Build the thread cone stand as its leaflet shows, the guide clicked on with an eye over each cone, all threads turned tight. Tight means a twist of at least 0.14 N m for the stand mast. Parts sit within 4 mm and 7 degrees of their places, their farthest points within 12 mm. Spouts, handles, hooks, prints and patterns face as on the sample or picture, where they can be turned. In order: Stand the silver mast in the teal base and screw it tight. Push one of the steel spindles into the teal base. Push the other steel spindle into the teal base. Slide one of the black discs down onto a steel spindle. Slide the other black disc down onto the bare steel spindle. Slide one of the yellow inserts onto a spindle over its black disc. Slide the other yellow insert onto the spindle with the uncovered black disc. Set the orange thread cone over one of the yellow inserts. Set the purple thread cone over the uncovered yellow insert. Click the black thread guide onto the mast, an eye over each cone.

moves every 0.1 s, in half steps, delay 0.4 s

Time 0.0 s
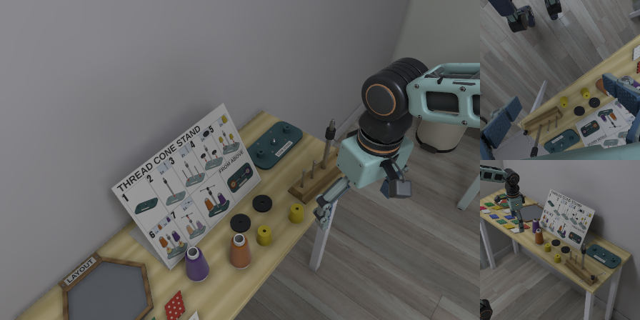C548 R545642348499600500410499456138e596542284

hold
B503499500
B509496500
B518491500
B528487500
B536483500
B543480500
B549477499
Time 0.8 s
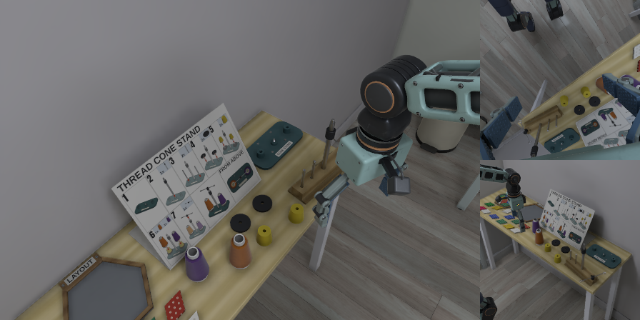C548 R544642352499600500410500456138e596542288

B555474499
B558472500
B560471500
B561471500
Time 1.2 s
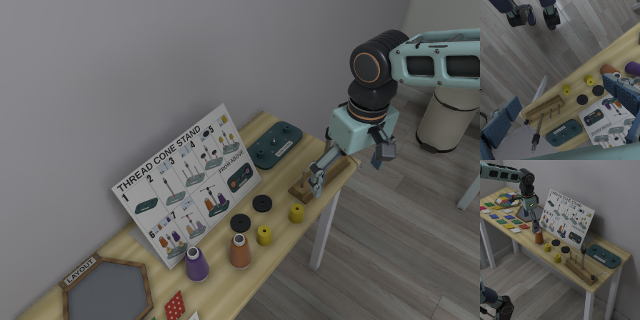C548 R544642369499600500410499456138e596542302

B561472499
B558473499
B554474500
B549477500
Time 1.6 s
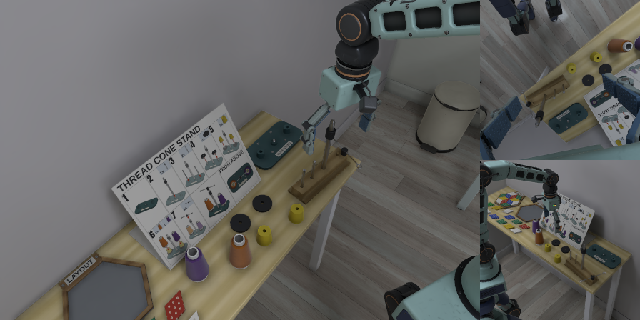C548 R544642398499600500410499456138e595542330

B544479500
B537483500
B530486500
B521490500
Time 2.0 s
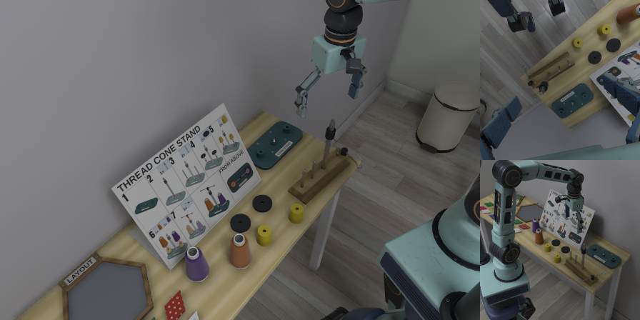C548 R544642429499600500410499457138e595542365

B512494500
hold
hold
hold
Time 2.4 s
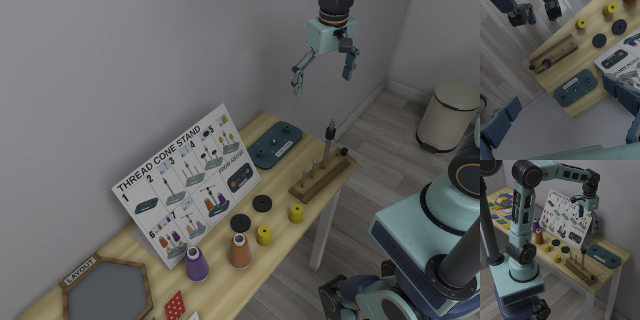C548 R543642443499600500410499457138e595542377

hold
hold
R516498491500492500500
R535498481500482500460
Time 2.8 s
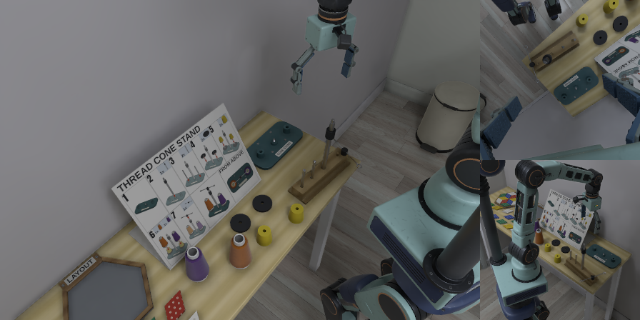C548 R544642445499600500410499457138e595542381

R545514476500476500460
R545538476500472498460
R529554481498470498460
R514558491498472500460
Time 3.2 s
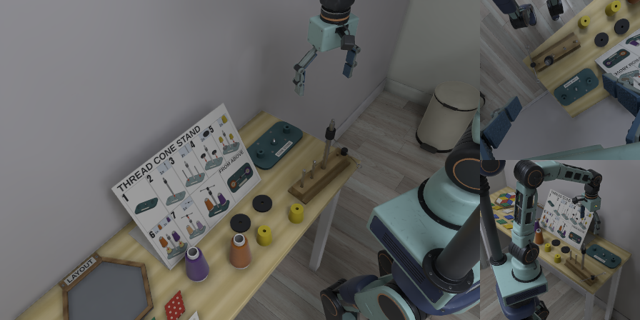C548 R547642443499600500413499451136e598541378

R504548498500482500460
R502534500500492498463
R500516498
R500504498500500500500
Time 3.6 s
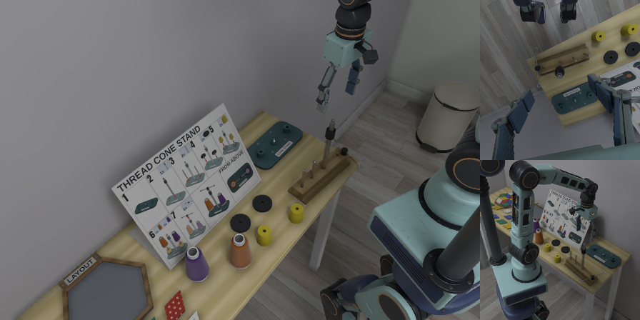C548 R554651439500600500424500435092e600541376

R500500500
hold
R500504502
R498520500
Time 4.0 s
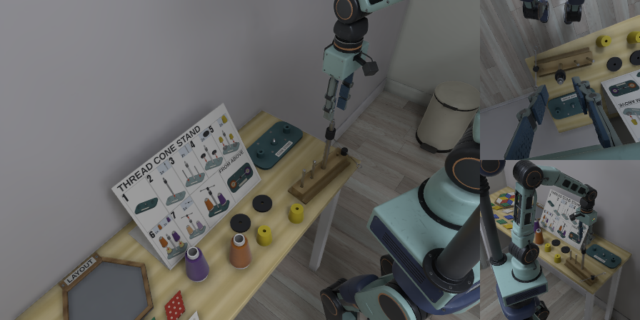C548 R554657439500600500428500430047e597541379

R498540500
R498552502
R500556500
R502558498
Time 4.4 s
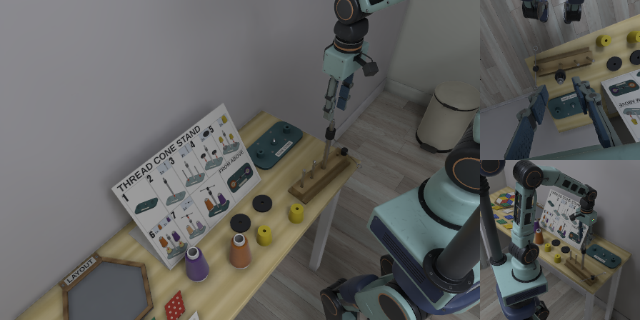C548 R554658439500600500428500430047e597541379

R500556500
R500546500
R500534500
R500516500
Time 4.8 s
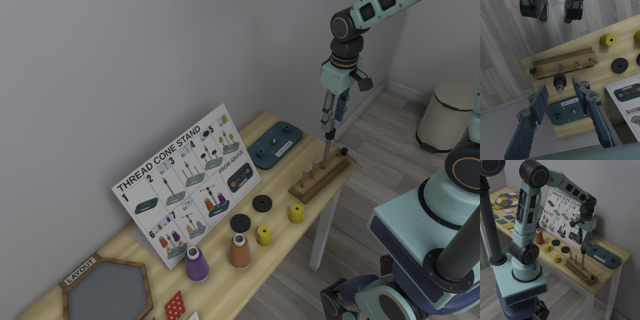C548 R554669439500600500428500430048e592543384

R500504500
hold
R500500500502500500463
hold
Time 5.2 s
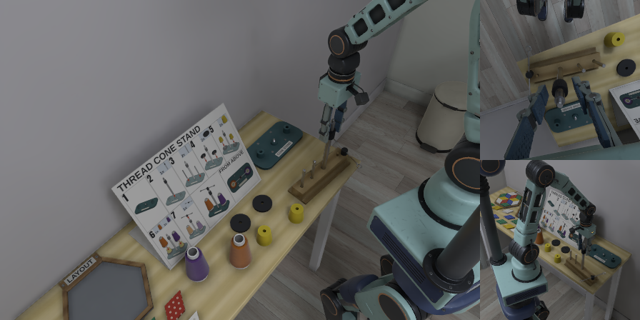C548 R554679439500600499428500430048e587545389

R500498500500500500500
hold
R500500500
hold
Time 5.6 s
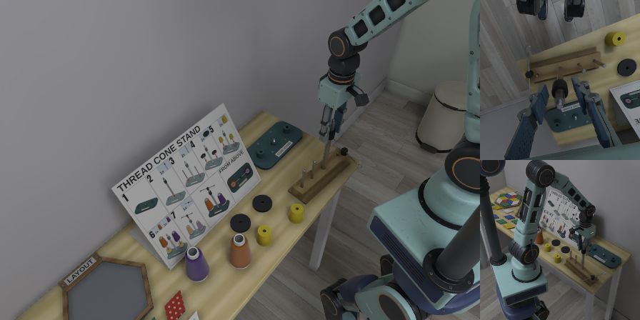C548 R554679439500600500428500430042e587545390

hold
hold
hold
hold
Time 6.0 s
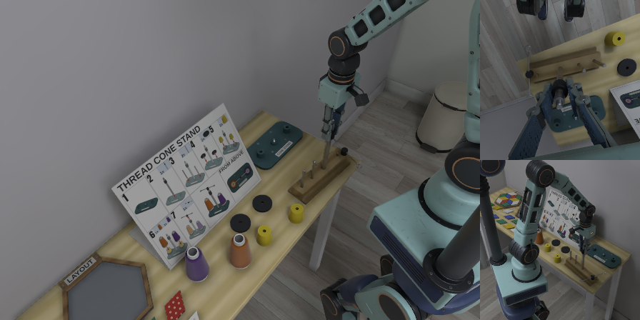C548 R554679439500600500428500430025e587545390

R500476500
R500452500
R498436504500494500500
R490432510500488500500
R469438531500480500500
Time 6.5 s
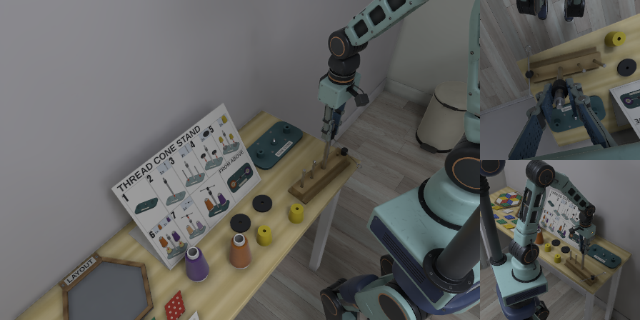C548 R554678439500600500428500430024e587545389

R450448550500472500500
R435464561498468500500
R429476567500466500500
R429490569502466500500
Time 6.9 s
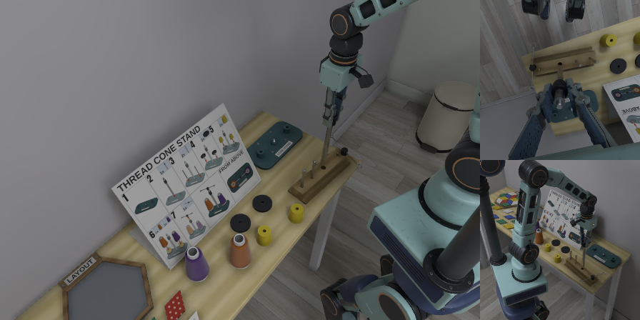C548 R552664441500600500433500426024e593543384

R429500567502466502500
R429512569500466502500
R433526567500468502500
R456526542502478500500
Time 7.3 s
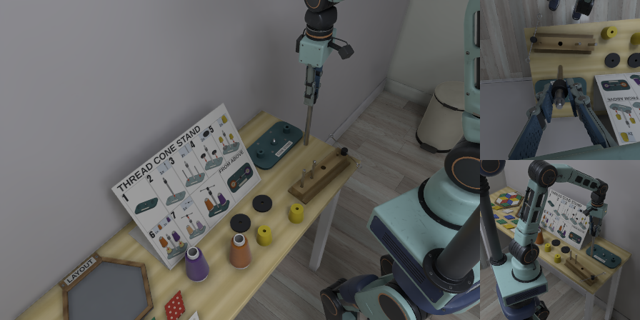C548 R538657455501600499453500412024e586546392

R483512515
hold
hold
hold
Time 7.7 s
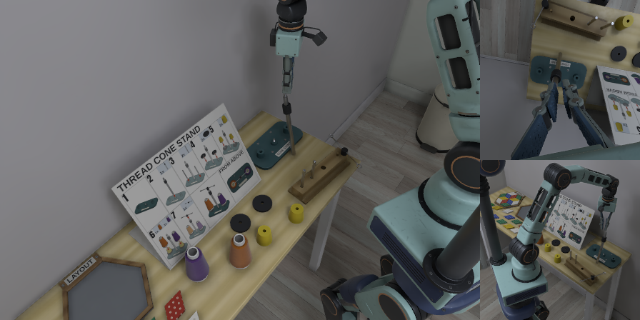C548 R523661470501600499477499403011e573557407

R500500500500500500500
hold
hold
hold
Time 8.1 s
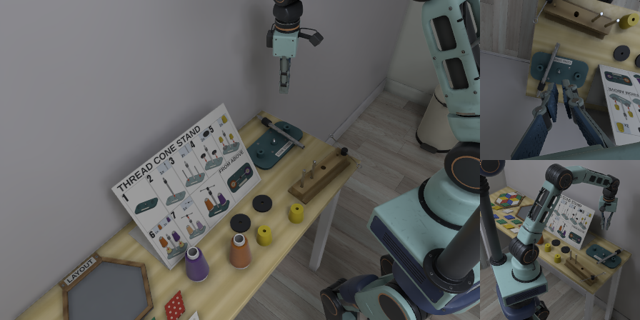C548 R523660470501600500478500402011e573557407

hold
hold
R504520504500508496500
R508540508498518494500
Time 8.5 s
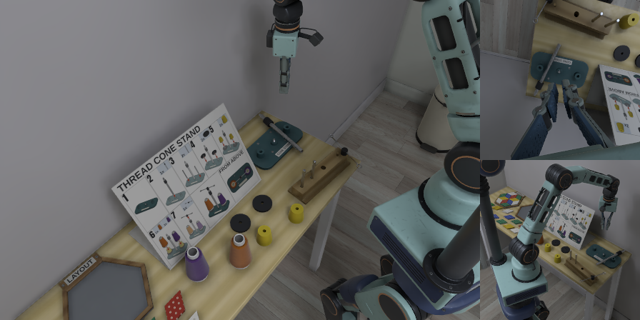C548 R523660470501600500478500402011e573557407

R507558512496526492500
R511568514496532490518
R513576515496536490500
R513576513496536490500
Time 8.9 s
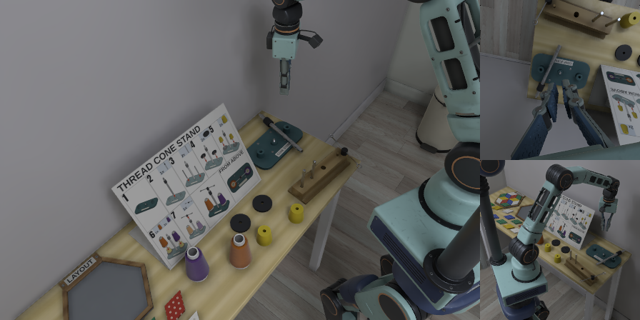C548 R523663470502600500474500404011e572558408

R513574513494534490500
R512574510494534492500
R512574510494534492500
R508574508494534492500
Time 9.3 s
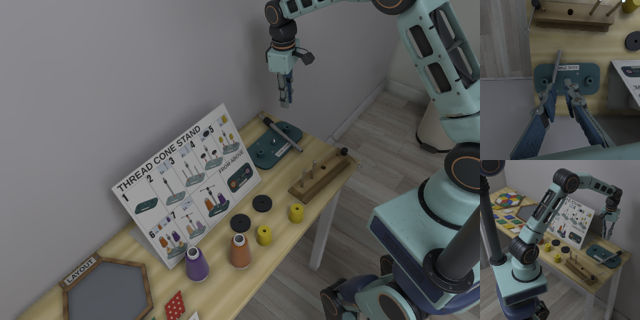C548 R526679473509599495451500413022e565566414

R506570506494532494500
R504564504494528496500
R504550502496520496500
R500534500
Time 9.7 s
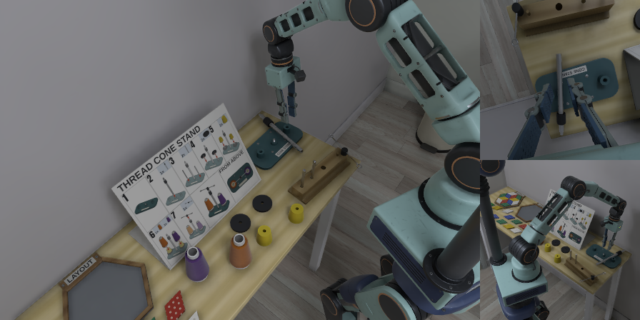C548 R528695476514598486430500429028e558578422

R500516500500502500500
R500504500
hold
hold
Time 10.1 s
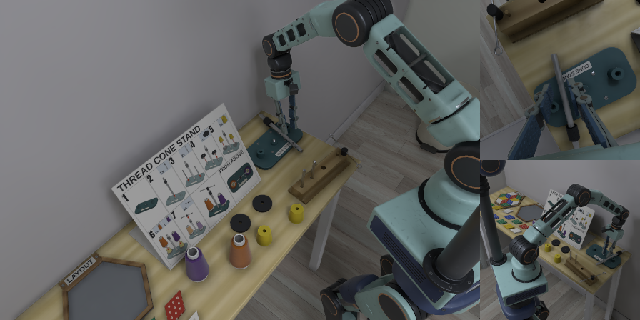C548 R529708477515597479418500443029e555590429

R500514500
R500530502500502500500
R500536502
R500534500
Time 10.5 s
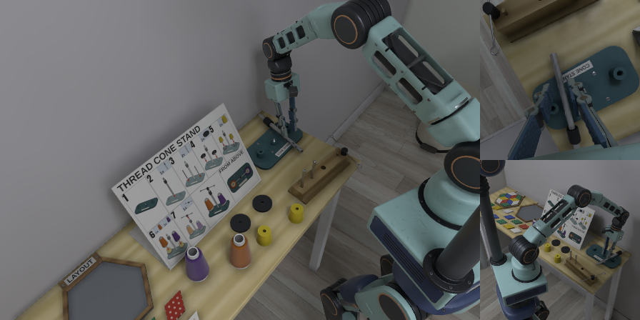C548 R529709477514597479418500443029e555591429

R500526500
R500518500
hold
hold
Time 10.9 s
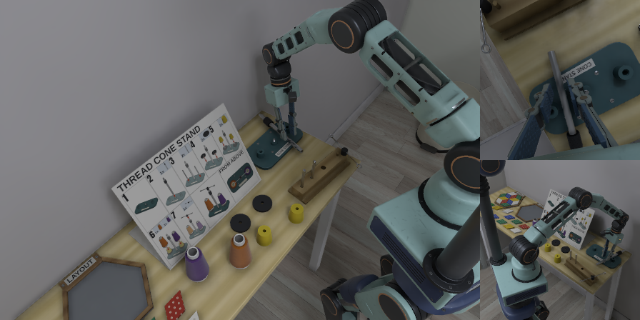C548 R529715477514597479417500444029e554595431

R500500500502500500471
hold
hold
hold
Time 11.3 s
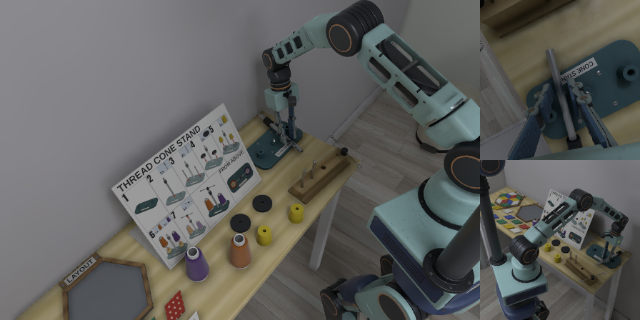C548 R529718477514597479417500444028e553597432

hold
hold
hold
hold
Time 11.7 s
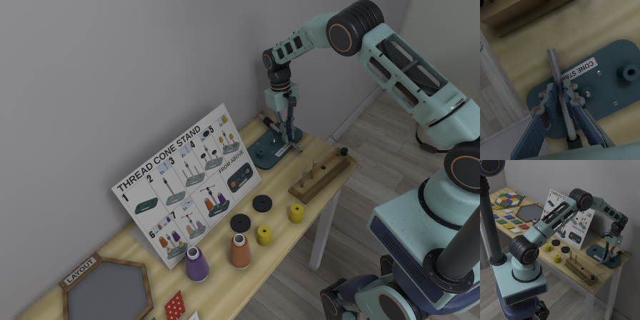C548 R529718477514597480417500444014e553597431

R504478498
R506458496500498502500
R506460496504494504500
R506474496508488506500
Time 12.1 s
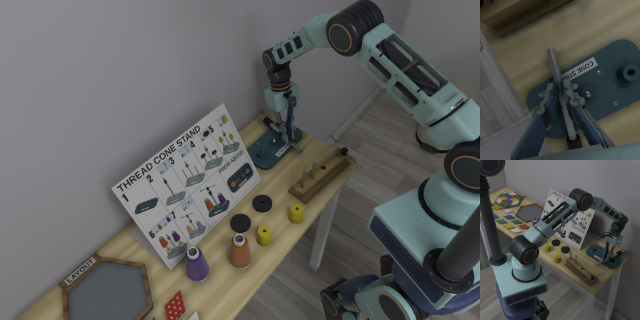C548 R529718477514597480417500444013e553597431

R506480496512482510500
R508476496517476515500
R510476494519472517500
R510476492517472517500
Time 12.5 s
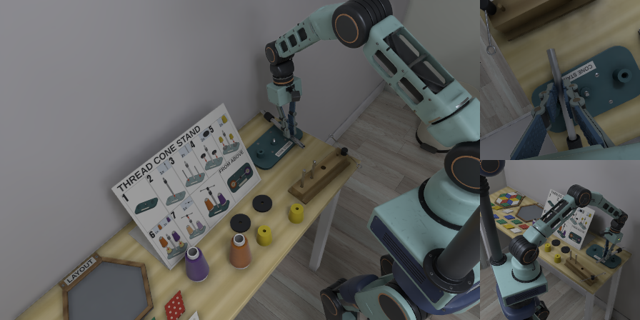C548 R530712476513598482419500441013e555591429

R512478495515472519500
R510478494513472521500
R510478494511474520500
R508478494511474520500
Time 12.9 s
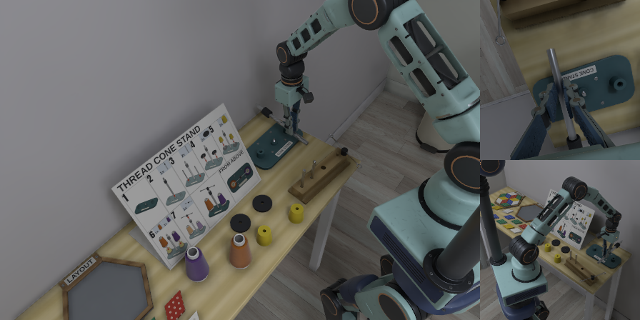C548 R532706475502600499433500425013e562575423

R506478496511472522500
R504478496509472522500
R500478498507472524500
R498478500507474526500
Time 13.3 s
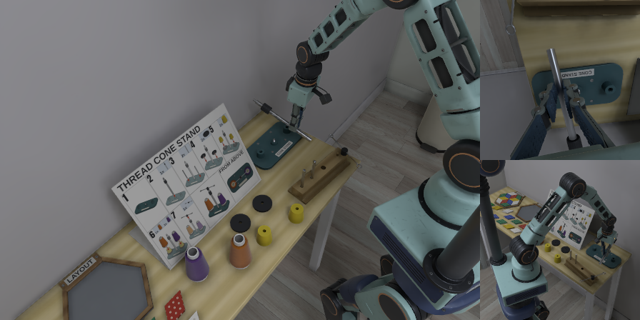C548 R534702474488599507448500414013e571568421

R496476502507474526500
R492476502505472526500
R488476503503472526500
R486476505501472526500
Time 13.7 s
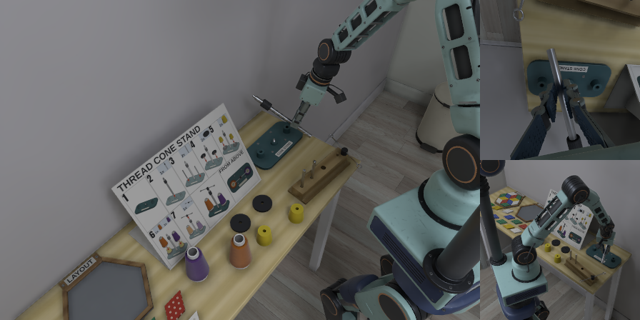C548 R535697473467594510470500405013e594563426

R484478507501472528500e587548536
R484480505499472528500e579554535
R482482503499472526500
R480486505497474526500
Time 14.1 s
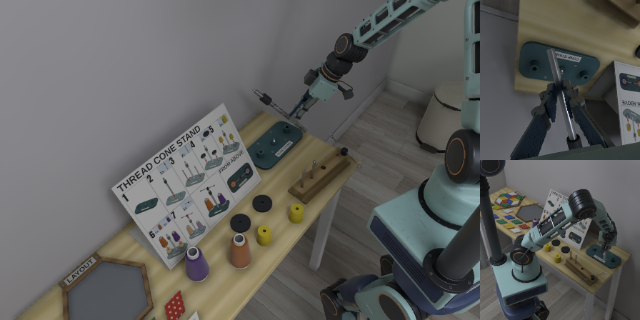C548 R533692474451587506489500401013e609566431

R478494505495474526500
R478498507495474526500
R478502507495472526500
R478504505493472526500
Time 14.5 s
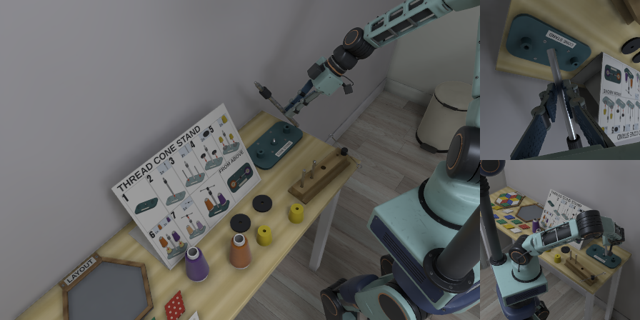C548 R529687475434574491513500401013e629581440

R478510503491472526500
R482514503489474524500
R486516501487474521500
R488520501487474521500
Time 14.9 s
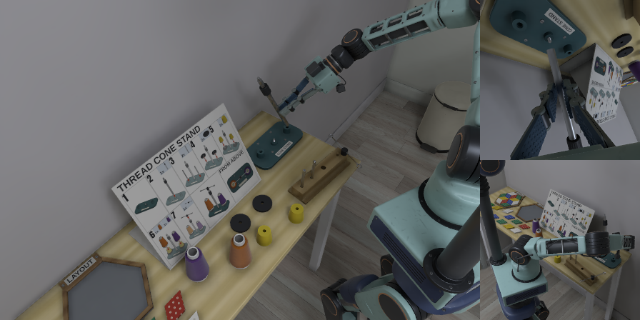C548 R525687477425562475531500405013e633594446

R490522500487474521500
R494522498485474519500
R496520498485476517500
R498518498487480513500
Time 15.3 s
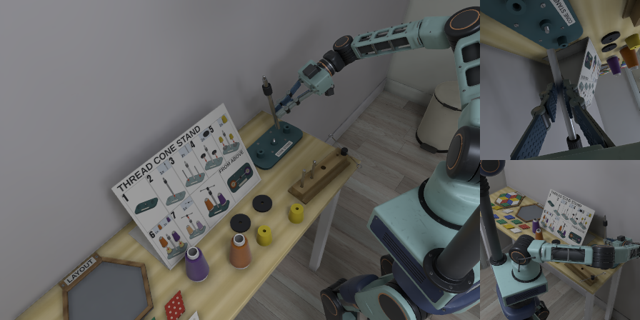C548 R521690478423545455551500414013e630615454

R500520498492486508500
R500520498
R500512498
R500502500500500500500
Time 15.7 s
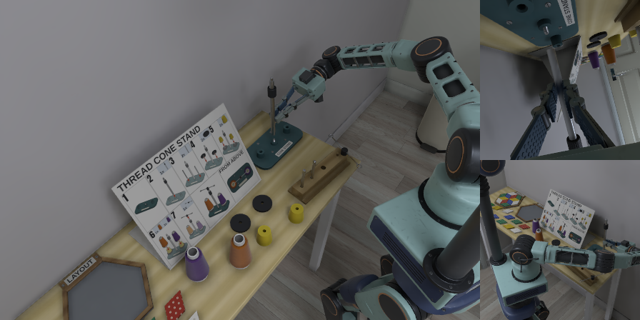C548 R520695478428529436566500425013e617636457

hold
hold
R500500500
R502502502
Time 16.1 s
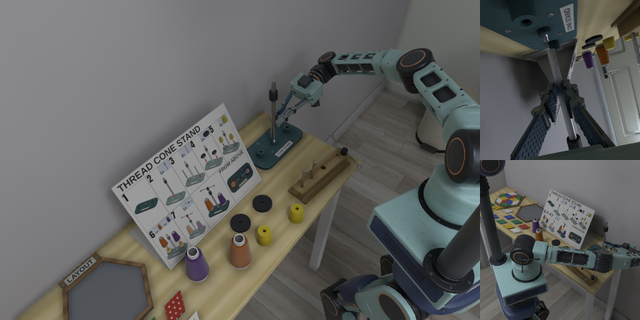C548 R520698478431525433570500428013e610644457

R504506506
R506506506
R504508504
R504510504
R502510504
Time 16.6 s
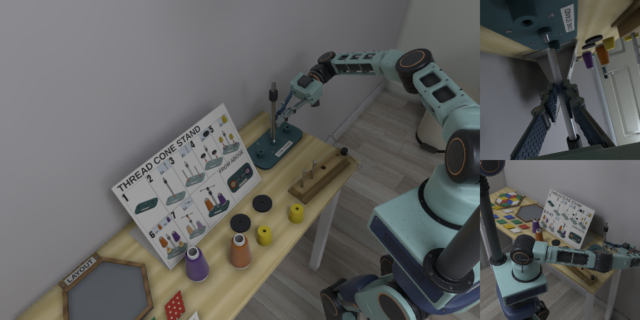C548 R520698478431525433570500428013e609644457

R502510504
R500510500
R500510500
R500510500
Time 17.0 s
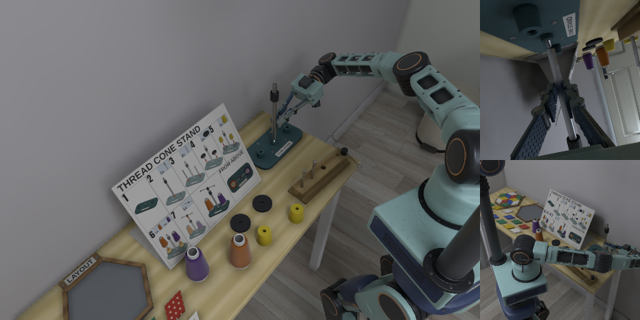C548 R521700479431525433570500428013e608646456

R500508500
R500500500500500500500
R498500502
hold
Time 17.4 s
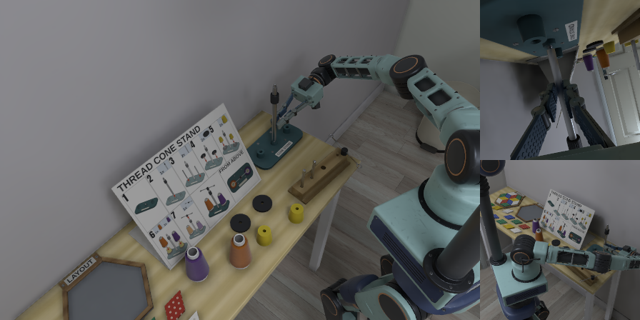C548 R521702480431525433570500428013e606648456

hold
hold
hold
R498500500500514500500
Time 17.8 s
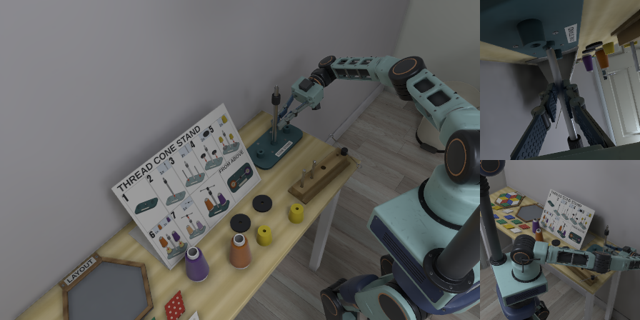C548 R522703479431525432570500429013e605649456

R498500498500528500500
R500500498500534500500
R500500498500534500500
R498498496500534500500
R498498496498532498500
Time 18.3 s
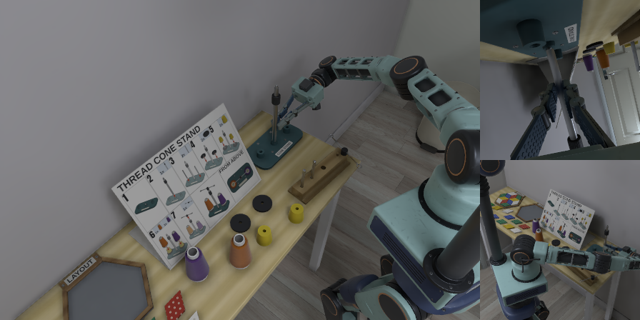C548 R522703479426525437565500424013e616645456

R498498496498530498500
R498498496498524500500
R496498498498514500500
R496498500498504500500
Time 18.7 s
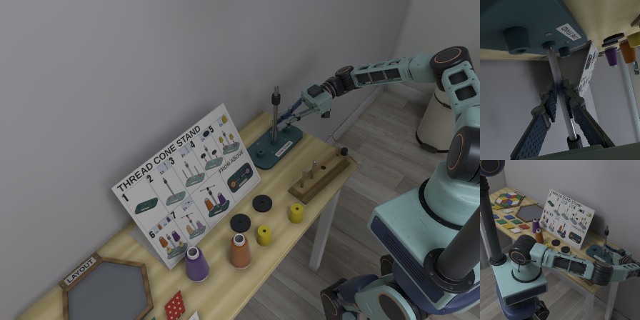C548 R523703478414525455546501411013e632641454

hold
hold
R498500500498500500517
hold
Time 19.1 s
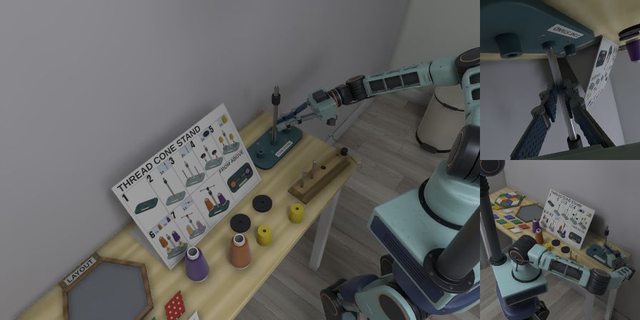C548 R523703477408525471530501405013e644639450

hold
hold
R502500500
hold
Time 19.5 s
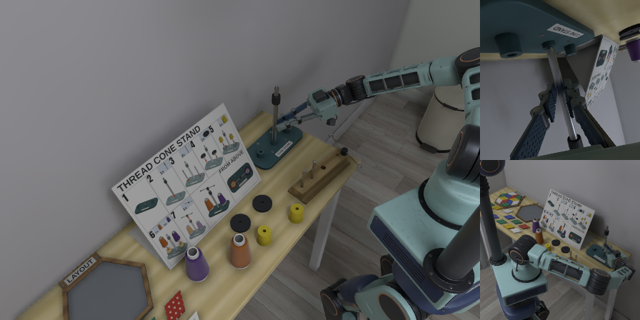C548 R523703477408525471530500405020e644639450

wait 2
R524494507
R547488516
R555484520502502498500
R549480518502500494500
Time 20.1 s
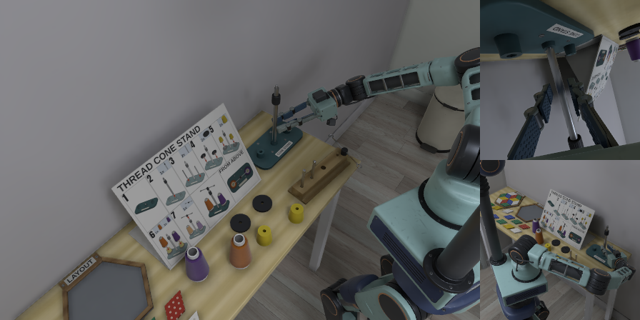C548 R523703477408525471530500405030e644639450

R545464516505498482500
R541448514509498472500
R532432509511498466500
R524426509512500464517
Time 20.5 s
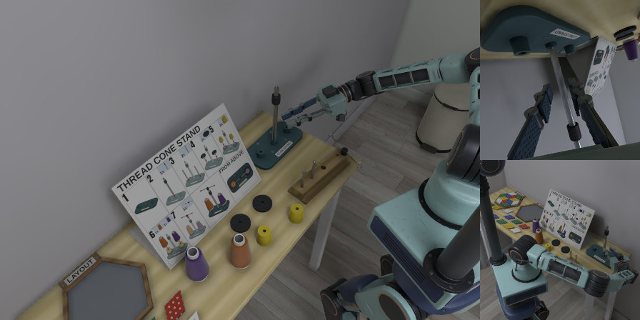C548 R533700480408526472529500404030e648636448

R516420509512498464500
R512418507512498464500
R506418504511498466500
R502418502511498466500
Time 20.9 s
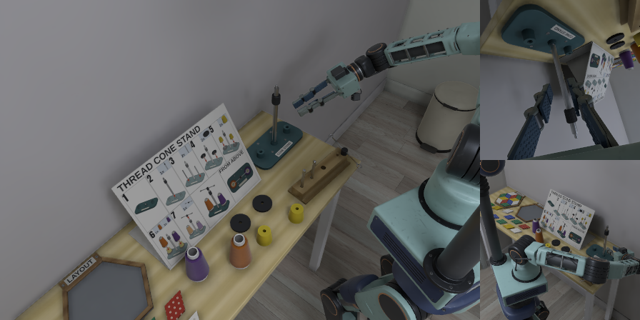C548 R541688483416547474530500405030e649614446

R494420500512498464500
R486422497512498464500
R474426495512498464500
R464430492512498464500
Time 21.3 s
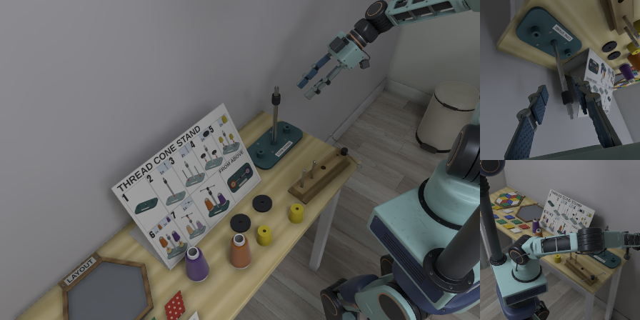C548 R543670483432570478531500405047e640585439

R451440486512498464500
R443452480514498465500
R435474475514498465500
R431498473514498465500
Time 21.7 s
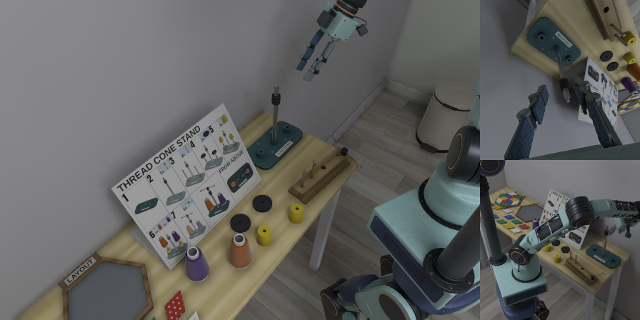C548 R539653482454587485531500405047e622565428

R439526475511500466500
R453542480511500470500
R474544489509498480500
R490536496505498488500
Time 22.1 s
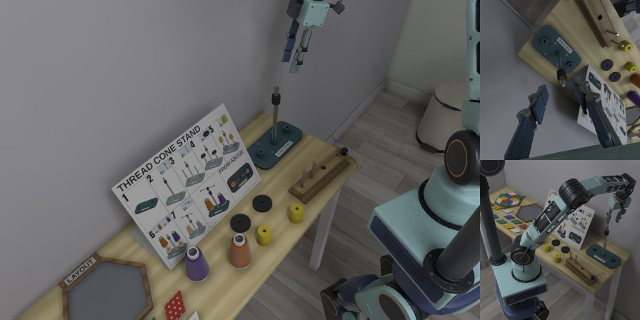C548 R526645477479598493533500405047e603559422

R500520498
R500506500
hold
hold
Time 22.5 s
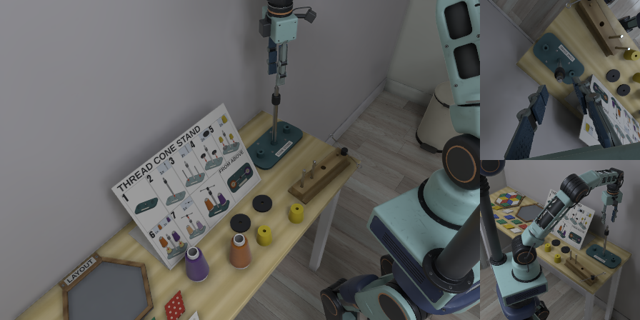C548 R517654474500600500533500406047e585563424

R502518500
R502536500
R502548500
R500550498
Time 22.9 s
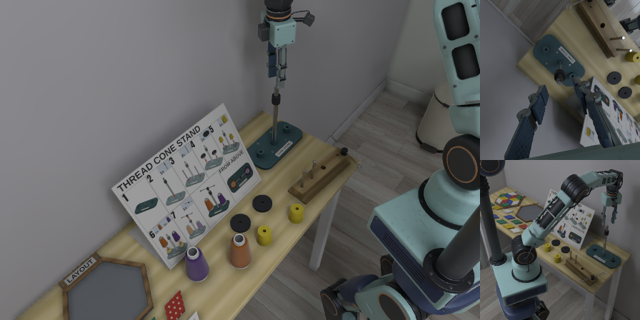C548 R517655474500600500533500406047e585563424

R500550498
R500548500
R502542500
R500530500
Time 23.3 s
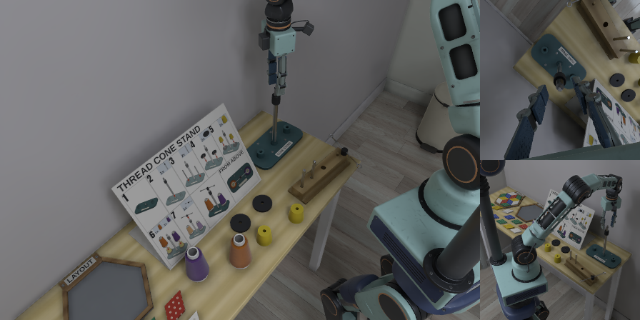C548 R517663474500600500533500406047e584565425

R500516500
hold
hold
R500500500500500500463
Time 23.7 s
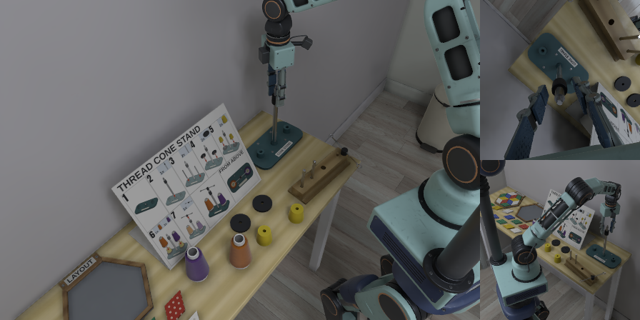C548 R517672474500600500533500406047e583568428

hold
hold
hold
hold
hold
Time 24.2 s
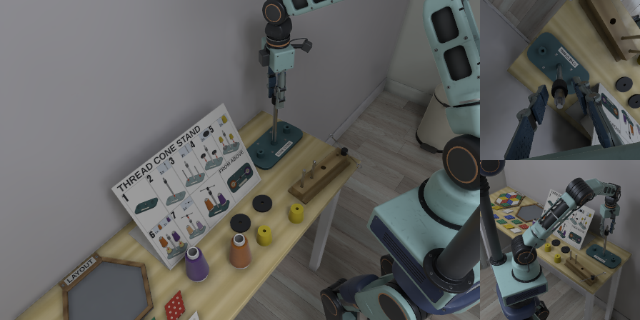C548 R517674474500600500533500406044e583569429

hold
hold
hold
hold
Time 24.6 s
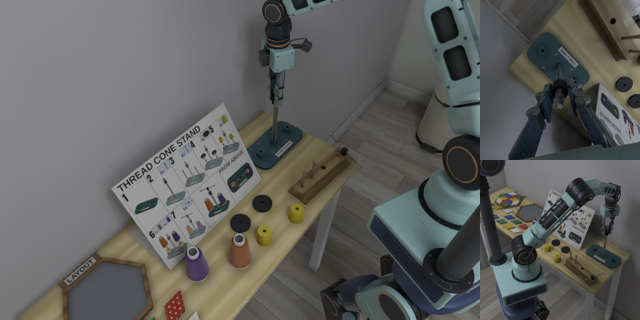C548 R517674474500600500533500406025e583569429

R500500500500542500500
R502500500500584500500
R500500500502598498500
R500500498502600498500e483492483
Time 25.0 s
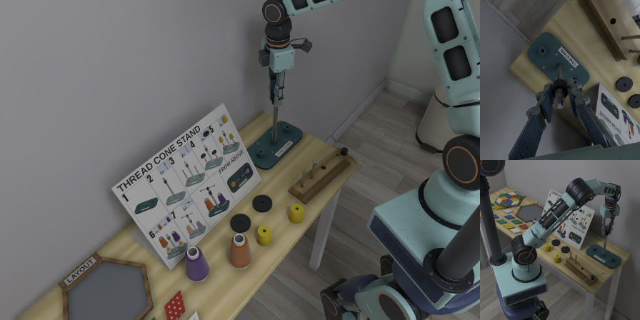C548 R517674474500600500533500406024e583569429

R502500498502600498500
R502500498502600498500
R502500498502600498500
R502500498502598498500
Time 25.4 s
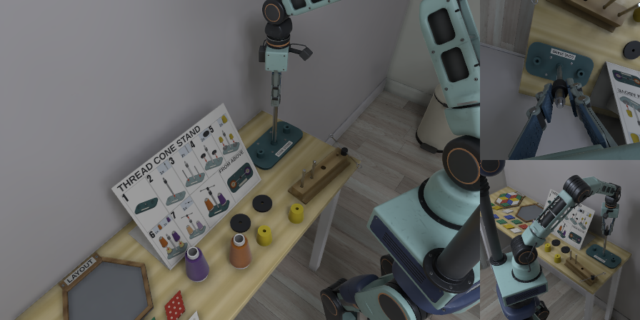C548 R517674474500600500474499403024e580567426

R500500498502598498500
R500500498502598498500
R500500498500598498500
R500500498500600498500
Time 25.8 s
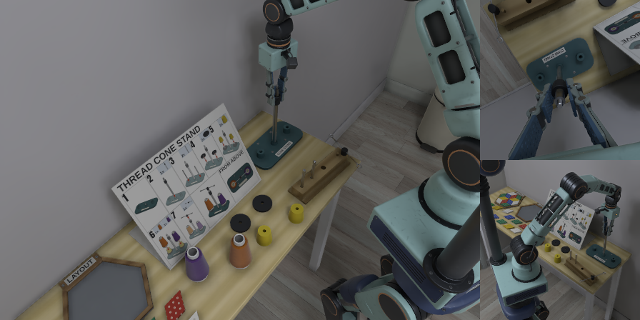C548 R517674474499600499415499448024e576566422

R500498498500600496500
R500498498500600496500
R498498498500600498500
R498498498500600498500
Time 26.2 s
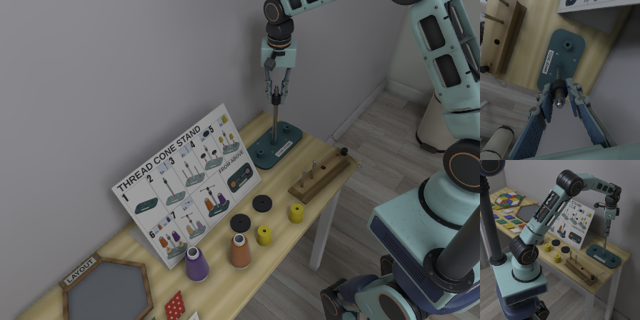C548 R517674474498600500404499529024e571564417

R498498498500600498500
R498498500500600498500e483504487
R498498500500600498500
R498498500500598500500
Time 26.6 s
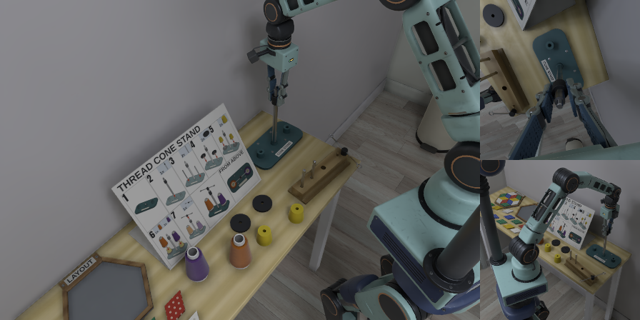C548 R518674474499600500451499587024e566564413

R498498500502598500500
R498498502502592500500
R498498502502558500500
hold
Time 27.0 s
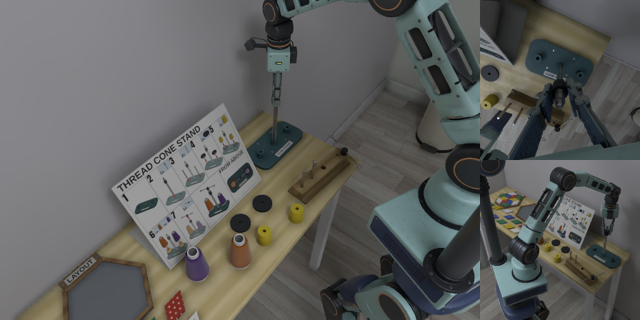C548 R518674474500600500515500599024e563565411

hold
hold
R498498502502500500511
hold
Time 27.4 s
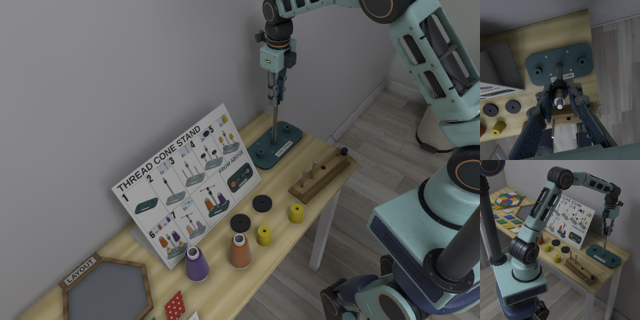C548 R517675474500600499564501577024e559566408

hold
hold
R502500500500474500500
R502500500498430500500
R502500500498400498500
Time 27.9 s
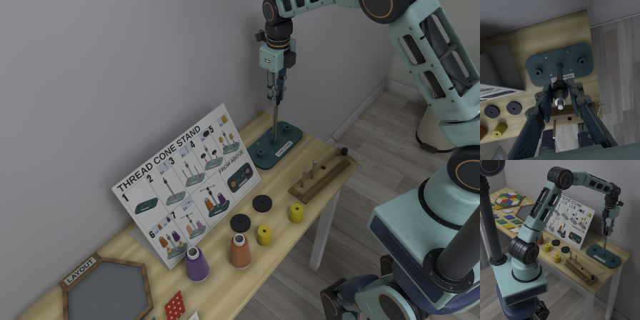C548 R517674474499600500564501577032e559566407

R500502500500392500500
R500502500500392500500
R502500500498392500500
R500500500498392500500
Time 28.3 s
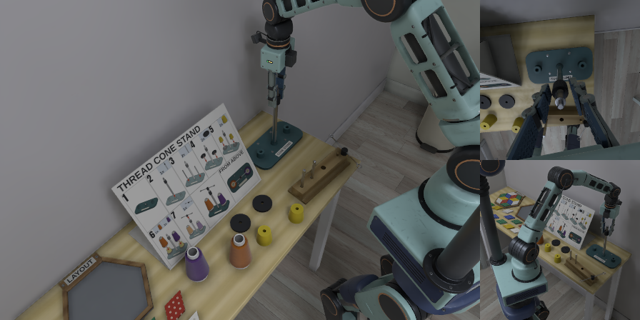C548 R517674474499600500543500590036e560565409

R500500500498392500500
R500500500498392500500
R500502500498392500500
R500502500500390500500
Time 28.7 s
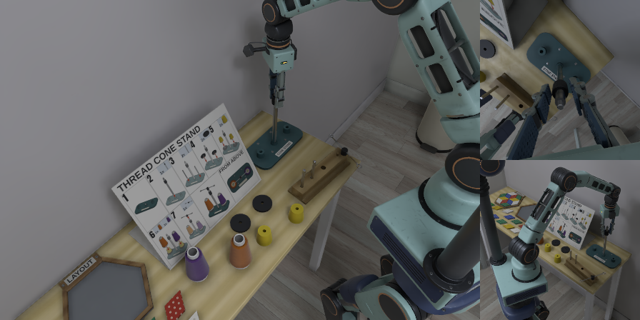C548 R517674474500600500454500589036e566565413

R500500500500390500500e527502523
R498500500498392500500
R500502500498392500500
R500502498498392500500
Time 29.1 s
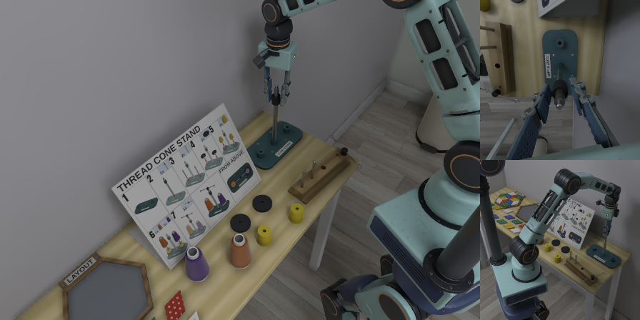C548 R517674474500600500407500536036e569565417

R500500498498392500500
R500500500498392502500
R500502500498390502500
R500502500500390500500
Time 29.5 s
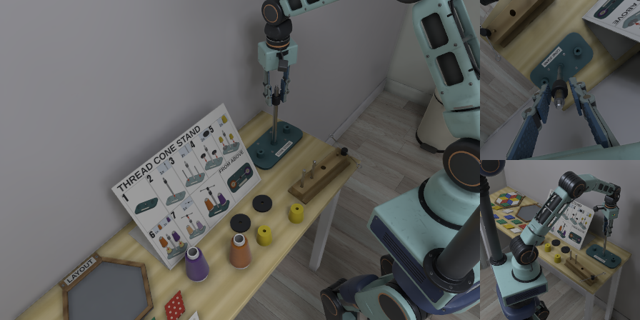C548 R517674474500600500410500455036e575566421

R498500500500392500500
R498500500498392500500
R500500500498392500500
R500502500500392502500e527516525
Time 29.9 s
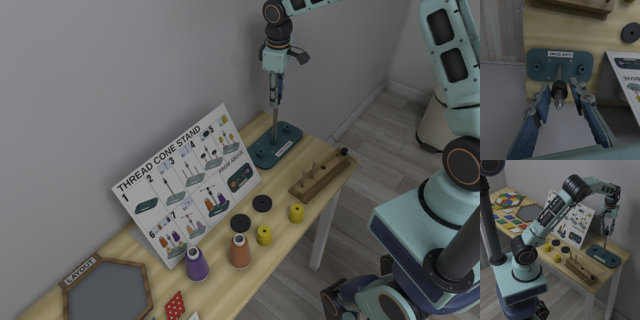C548 R517674474500600500472500404036e579567426

R500500498500392502500
R500500500500392500500
R498500500500392500500
R500502500498390500500
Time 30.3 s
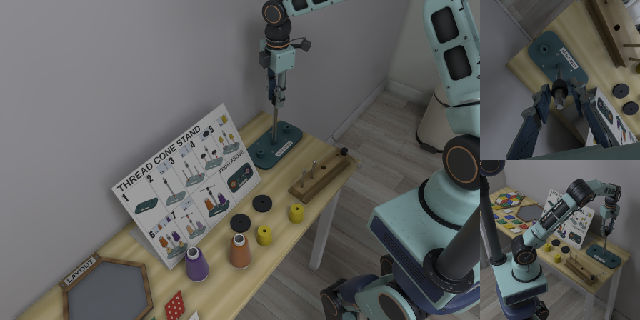C548 R517674474500600500552500415036e584570430

R500502500498392500500
R500502500500392500500
R500500498500390502500
R500500498500416502500e519520521
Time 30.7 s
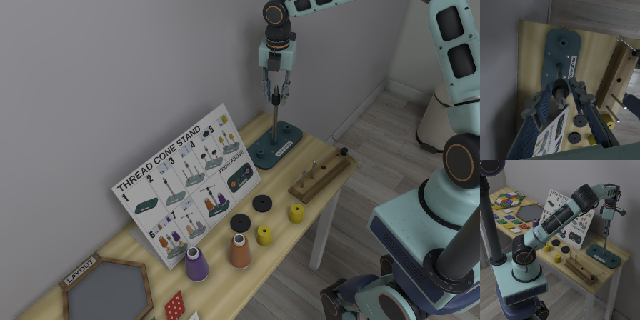C548 R517674474500600500598500481036e589573435

R500500500500460500500
hold
hold
R500500500500500500483
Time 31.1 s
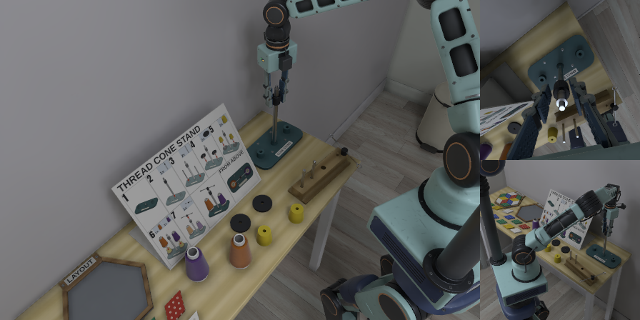C548 R517674474500600500581500559036e593578439

hold
hold
hold
hold
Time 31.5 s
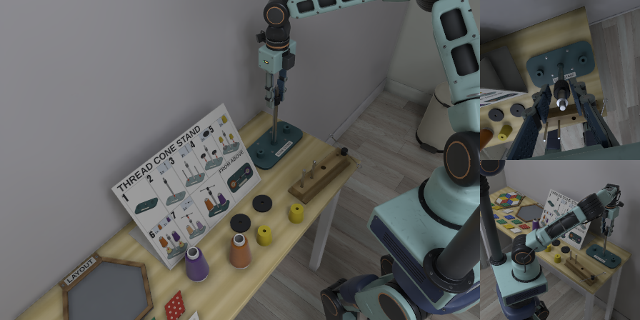C548 R517674474500600500569500572036e594579441

R498500498498500502493
R498500498498500502504
hold
hold
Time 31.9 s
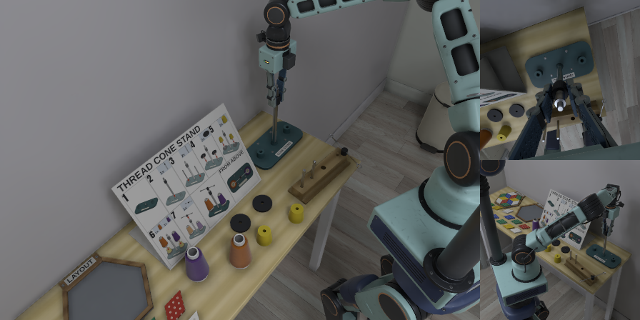C548 R518675474500600501569499572025e594579441

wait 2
R496500498500546500500
R498500498500592500500
R498500498500608500500
R498500498500608500500
R498500498500608500500
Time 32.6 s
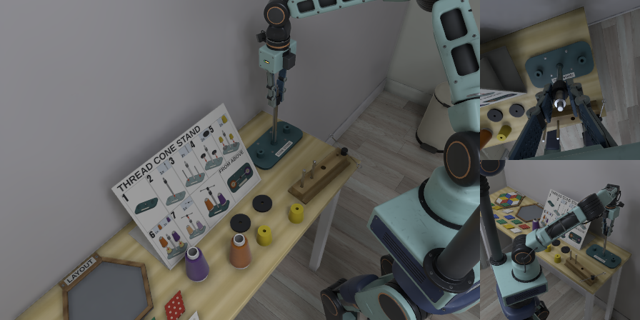C548 R518675474500600500572500570025e594579441

R498500498500608500500
R498500498502608500500
R498500498502608498500
R498500498500608498500e481488481
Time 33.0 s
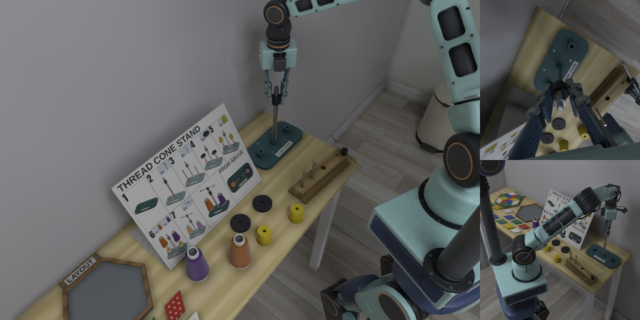C548 R518675474500600500600500496025e590575437

R498500498500608500500
R500500498500608500500
R500498498500606500500
R500498498500608498500
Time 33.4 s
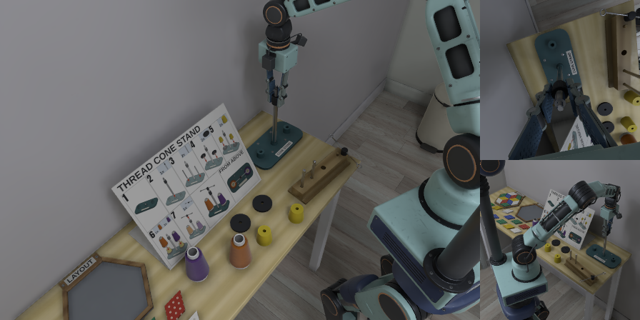C548 R517675474500600500566500425025e585571432

R500498498500608498500
R500498500500606498500
R500498500502606500500
R500498500502608498500
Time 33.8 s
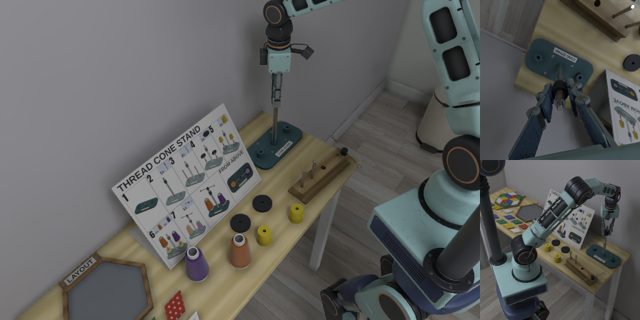C548 R517675474499600500490500401025e581568427

R500498500502608498500
R500498500502608498500e483496481
R500498500502608498500
R500498500502608498500
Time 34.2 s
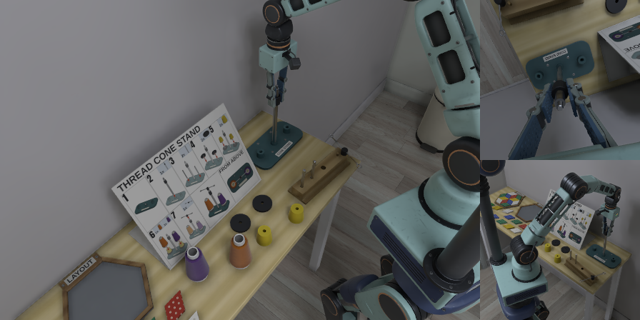C548 R517675474499600500421499439025e576566423

R500498500502602498500
R500498500500576498500
R500496500500550498500
R500496500500538498500
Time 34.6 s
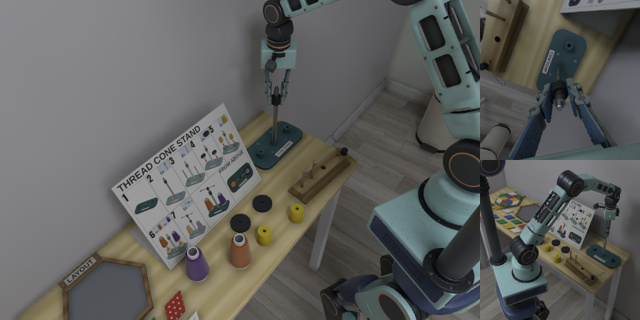C548 R517675474499600500404499526025e571565418

R500496500500536498500
R500496500500534500500
R500496500500540500500
R500496500500566500500
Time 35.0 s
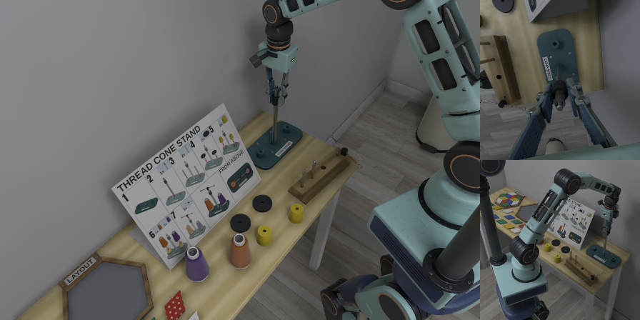C548 R517675474499600500425499567025e568565415

R500496500500592500500
R500496500502604498500
R500496500502606498500
R500496500502606500500
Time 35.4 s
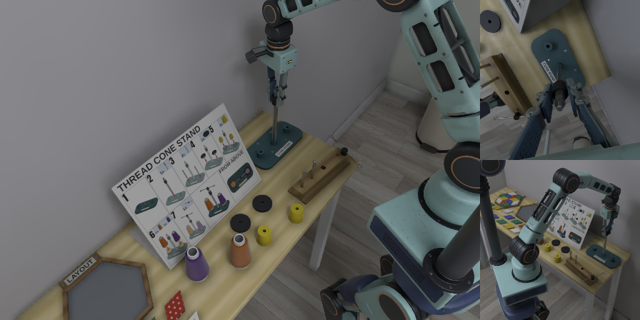C548 R517675474499600500455500589025e566565413

R500496500502602500500
R500496500502562500500
hold
R500496502502502500500
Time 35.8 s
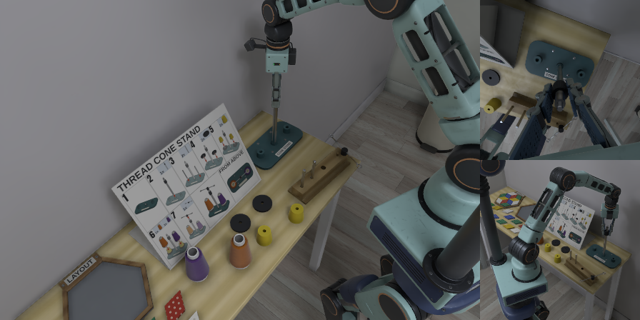C548 R517675474500600499522501597025e561566410

hold
R500496500502500500511
hold
hold
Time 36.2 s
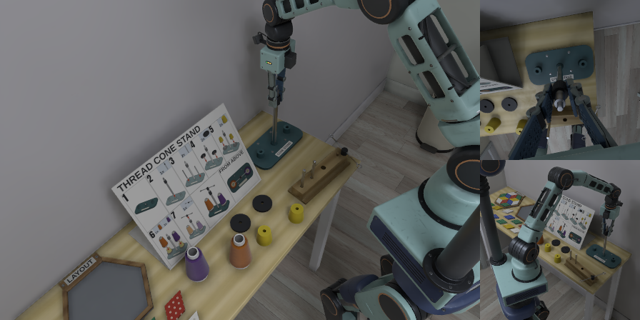C548 R517676474499600499557501582025e559566408

hold
R502500500500492498500
R502500500500454498500e513496513
R500502500498416500500
R500502500498398500500
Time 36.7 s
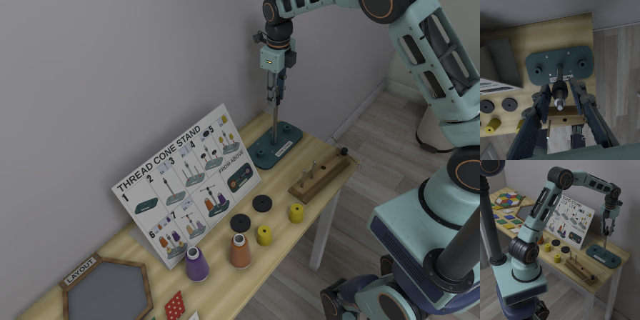C548 R517675474499600500557501582036e559566408

R500502500498392500500
R500500498498392500500
R502500500498394500500
R500502500500394500500
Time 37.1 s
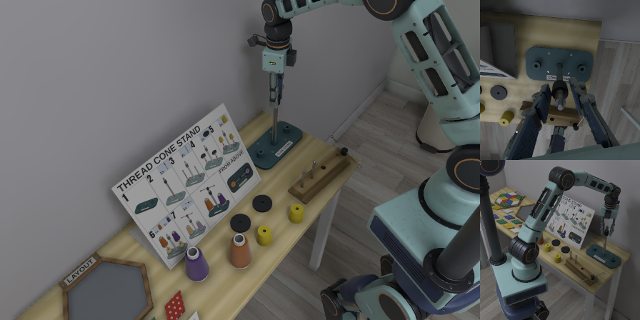C548 R517675474500600500527500596036e561565410

R500502500498394502500
R500500500498394502500
R500500500498392500500
R498502498500392500500
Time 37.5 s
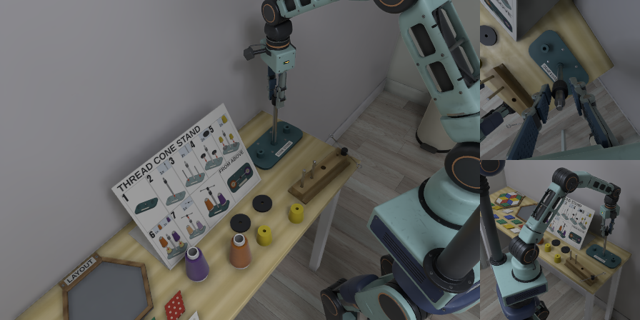C548 R517675474500600500440500580036e567565415

R498502500500392500500
R500500500498396500500
R500500500498394500500
R500502500498394500500
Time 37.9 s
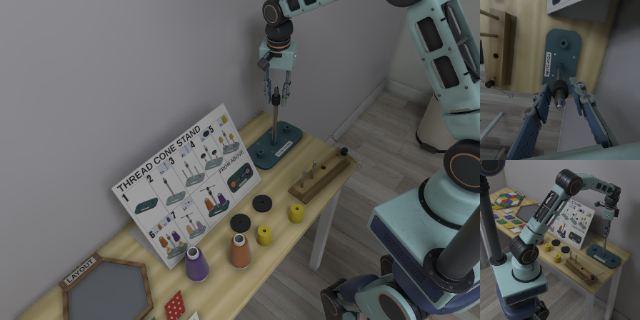C548 R517675474500600500401500511036e572565419

R500500498498392500500e527510525
R500500500500392500500
R500502500500394502500
R498502498498392502500
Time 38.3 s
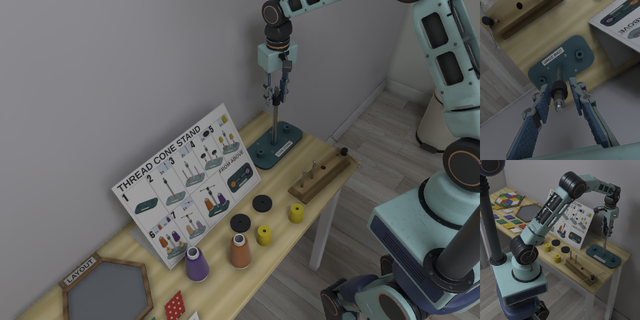C548 R517675474500600500417500444036e575566422

R500500500498396500500
R500500500500394500500
R500500500500392500500
R500500500500394500500
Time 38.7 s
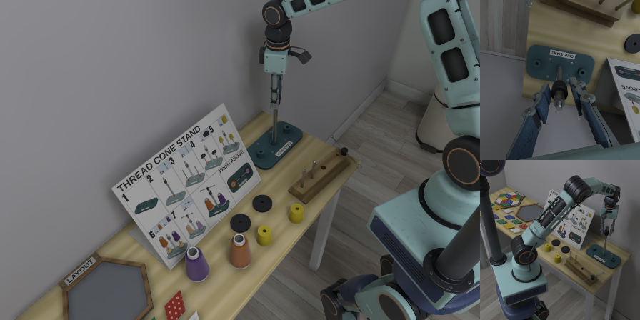C548 R517675474499600500496500400036e582568428

R500502500498394500500
R500502500498394500500
R500502500500394502500e525522525
R500500500500392502500
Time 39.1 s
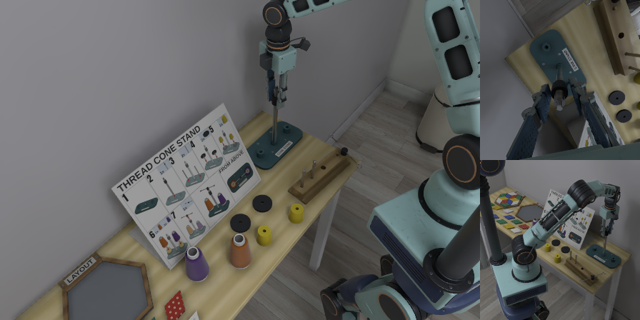C548 R517675474500600500562500421036e585570431

R500500498500392500500
R498500500500394500500
R498502498498400500500
R500502500498438500500
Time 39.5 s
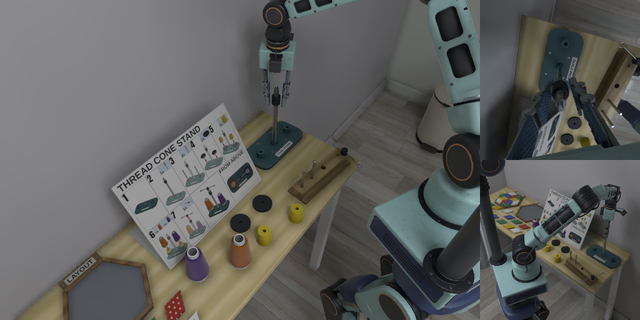C548 R517675474500600500600500490036e589574436

hold
R500500500500498500500
R500500500500500500483
hold
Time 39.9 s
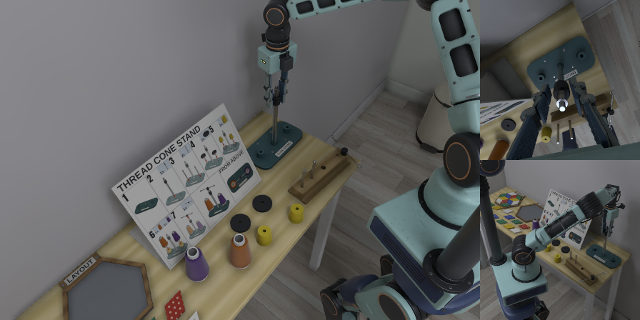C548 R517675474500600500573500568036e593580441

hold
hold
hold
hold
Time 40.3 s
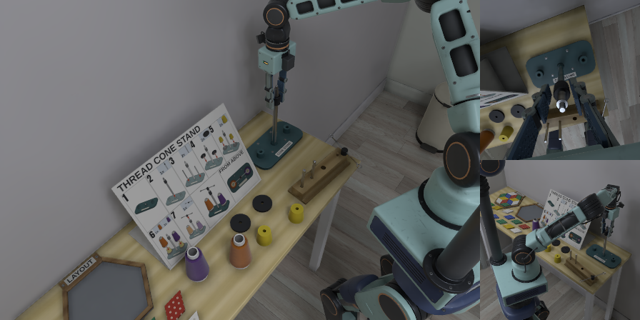C548 R517675474500600500570500571035e593580441

R498500496500500502493
R498500496500500502504
hold
hold
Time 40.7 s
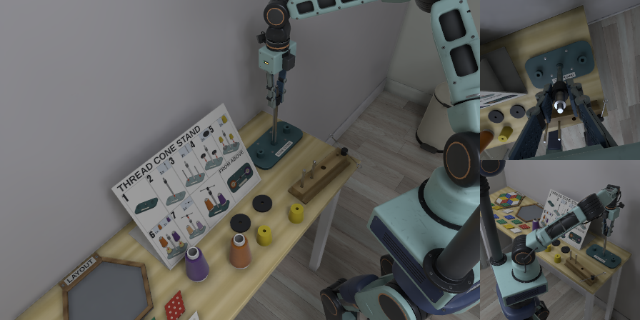C548 R518676475500600500570500571025e593580441

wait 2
R498500496500546500500
R498500496500590500500
R498500496500606500500e483482483
R498500498500610498500
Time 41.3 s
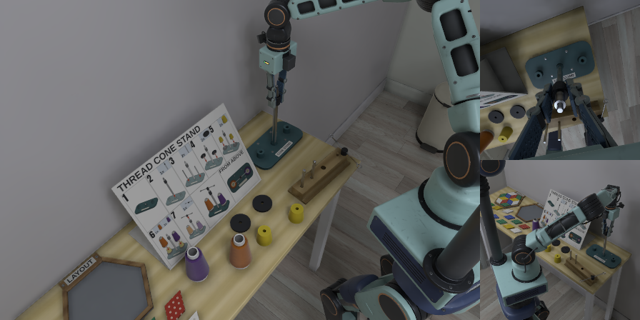C548 R518676474500600500570500571025e594579441

R498500498500610498500
R498498498500608500500
R498498498500608500500
R498498498500608498500
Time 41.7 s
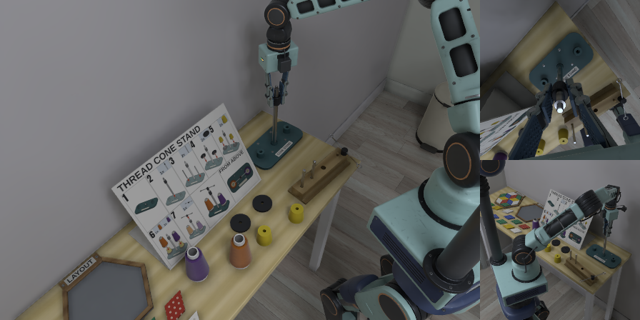C548 R518676474499600500597501526025e592576438

R498498498500608498500
R498498498500608498500
R498498498500608500500
R498498498500608500500e481488483
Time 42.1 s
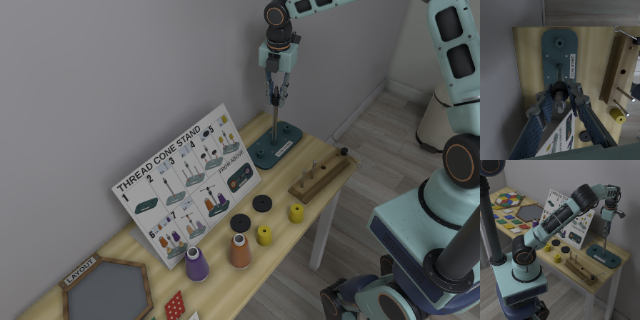C548 R518676474499600500579501439025e586571432

R498498498500606498500
R498498498500606498500
R500498500502608500500
R500498500502608500500
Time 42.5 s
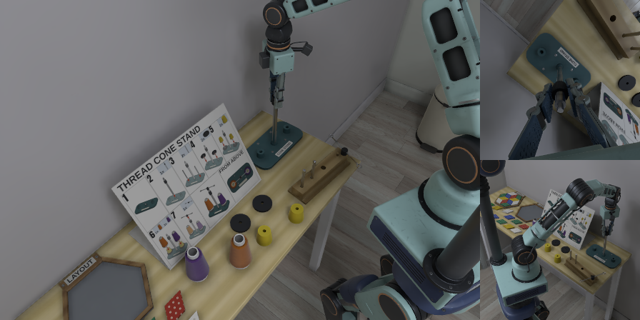C548 R518676474499600500509500400025e581568428

R500498500502608498500
R500498500502606498500
R500496500502606500500
R500496500502606500500
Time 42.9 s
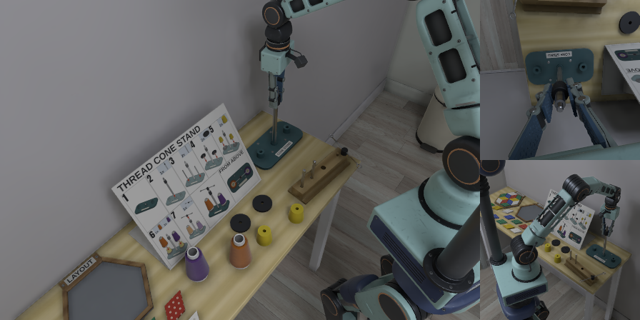C548 R517676474499600500434499425025e576566423

R500496500502608498500e483498483
R500496500502608498500
R500496500502606500500
R500496500502606500500
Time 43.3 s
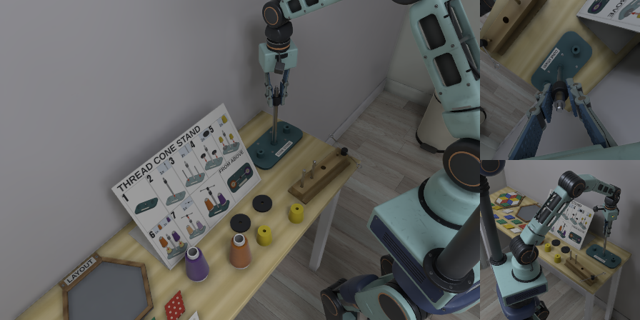C548 R517676474499600500401499486025e572565420

R500496500502606500500
R500496500502608500500
R500496500502608500500
R500494500502608500500
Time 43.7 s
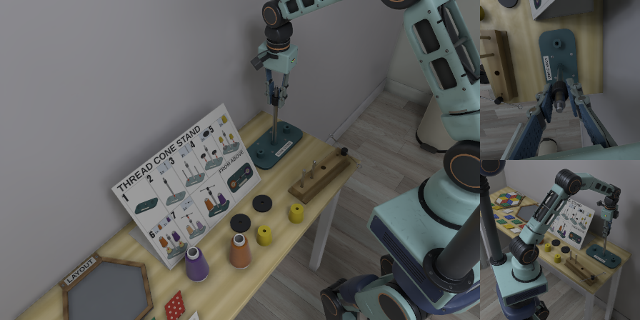C548 R517676474500600500422500563025e568565416

R500494500502608500500
R502494500502598498500
R500494500502560498500
R500494500502522500500
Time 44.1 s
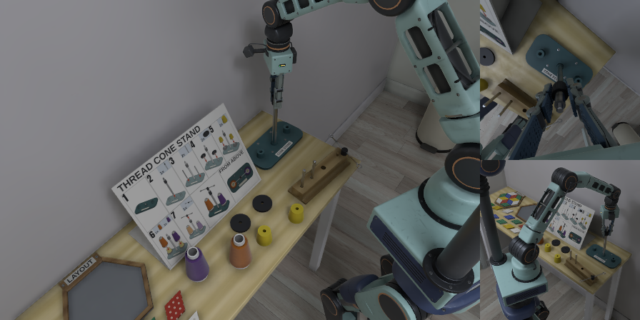C548 R517677474499600499503501600025e562566411

R502498500500494500500
hold
hold
hold
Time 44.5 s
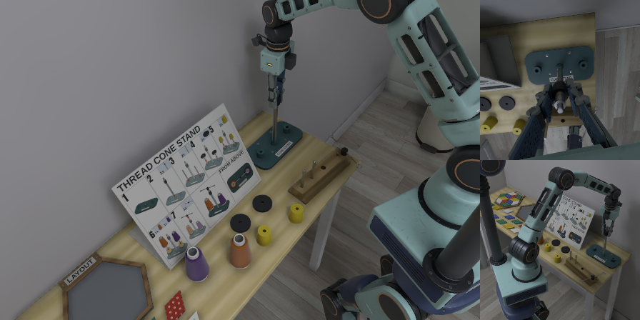C548 R517677474500600499556501583025e558566408

R500498498500498500500
R500498498500498500511
hold
hold
hold
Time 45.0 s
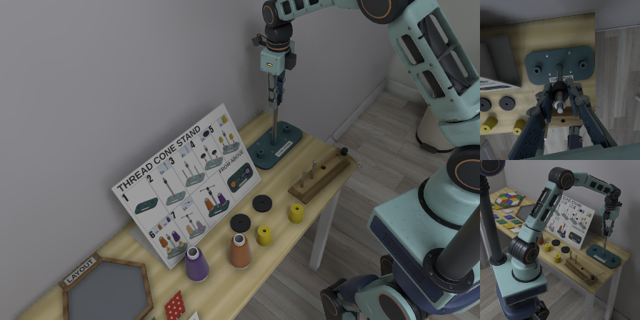C548 R517677474499600499554501584025e559566409

R500502500500486500500
R502502500500446500500
R502502500498412500500
R502500500498398500500
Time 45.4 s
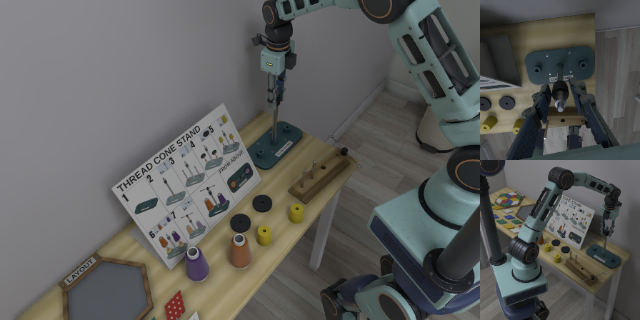C548 R517676474499600499553501585036e559566408

R500500500498394502500
R500500500500394502500
R500500502500408500500
R500500500500450500500
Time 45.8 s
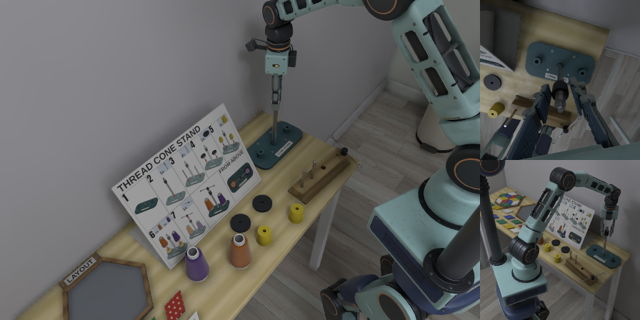C548 R518677474500600499509501600036e561566410

R500502500500484500500
hold
R498500498498502500483
hold
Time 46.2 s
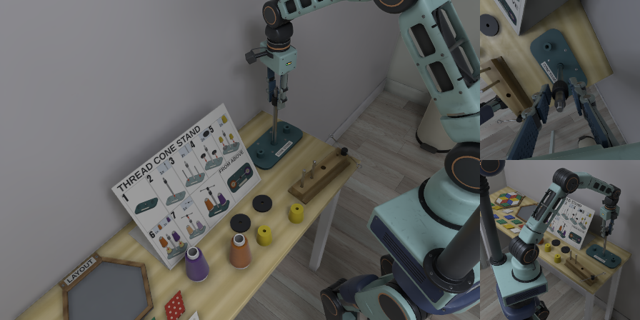C548 R517676474500600500442500581036e565565414

R500500500500500500500
hold
hold
R502500500500500500493
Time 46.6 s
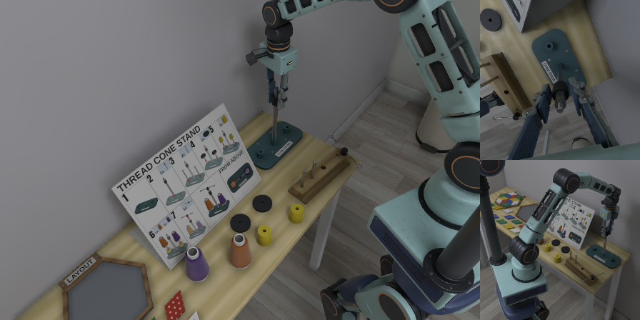C548 R517677474499600499440500580025e566566415

R502500500500500500504
hold
hold
hold
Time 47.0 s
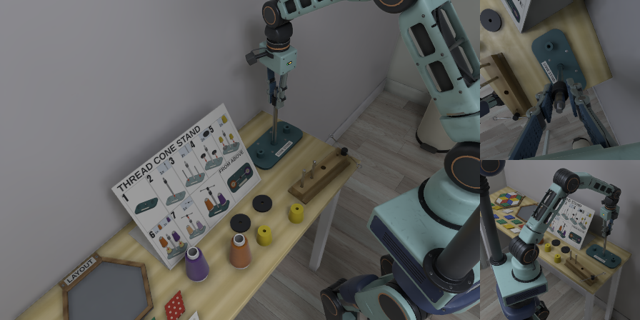C548 R517677474499600499440500580024e566566415

hold
R502500500500518500500
R502500500500536500500
R502500500500542500500
R502500500500544500500
R500500498502546498500
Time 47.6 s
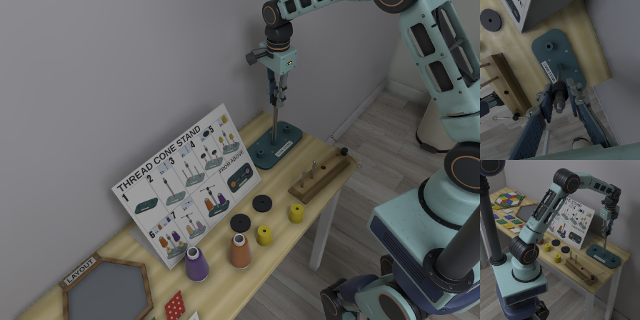C548 R517677474499600499441500581024e566566415

R500498500500542498500
R500498500500526500500
hold
R500498500500504500500
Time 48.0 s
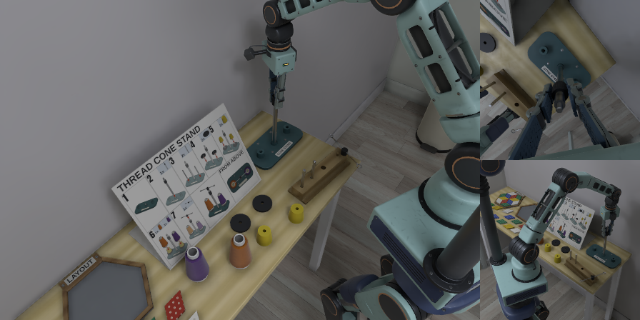C548 R517677474499600499473500596025e563565412

hold
R500498500500502500514
hold
hold
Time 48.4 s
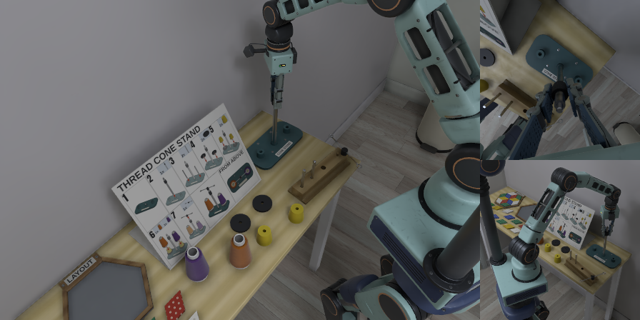C548 R517677474499600499483501599024e563566412

R500500500
hold
hold
R500474500500496500500
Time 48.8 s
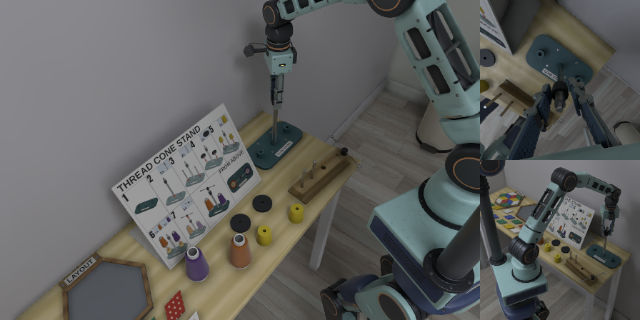C548 R517676474499600499484501599038e563566412

R500446498500492500500
R502420494500484500500
R505410488500476500500
R511424468500476500500
R518450445498476498484
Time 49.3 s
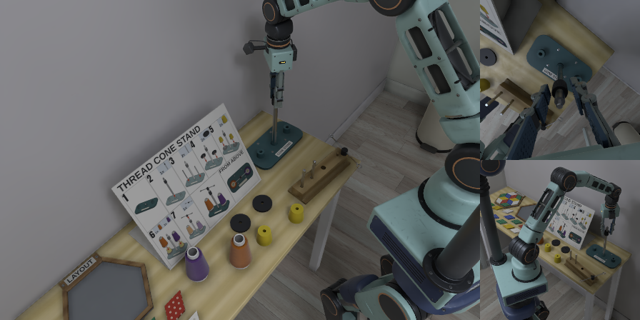C548 R517671474499600499481500598039e564564410

R525480423498474498500
R530504409500472500500
R530526407500472500500
R530542409498472498500
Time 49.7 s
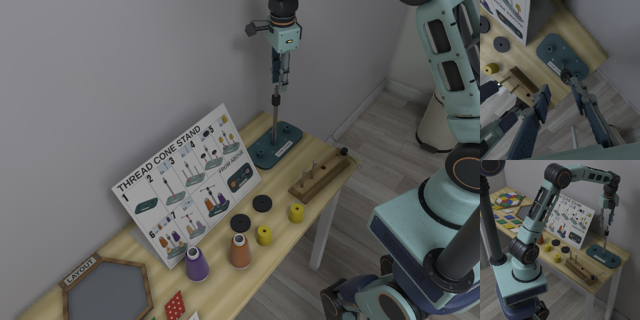C548 R519656469499600500466500594038e569558405

R528552415498472498500
R529556419498472500500
R529560421498472500500
R527566425500472500500
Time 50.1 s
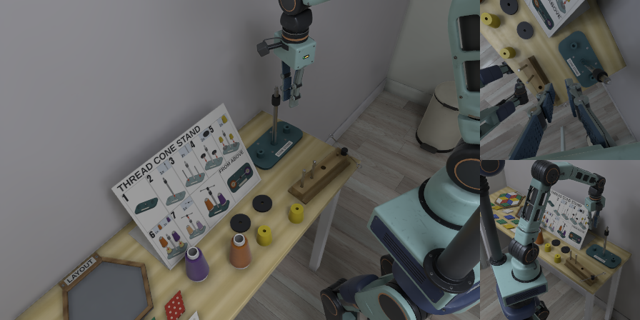C548 R526658449499600500447499585023e578549394

R523572433500472500500
R520572443498474500500
R512560464498482500500
R505544486500490500500
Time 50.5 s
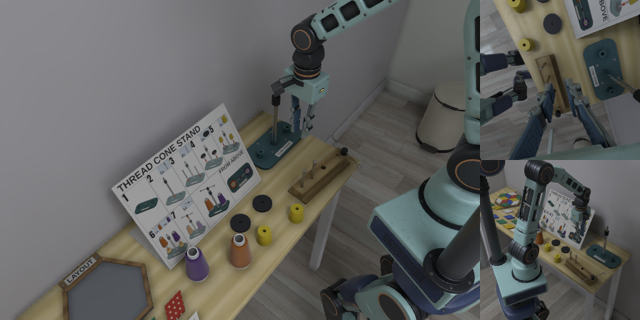C548 R532671431500600500430500571023e582546388

R502524496
hold
hold
hold
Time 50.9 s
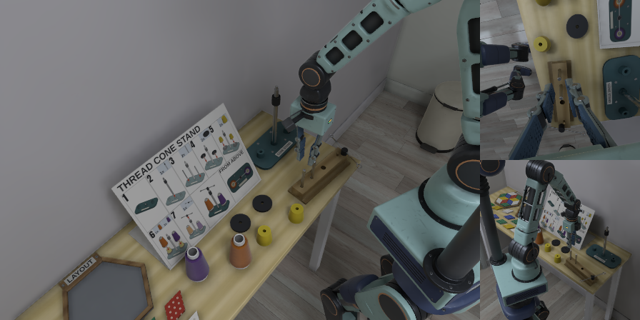C548 R535686421500600500419500559023e579547389

R498516500
R496534500
R496542500
R498542500500502500500
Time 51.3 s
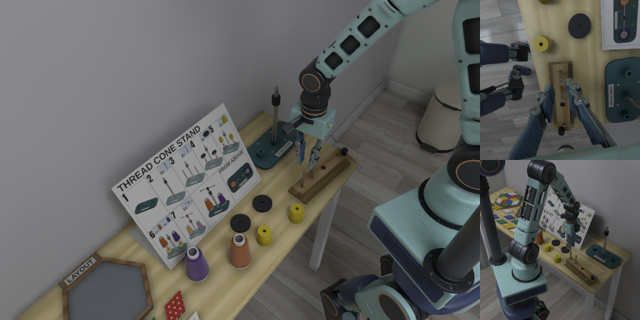C548 R535688421500600500418500558023e577548390

R502534500
R502524500
R500512500
hold
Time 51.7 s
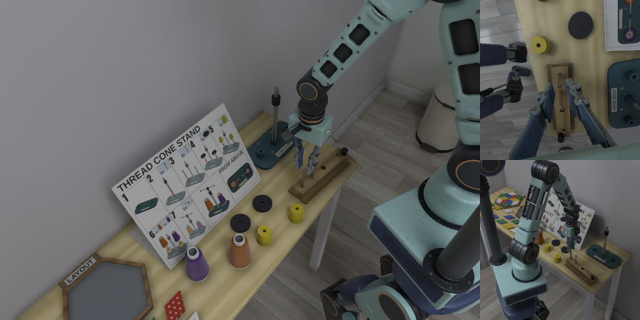C548 R534695421500600500419500558023e573551393

hold
R500498500500500500477
hold
R500500500
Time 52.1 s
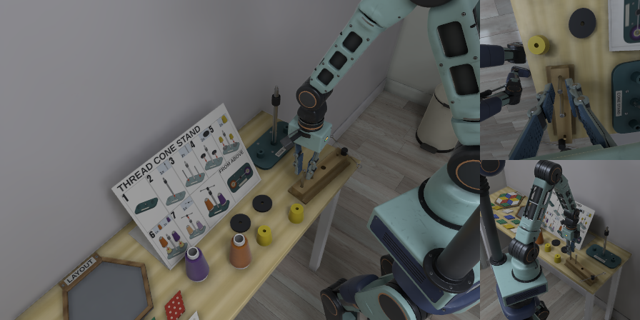C548 R535699421500600500419500559023e569553396

hold
hold
hold
hold
hold
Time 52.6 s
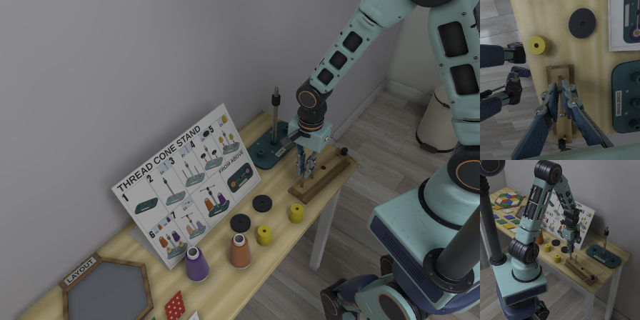C548 R535699421500600500419500559007e569553395

R500478500
R500454500500498500500
R498438502500496500500
R492434510500492500500
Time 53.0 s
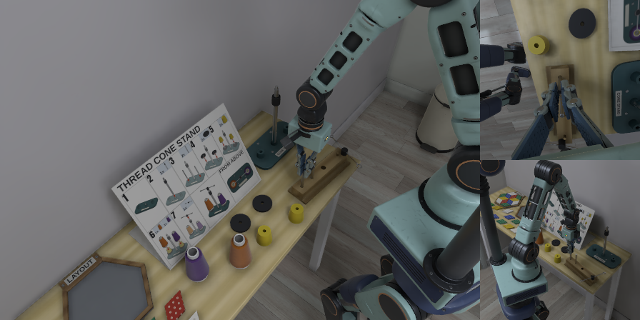C548 R535699421500600500419500559006e569553395

R475440531500484500500
R458450554498478500500
R445466568498476498500e486516537
R441476576500476500500
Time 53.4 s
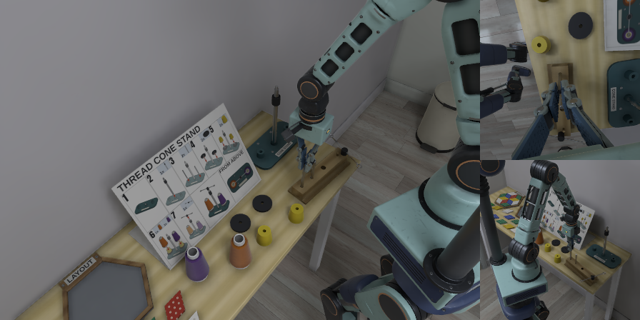C548 R534689421500600500418500557006e577548390

R441490578502474500500
R441502578502474500500
R439512575502474502500
R443522574500476502500
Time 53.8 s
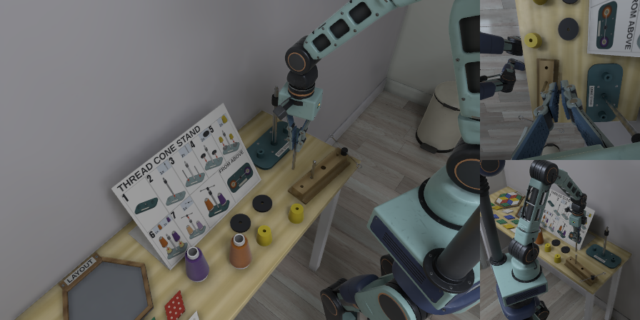C548 R526679431500600499411501545006e577549394

R451536566500476502500
R460548552502478502500
R477548529502484502500
R492538508
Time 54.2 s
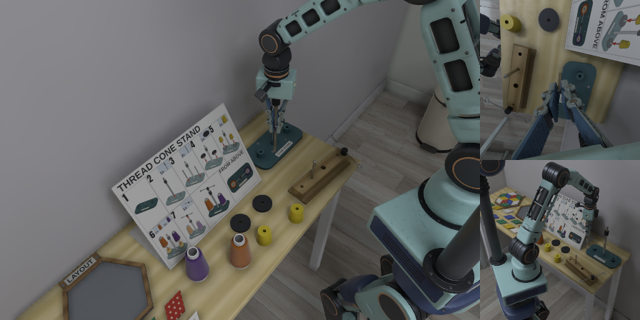C548 R512679450501600499403501524006e566561408

R500522500502498502500
hold
hold
R500498500
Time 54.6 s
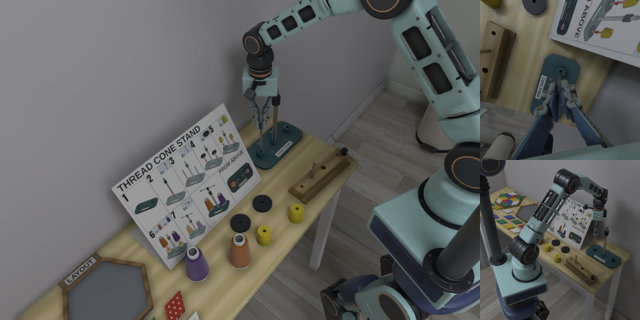C548 R505688460501600499401501511006e561569415

R500500500
R500506500
R500514500
R500518500
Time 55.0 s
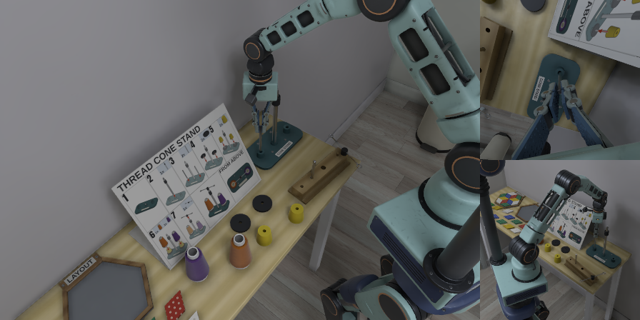C548 R505691460500600500401500510006e560570416

R500518500
R500518500
R500526500
R502534500
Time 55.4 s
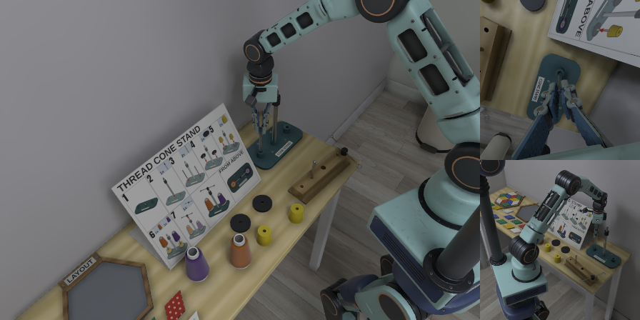C548 R505693460500600500401500510006e560571416

R502540500
R502548498
R502552496498500498500
hold
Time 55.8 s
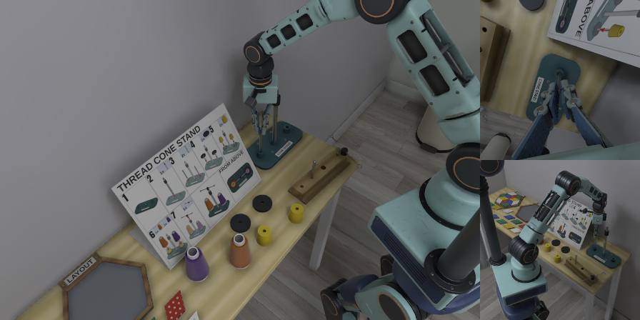C548 R505693460499600500401499510006e559572417

R502540492
hold
hold
R502518492
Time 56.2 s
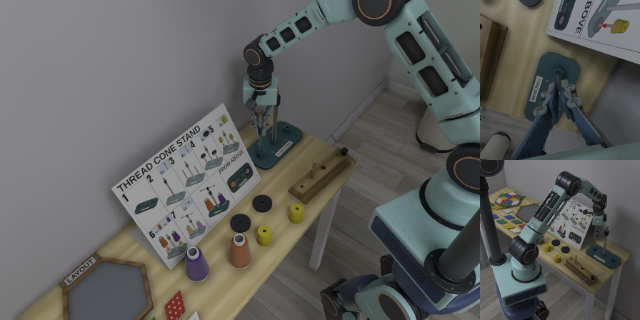C548 R505695461500600502401499510007e558573417

R502504492
R502500494
R502500496498500500510
hold
hold
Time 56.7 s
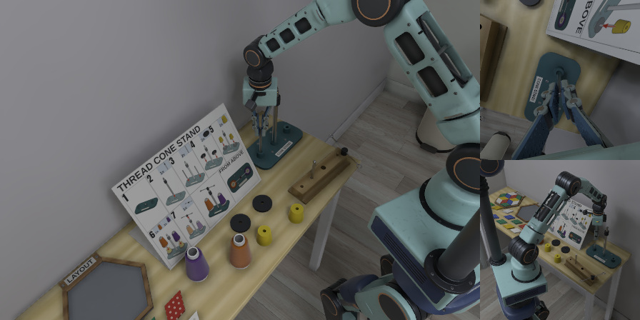C548 R505696461500600502401500510006e558573417

hold
hold
hold
R498478500
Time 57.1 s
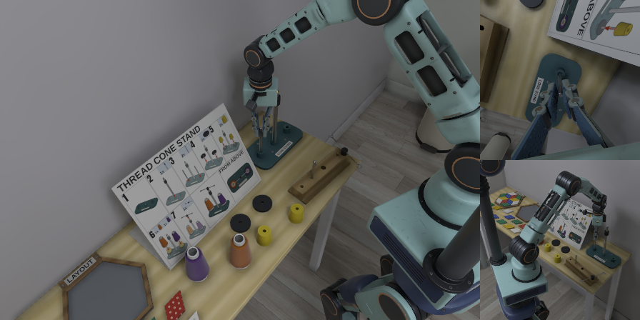C548 R505696460500600501400500510015e559572417

R498456500
R498452502
R498464502
R498482502
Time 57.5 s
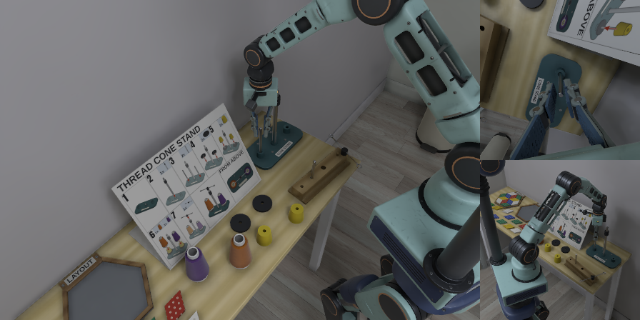C548 R505695460500600500401500510016e559572417

hold
R500500500
R500500500500500500483
hold
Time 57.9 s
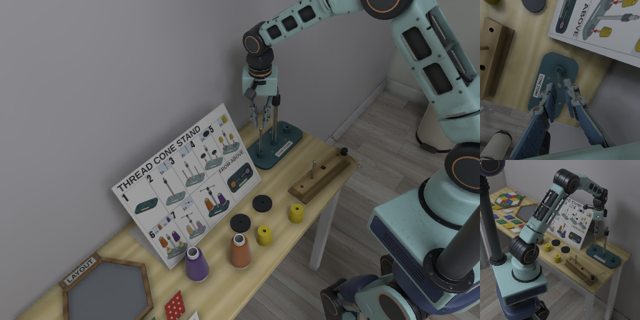C548 R505686460500600500401500510016e561569414

hold
hold
R500502500
R500510500
R500520498
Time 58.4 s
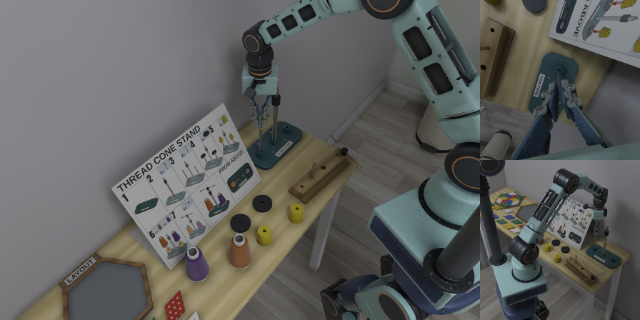C548 R505686460500600500400500510002e561568414

R502524498
R504522496
R504522496
R506530494
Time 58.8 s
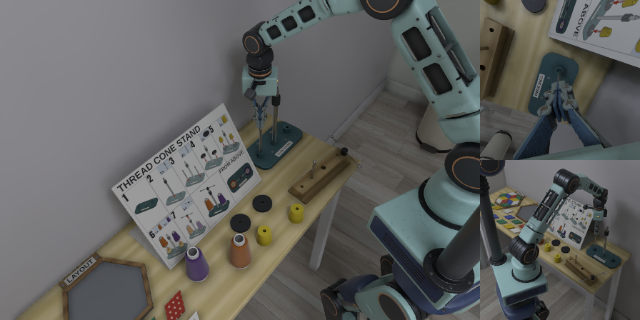C548 R505687460500600500401500510000e561569415

R506538494
R506548494
R506556492
R506558492
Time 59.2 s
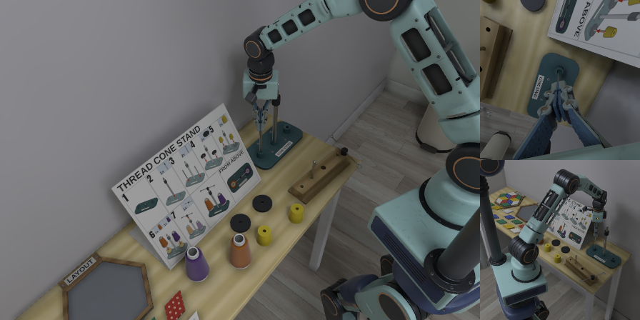C548 R505689460499600501401499510000e560569415

R508558492
R508556494
R508550494
hold
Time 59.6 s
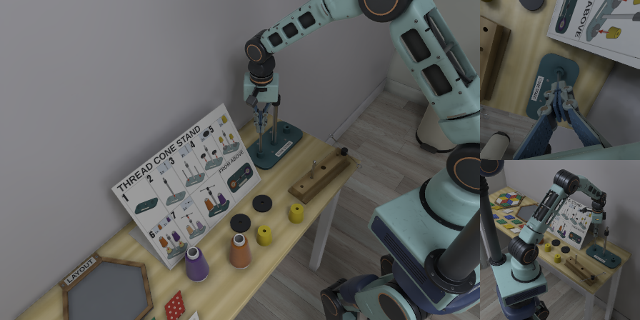C548 R505692460498600502401498510000e560570415

hold
R504532498
R502516500
R500496502
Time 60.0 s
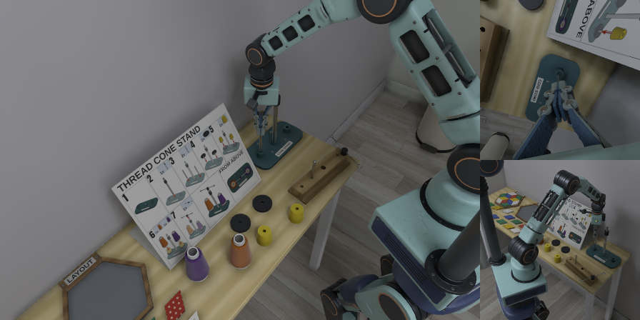C548 R505693459498600502401498510000e559571416

R500476504
R498466504
R500470500
R500486500
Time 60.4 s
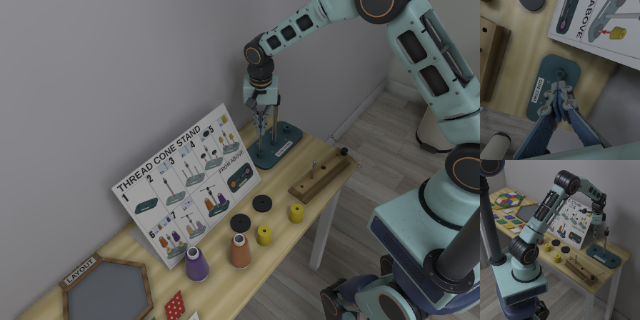C548 R505693459500600501400500510000e559571416

hold
hold
hold
R519486485498490500500
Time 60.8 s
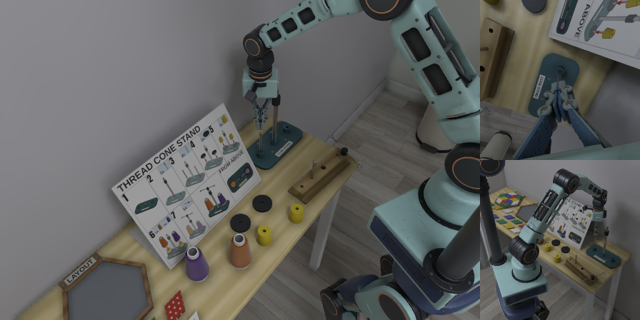C548 R505687460500600500400500510000e561569414

R541472468498480500523
R560458454500472500500
R572456445500466500500
R579458439498462500500
R581466437498462500500
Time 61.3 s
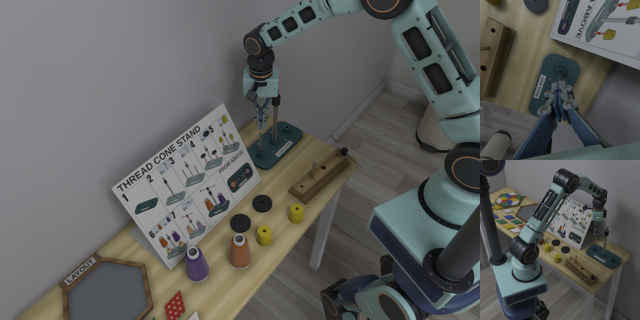C548 R506686459500600500400500507000e562567414

R581482433498462498500
R581502433498462498500
R571530441498464498500
R560552450498466498500
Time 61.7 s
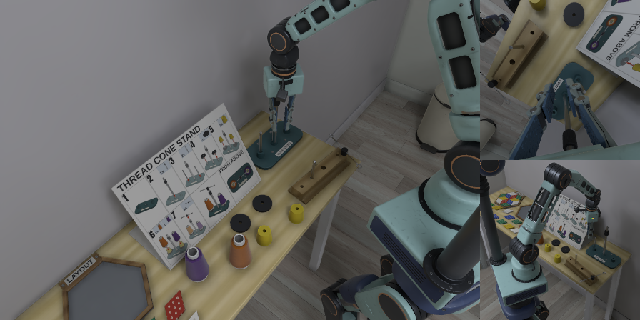C548 R523676445499600500402499479023e580551401

R535554469498476498500
R515546487498486500500
R502528496
R500510500500498500500
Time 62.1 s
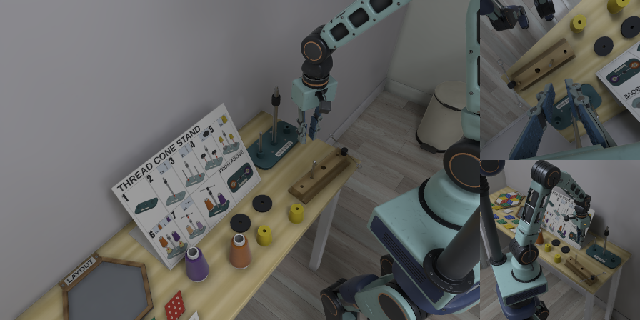C548 R538678433499600501411500455023e587546394

hold
hold
R500516502
R502532504
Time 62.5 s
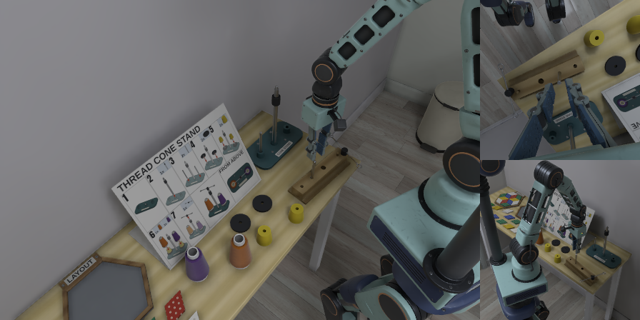C548 R543688429500600500417500444023e585548398

R502542502
R502542500
R502534500
R500524500
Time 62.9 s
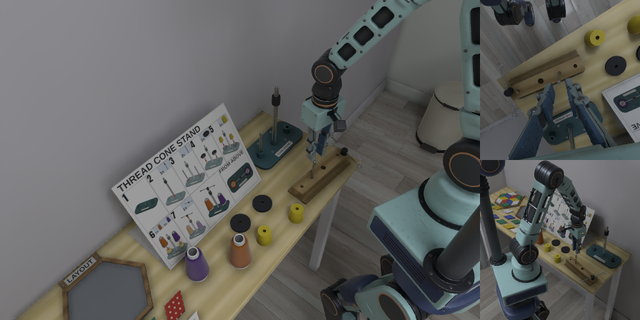C548 R543689429500600500417500444023e585549399

R500512500
hold
hold
R500500500500500500477
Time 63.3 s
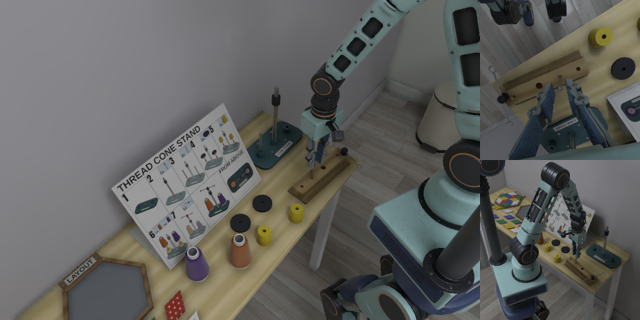C548 R543698429500600500417500444023e579553405

hold
hold
hold
hold
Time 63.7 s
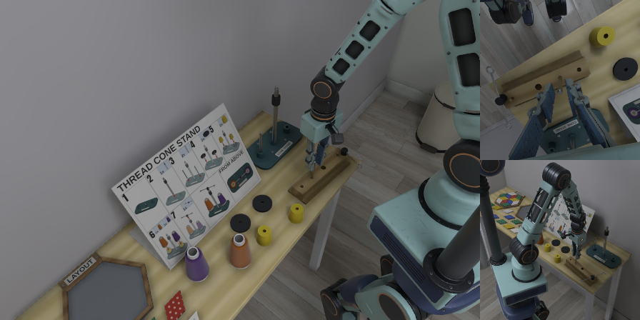C548 R543699429500600500417500444023e579553405

hold
hold
hold
R500476500
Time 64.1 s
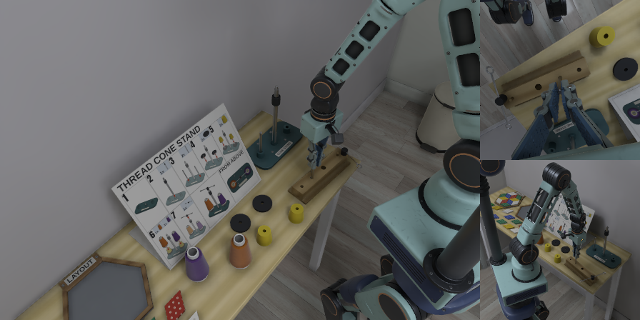C548 R543699429500600500417500444007e579553405

R500450502
R500436504
R497432514500498498500
R494438542498494498500
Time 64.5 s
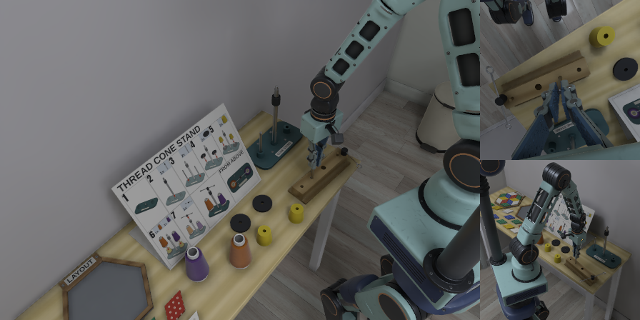C548 R543699429500600500417500444006e579553405

R491450568498494500500
R488466588500494500500
R488478596500492500500e500520548
R488488598500492500500e498526556
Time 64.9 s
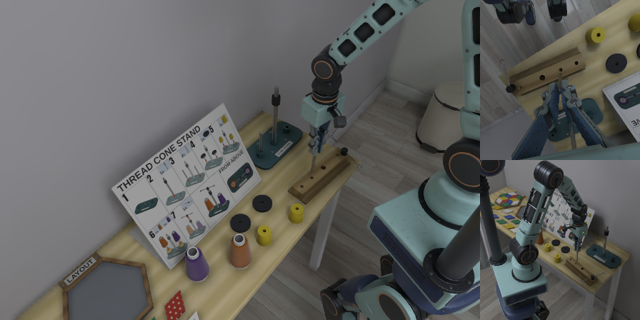C548 R543684432500600500418501443006e586548397

R488494600502494500500
R482502599502494500500
R476508595502492500500
R470516595502492500500
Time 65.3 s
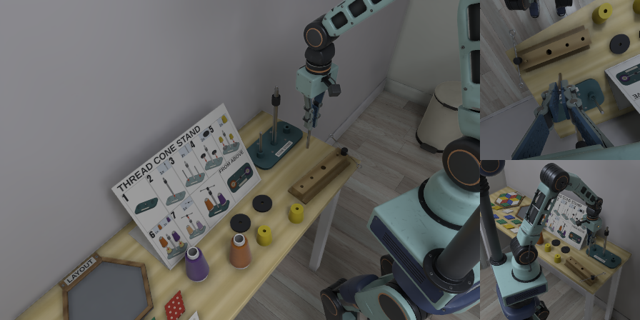C548 R541677451500600499421500438006e588550404

R464522589502494500500
R463538574502494500500
R470550557504494502500
R483550533504494502500
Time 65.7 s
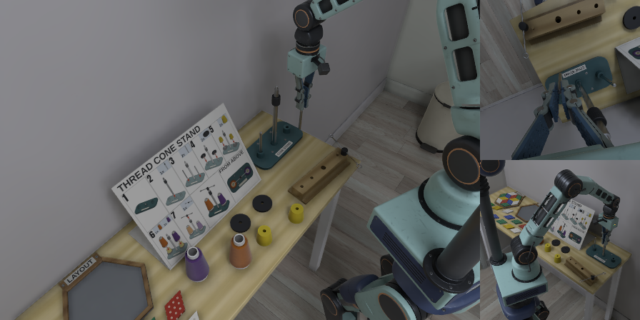C548 R536678475501600499425500434006e583561421

R494540510
R498522500
hold
hold
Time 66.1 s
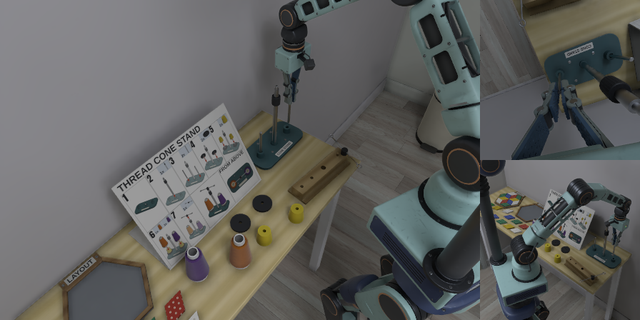C548 R530686488501600499428500431006e578572430

R500500498
hold
R500506500
R500514502
R500518502
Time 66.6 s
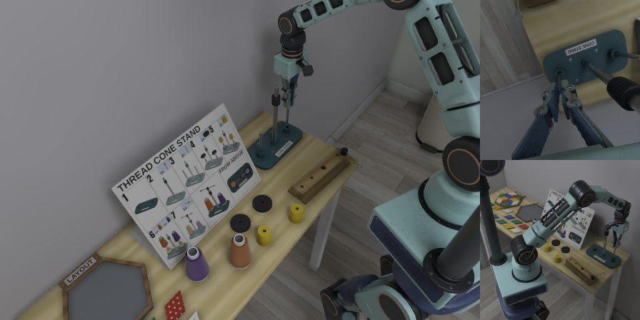C548 R529690488500600500428500430006e577575432

R500516500
R500516500
R500522500
R500530500
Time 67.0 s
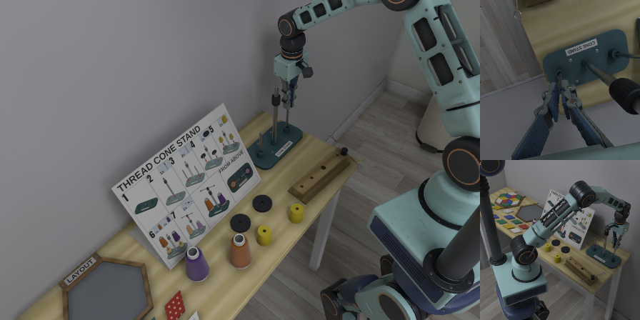C548 R529693488500600500428500430006e577575432

R500536498
R502544496
R504548494
hold
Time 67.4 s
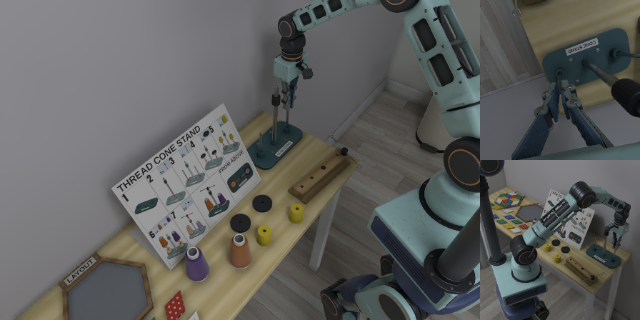C548 R529693489500600501428500430006e576576433

hold
hold
R506520492
R506504492
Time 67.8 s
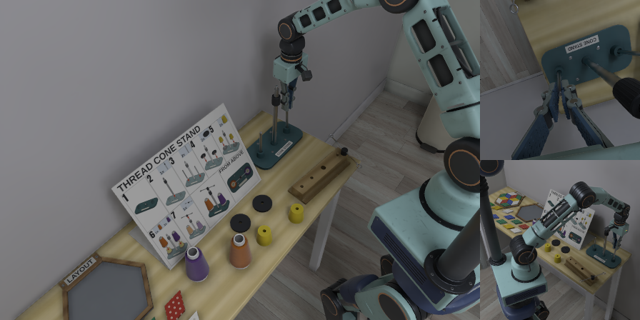C548 R528694489499600502428501430006e576577433

R506500492
R504500494496500498510
hold
hold
hold
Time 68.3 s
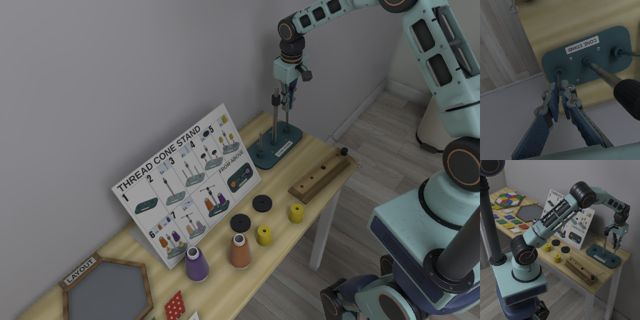C548 R529695489499600501428501430006e576576433

hold
hold
R500482502
R500462504
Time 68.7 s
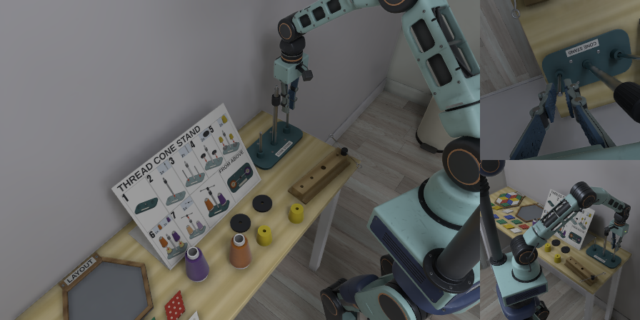C548 R529695488500600500428500430017e576577433

R500458502
R500468502
R500484502
R500496500
hold
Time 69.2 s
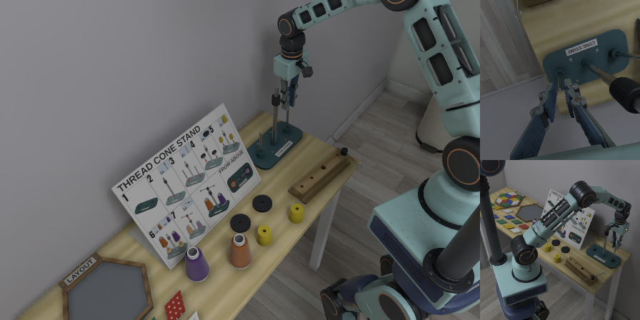C548 R529691489500600500428500430016e577575432

R500500500500500500483
hold
hold
hold
R500502500
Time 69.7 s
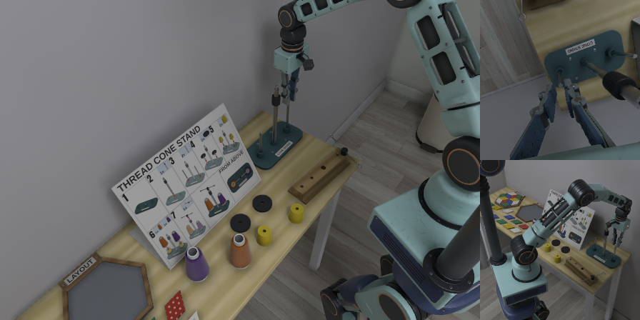C548 R529686489500600500428500430016e577573431

R500512500
R500520498
R500524498
R502522496
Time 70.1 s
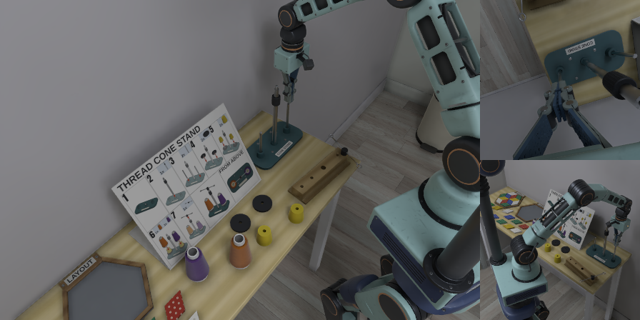C548 R529686489500600500428500430000e577573431

R504524494
R504534494
R504542494
R506550494
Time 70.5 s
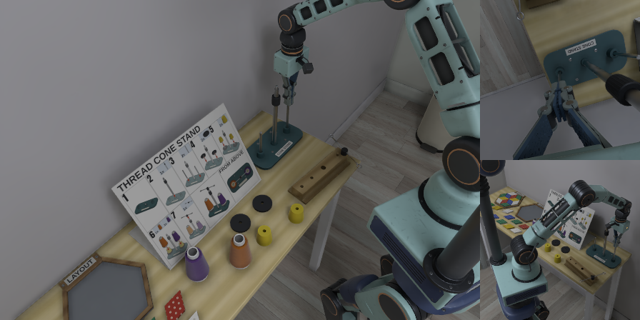C548 R529689489500600500428500430000e577574431

R508558494
R508560494
R506558492
R506558492
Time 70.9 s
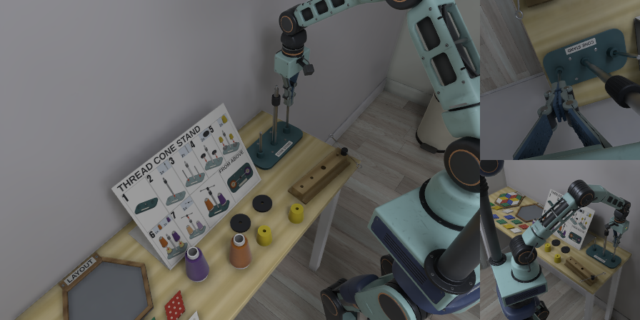C548 R529689488499600502428500430000e577574431

hold
hold
R504534496
R502518500
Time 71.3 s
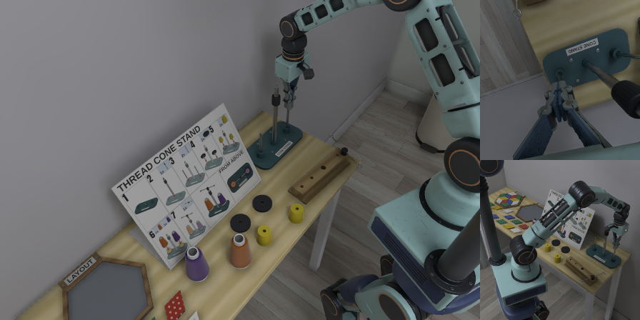C548 R530693488499600502428500430000e576576432

R500498502
R500478504
R498466504
R498470500
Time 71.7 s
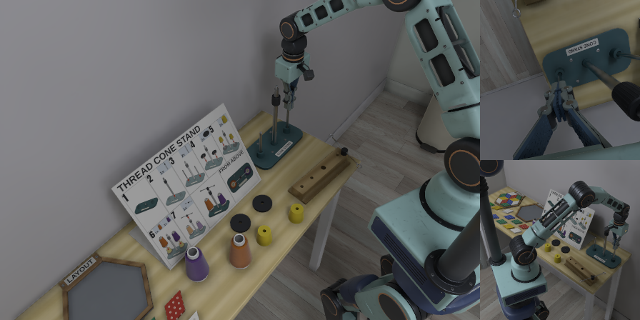C548 R530693488499600501428500430000e576576432

R498486500
R500496500
hold
hold
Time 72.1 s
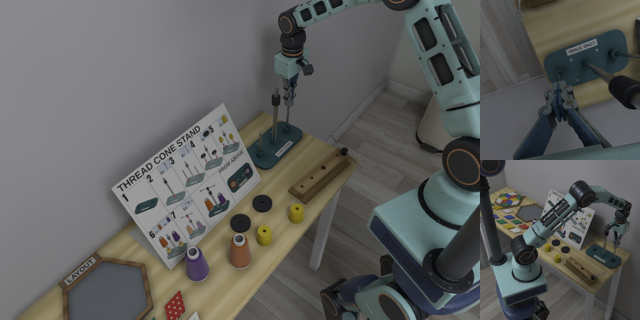C548 R530689489500600500428500430000e577575431

R519496481500496500500
R536492459500490500500
R533492437500488500500
R517500423500486500500
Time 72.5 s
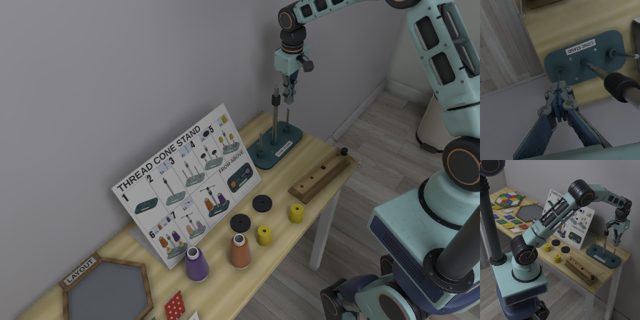C548 R529687489500600500428500430000e577574431

R492510412500482500500
R470516405498482500540e491480472
R454522406498482500540e481492479
R446524408498480500540
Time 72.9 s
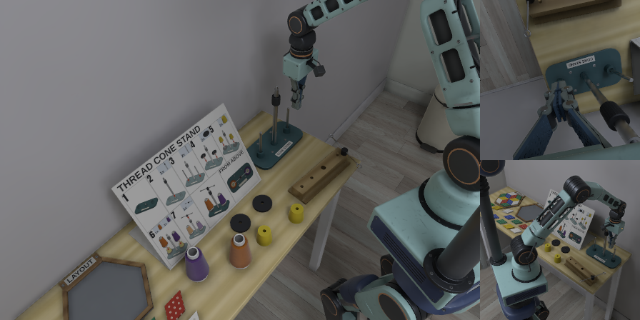C548 R535686476500600500435500424000e582565424

R444524408500480500540
R444524412500482500540
R444524412498482500540
R444524412498482500530
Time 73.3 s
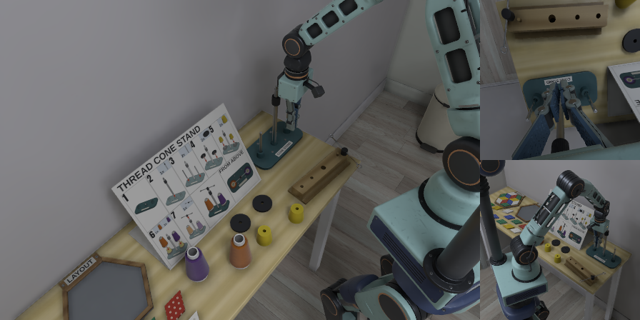C548 R528690458500600500445500416010e579562419

R444522412500480500500
R444522412500480500500
R444524414500482500500
R442524413500482502500
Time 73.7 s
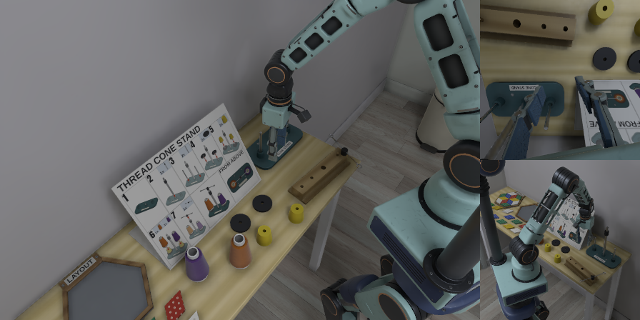C548 R515696438500600500458500409066e571562414

R442526411498482502500
R444528414498480500500
R447536420500482500500
R453544428500484502500
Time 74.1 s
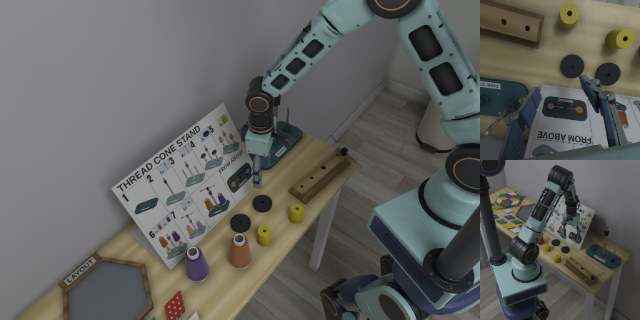C548 R501701416500600501473501404074e557566406

R470546455500488502500
R487540481500492500500
R498524498
hold
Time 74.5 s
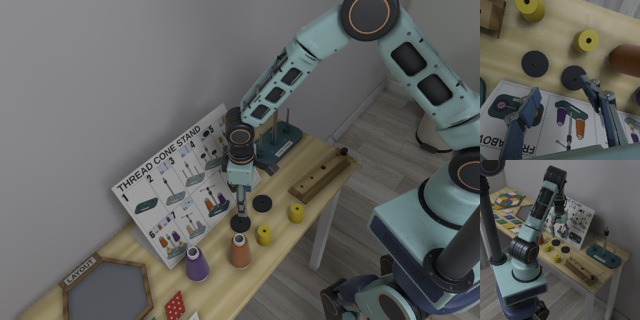C548 R490708400501600500485500401074e548571401

hold
hold
R500518496
R502536492500500502500
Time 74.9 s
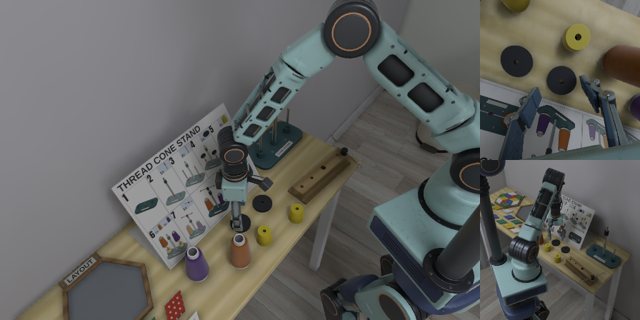C548 R487715396501600500490500401074e541577399

R502540494
R500528500
R500516500
hold
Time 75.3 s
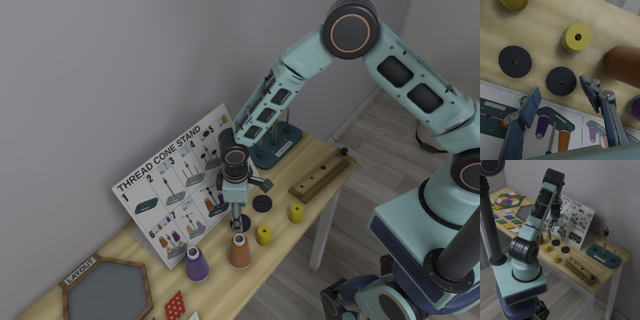C548 R487717396500600500490500401074e541578399

hold
R500500500500500500476
hold
hold
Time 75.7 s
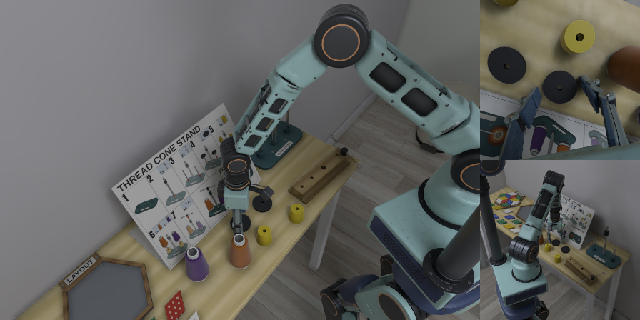C548 R487723395500600500490500401074e538582399

hold
hold
hold
hold
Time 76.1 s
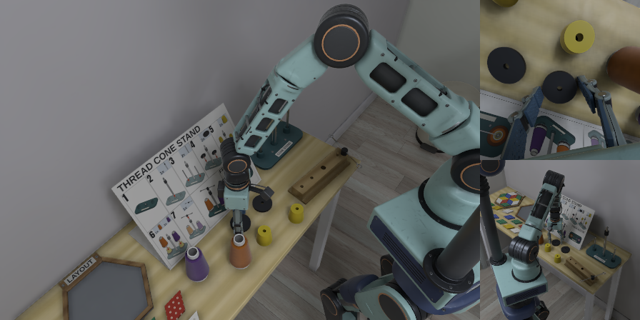C548 R487723395500600500490500401059e538582399

hold
R502474506500498500500
R503448514500496500500
R508432536498492500500
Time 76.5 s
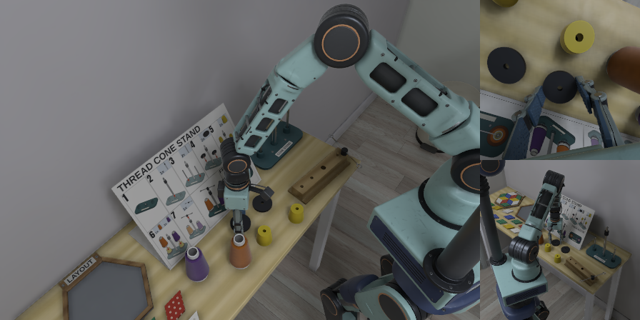C548 R487723395500600500490500401058e538582399

R516430559498490498500
R519434575498488498500
R519438581500488500500
R521442583500488500500
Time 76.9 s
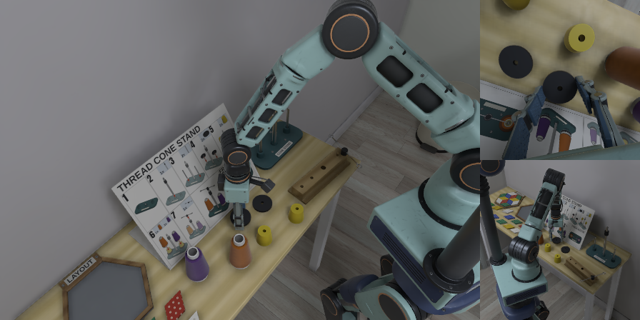C548 R488715397499600500492500400058e541578399

R523442583500488500500
R522442585500488500500
R524444585500488500500
R524450585500488498500e545494532
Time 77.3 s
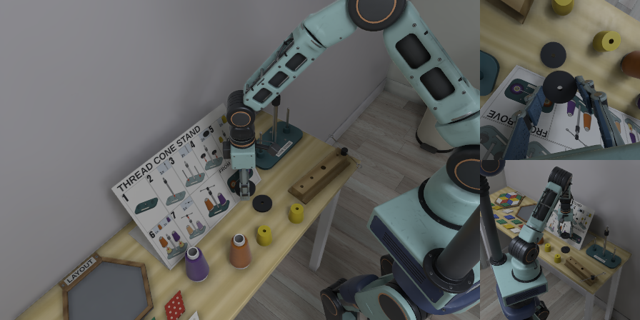C548 R492701414500600500501500400058e553570407

R524456589500488498500
R526468595500488500500
R524484595500488500500
R518506587500488500500
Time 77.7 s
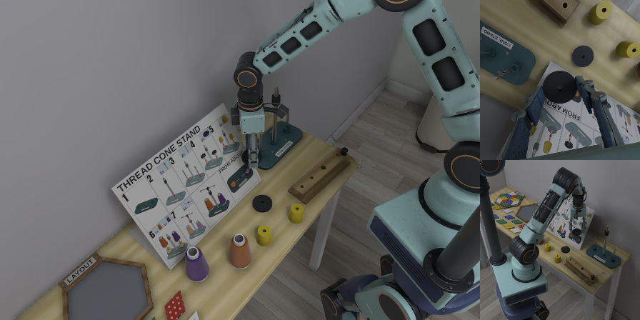C548 R498688432499600500511500401058e564566414

R513524571502490500500
R508536540502494500500
R503536514
R500522502
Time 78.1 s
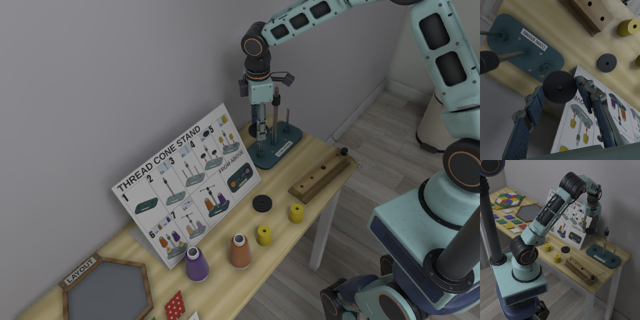C548 R504683455500600499521499402058e572569424

R500508498
hold
hold
R500508496
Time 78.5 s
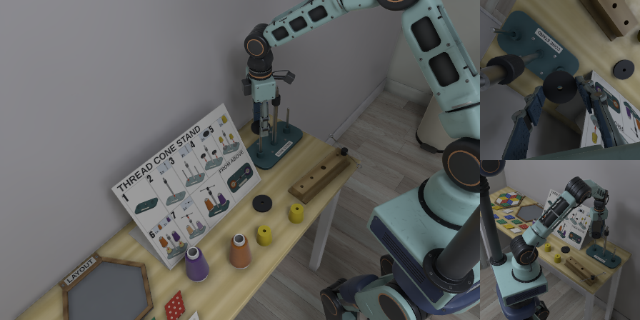C548 R505689461500600499524499403058e571573427

R502516494
R502520496
R502518498
hold
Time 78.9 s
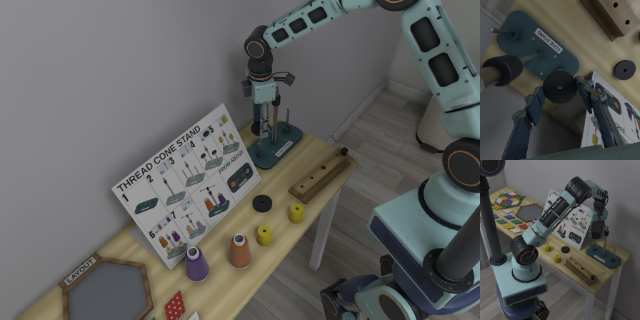C548 R505690461500600500524500403058e571574427

R500504500
hold
hold
R500520500
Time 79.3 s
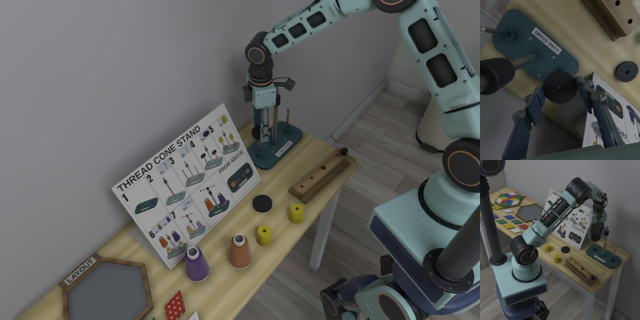C548 R505694460500600500524500403058e570575428

R500542500
R500560500
R498564500500498500500
R498560500
R500552500
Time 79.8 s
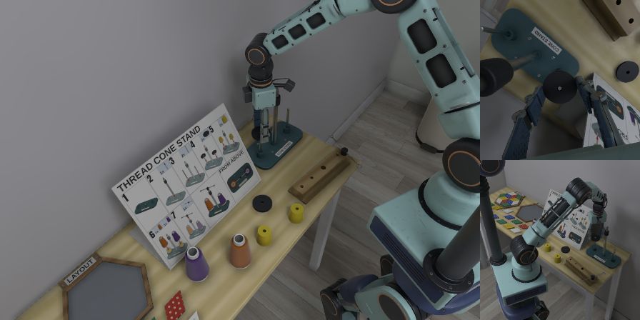C548 R505697460500600500524500403058e569577429

R500536498
R500522498500500500511
hold
R500502498500500500500
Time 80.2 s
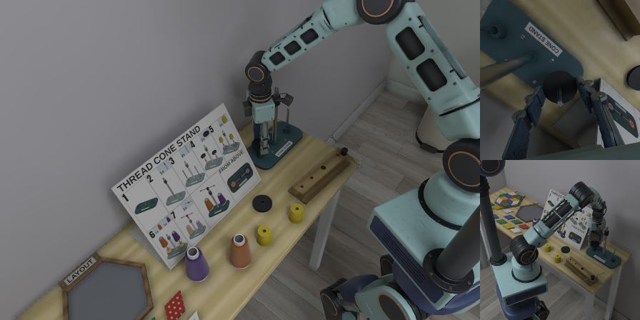C548 R505709460500600499525499403058e565583432

hold
hold
hold
R500474500
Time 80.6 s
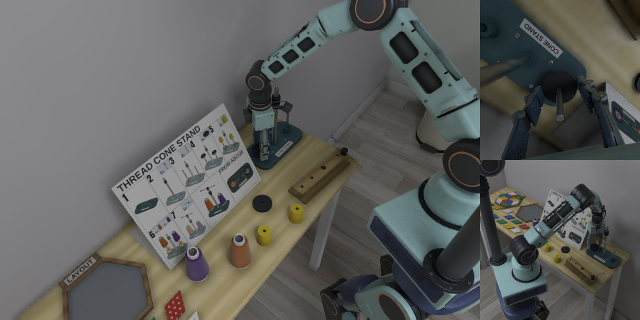C548 R505714460500600500525500403069e564586433

R500444500
R496418492
R493406480500500500505
R490410460
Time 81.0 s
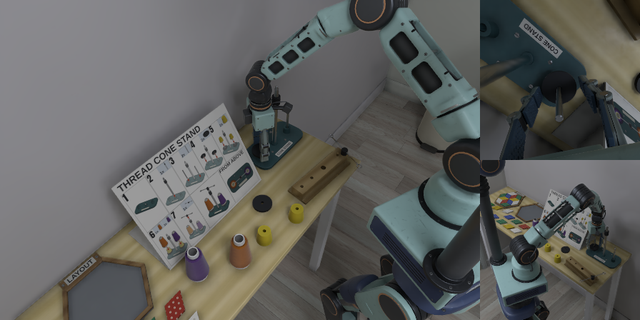C548 R505714460500600500525500403070e564586433

R488426441
R489462419
R496496406
R500524402
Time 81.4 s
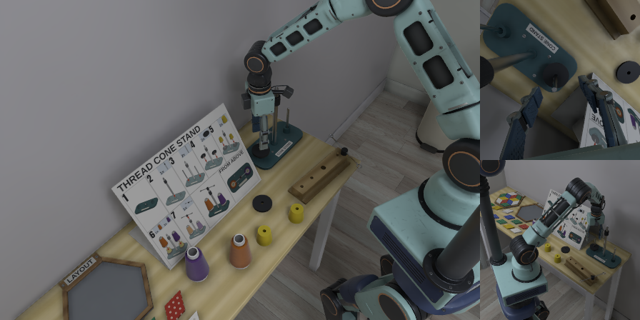C548 R504696456500600500524500403073e568576428

R504540406
R506554408e475502481
R506558414
R505568426
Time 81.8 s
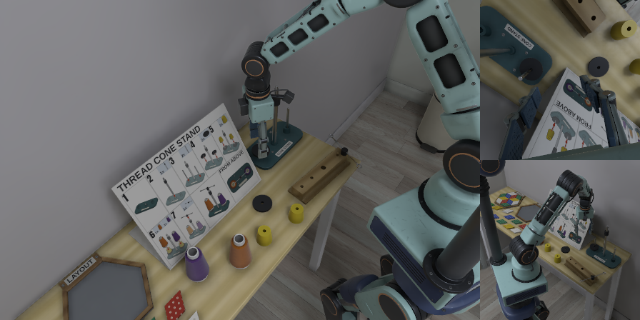C548 R502689438500600500525500403075e569567418

R504574442
R501566466
R501548488
R500524498
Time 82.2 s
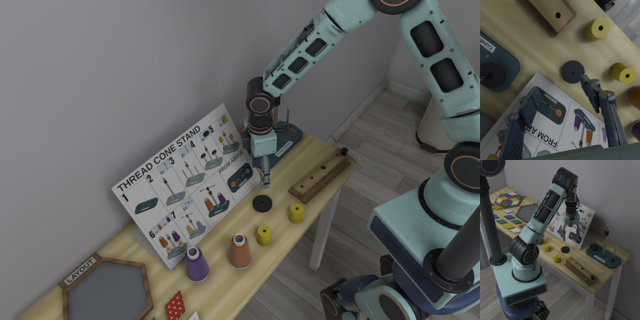C548 R503702419500600500525500403075e562567413

hold
hold
hold
hold
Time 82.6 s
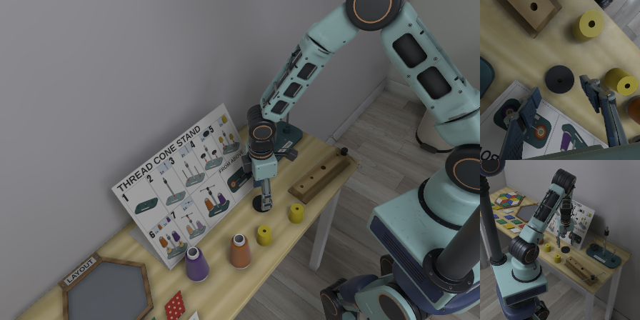C548 R503714412500600500524500403075e554573411

R504520500
R506538500
R504540500
R500528500
R500514500
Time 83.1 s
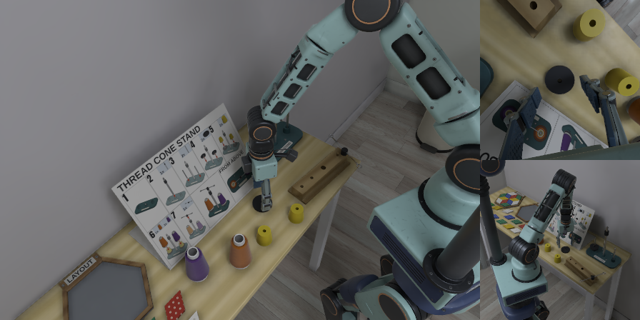C548 R503715412500600500524500403074e553573412

hold
hold
R500500500500500500476
hold
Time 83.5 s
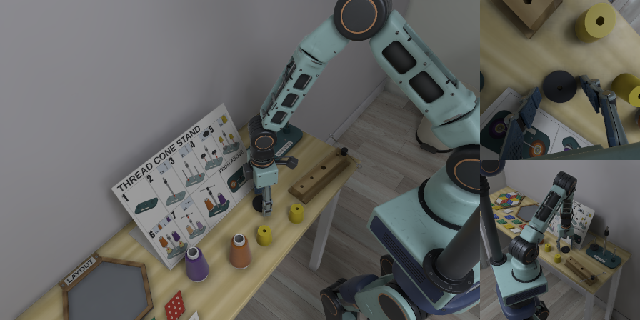C548 R504723412500600500524500403075e549578412

hold
hold
hold
hold
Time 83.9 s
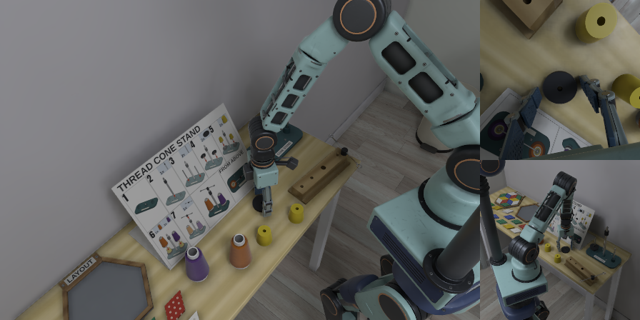C548 R504723412500600500524500403070e549578412

R500500500500500500492
hold
hold
hold
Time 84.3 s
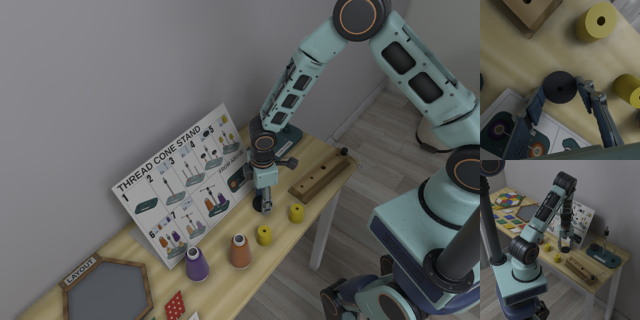C548 R504723412500600500524500403057e549578412

hold
R504474506
R509448516
R524434537
R538436558
R547440572
R551446578
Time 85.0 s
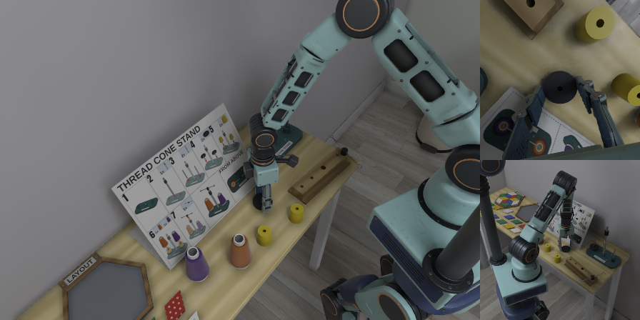C548 R505719413500600500524500403057e550577412

R551450578
R551452580
R549452582
R547452582
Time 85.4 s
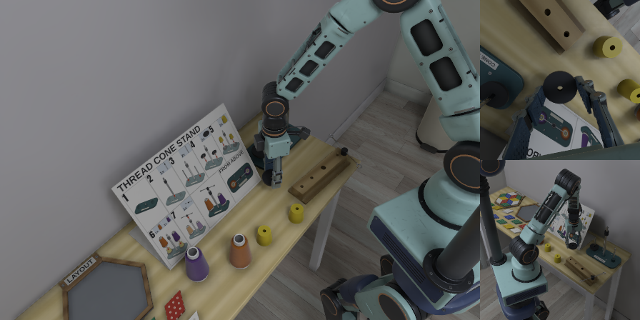C548 R515704429500600500525500403057e569566417

R544452584
R542454588
R534458590
R524464593
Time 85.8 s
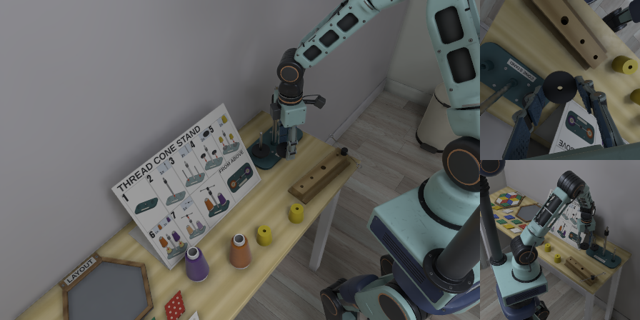C548 R526693446500600500525500403057e582562420

R506474600
R490486604
R480510593
R479530573
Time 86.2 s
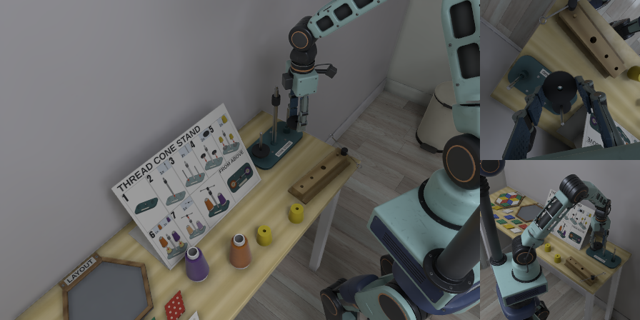C548 R534683466500600500525500403057e590562424

R484540543
R493540516
R498526502
hold
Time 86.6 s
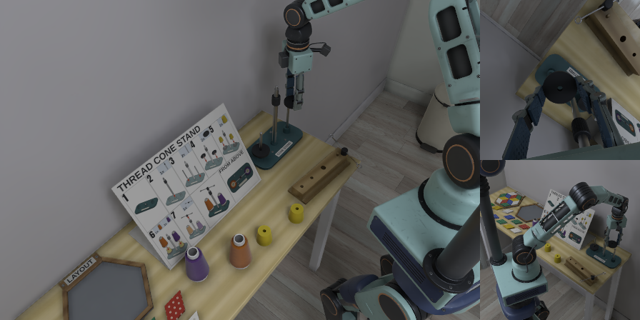C548 R532683485500600499525499403057e589570432

hold
hold
R500508500
R500516500
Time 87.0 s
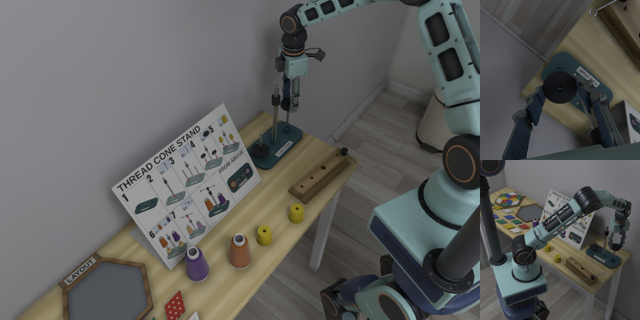C548 R530690489500600500525500403057e586577437

R498520500
R498518500
R500510500
hold
hold
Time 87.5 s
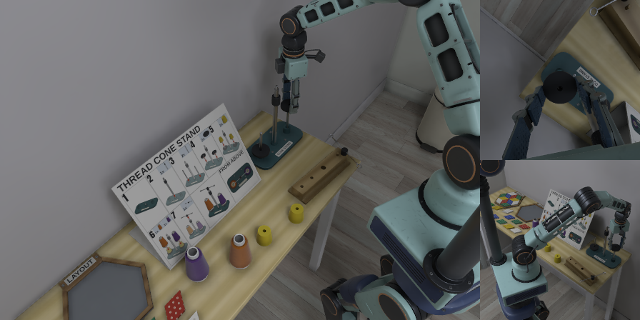C548 R530692489500600500525500403057e585578438

R500520500e502512510
R500544500
R500560500
R500564500
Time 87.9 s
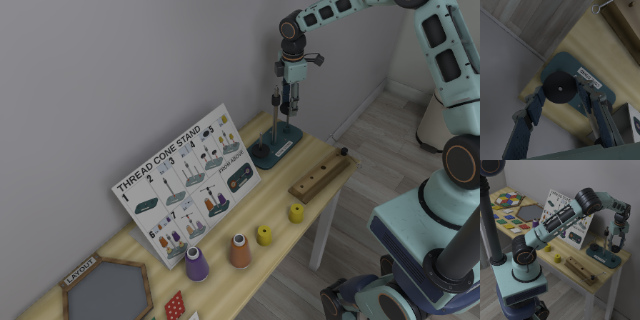C548 R530694489500600500525500403057e585579438

R500560500
R500552500
R500536500
R500522498500500500511
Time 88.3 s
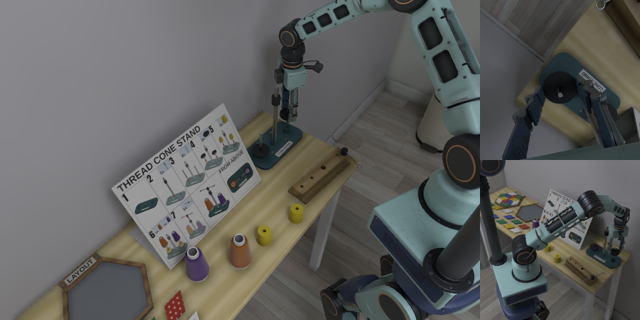C548 R530703489500600500524500403057e583585442

R500510498
hold
hold
hold
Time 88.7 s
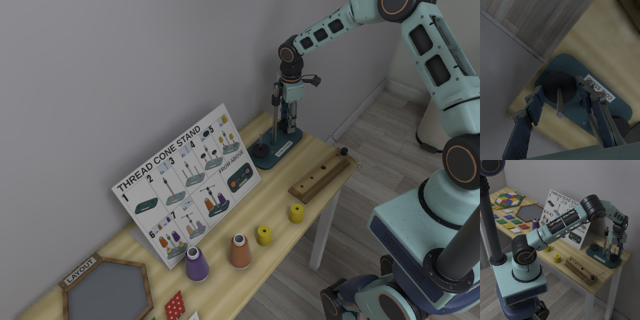C548 R530713489500600500524500403057e582590444

hold
R500472502
R500442500
R500418492
R503408482
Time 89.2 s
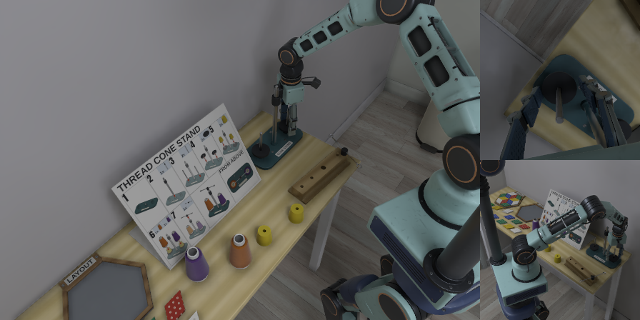C548 R530714489500600500524500403068e581590444

R508410464
R510428442
R513462420
R514490405498500500490
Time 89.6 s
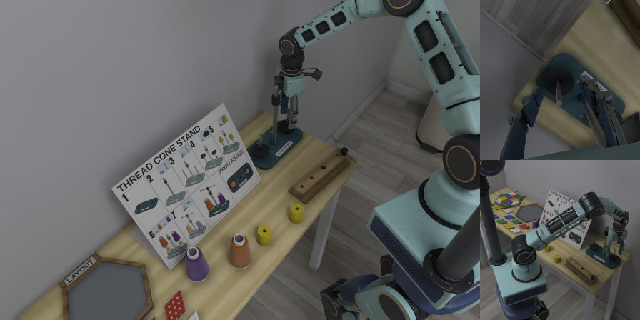C548 R530704488500600500524500403068e583584441

R508508398
R498514398
R484516397
R474516401
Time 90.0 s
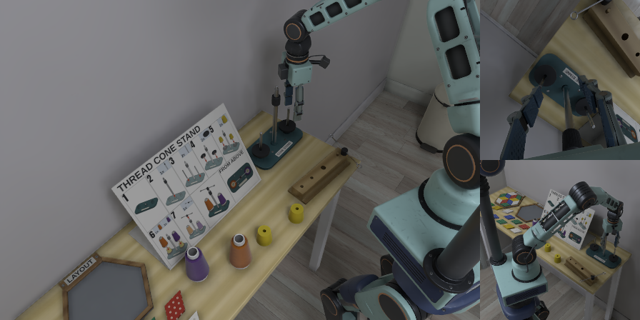C548 R532688476500600501525501403068e588569431

R466514404e471492475
R460512404e467494475
R458510402e463494470
R460510404e461496468
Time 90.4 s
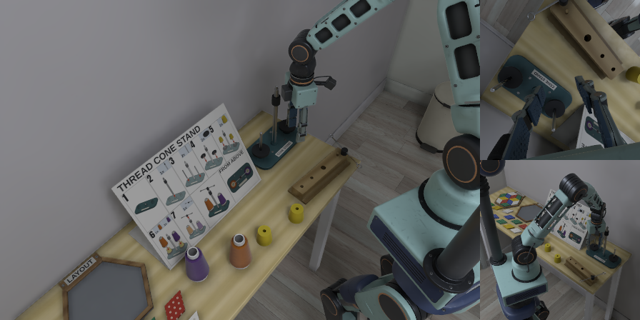C548 R531691453500600501525501403058e586561421

R462510402e461498468
R464508404
R462506400
R462506402
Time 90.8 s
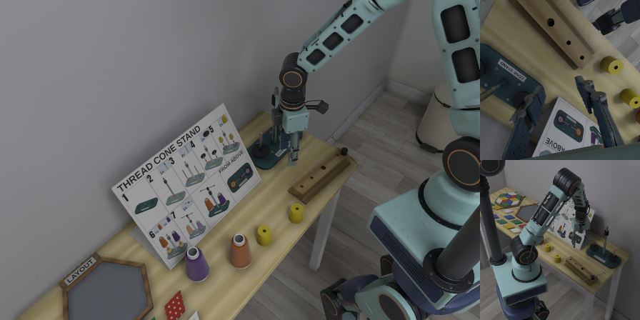C548 R522694429500600500525500403058e576559413

R464510402
R466514404
R468524409500500500500
R471534421
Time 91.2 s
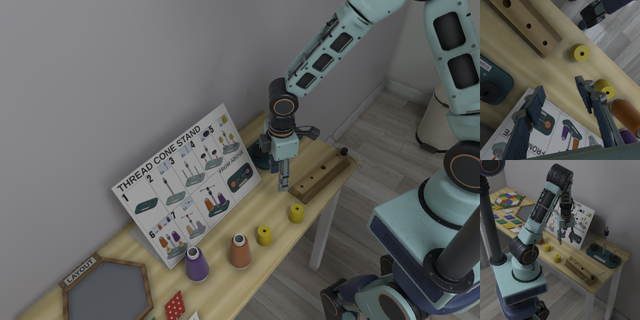C548 R514696410500600500525500403058e569558407

R480538449
R493534480
R500520496
R500506500
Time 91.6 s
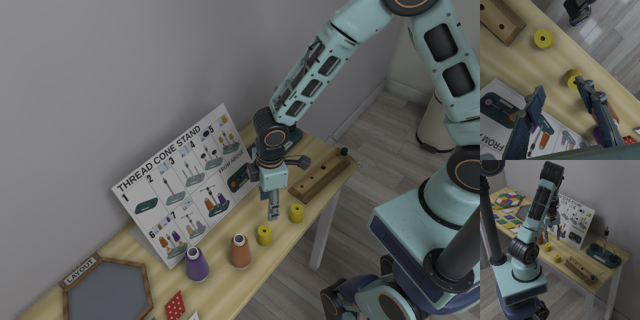C548 R507699389500600500525500403058e559560398

hold
hold
R500518502
R500536502
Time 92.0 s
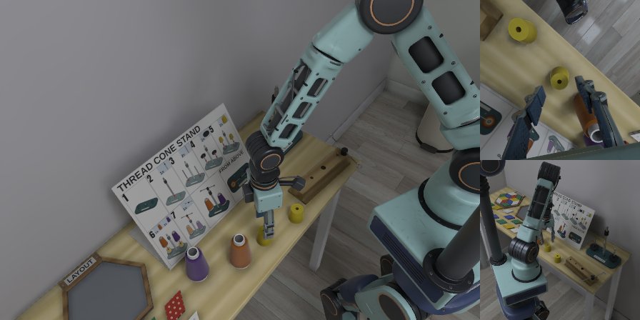C548 R504706382500600500524500403058e552565395

R500548502
R500548500
R500540500
R500528500
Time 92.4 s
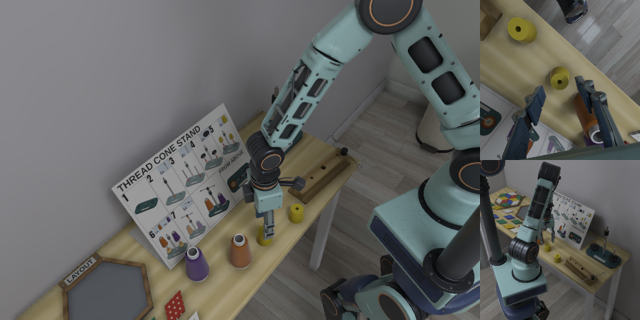C548 R504707382500600500524500403058e551565395

R502514500
hold
hold
R500498500500500500476
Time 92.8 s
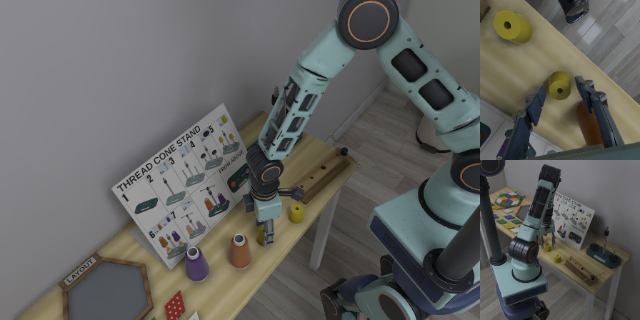C548 R504717383500600500525500403058e545572395

hold
hold
hold
hold
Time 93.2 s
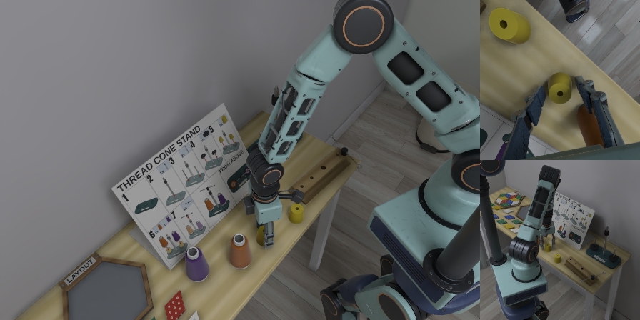C548 R504719383500600500524500403058e544573394

hold
hold
hold
R500478506
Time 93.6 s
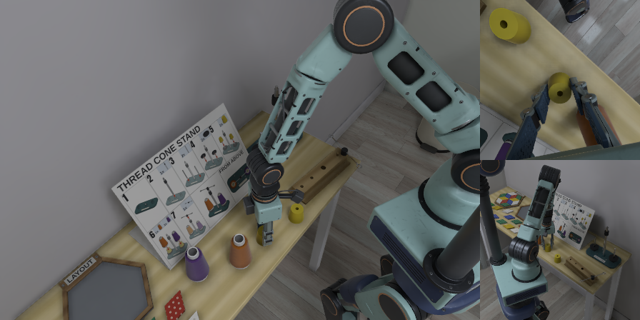C548 R504719383500600500524500403039e544573394

R499454514
R498440538
R499438564
R499444580
R498452584
R498456588
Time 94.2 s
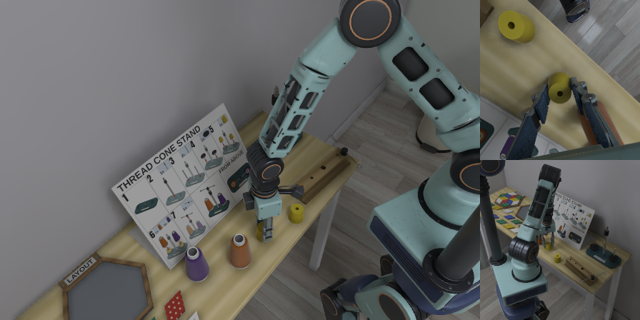C548 R504714384500600500524500403038e547569395

R500458590
R500458592
R500460590
R500462592
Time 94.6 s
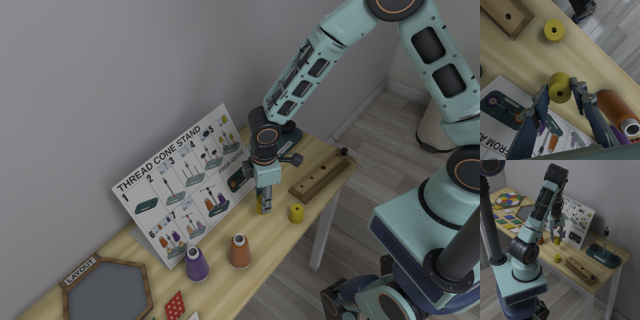C548 R504702400500600500525500403038e559564404

R500464594
R502466592
R502466594e523512535
R500468594
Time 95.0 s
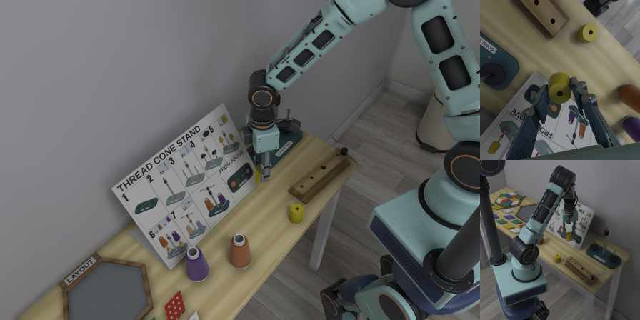C548 R504691423500600500525500403038e569563413

R500474592
R501488582
R503506566
R500522538
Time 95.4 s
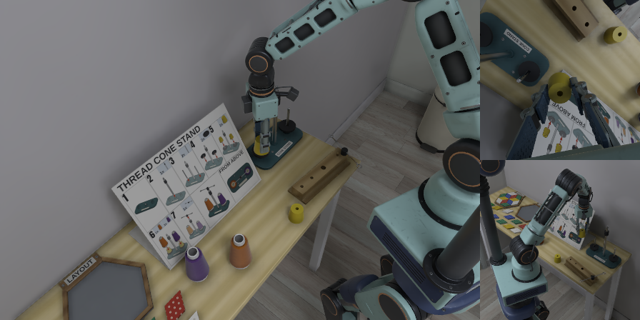C548 R505684441500600500525500403038e573564419

R499528514
R500520500
hold
hold
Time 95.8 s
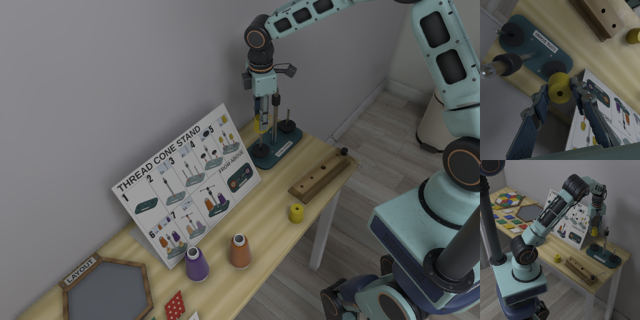C548 R505682460500600499525499403038e573571426

hold
R500506498
R500512496
R498514496
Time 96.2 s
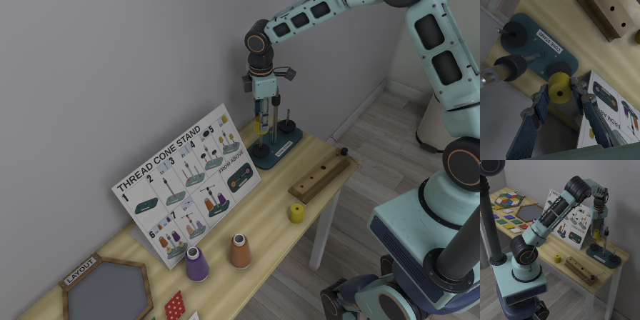C548 R505685460500600500525500403038e573572427

R498514496
R500514498
R500512500
R500508500
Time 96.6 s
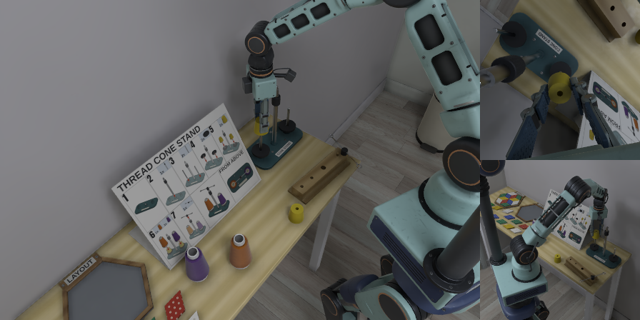C548 R505687460500600500524500403038e572572427

R500502500
hold
hold
R500518500
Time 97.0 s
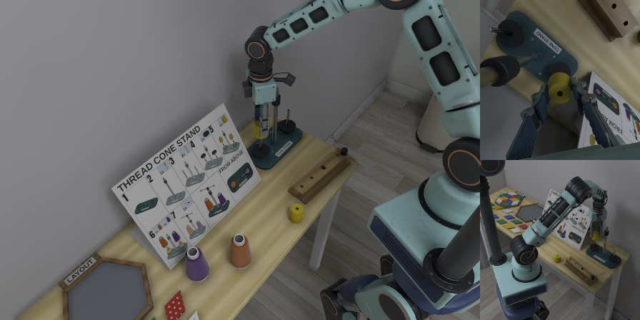C548 R505690460500600500525500403038e572573428

R500538500
R500554502
R498558500
R498554500
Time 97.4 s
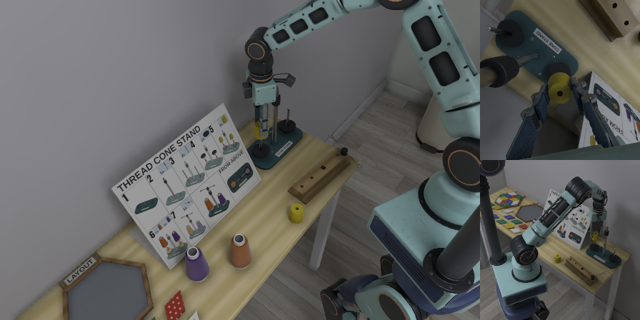C548 R505690460500600500525500403038e571573428

R500544500
R500530500
R500520500500500500511
R500510500
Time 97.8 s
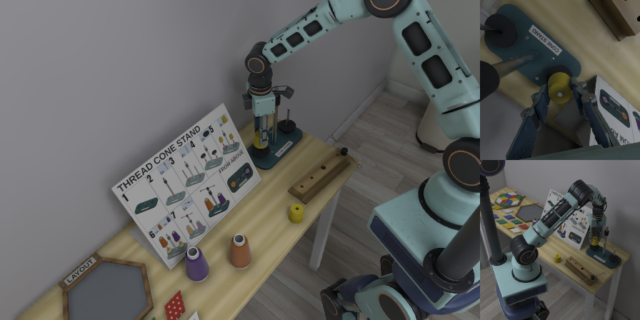C548 R505703460500600500524500403038e567580431

hold
hold
hold
hold
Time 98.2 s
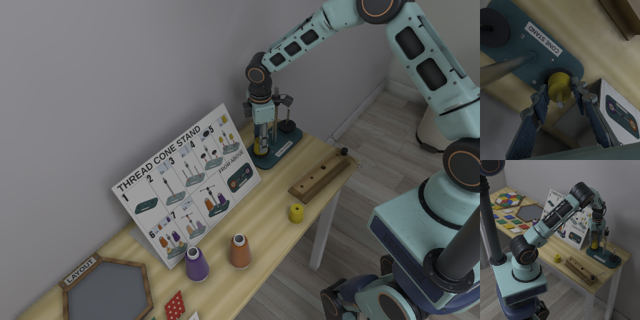C548 R505708460500600500524500403049e566583432

R500474500
R500448498
R505426488
R509418476
R518430455
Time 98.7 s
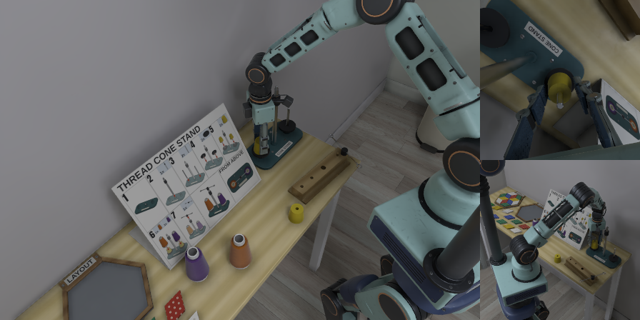C548 R505708460500600500524500403049e566583432

R525452433500500500508
R530476417
R532490407
R534504405
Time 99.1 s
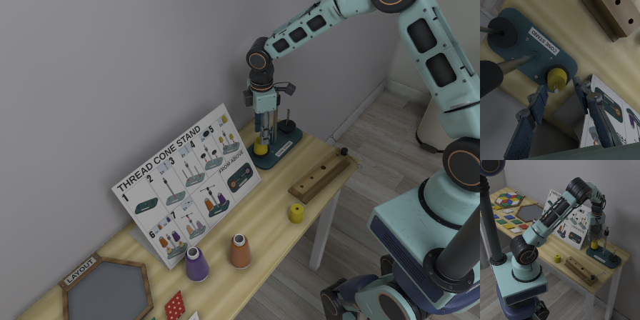C548 R506691456500600500524501403050e572570425

R536514407e511474468
R536522409e505482472
R536526411e497484470
R536528411e491486468
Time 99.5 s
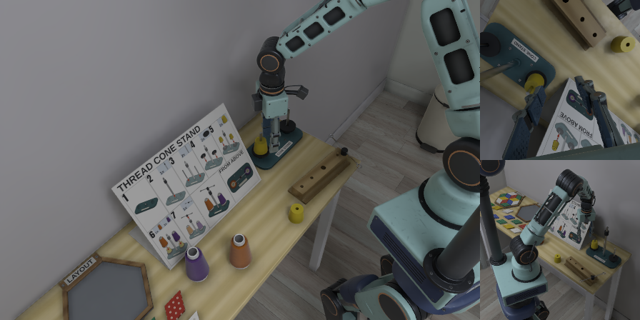C548 R512687440499600501525501403057e576562417

R536534413e485490469
R535544421e475500475
R529550433e465508480
R518546459e462514492
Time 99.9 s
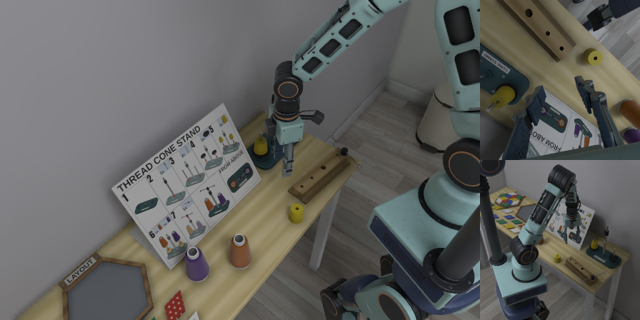C548 R520692420500600501525501403057e577556409

R507538484e468516501
R502522498e480512503
R500506500498500500500e494504504
Re500500502
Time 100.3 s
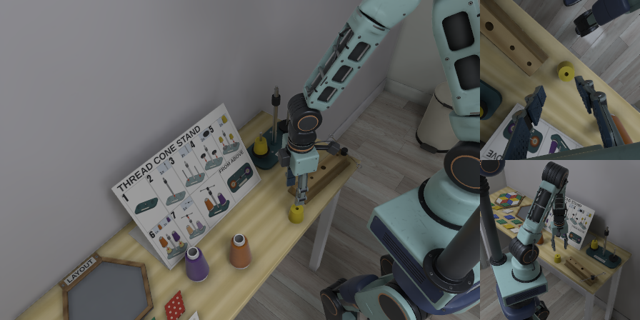C548 R527701402500600501525501403057e571556403

hold
R500502500
R502518500
R504536502
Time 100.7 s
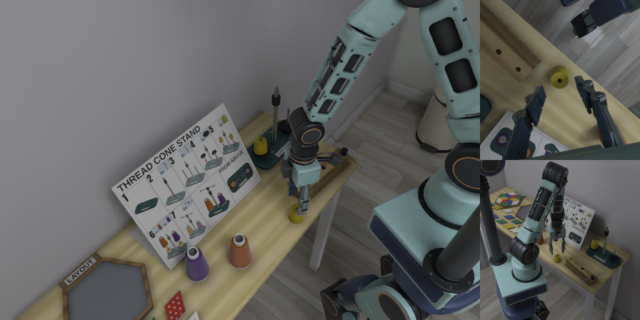C548 R528706400500600500524500403057e566558403

R502546502
R502548502
R502540500
R502528500
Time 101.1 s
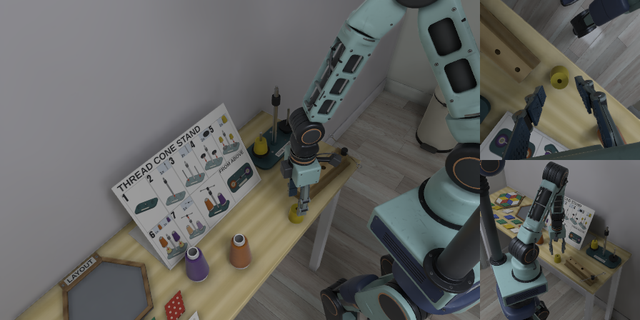C548 R528709400500600500524500403057e563560403

R500514500
hold
hold
R502500500502500500477
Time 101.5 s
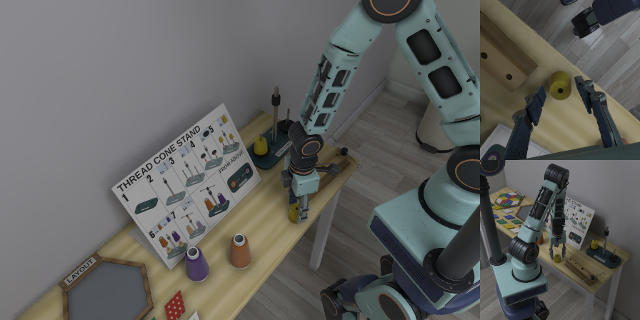C548 R528718401500600499524499403057e555566403

hold
hold
hold
hold
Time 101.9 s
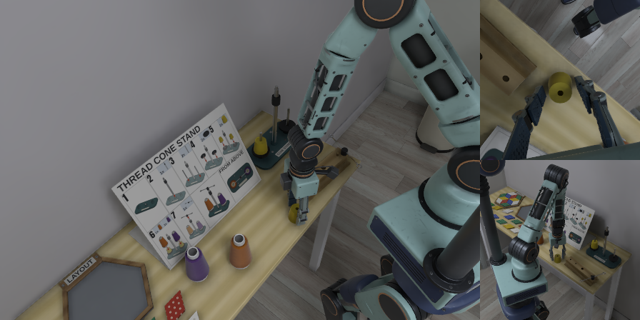C548 R528719401500600500524500403057e554566402

hold
hold
hold
R498470502
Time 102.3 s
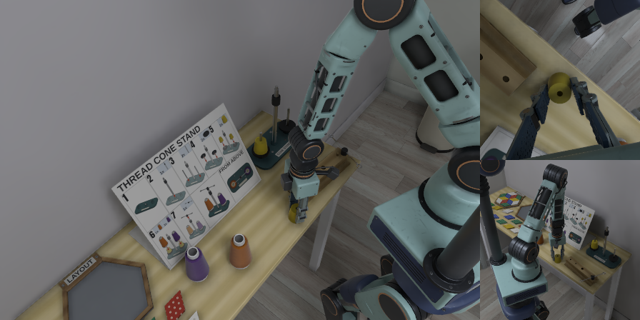C548 R529719401500600500524500403040e554566402

R498440510498500500500
R503426534
R503426560
R504436584
R506448596
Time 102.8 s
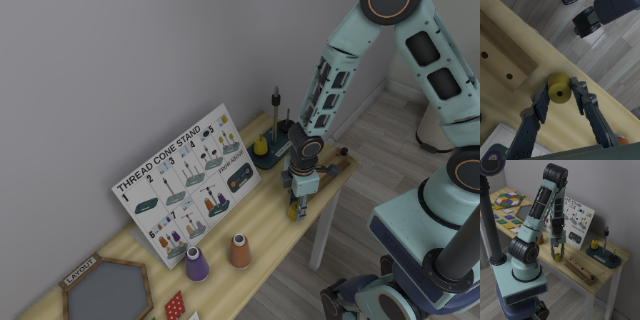C548 R528715401500600501524501403039e556564402

R508458602
R510460603
R510460604
R510462604
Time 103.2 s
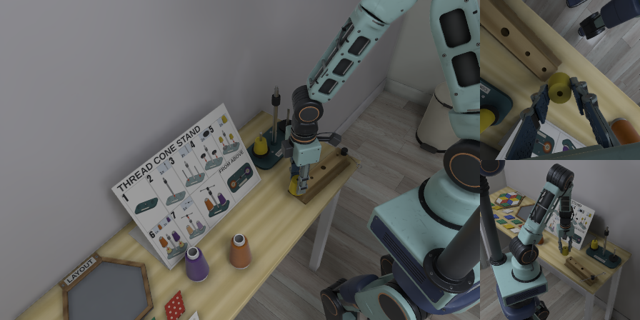C548 R530699418500600500524500403039e578556410

R506466602
R502468604
R498472606
R495474608
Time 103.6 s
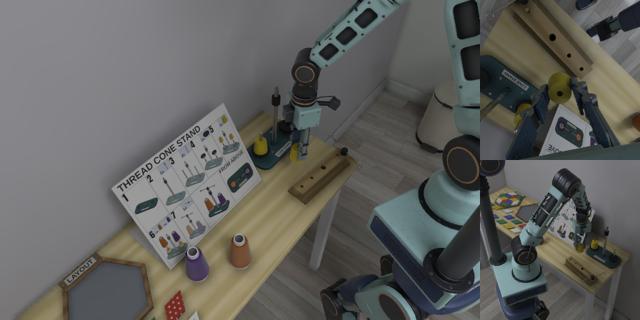C548 R532691438500600499524499403039e586557415

R491476608
R490480606
R490494598
R492508584
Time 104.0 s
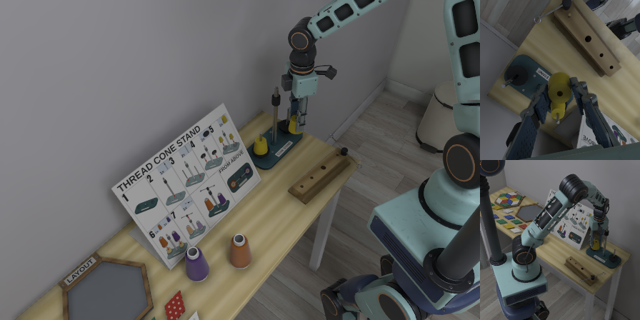C548 R532684461500600499524499403039e590561422

R494524550
R497532520
R498524504
hold
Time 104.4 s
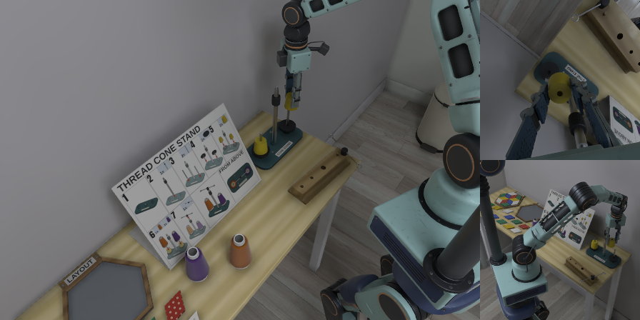C548 R531681483500600499524499403039e589570432

R500500498
hold
hold
R500508500
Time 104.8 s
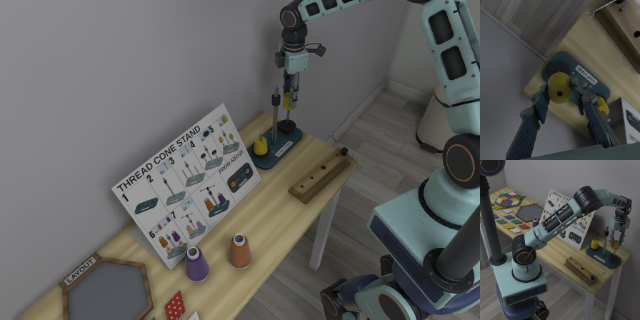C548 R530686488500600500524500403039e587576436

R500518502e502512510
R500522502e502514510
R500518500
R500510498
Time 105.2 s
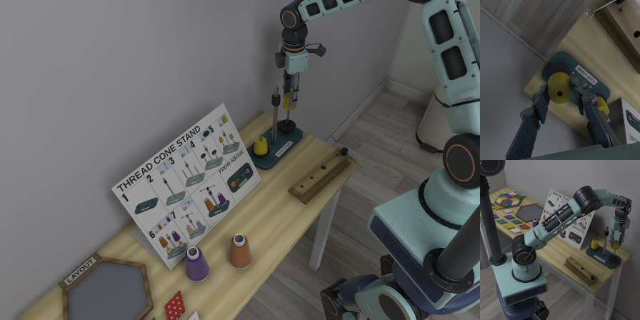C548 R530686488500600500524500403039e587576437

hold
hold
R500520500
R500540500
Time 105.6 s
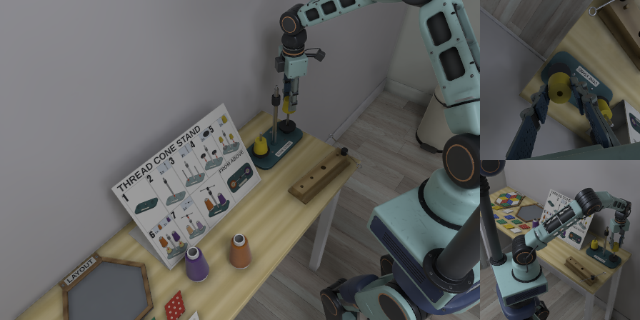C548 R530690488500600500524500403039e587578438

R498554500
R498558500
R498554500
R500544500500500500500
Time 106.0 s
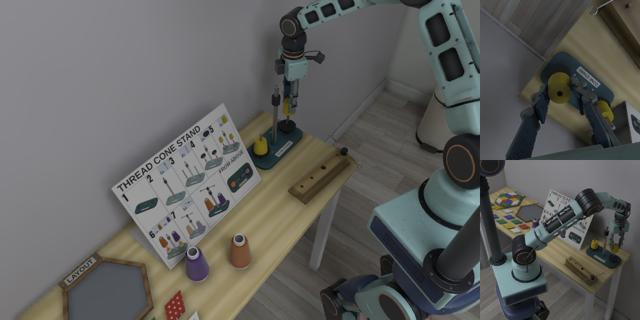C548 R530694488500600500524500403039e586580439

R500530500
R500518500500500500511
R500510498
hold
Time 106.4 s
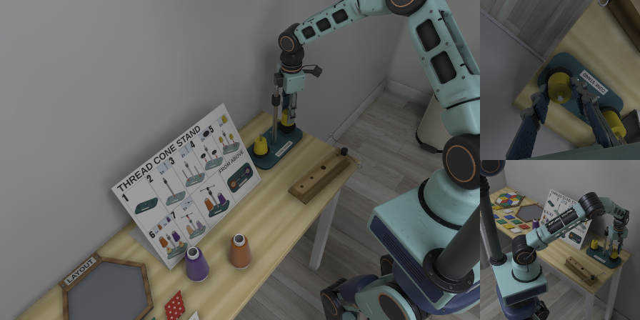C548 R530705489500600500524500403039e584585442

R500500500
hold
hold
R500470500
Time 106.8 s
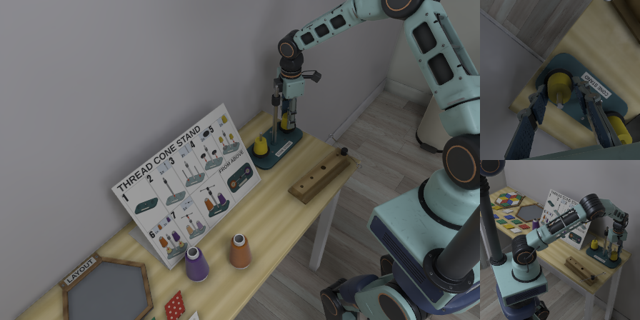C548 R530708488500600500524500403051e583587443

R500440496
R503416482
R504410462
R507418438
R509434418
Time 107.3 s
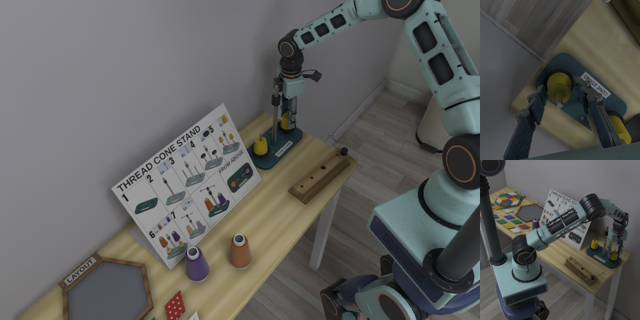C548 R530706489500600500524500403051e584586442

R512452404
R512468396498500500513e522442443
R508480394
R504486394
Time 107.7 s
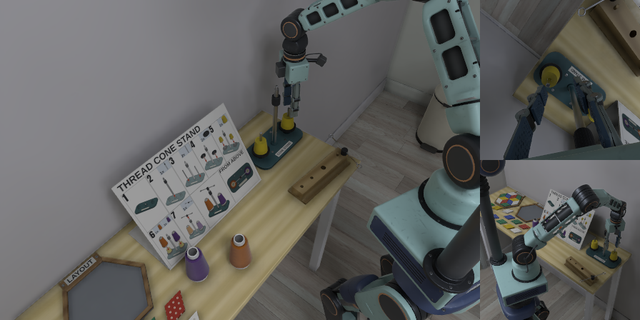C548 R531686478500600501524501403051e589568430

R493490390
R485494391
R470498395
R460502400
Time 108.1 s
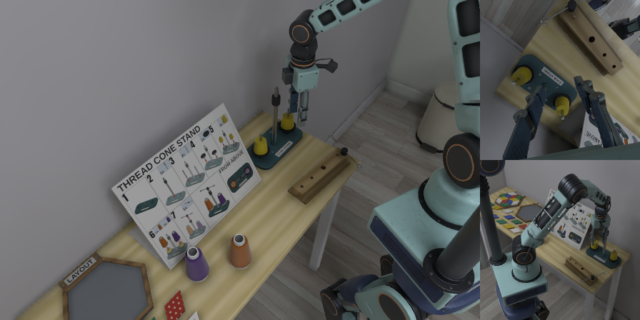C548 R533680458500600501524501403061e592558420

R448506406
R440510409
R436510411
R436508413
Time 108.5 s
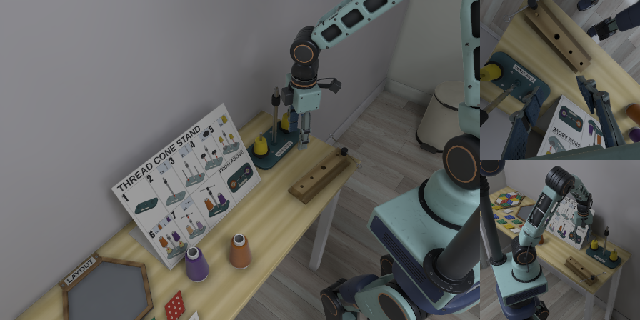C548 R529679434500600501524501403064e589551408

R438506411
R438506411
R440502409
R442500407
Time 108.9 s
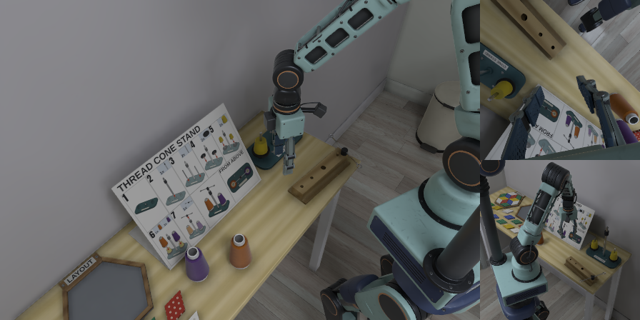C548 R517681414500600500524500403064e580552404

R446498408e453518478
R446500408e451522476
R450512414e447526474
R453522420e445530474
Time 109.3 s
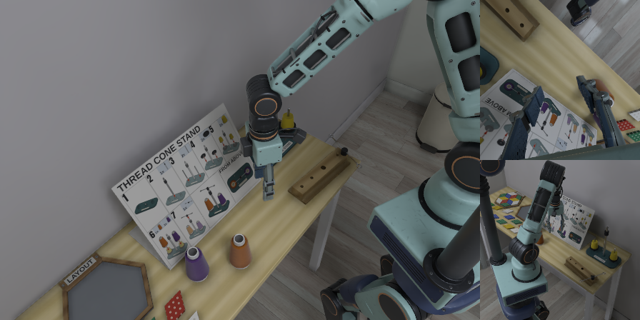C548 R501681391501600500524500403064e566556398

R470532451e459526482
R489534480500500502500e474520493
R498522496
hold
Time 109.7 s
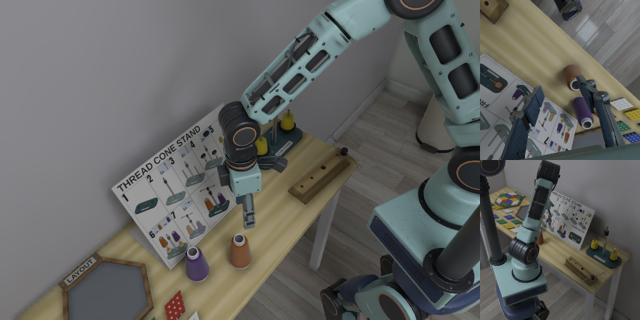C548 R489683372501600500524500403064e554562392

R502502502500500500500
hold
R502504500
R504520498
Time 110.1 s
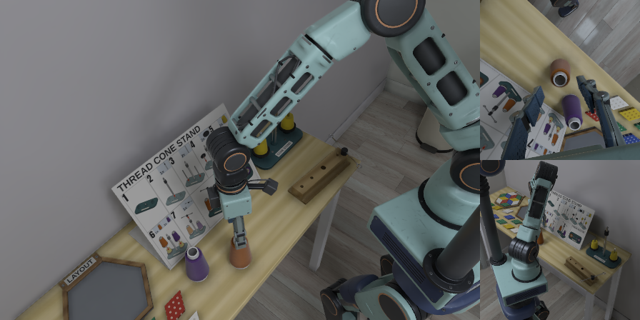C548 R486688367500600500524500403064e550565391

R506540498
R504554498
R502558500
R502548500
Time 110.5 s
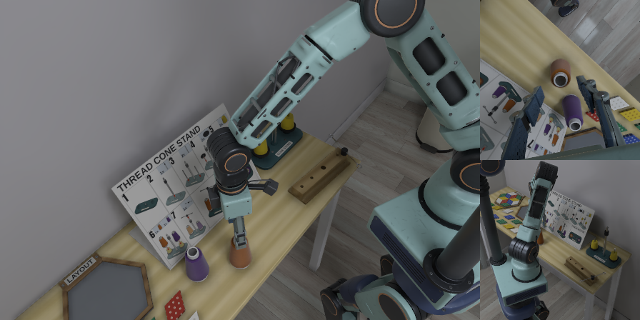C548 R487689367500600500524500403064e550565391

R500534500
R500518500
hold
hold
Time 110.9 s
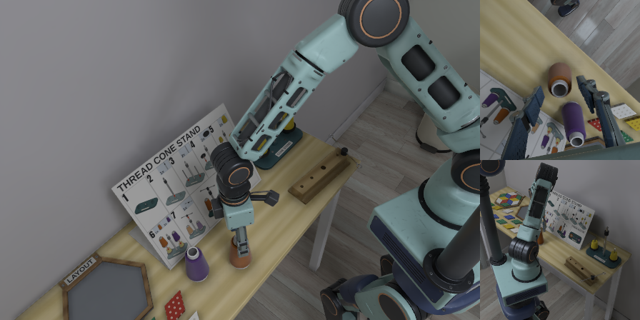C548 R487701367500600500524500403064e544571391

R500498500500500500478
R500500500
hold
hold
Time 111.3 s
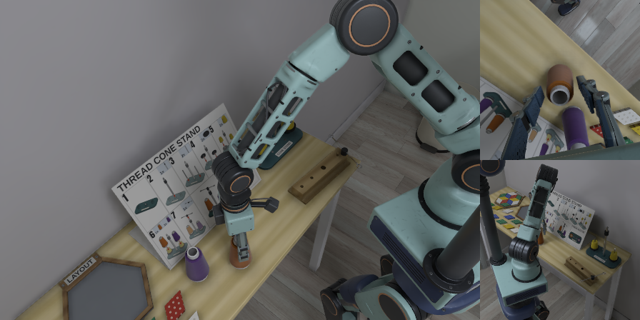C548 R487704367500600500524500403064e543572391

hold
hold
R502476506
R501450516
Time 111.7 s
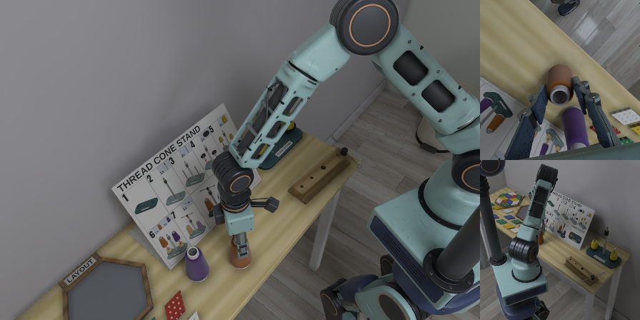C548 R487704367500600500524500403046e543572391

R506438542
R511440571
R512446587
R512456593
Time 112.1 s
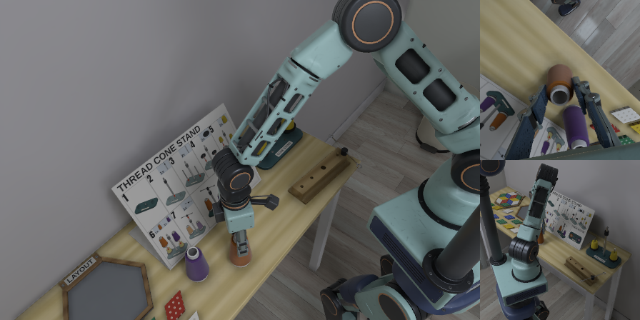C548 R488701368500600500524500403046e544571391

R512460595
R514460595
R516462595
R516462595
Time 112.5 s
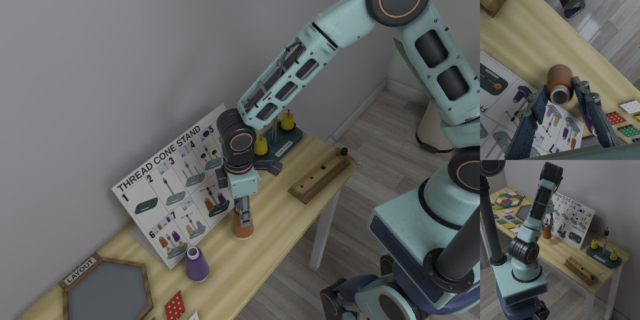C548 R491687386500600500524500403046e557563399

R518466597
R520468599e537498534
R520468597
R520470597500500500500
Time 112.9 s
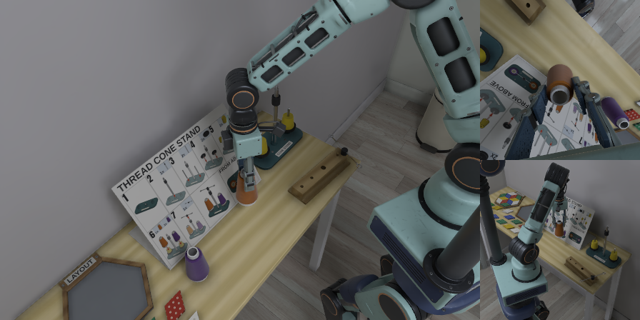C548 R494680404500600500525500403046e564560404

R520470595
R520472599
R520474599
R520480595
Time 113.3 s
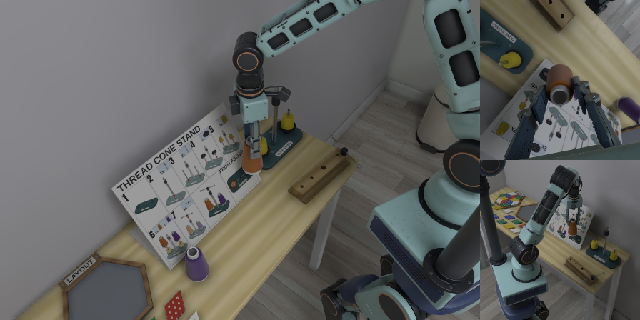C548 R499672428500600500525500403046e573560413

R518494587
R515510573
R508522544
R501528516
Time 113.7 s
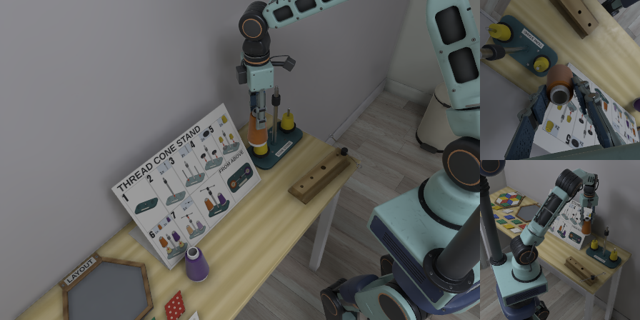C548 R503666450500600499525499403046e577563419

R500520502
R500506498
hold
hold
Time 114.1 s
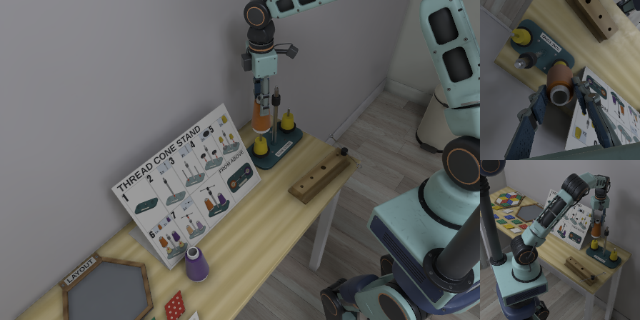C548 R506669461500600499524499403046e578566424

R498518498
R498538496
R500556496
R500568498
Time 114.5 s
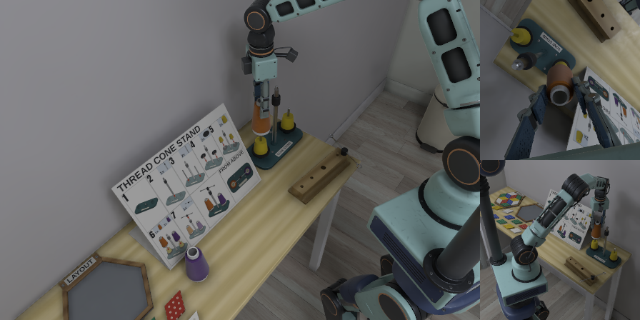C548 R506671460500600500525500403046e577567424

R500570500
R500566500
R500548498
R500528498500500500510
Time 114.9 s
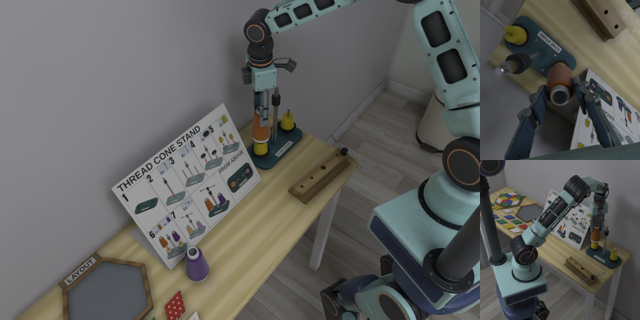C548 R505682460500600500524500403046e574571427

hold
R500502500
hold
hold
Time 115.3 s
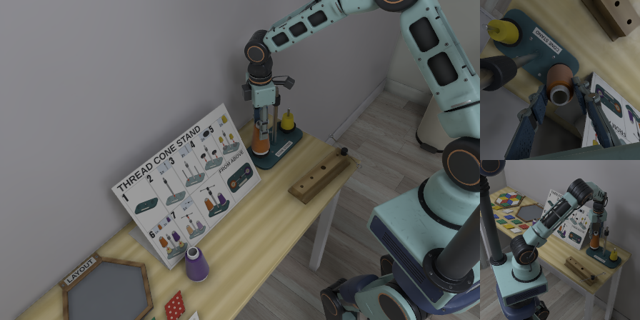C548 R505693460500600500524500403046e572575430

hold
R500472500
R498440498
R491416486502502500500e519464477
R479412469500504500500e511464470
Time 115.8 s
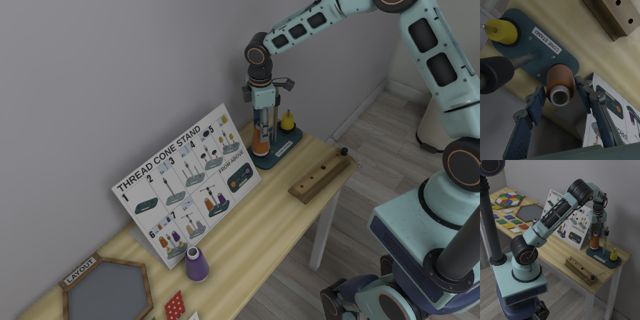C548 R505694460500600500524500403056e571576430

R464434444500506500500
R451462422500506500508
R448488408
R450500406500504500500
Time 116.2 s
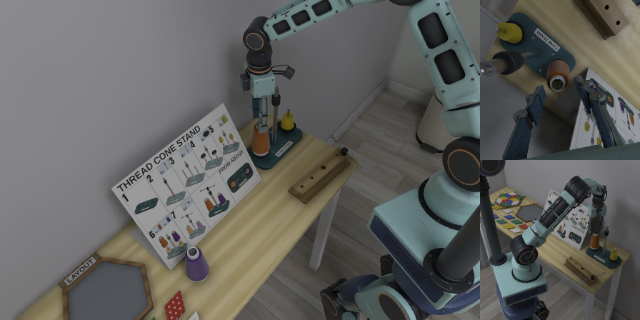C548 R504680458500600500523500403056e574571427

R454504402500504500500
R458506400498504500500
R460508398498504500500
R460510398500504500500
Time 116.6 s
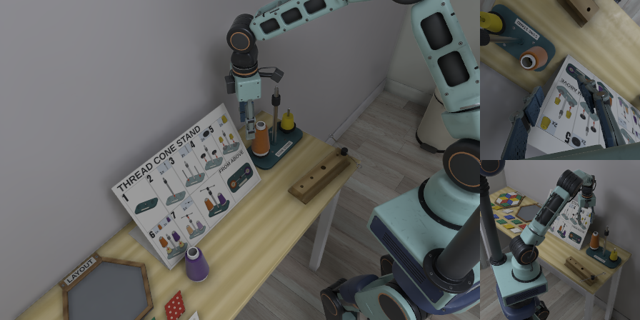C548 R493673440500600500520500402064e570566419

R460510398500504500500
R458510398500504500500
R458510400500504502500
R458510400500504502500
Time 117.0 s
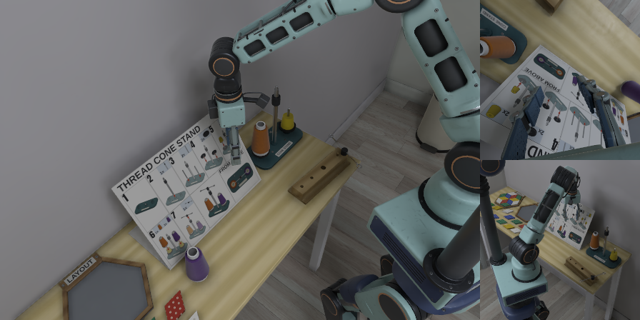C548 R484674418500600500517500401064e562565411

R458508400498504500500e457522466
R456510402498504500500e457526464
R456514400500504500500e456526456
R458516398500504502500e454530452
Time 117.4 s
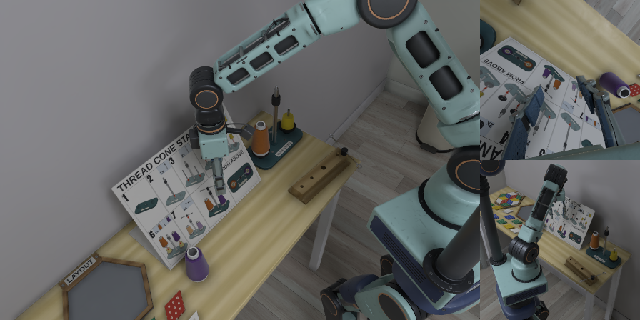C548 R475677396500600501513501401064e553567402

R460526406500504502500
R465536418500504502500
R476540447
R491536478
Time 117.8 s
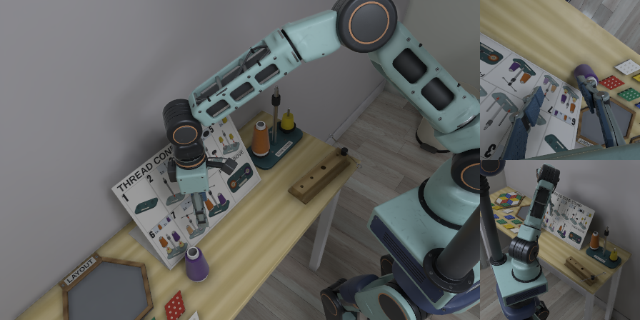C548 R465679374501600500510500401064e543572393

R498522496
hold
R500500500500502500500
hold
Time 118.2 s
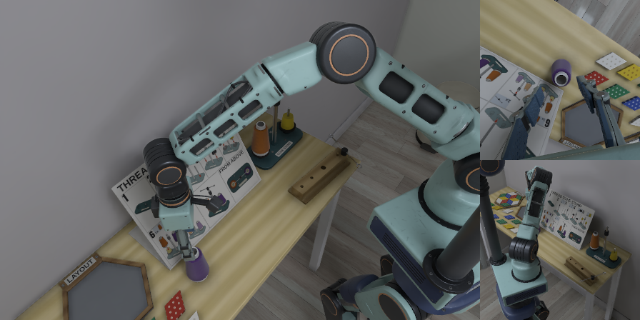C548 R458687359500600500508500400064e534580383

hold
R502522500
R504544500
R504556500
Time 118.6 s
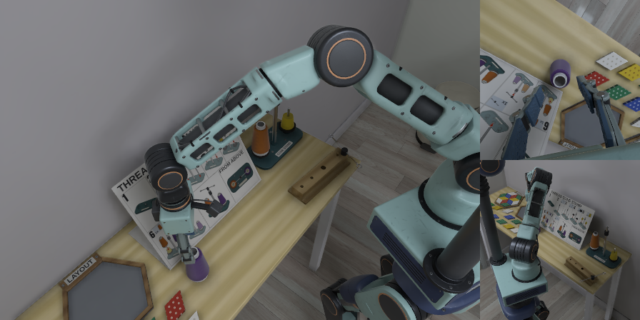C548 R458688358500600500507500400064e533582383

R500554500
R502546500
R500534500
R500518498
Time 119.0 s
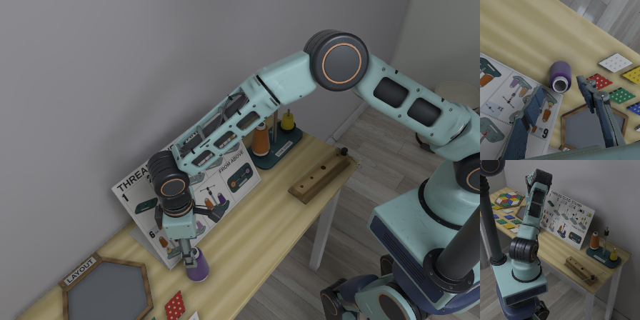C548 R459696359500600500507500400064e531585383

hold
hold
R500500500500498500478
hold
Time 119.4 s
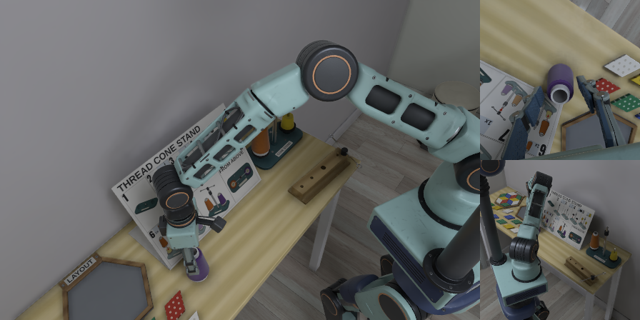C548 R459704359500600500507500400064e529588383

hold
hold
hold
hold
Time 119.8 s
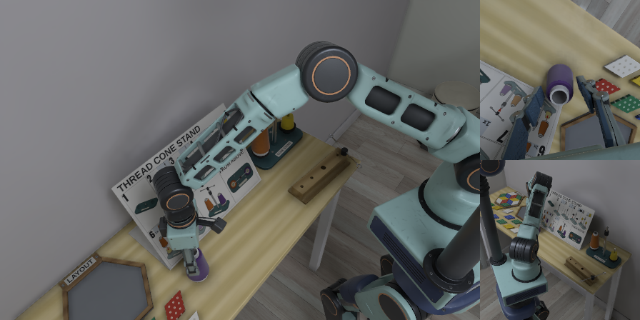C548 R459704358500600500507500400059e529589383

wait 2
R504476506500504500500
R511456514500510500500
R528446539500518500500
R545450562500524500500
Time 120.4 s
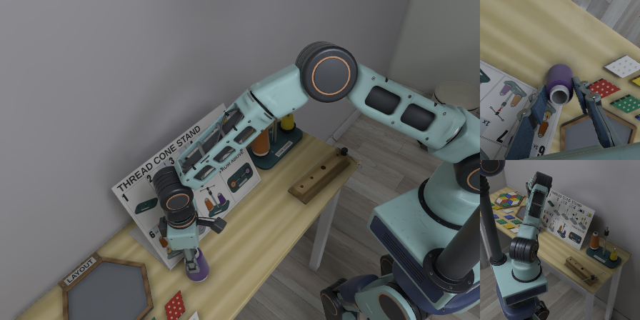C548 R459704358500600500508500400046e529589383

R557456576498528500500
R561464581498530500500
R561470581500528498500e554454538
R561472581500528498500
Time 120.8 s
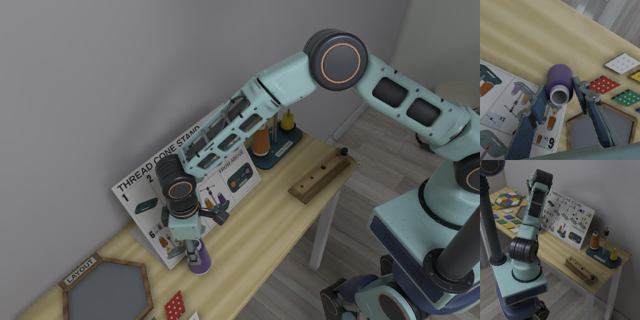C548 R462697362500600500500500400046e533582385

R561472583500528498500
R561472583500530498500
R560472585500530498500
R560472585500528498500
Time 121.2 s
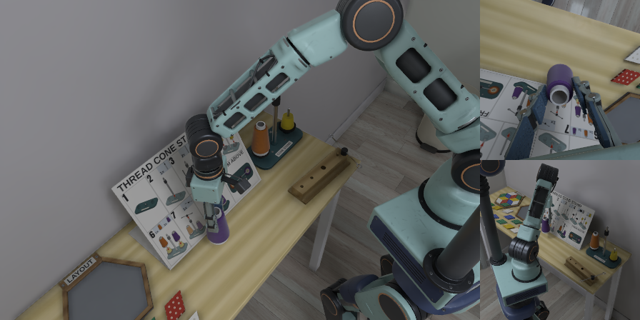C548 R477688382499600500476500403046e549567395

R559472583500528498500
R558470585502528498500
R556470584502528500500
R556470584500530500500
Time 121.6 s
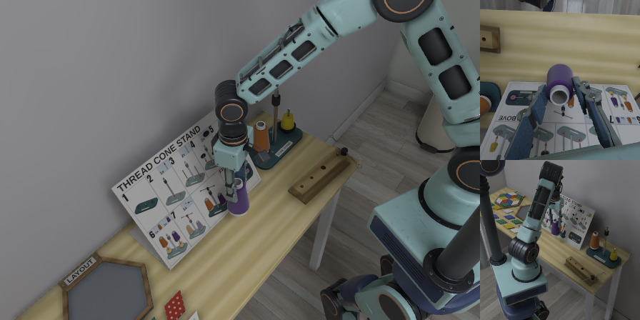C548 R490682400499600499455499411046e562559399

R556470584500528498500
R556470584500528498500
R556470586502528500500
R556470584502528500500
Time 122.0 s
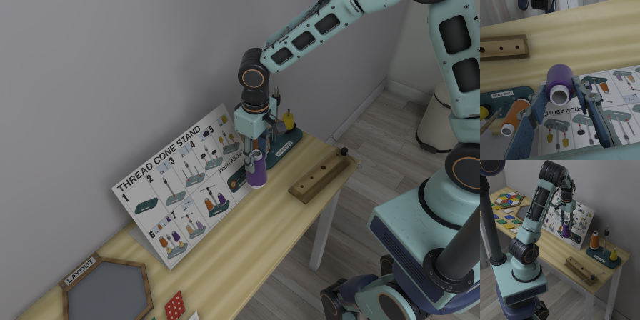C548 R502676416499600500439500421046e570555400

R554470586500528498500
R550470586500528498500
R550472590500530498500
R550474590502530500500
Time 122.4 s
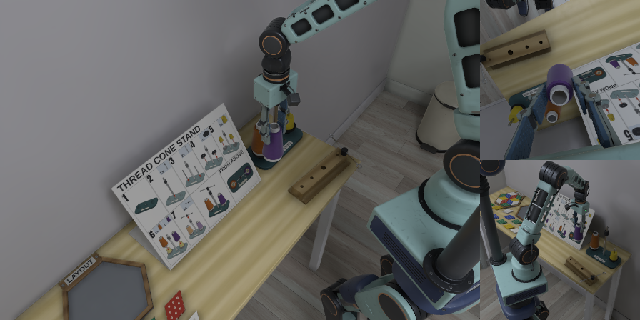C548 R516669437499600500421499438046e581551402

R544478592502528500500
R536480594500528500500
R518490593500526498500
R500506588502526498500
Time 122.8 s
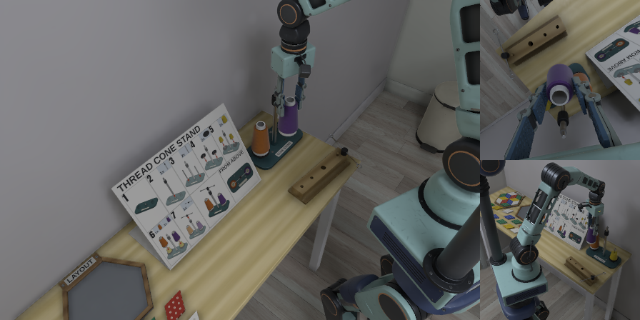C548 R528663457500600499410500457046e585552406

R481530575502526500500
R473550561502524500500
R480554535502516500500e480538537
R491544512504508500500
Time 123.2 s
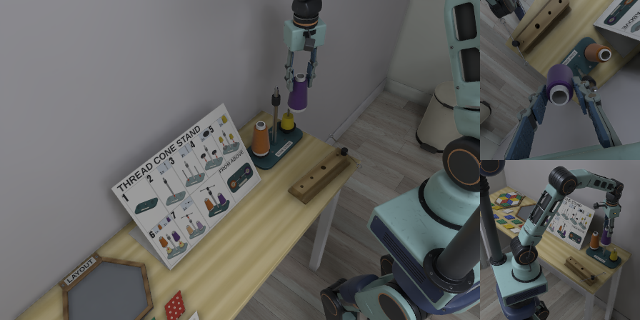C548 R534659477500600499403500477046e583558416

R498524500
hold
hold
hold
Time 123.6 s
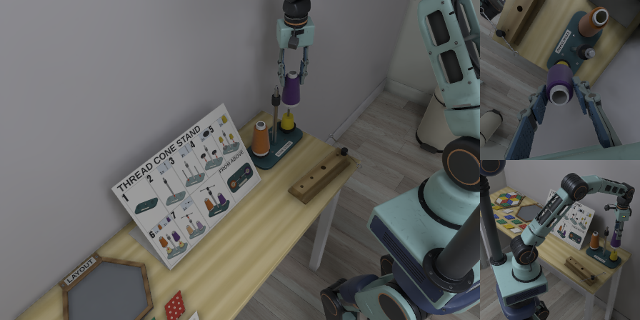C548 R530669488501600499400500492046e578566424

R498516500
R496538502
R498558502
R500568500
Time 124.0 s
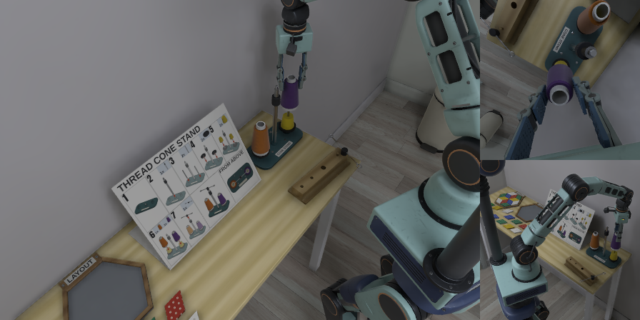C548 R530671488500600500400500493046e578566424

R500570498
R500564500
R500546500
R500528500500500500511
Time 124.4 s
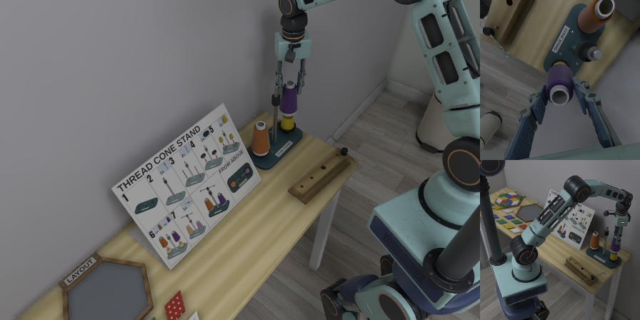C548 R529681488500600500400500493046e576571428

R500512500
hold
hold
hold
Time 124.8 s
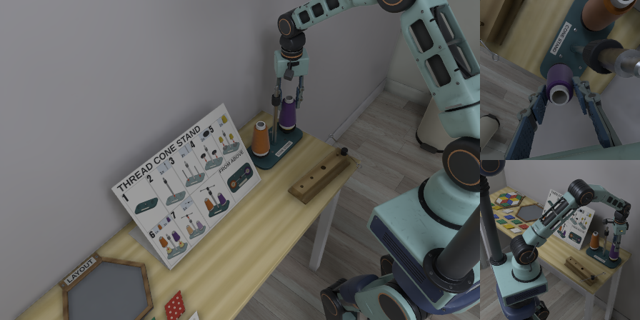C548 R529693488500600500400500493046e574575431

hold
R500472498500498500500
R504444496500496500500
R515422487500492502500
R529420471498488500476
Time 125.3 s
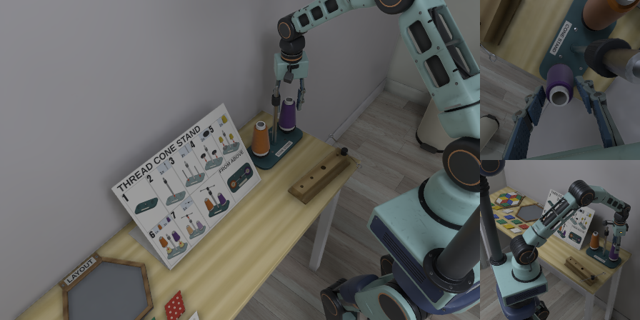C548 R529694488500600500400500493058e574576431

R550442454498486500500
R565472439498486500500
R575500433498486500500
R579518435500486500500
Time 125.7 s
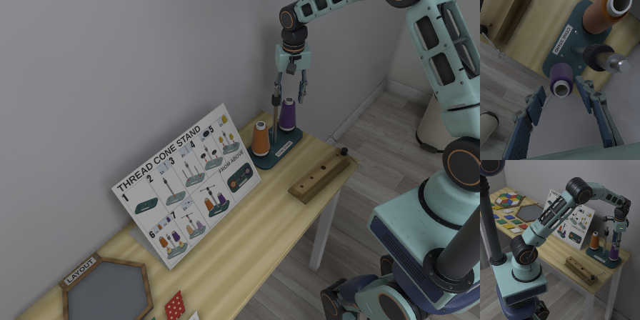C548 R531684487500600500401500489058e577570427

R581532437498486500500
R576540443498486500500
R574548445498486500500
R572554447498486498500
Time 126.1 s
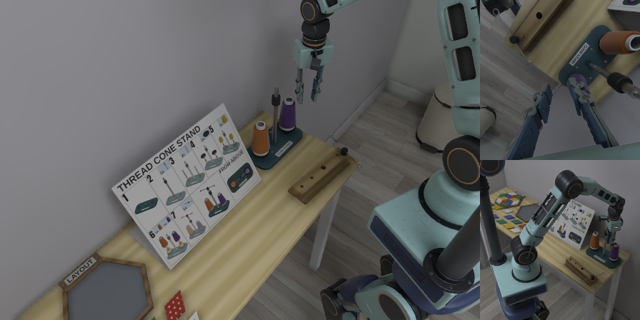C548 R544676475500600500402500479034e587557417

R564564455500486498500
R552570464500486500500
R531560479498490500500
R512546491
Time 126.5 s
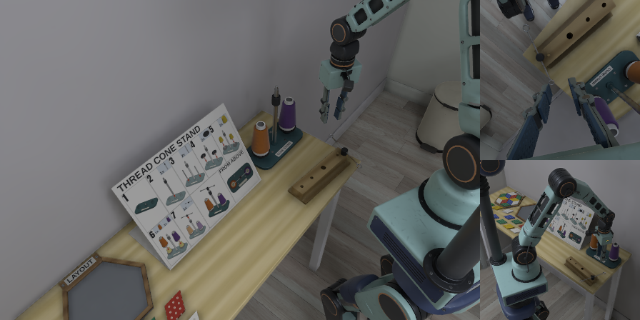C548 R561685461499600500405499468034e594552411

R502526498500498498500
hold
hold
hold
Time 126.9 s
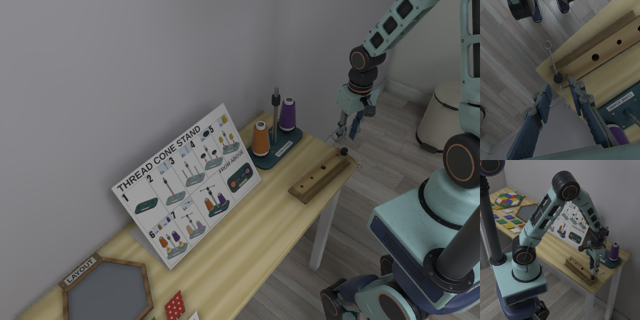C548 R572699454499600500409499459034e596555416

R500518502
R500536504
R500538504
R500530500
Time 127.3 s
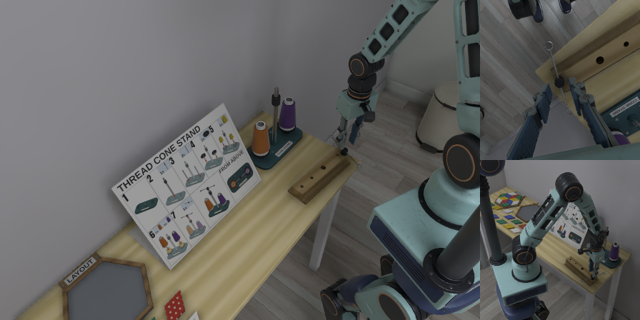C548 R572703453500600500409500458034e594556418

R502514500
R500504500
R500500500
R500500500500500500466
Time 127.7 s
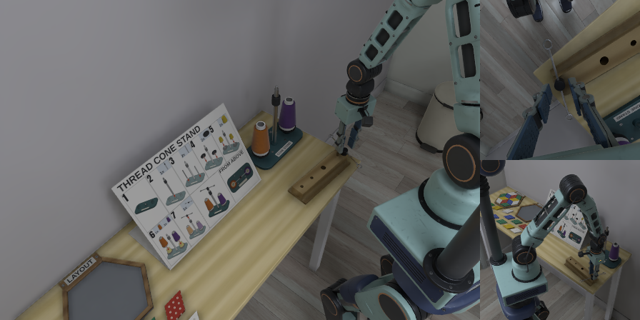C548 R572709454500600500409500458034e592561423

hold
hold
hold
hold
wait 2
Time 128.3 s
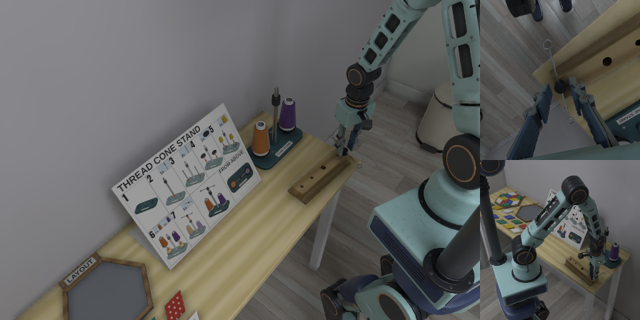C548 R572710454500600500409500458034e592561424

hold
hold
hold
R498474500500504500500e517484483
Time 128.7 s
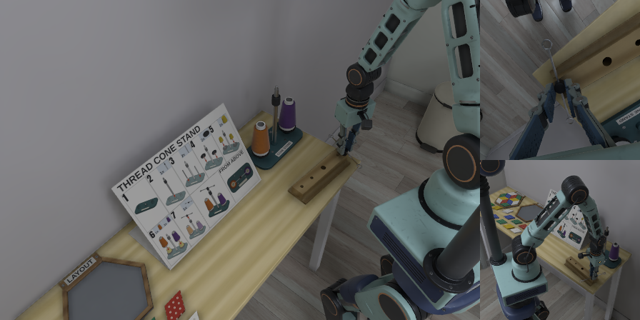C548 R572710454500600500409500458019e592561424

R496444502500510500500
R492418504500520500500
R480404507500530500500
R470400509500536500500
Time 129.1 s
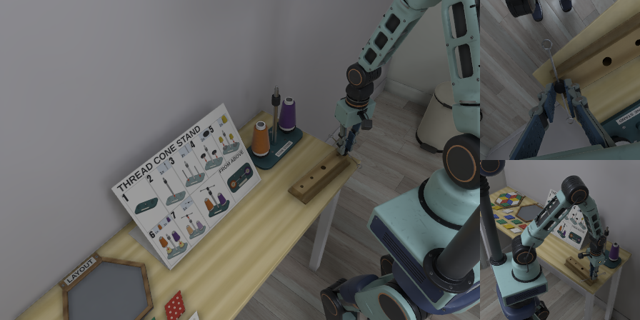C548 R572710454500600500409500458018e592561424

R463402512498538500500
R459404514498538500500
R455406516500536500500
R451406516500536500500
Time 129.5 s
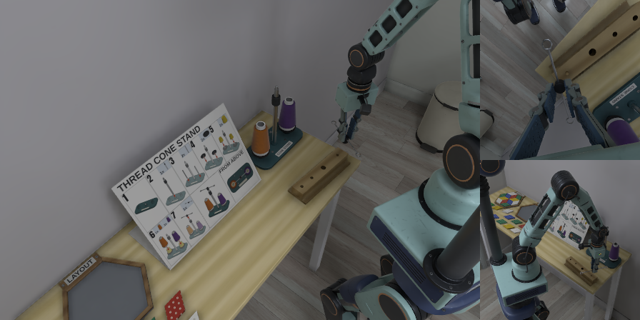C548 R570694455500600501404500472018e596552412

R447410518500538500500
R437420525500538500500
R427432529500536500500
R415446532500536500500
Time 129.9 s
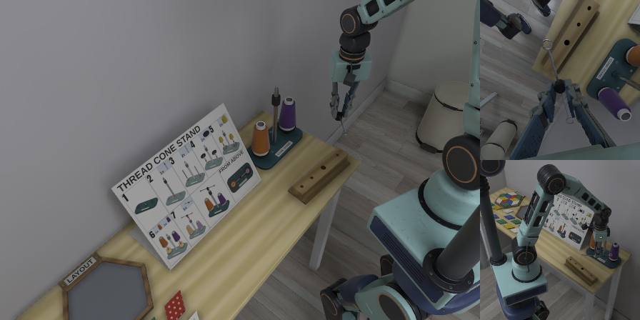C548 R560670458500600500400500503018e596546398

R408458534500538500500
R404472536500538500500
R404484538502536500500
R410500534502532502500
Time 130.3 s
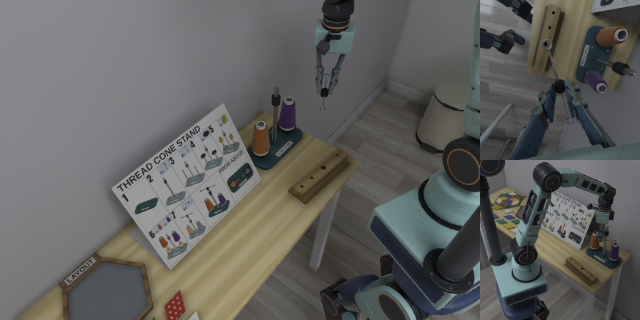C548 R546653463500600500405500531018e591547399

R425514527502528502500
R455526518502520502500
R484534507502510500500
R498522502
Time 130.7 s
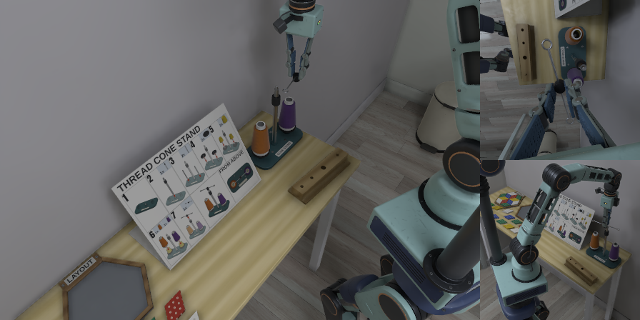C548 R526647471501600500417501556018e579555409

R500506500500500502500
hold
hold
R500508498
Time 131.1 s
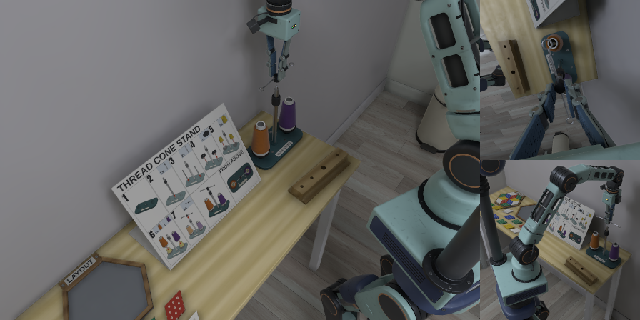C548 R517652474501600500425500566018e574559412

R500514496
R500516496
R500516498
R500516500
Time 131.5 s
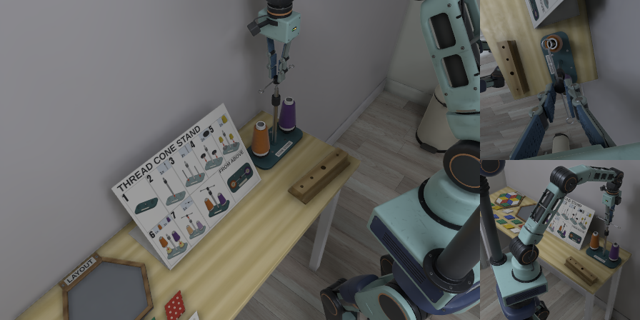C548 R517653474500600500425500566018e574559412

R500516500
R500516500
R500514500
hold
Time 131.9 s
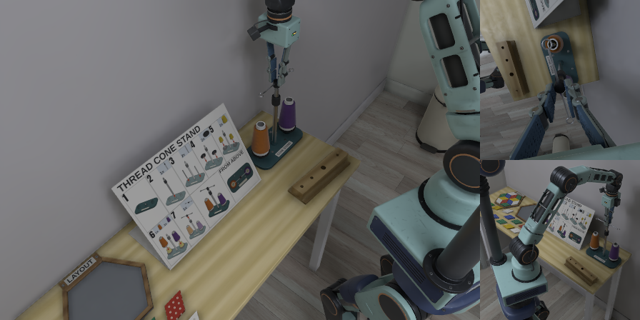C548 R517656474500600500425500566018e574560412

hold
R500502498
R500496498
R500494498
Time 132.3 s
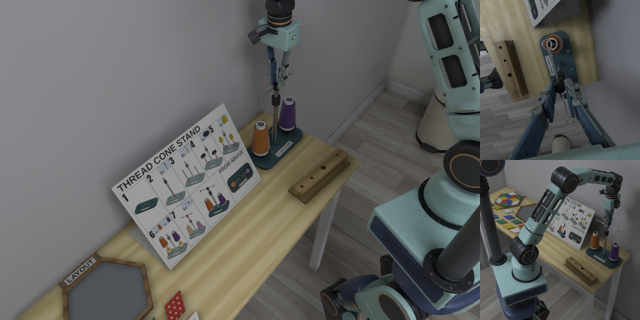C548 R517658474499600500425499566018e573560413

hold
hold
R500498498
R500500498500500500512
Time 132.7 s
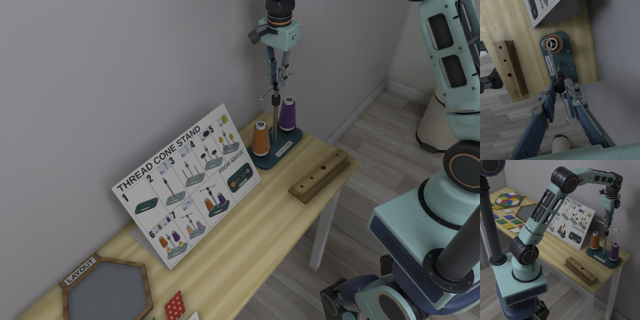C548 R517658474499600500425500566018e573560413

hold
hold
hold
hold
hold
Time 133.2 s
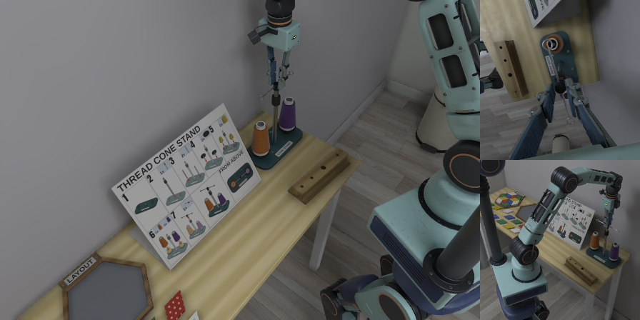C548 R518658474500600500425500566031e573560413

R500474500
R500448500500500500529
R506426492
R515418483e527472477
R534432459
R553456440
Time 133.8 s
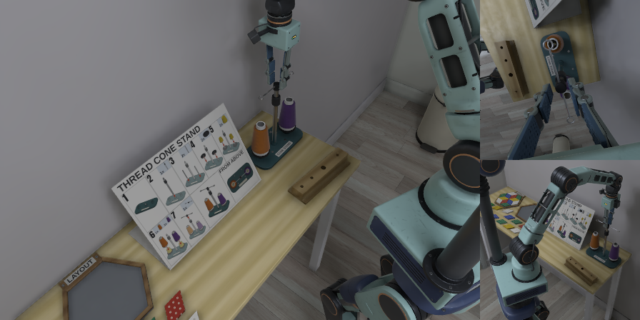C548 R517656474500600500425500566031e574560412

R559470428
R559476430
R546484448
R529490465
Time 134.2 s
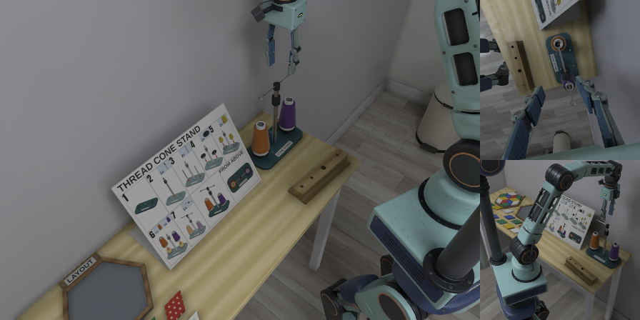C548 R521641469500600500425499566059e580553406

R515496483
hold
hold
hold
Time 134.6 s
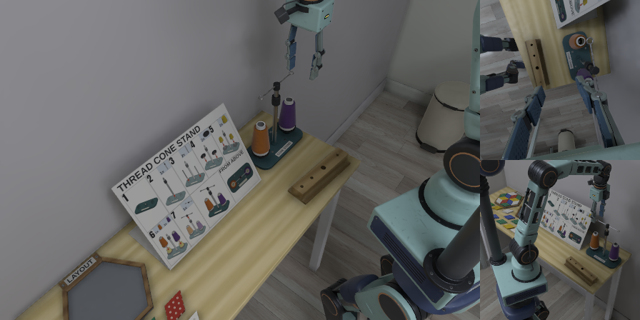C548 R533635455499600501424499566060e590545391

hold
hold
hold
hold
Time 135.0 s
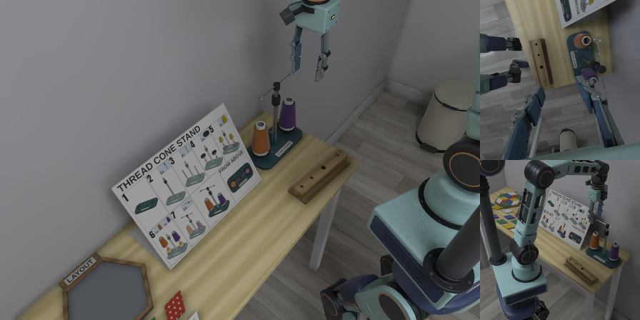C548 R535635452500600500424500566060e592544389

hold
hold
hold
hold
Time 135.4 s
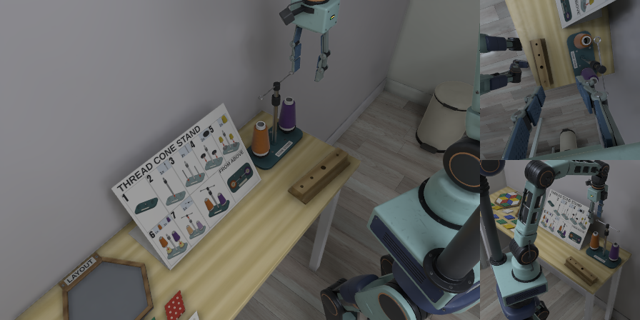C548 R535635452500600500424500566060e592544389

hold
hold
hold
hold
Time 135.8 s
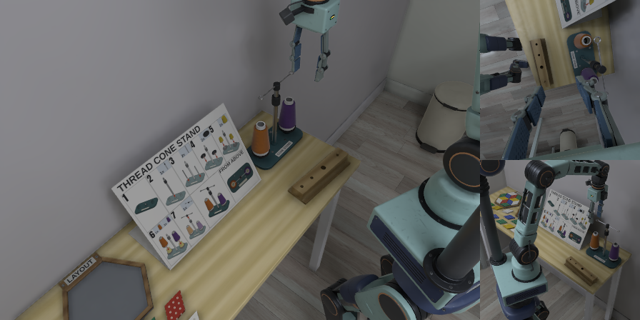C548 R535635452500600500424500566060e592544389

done
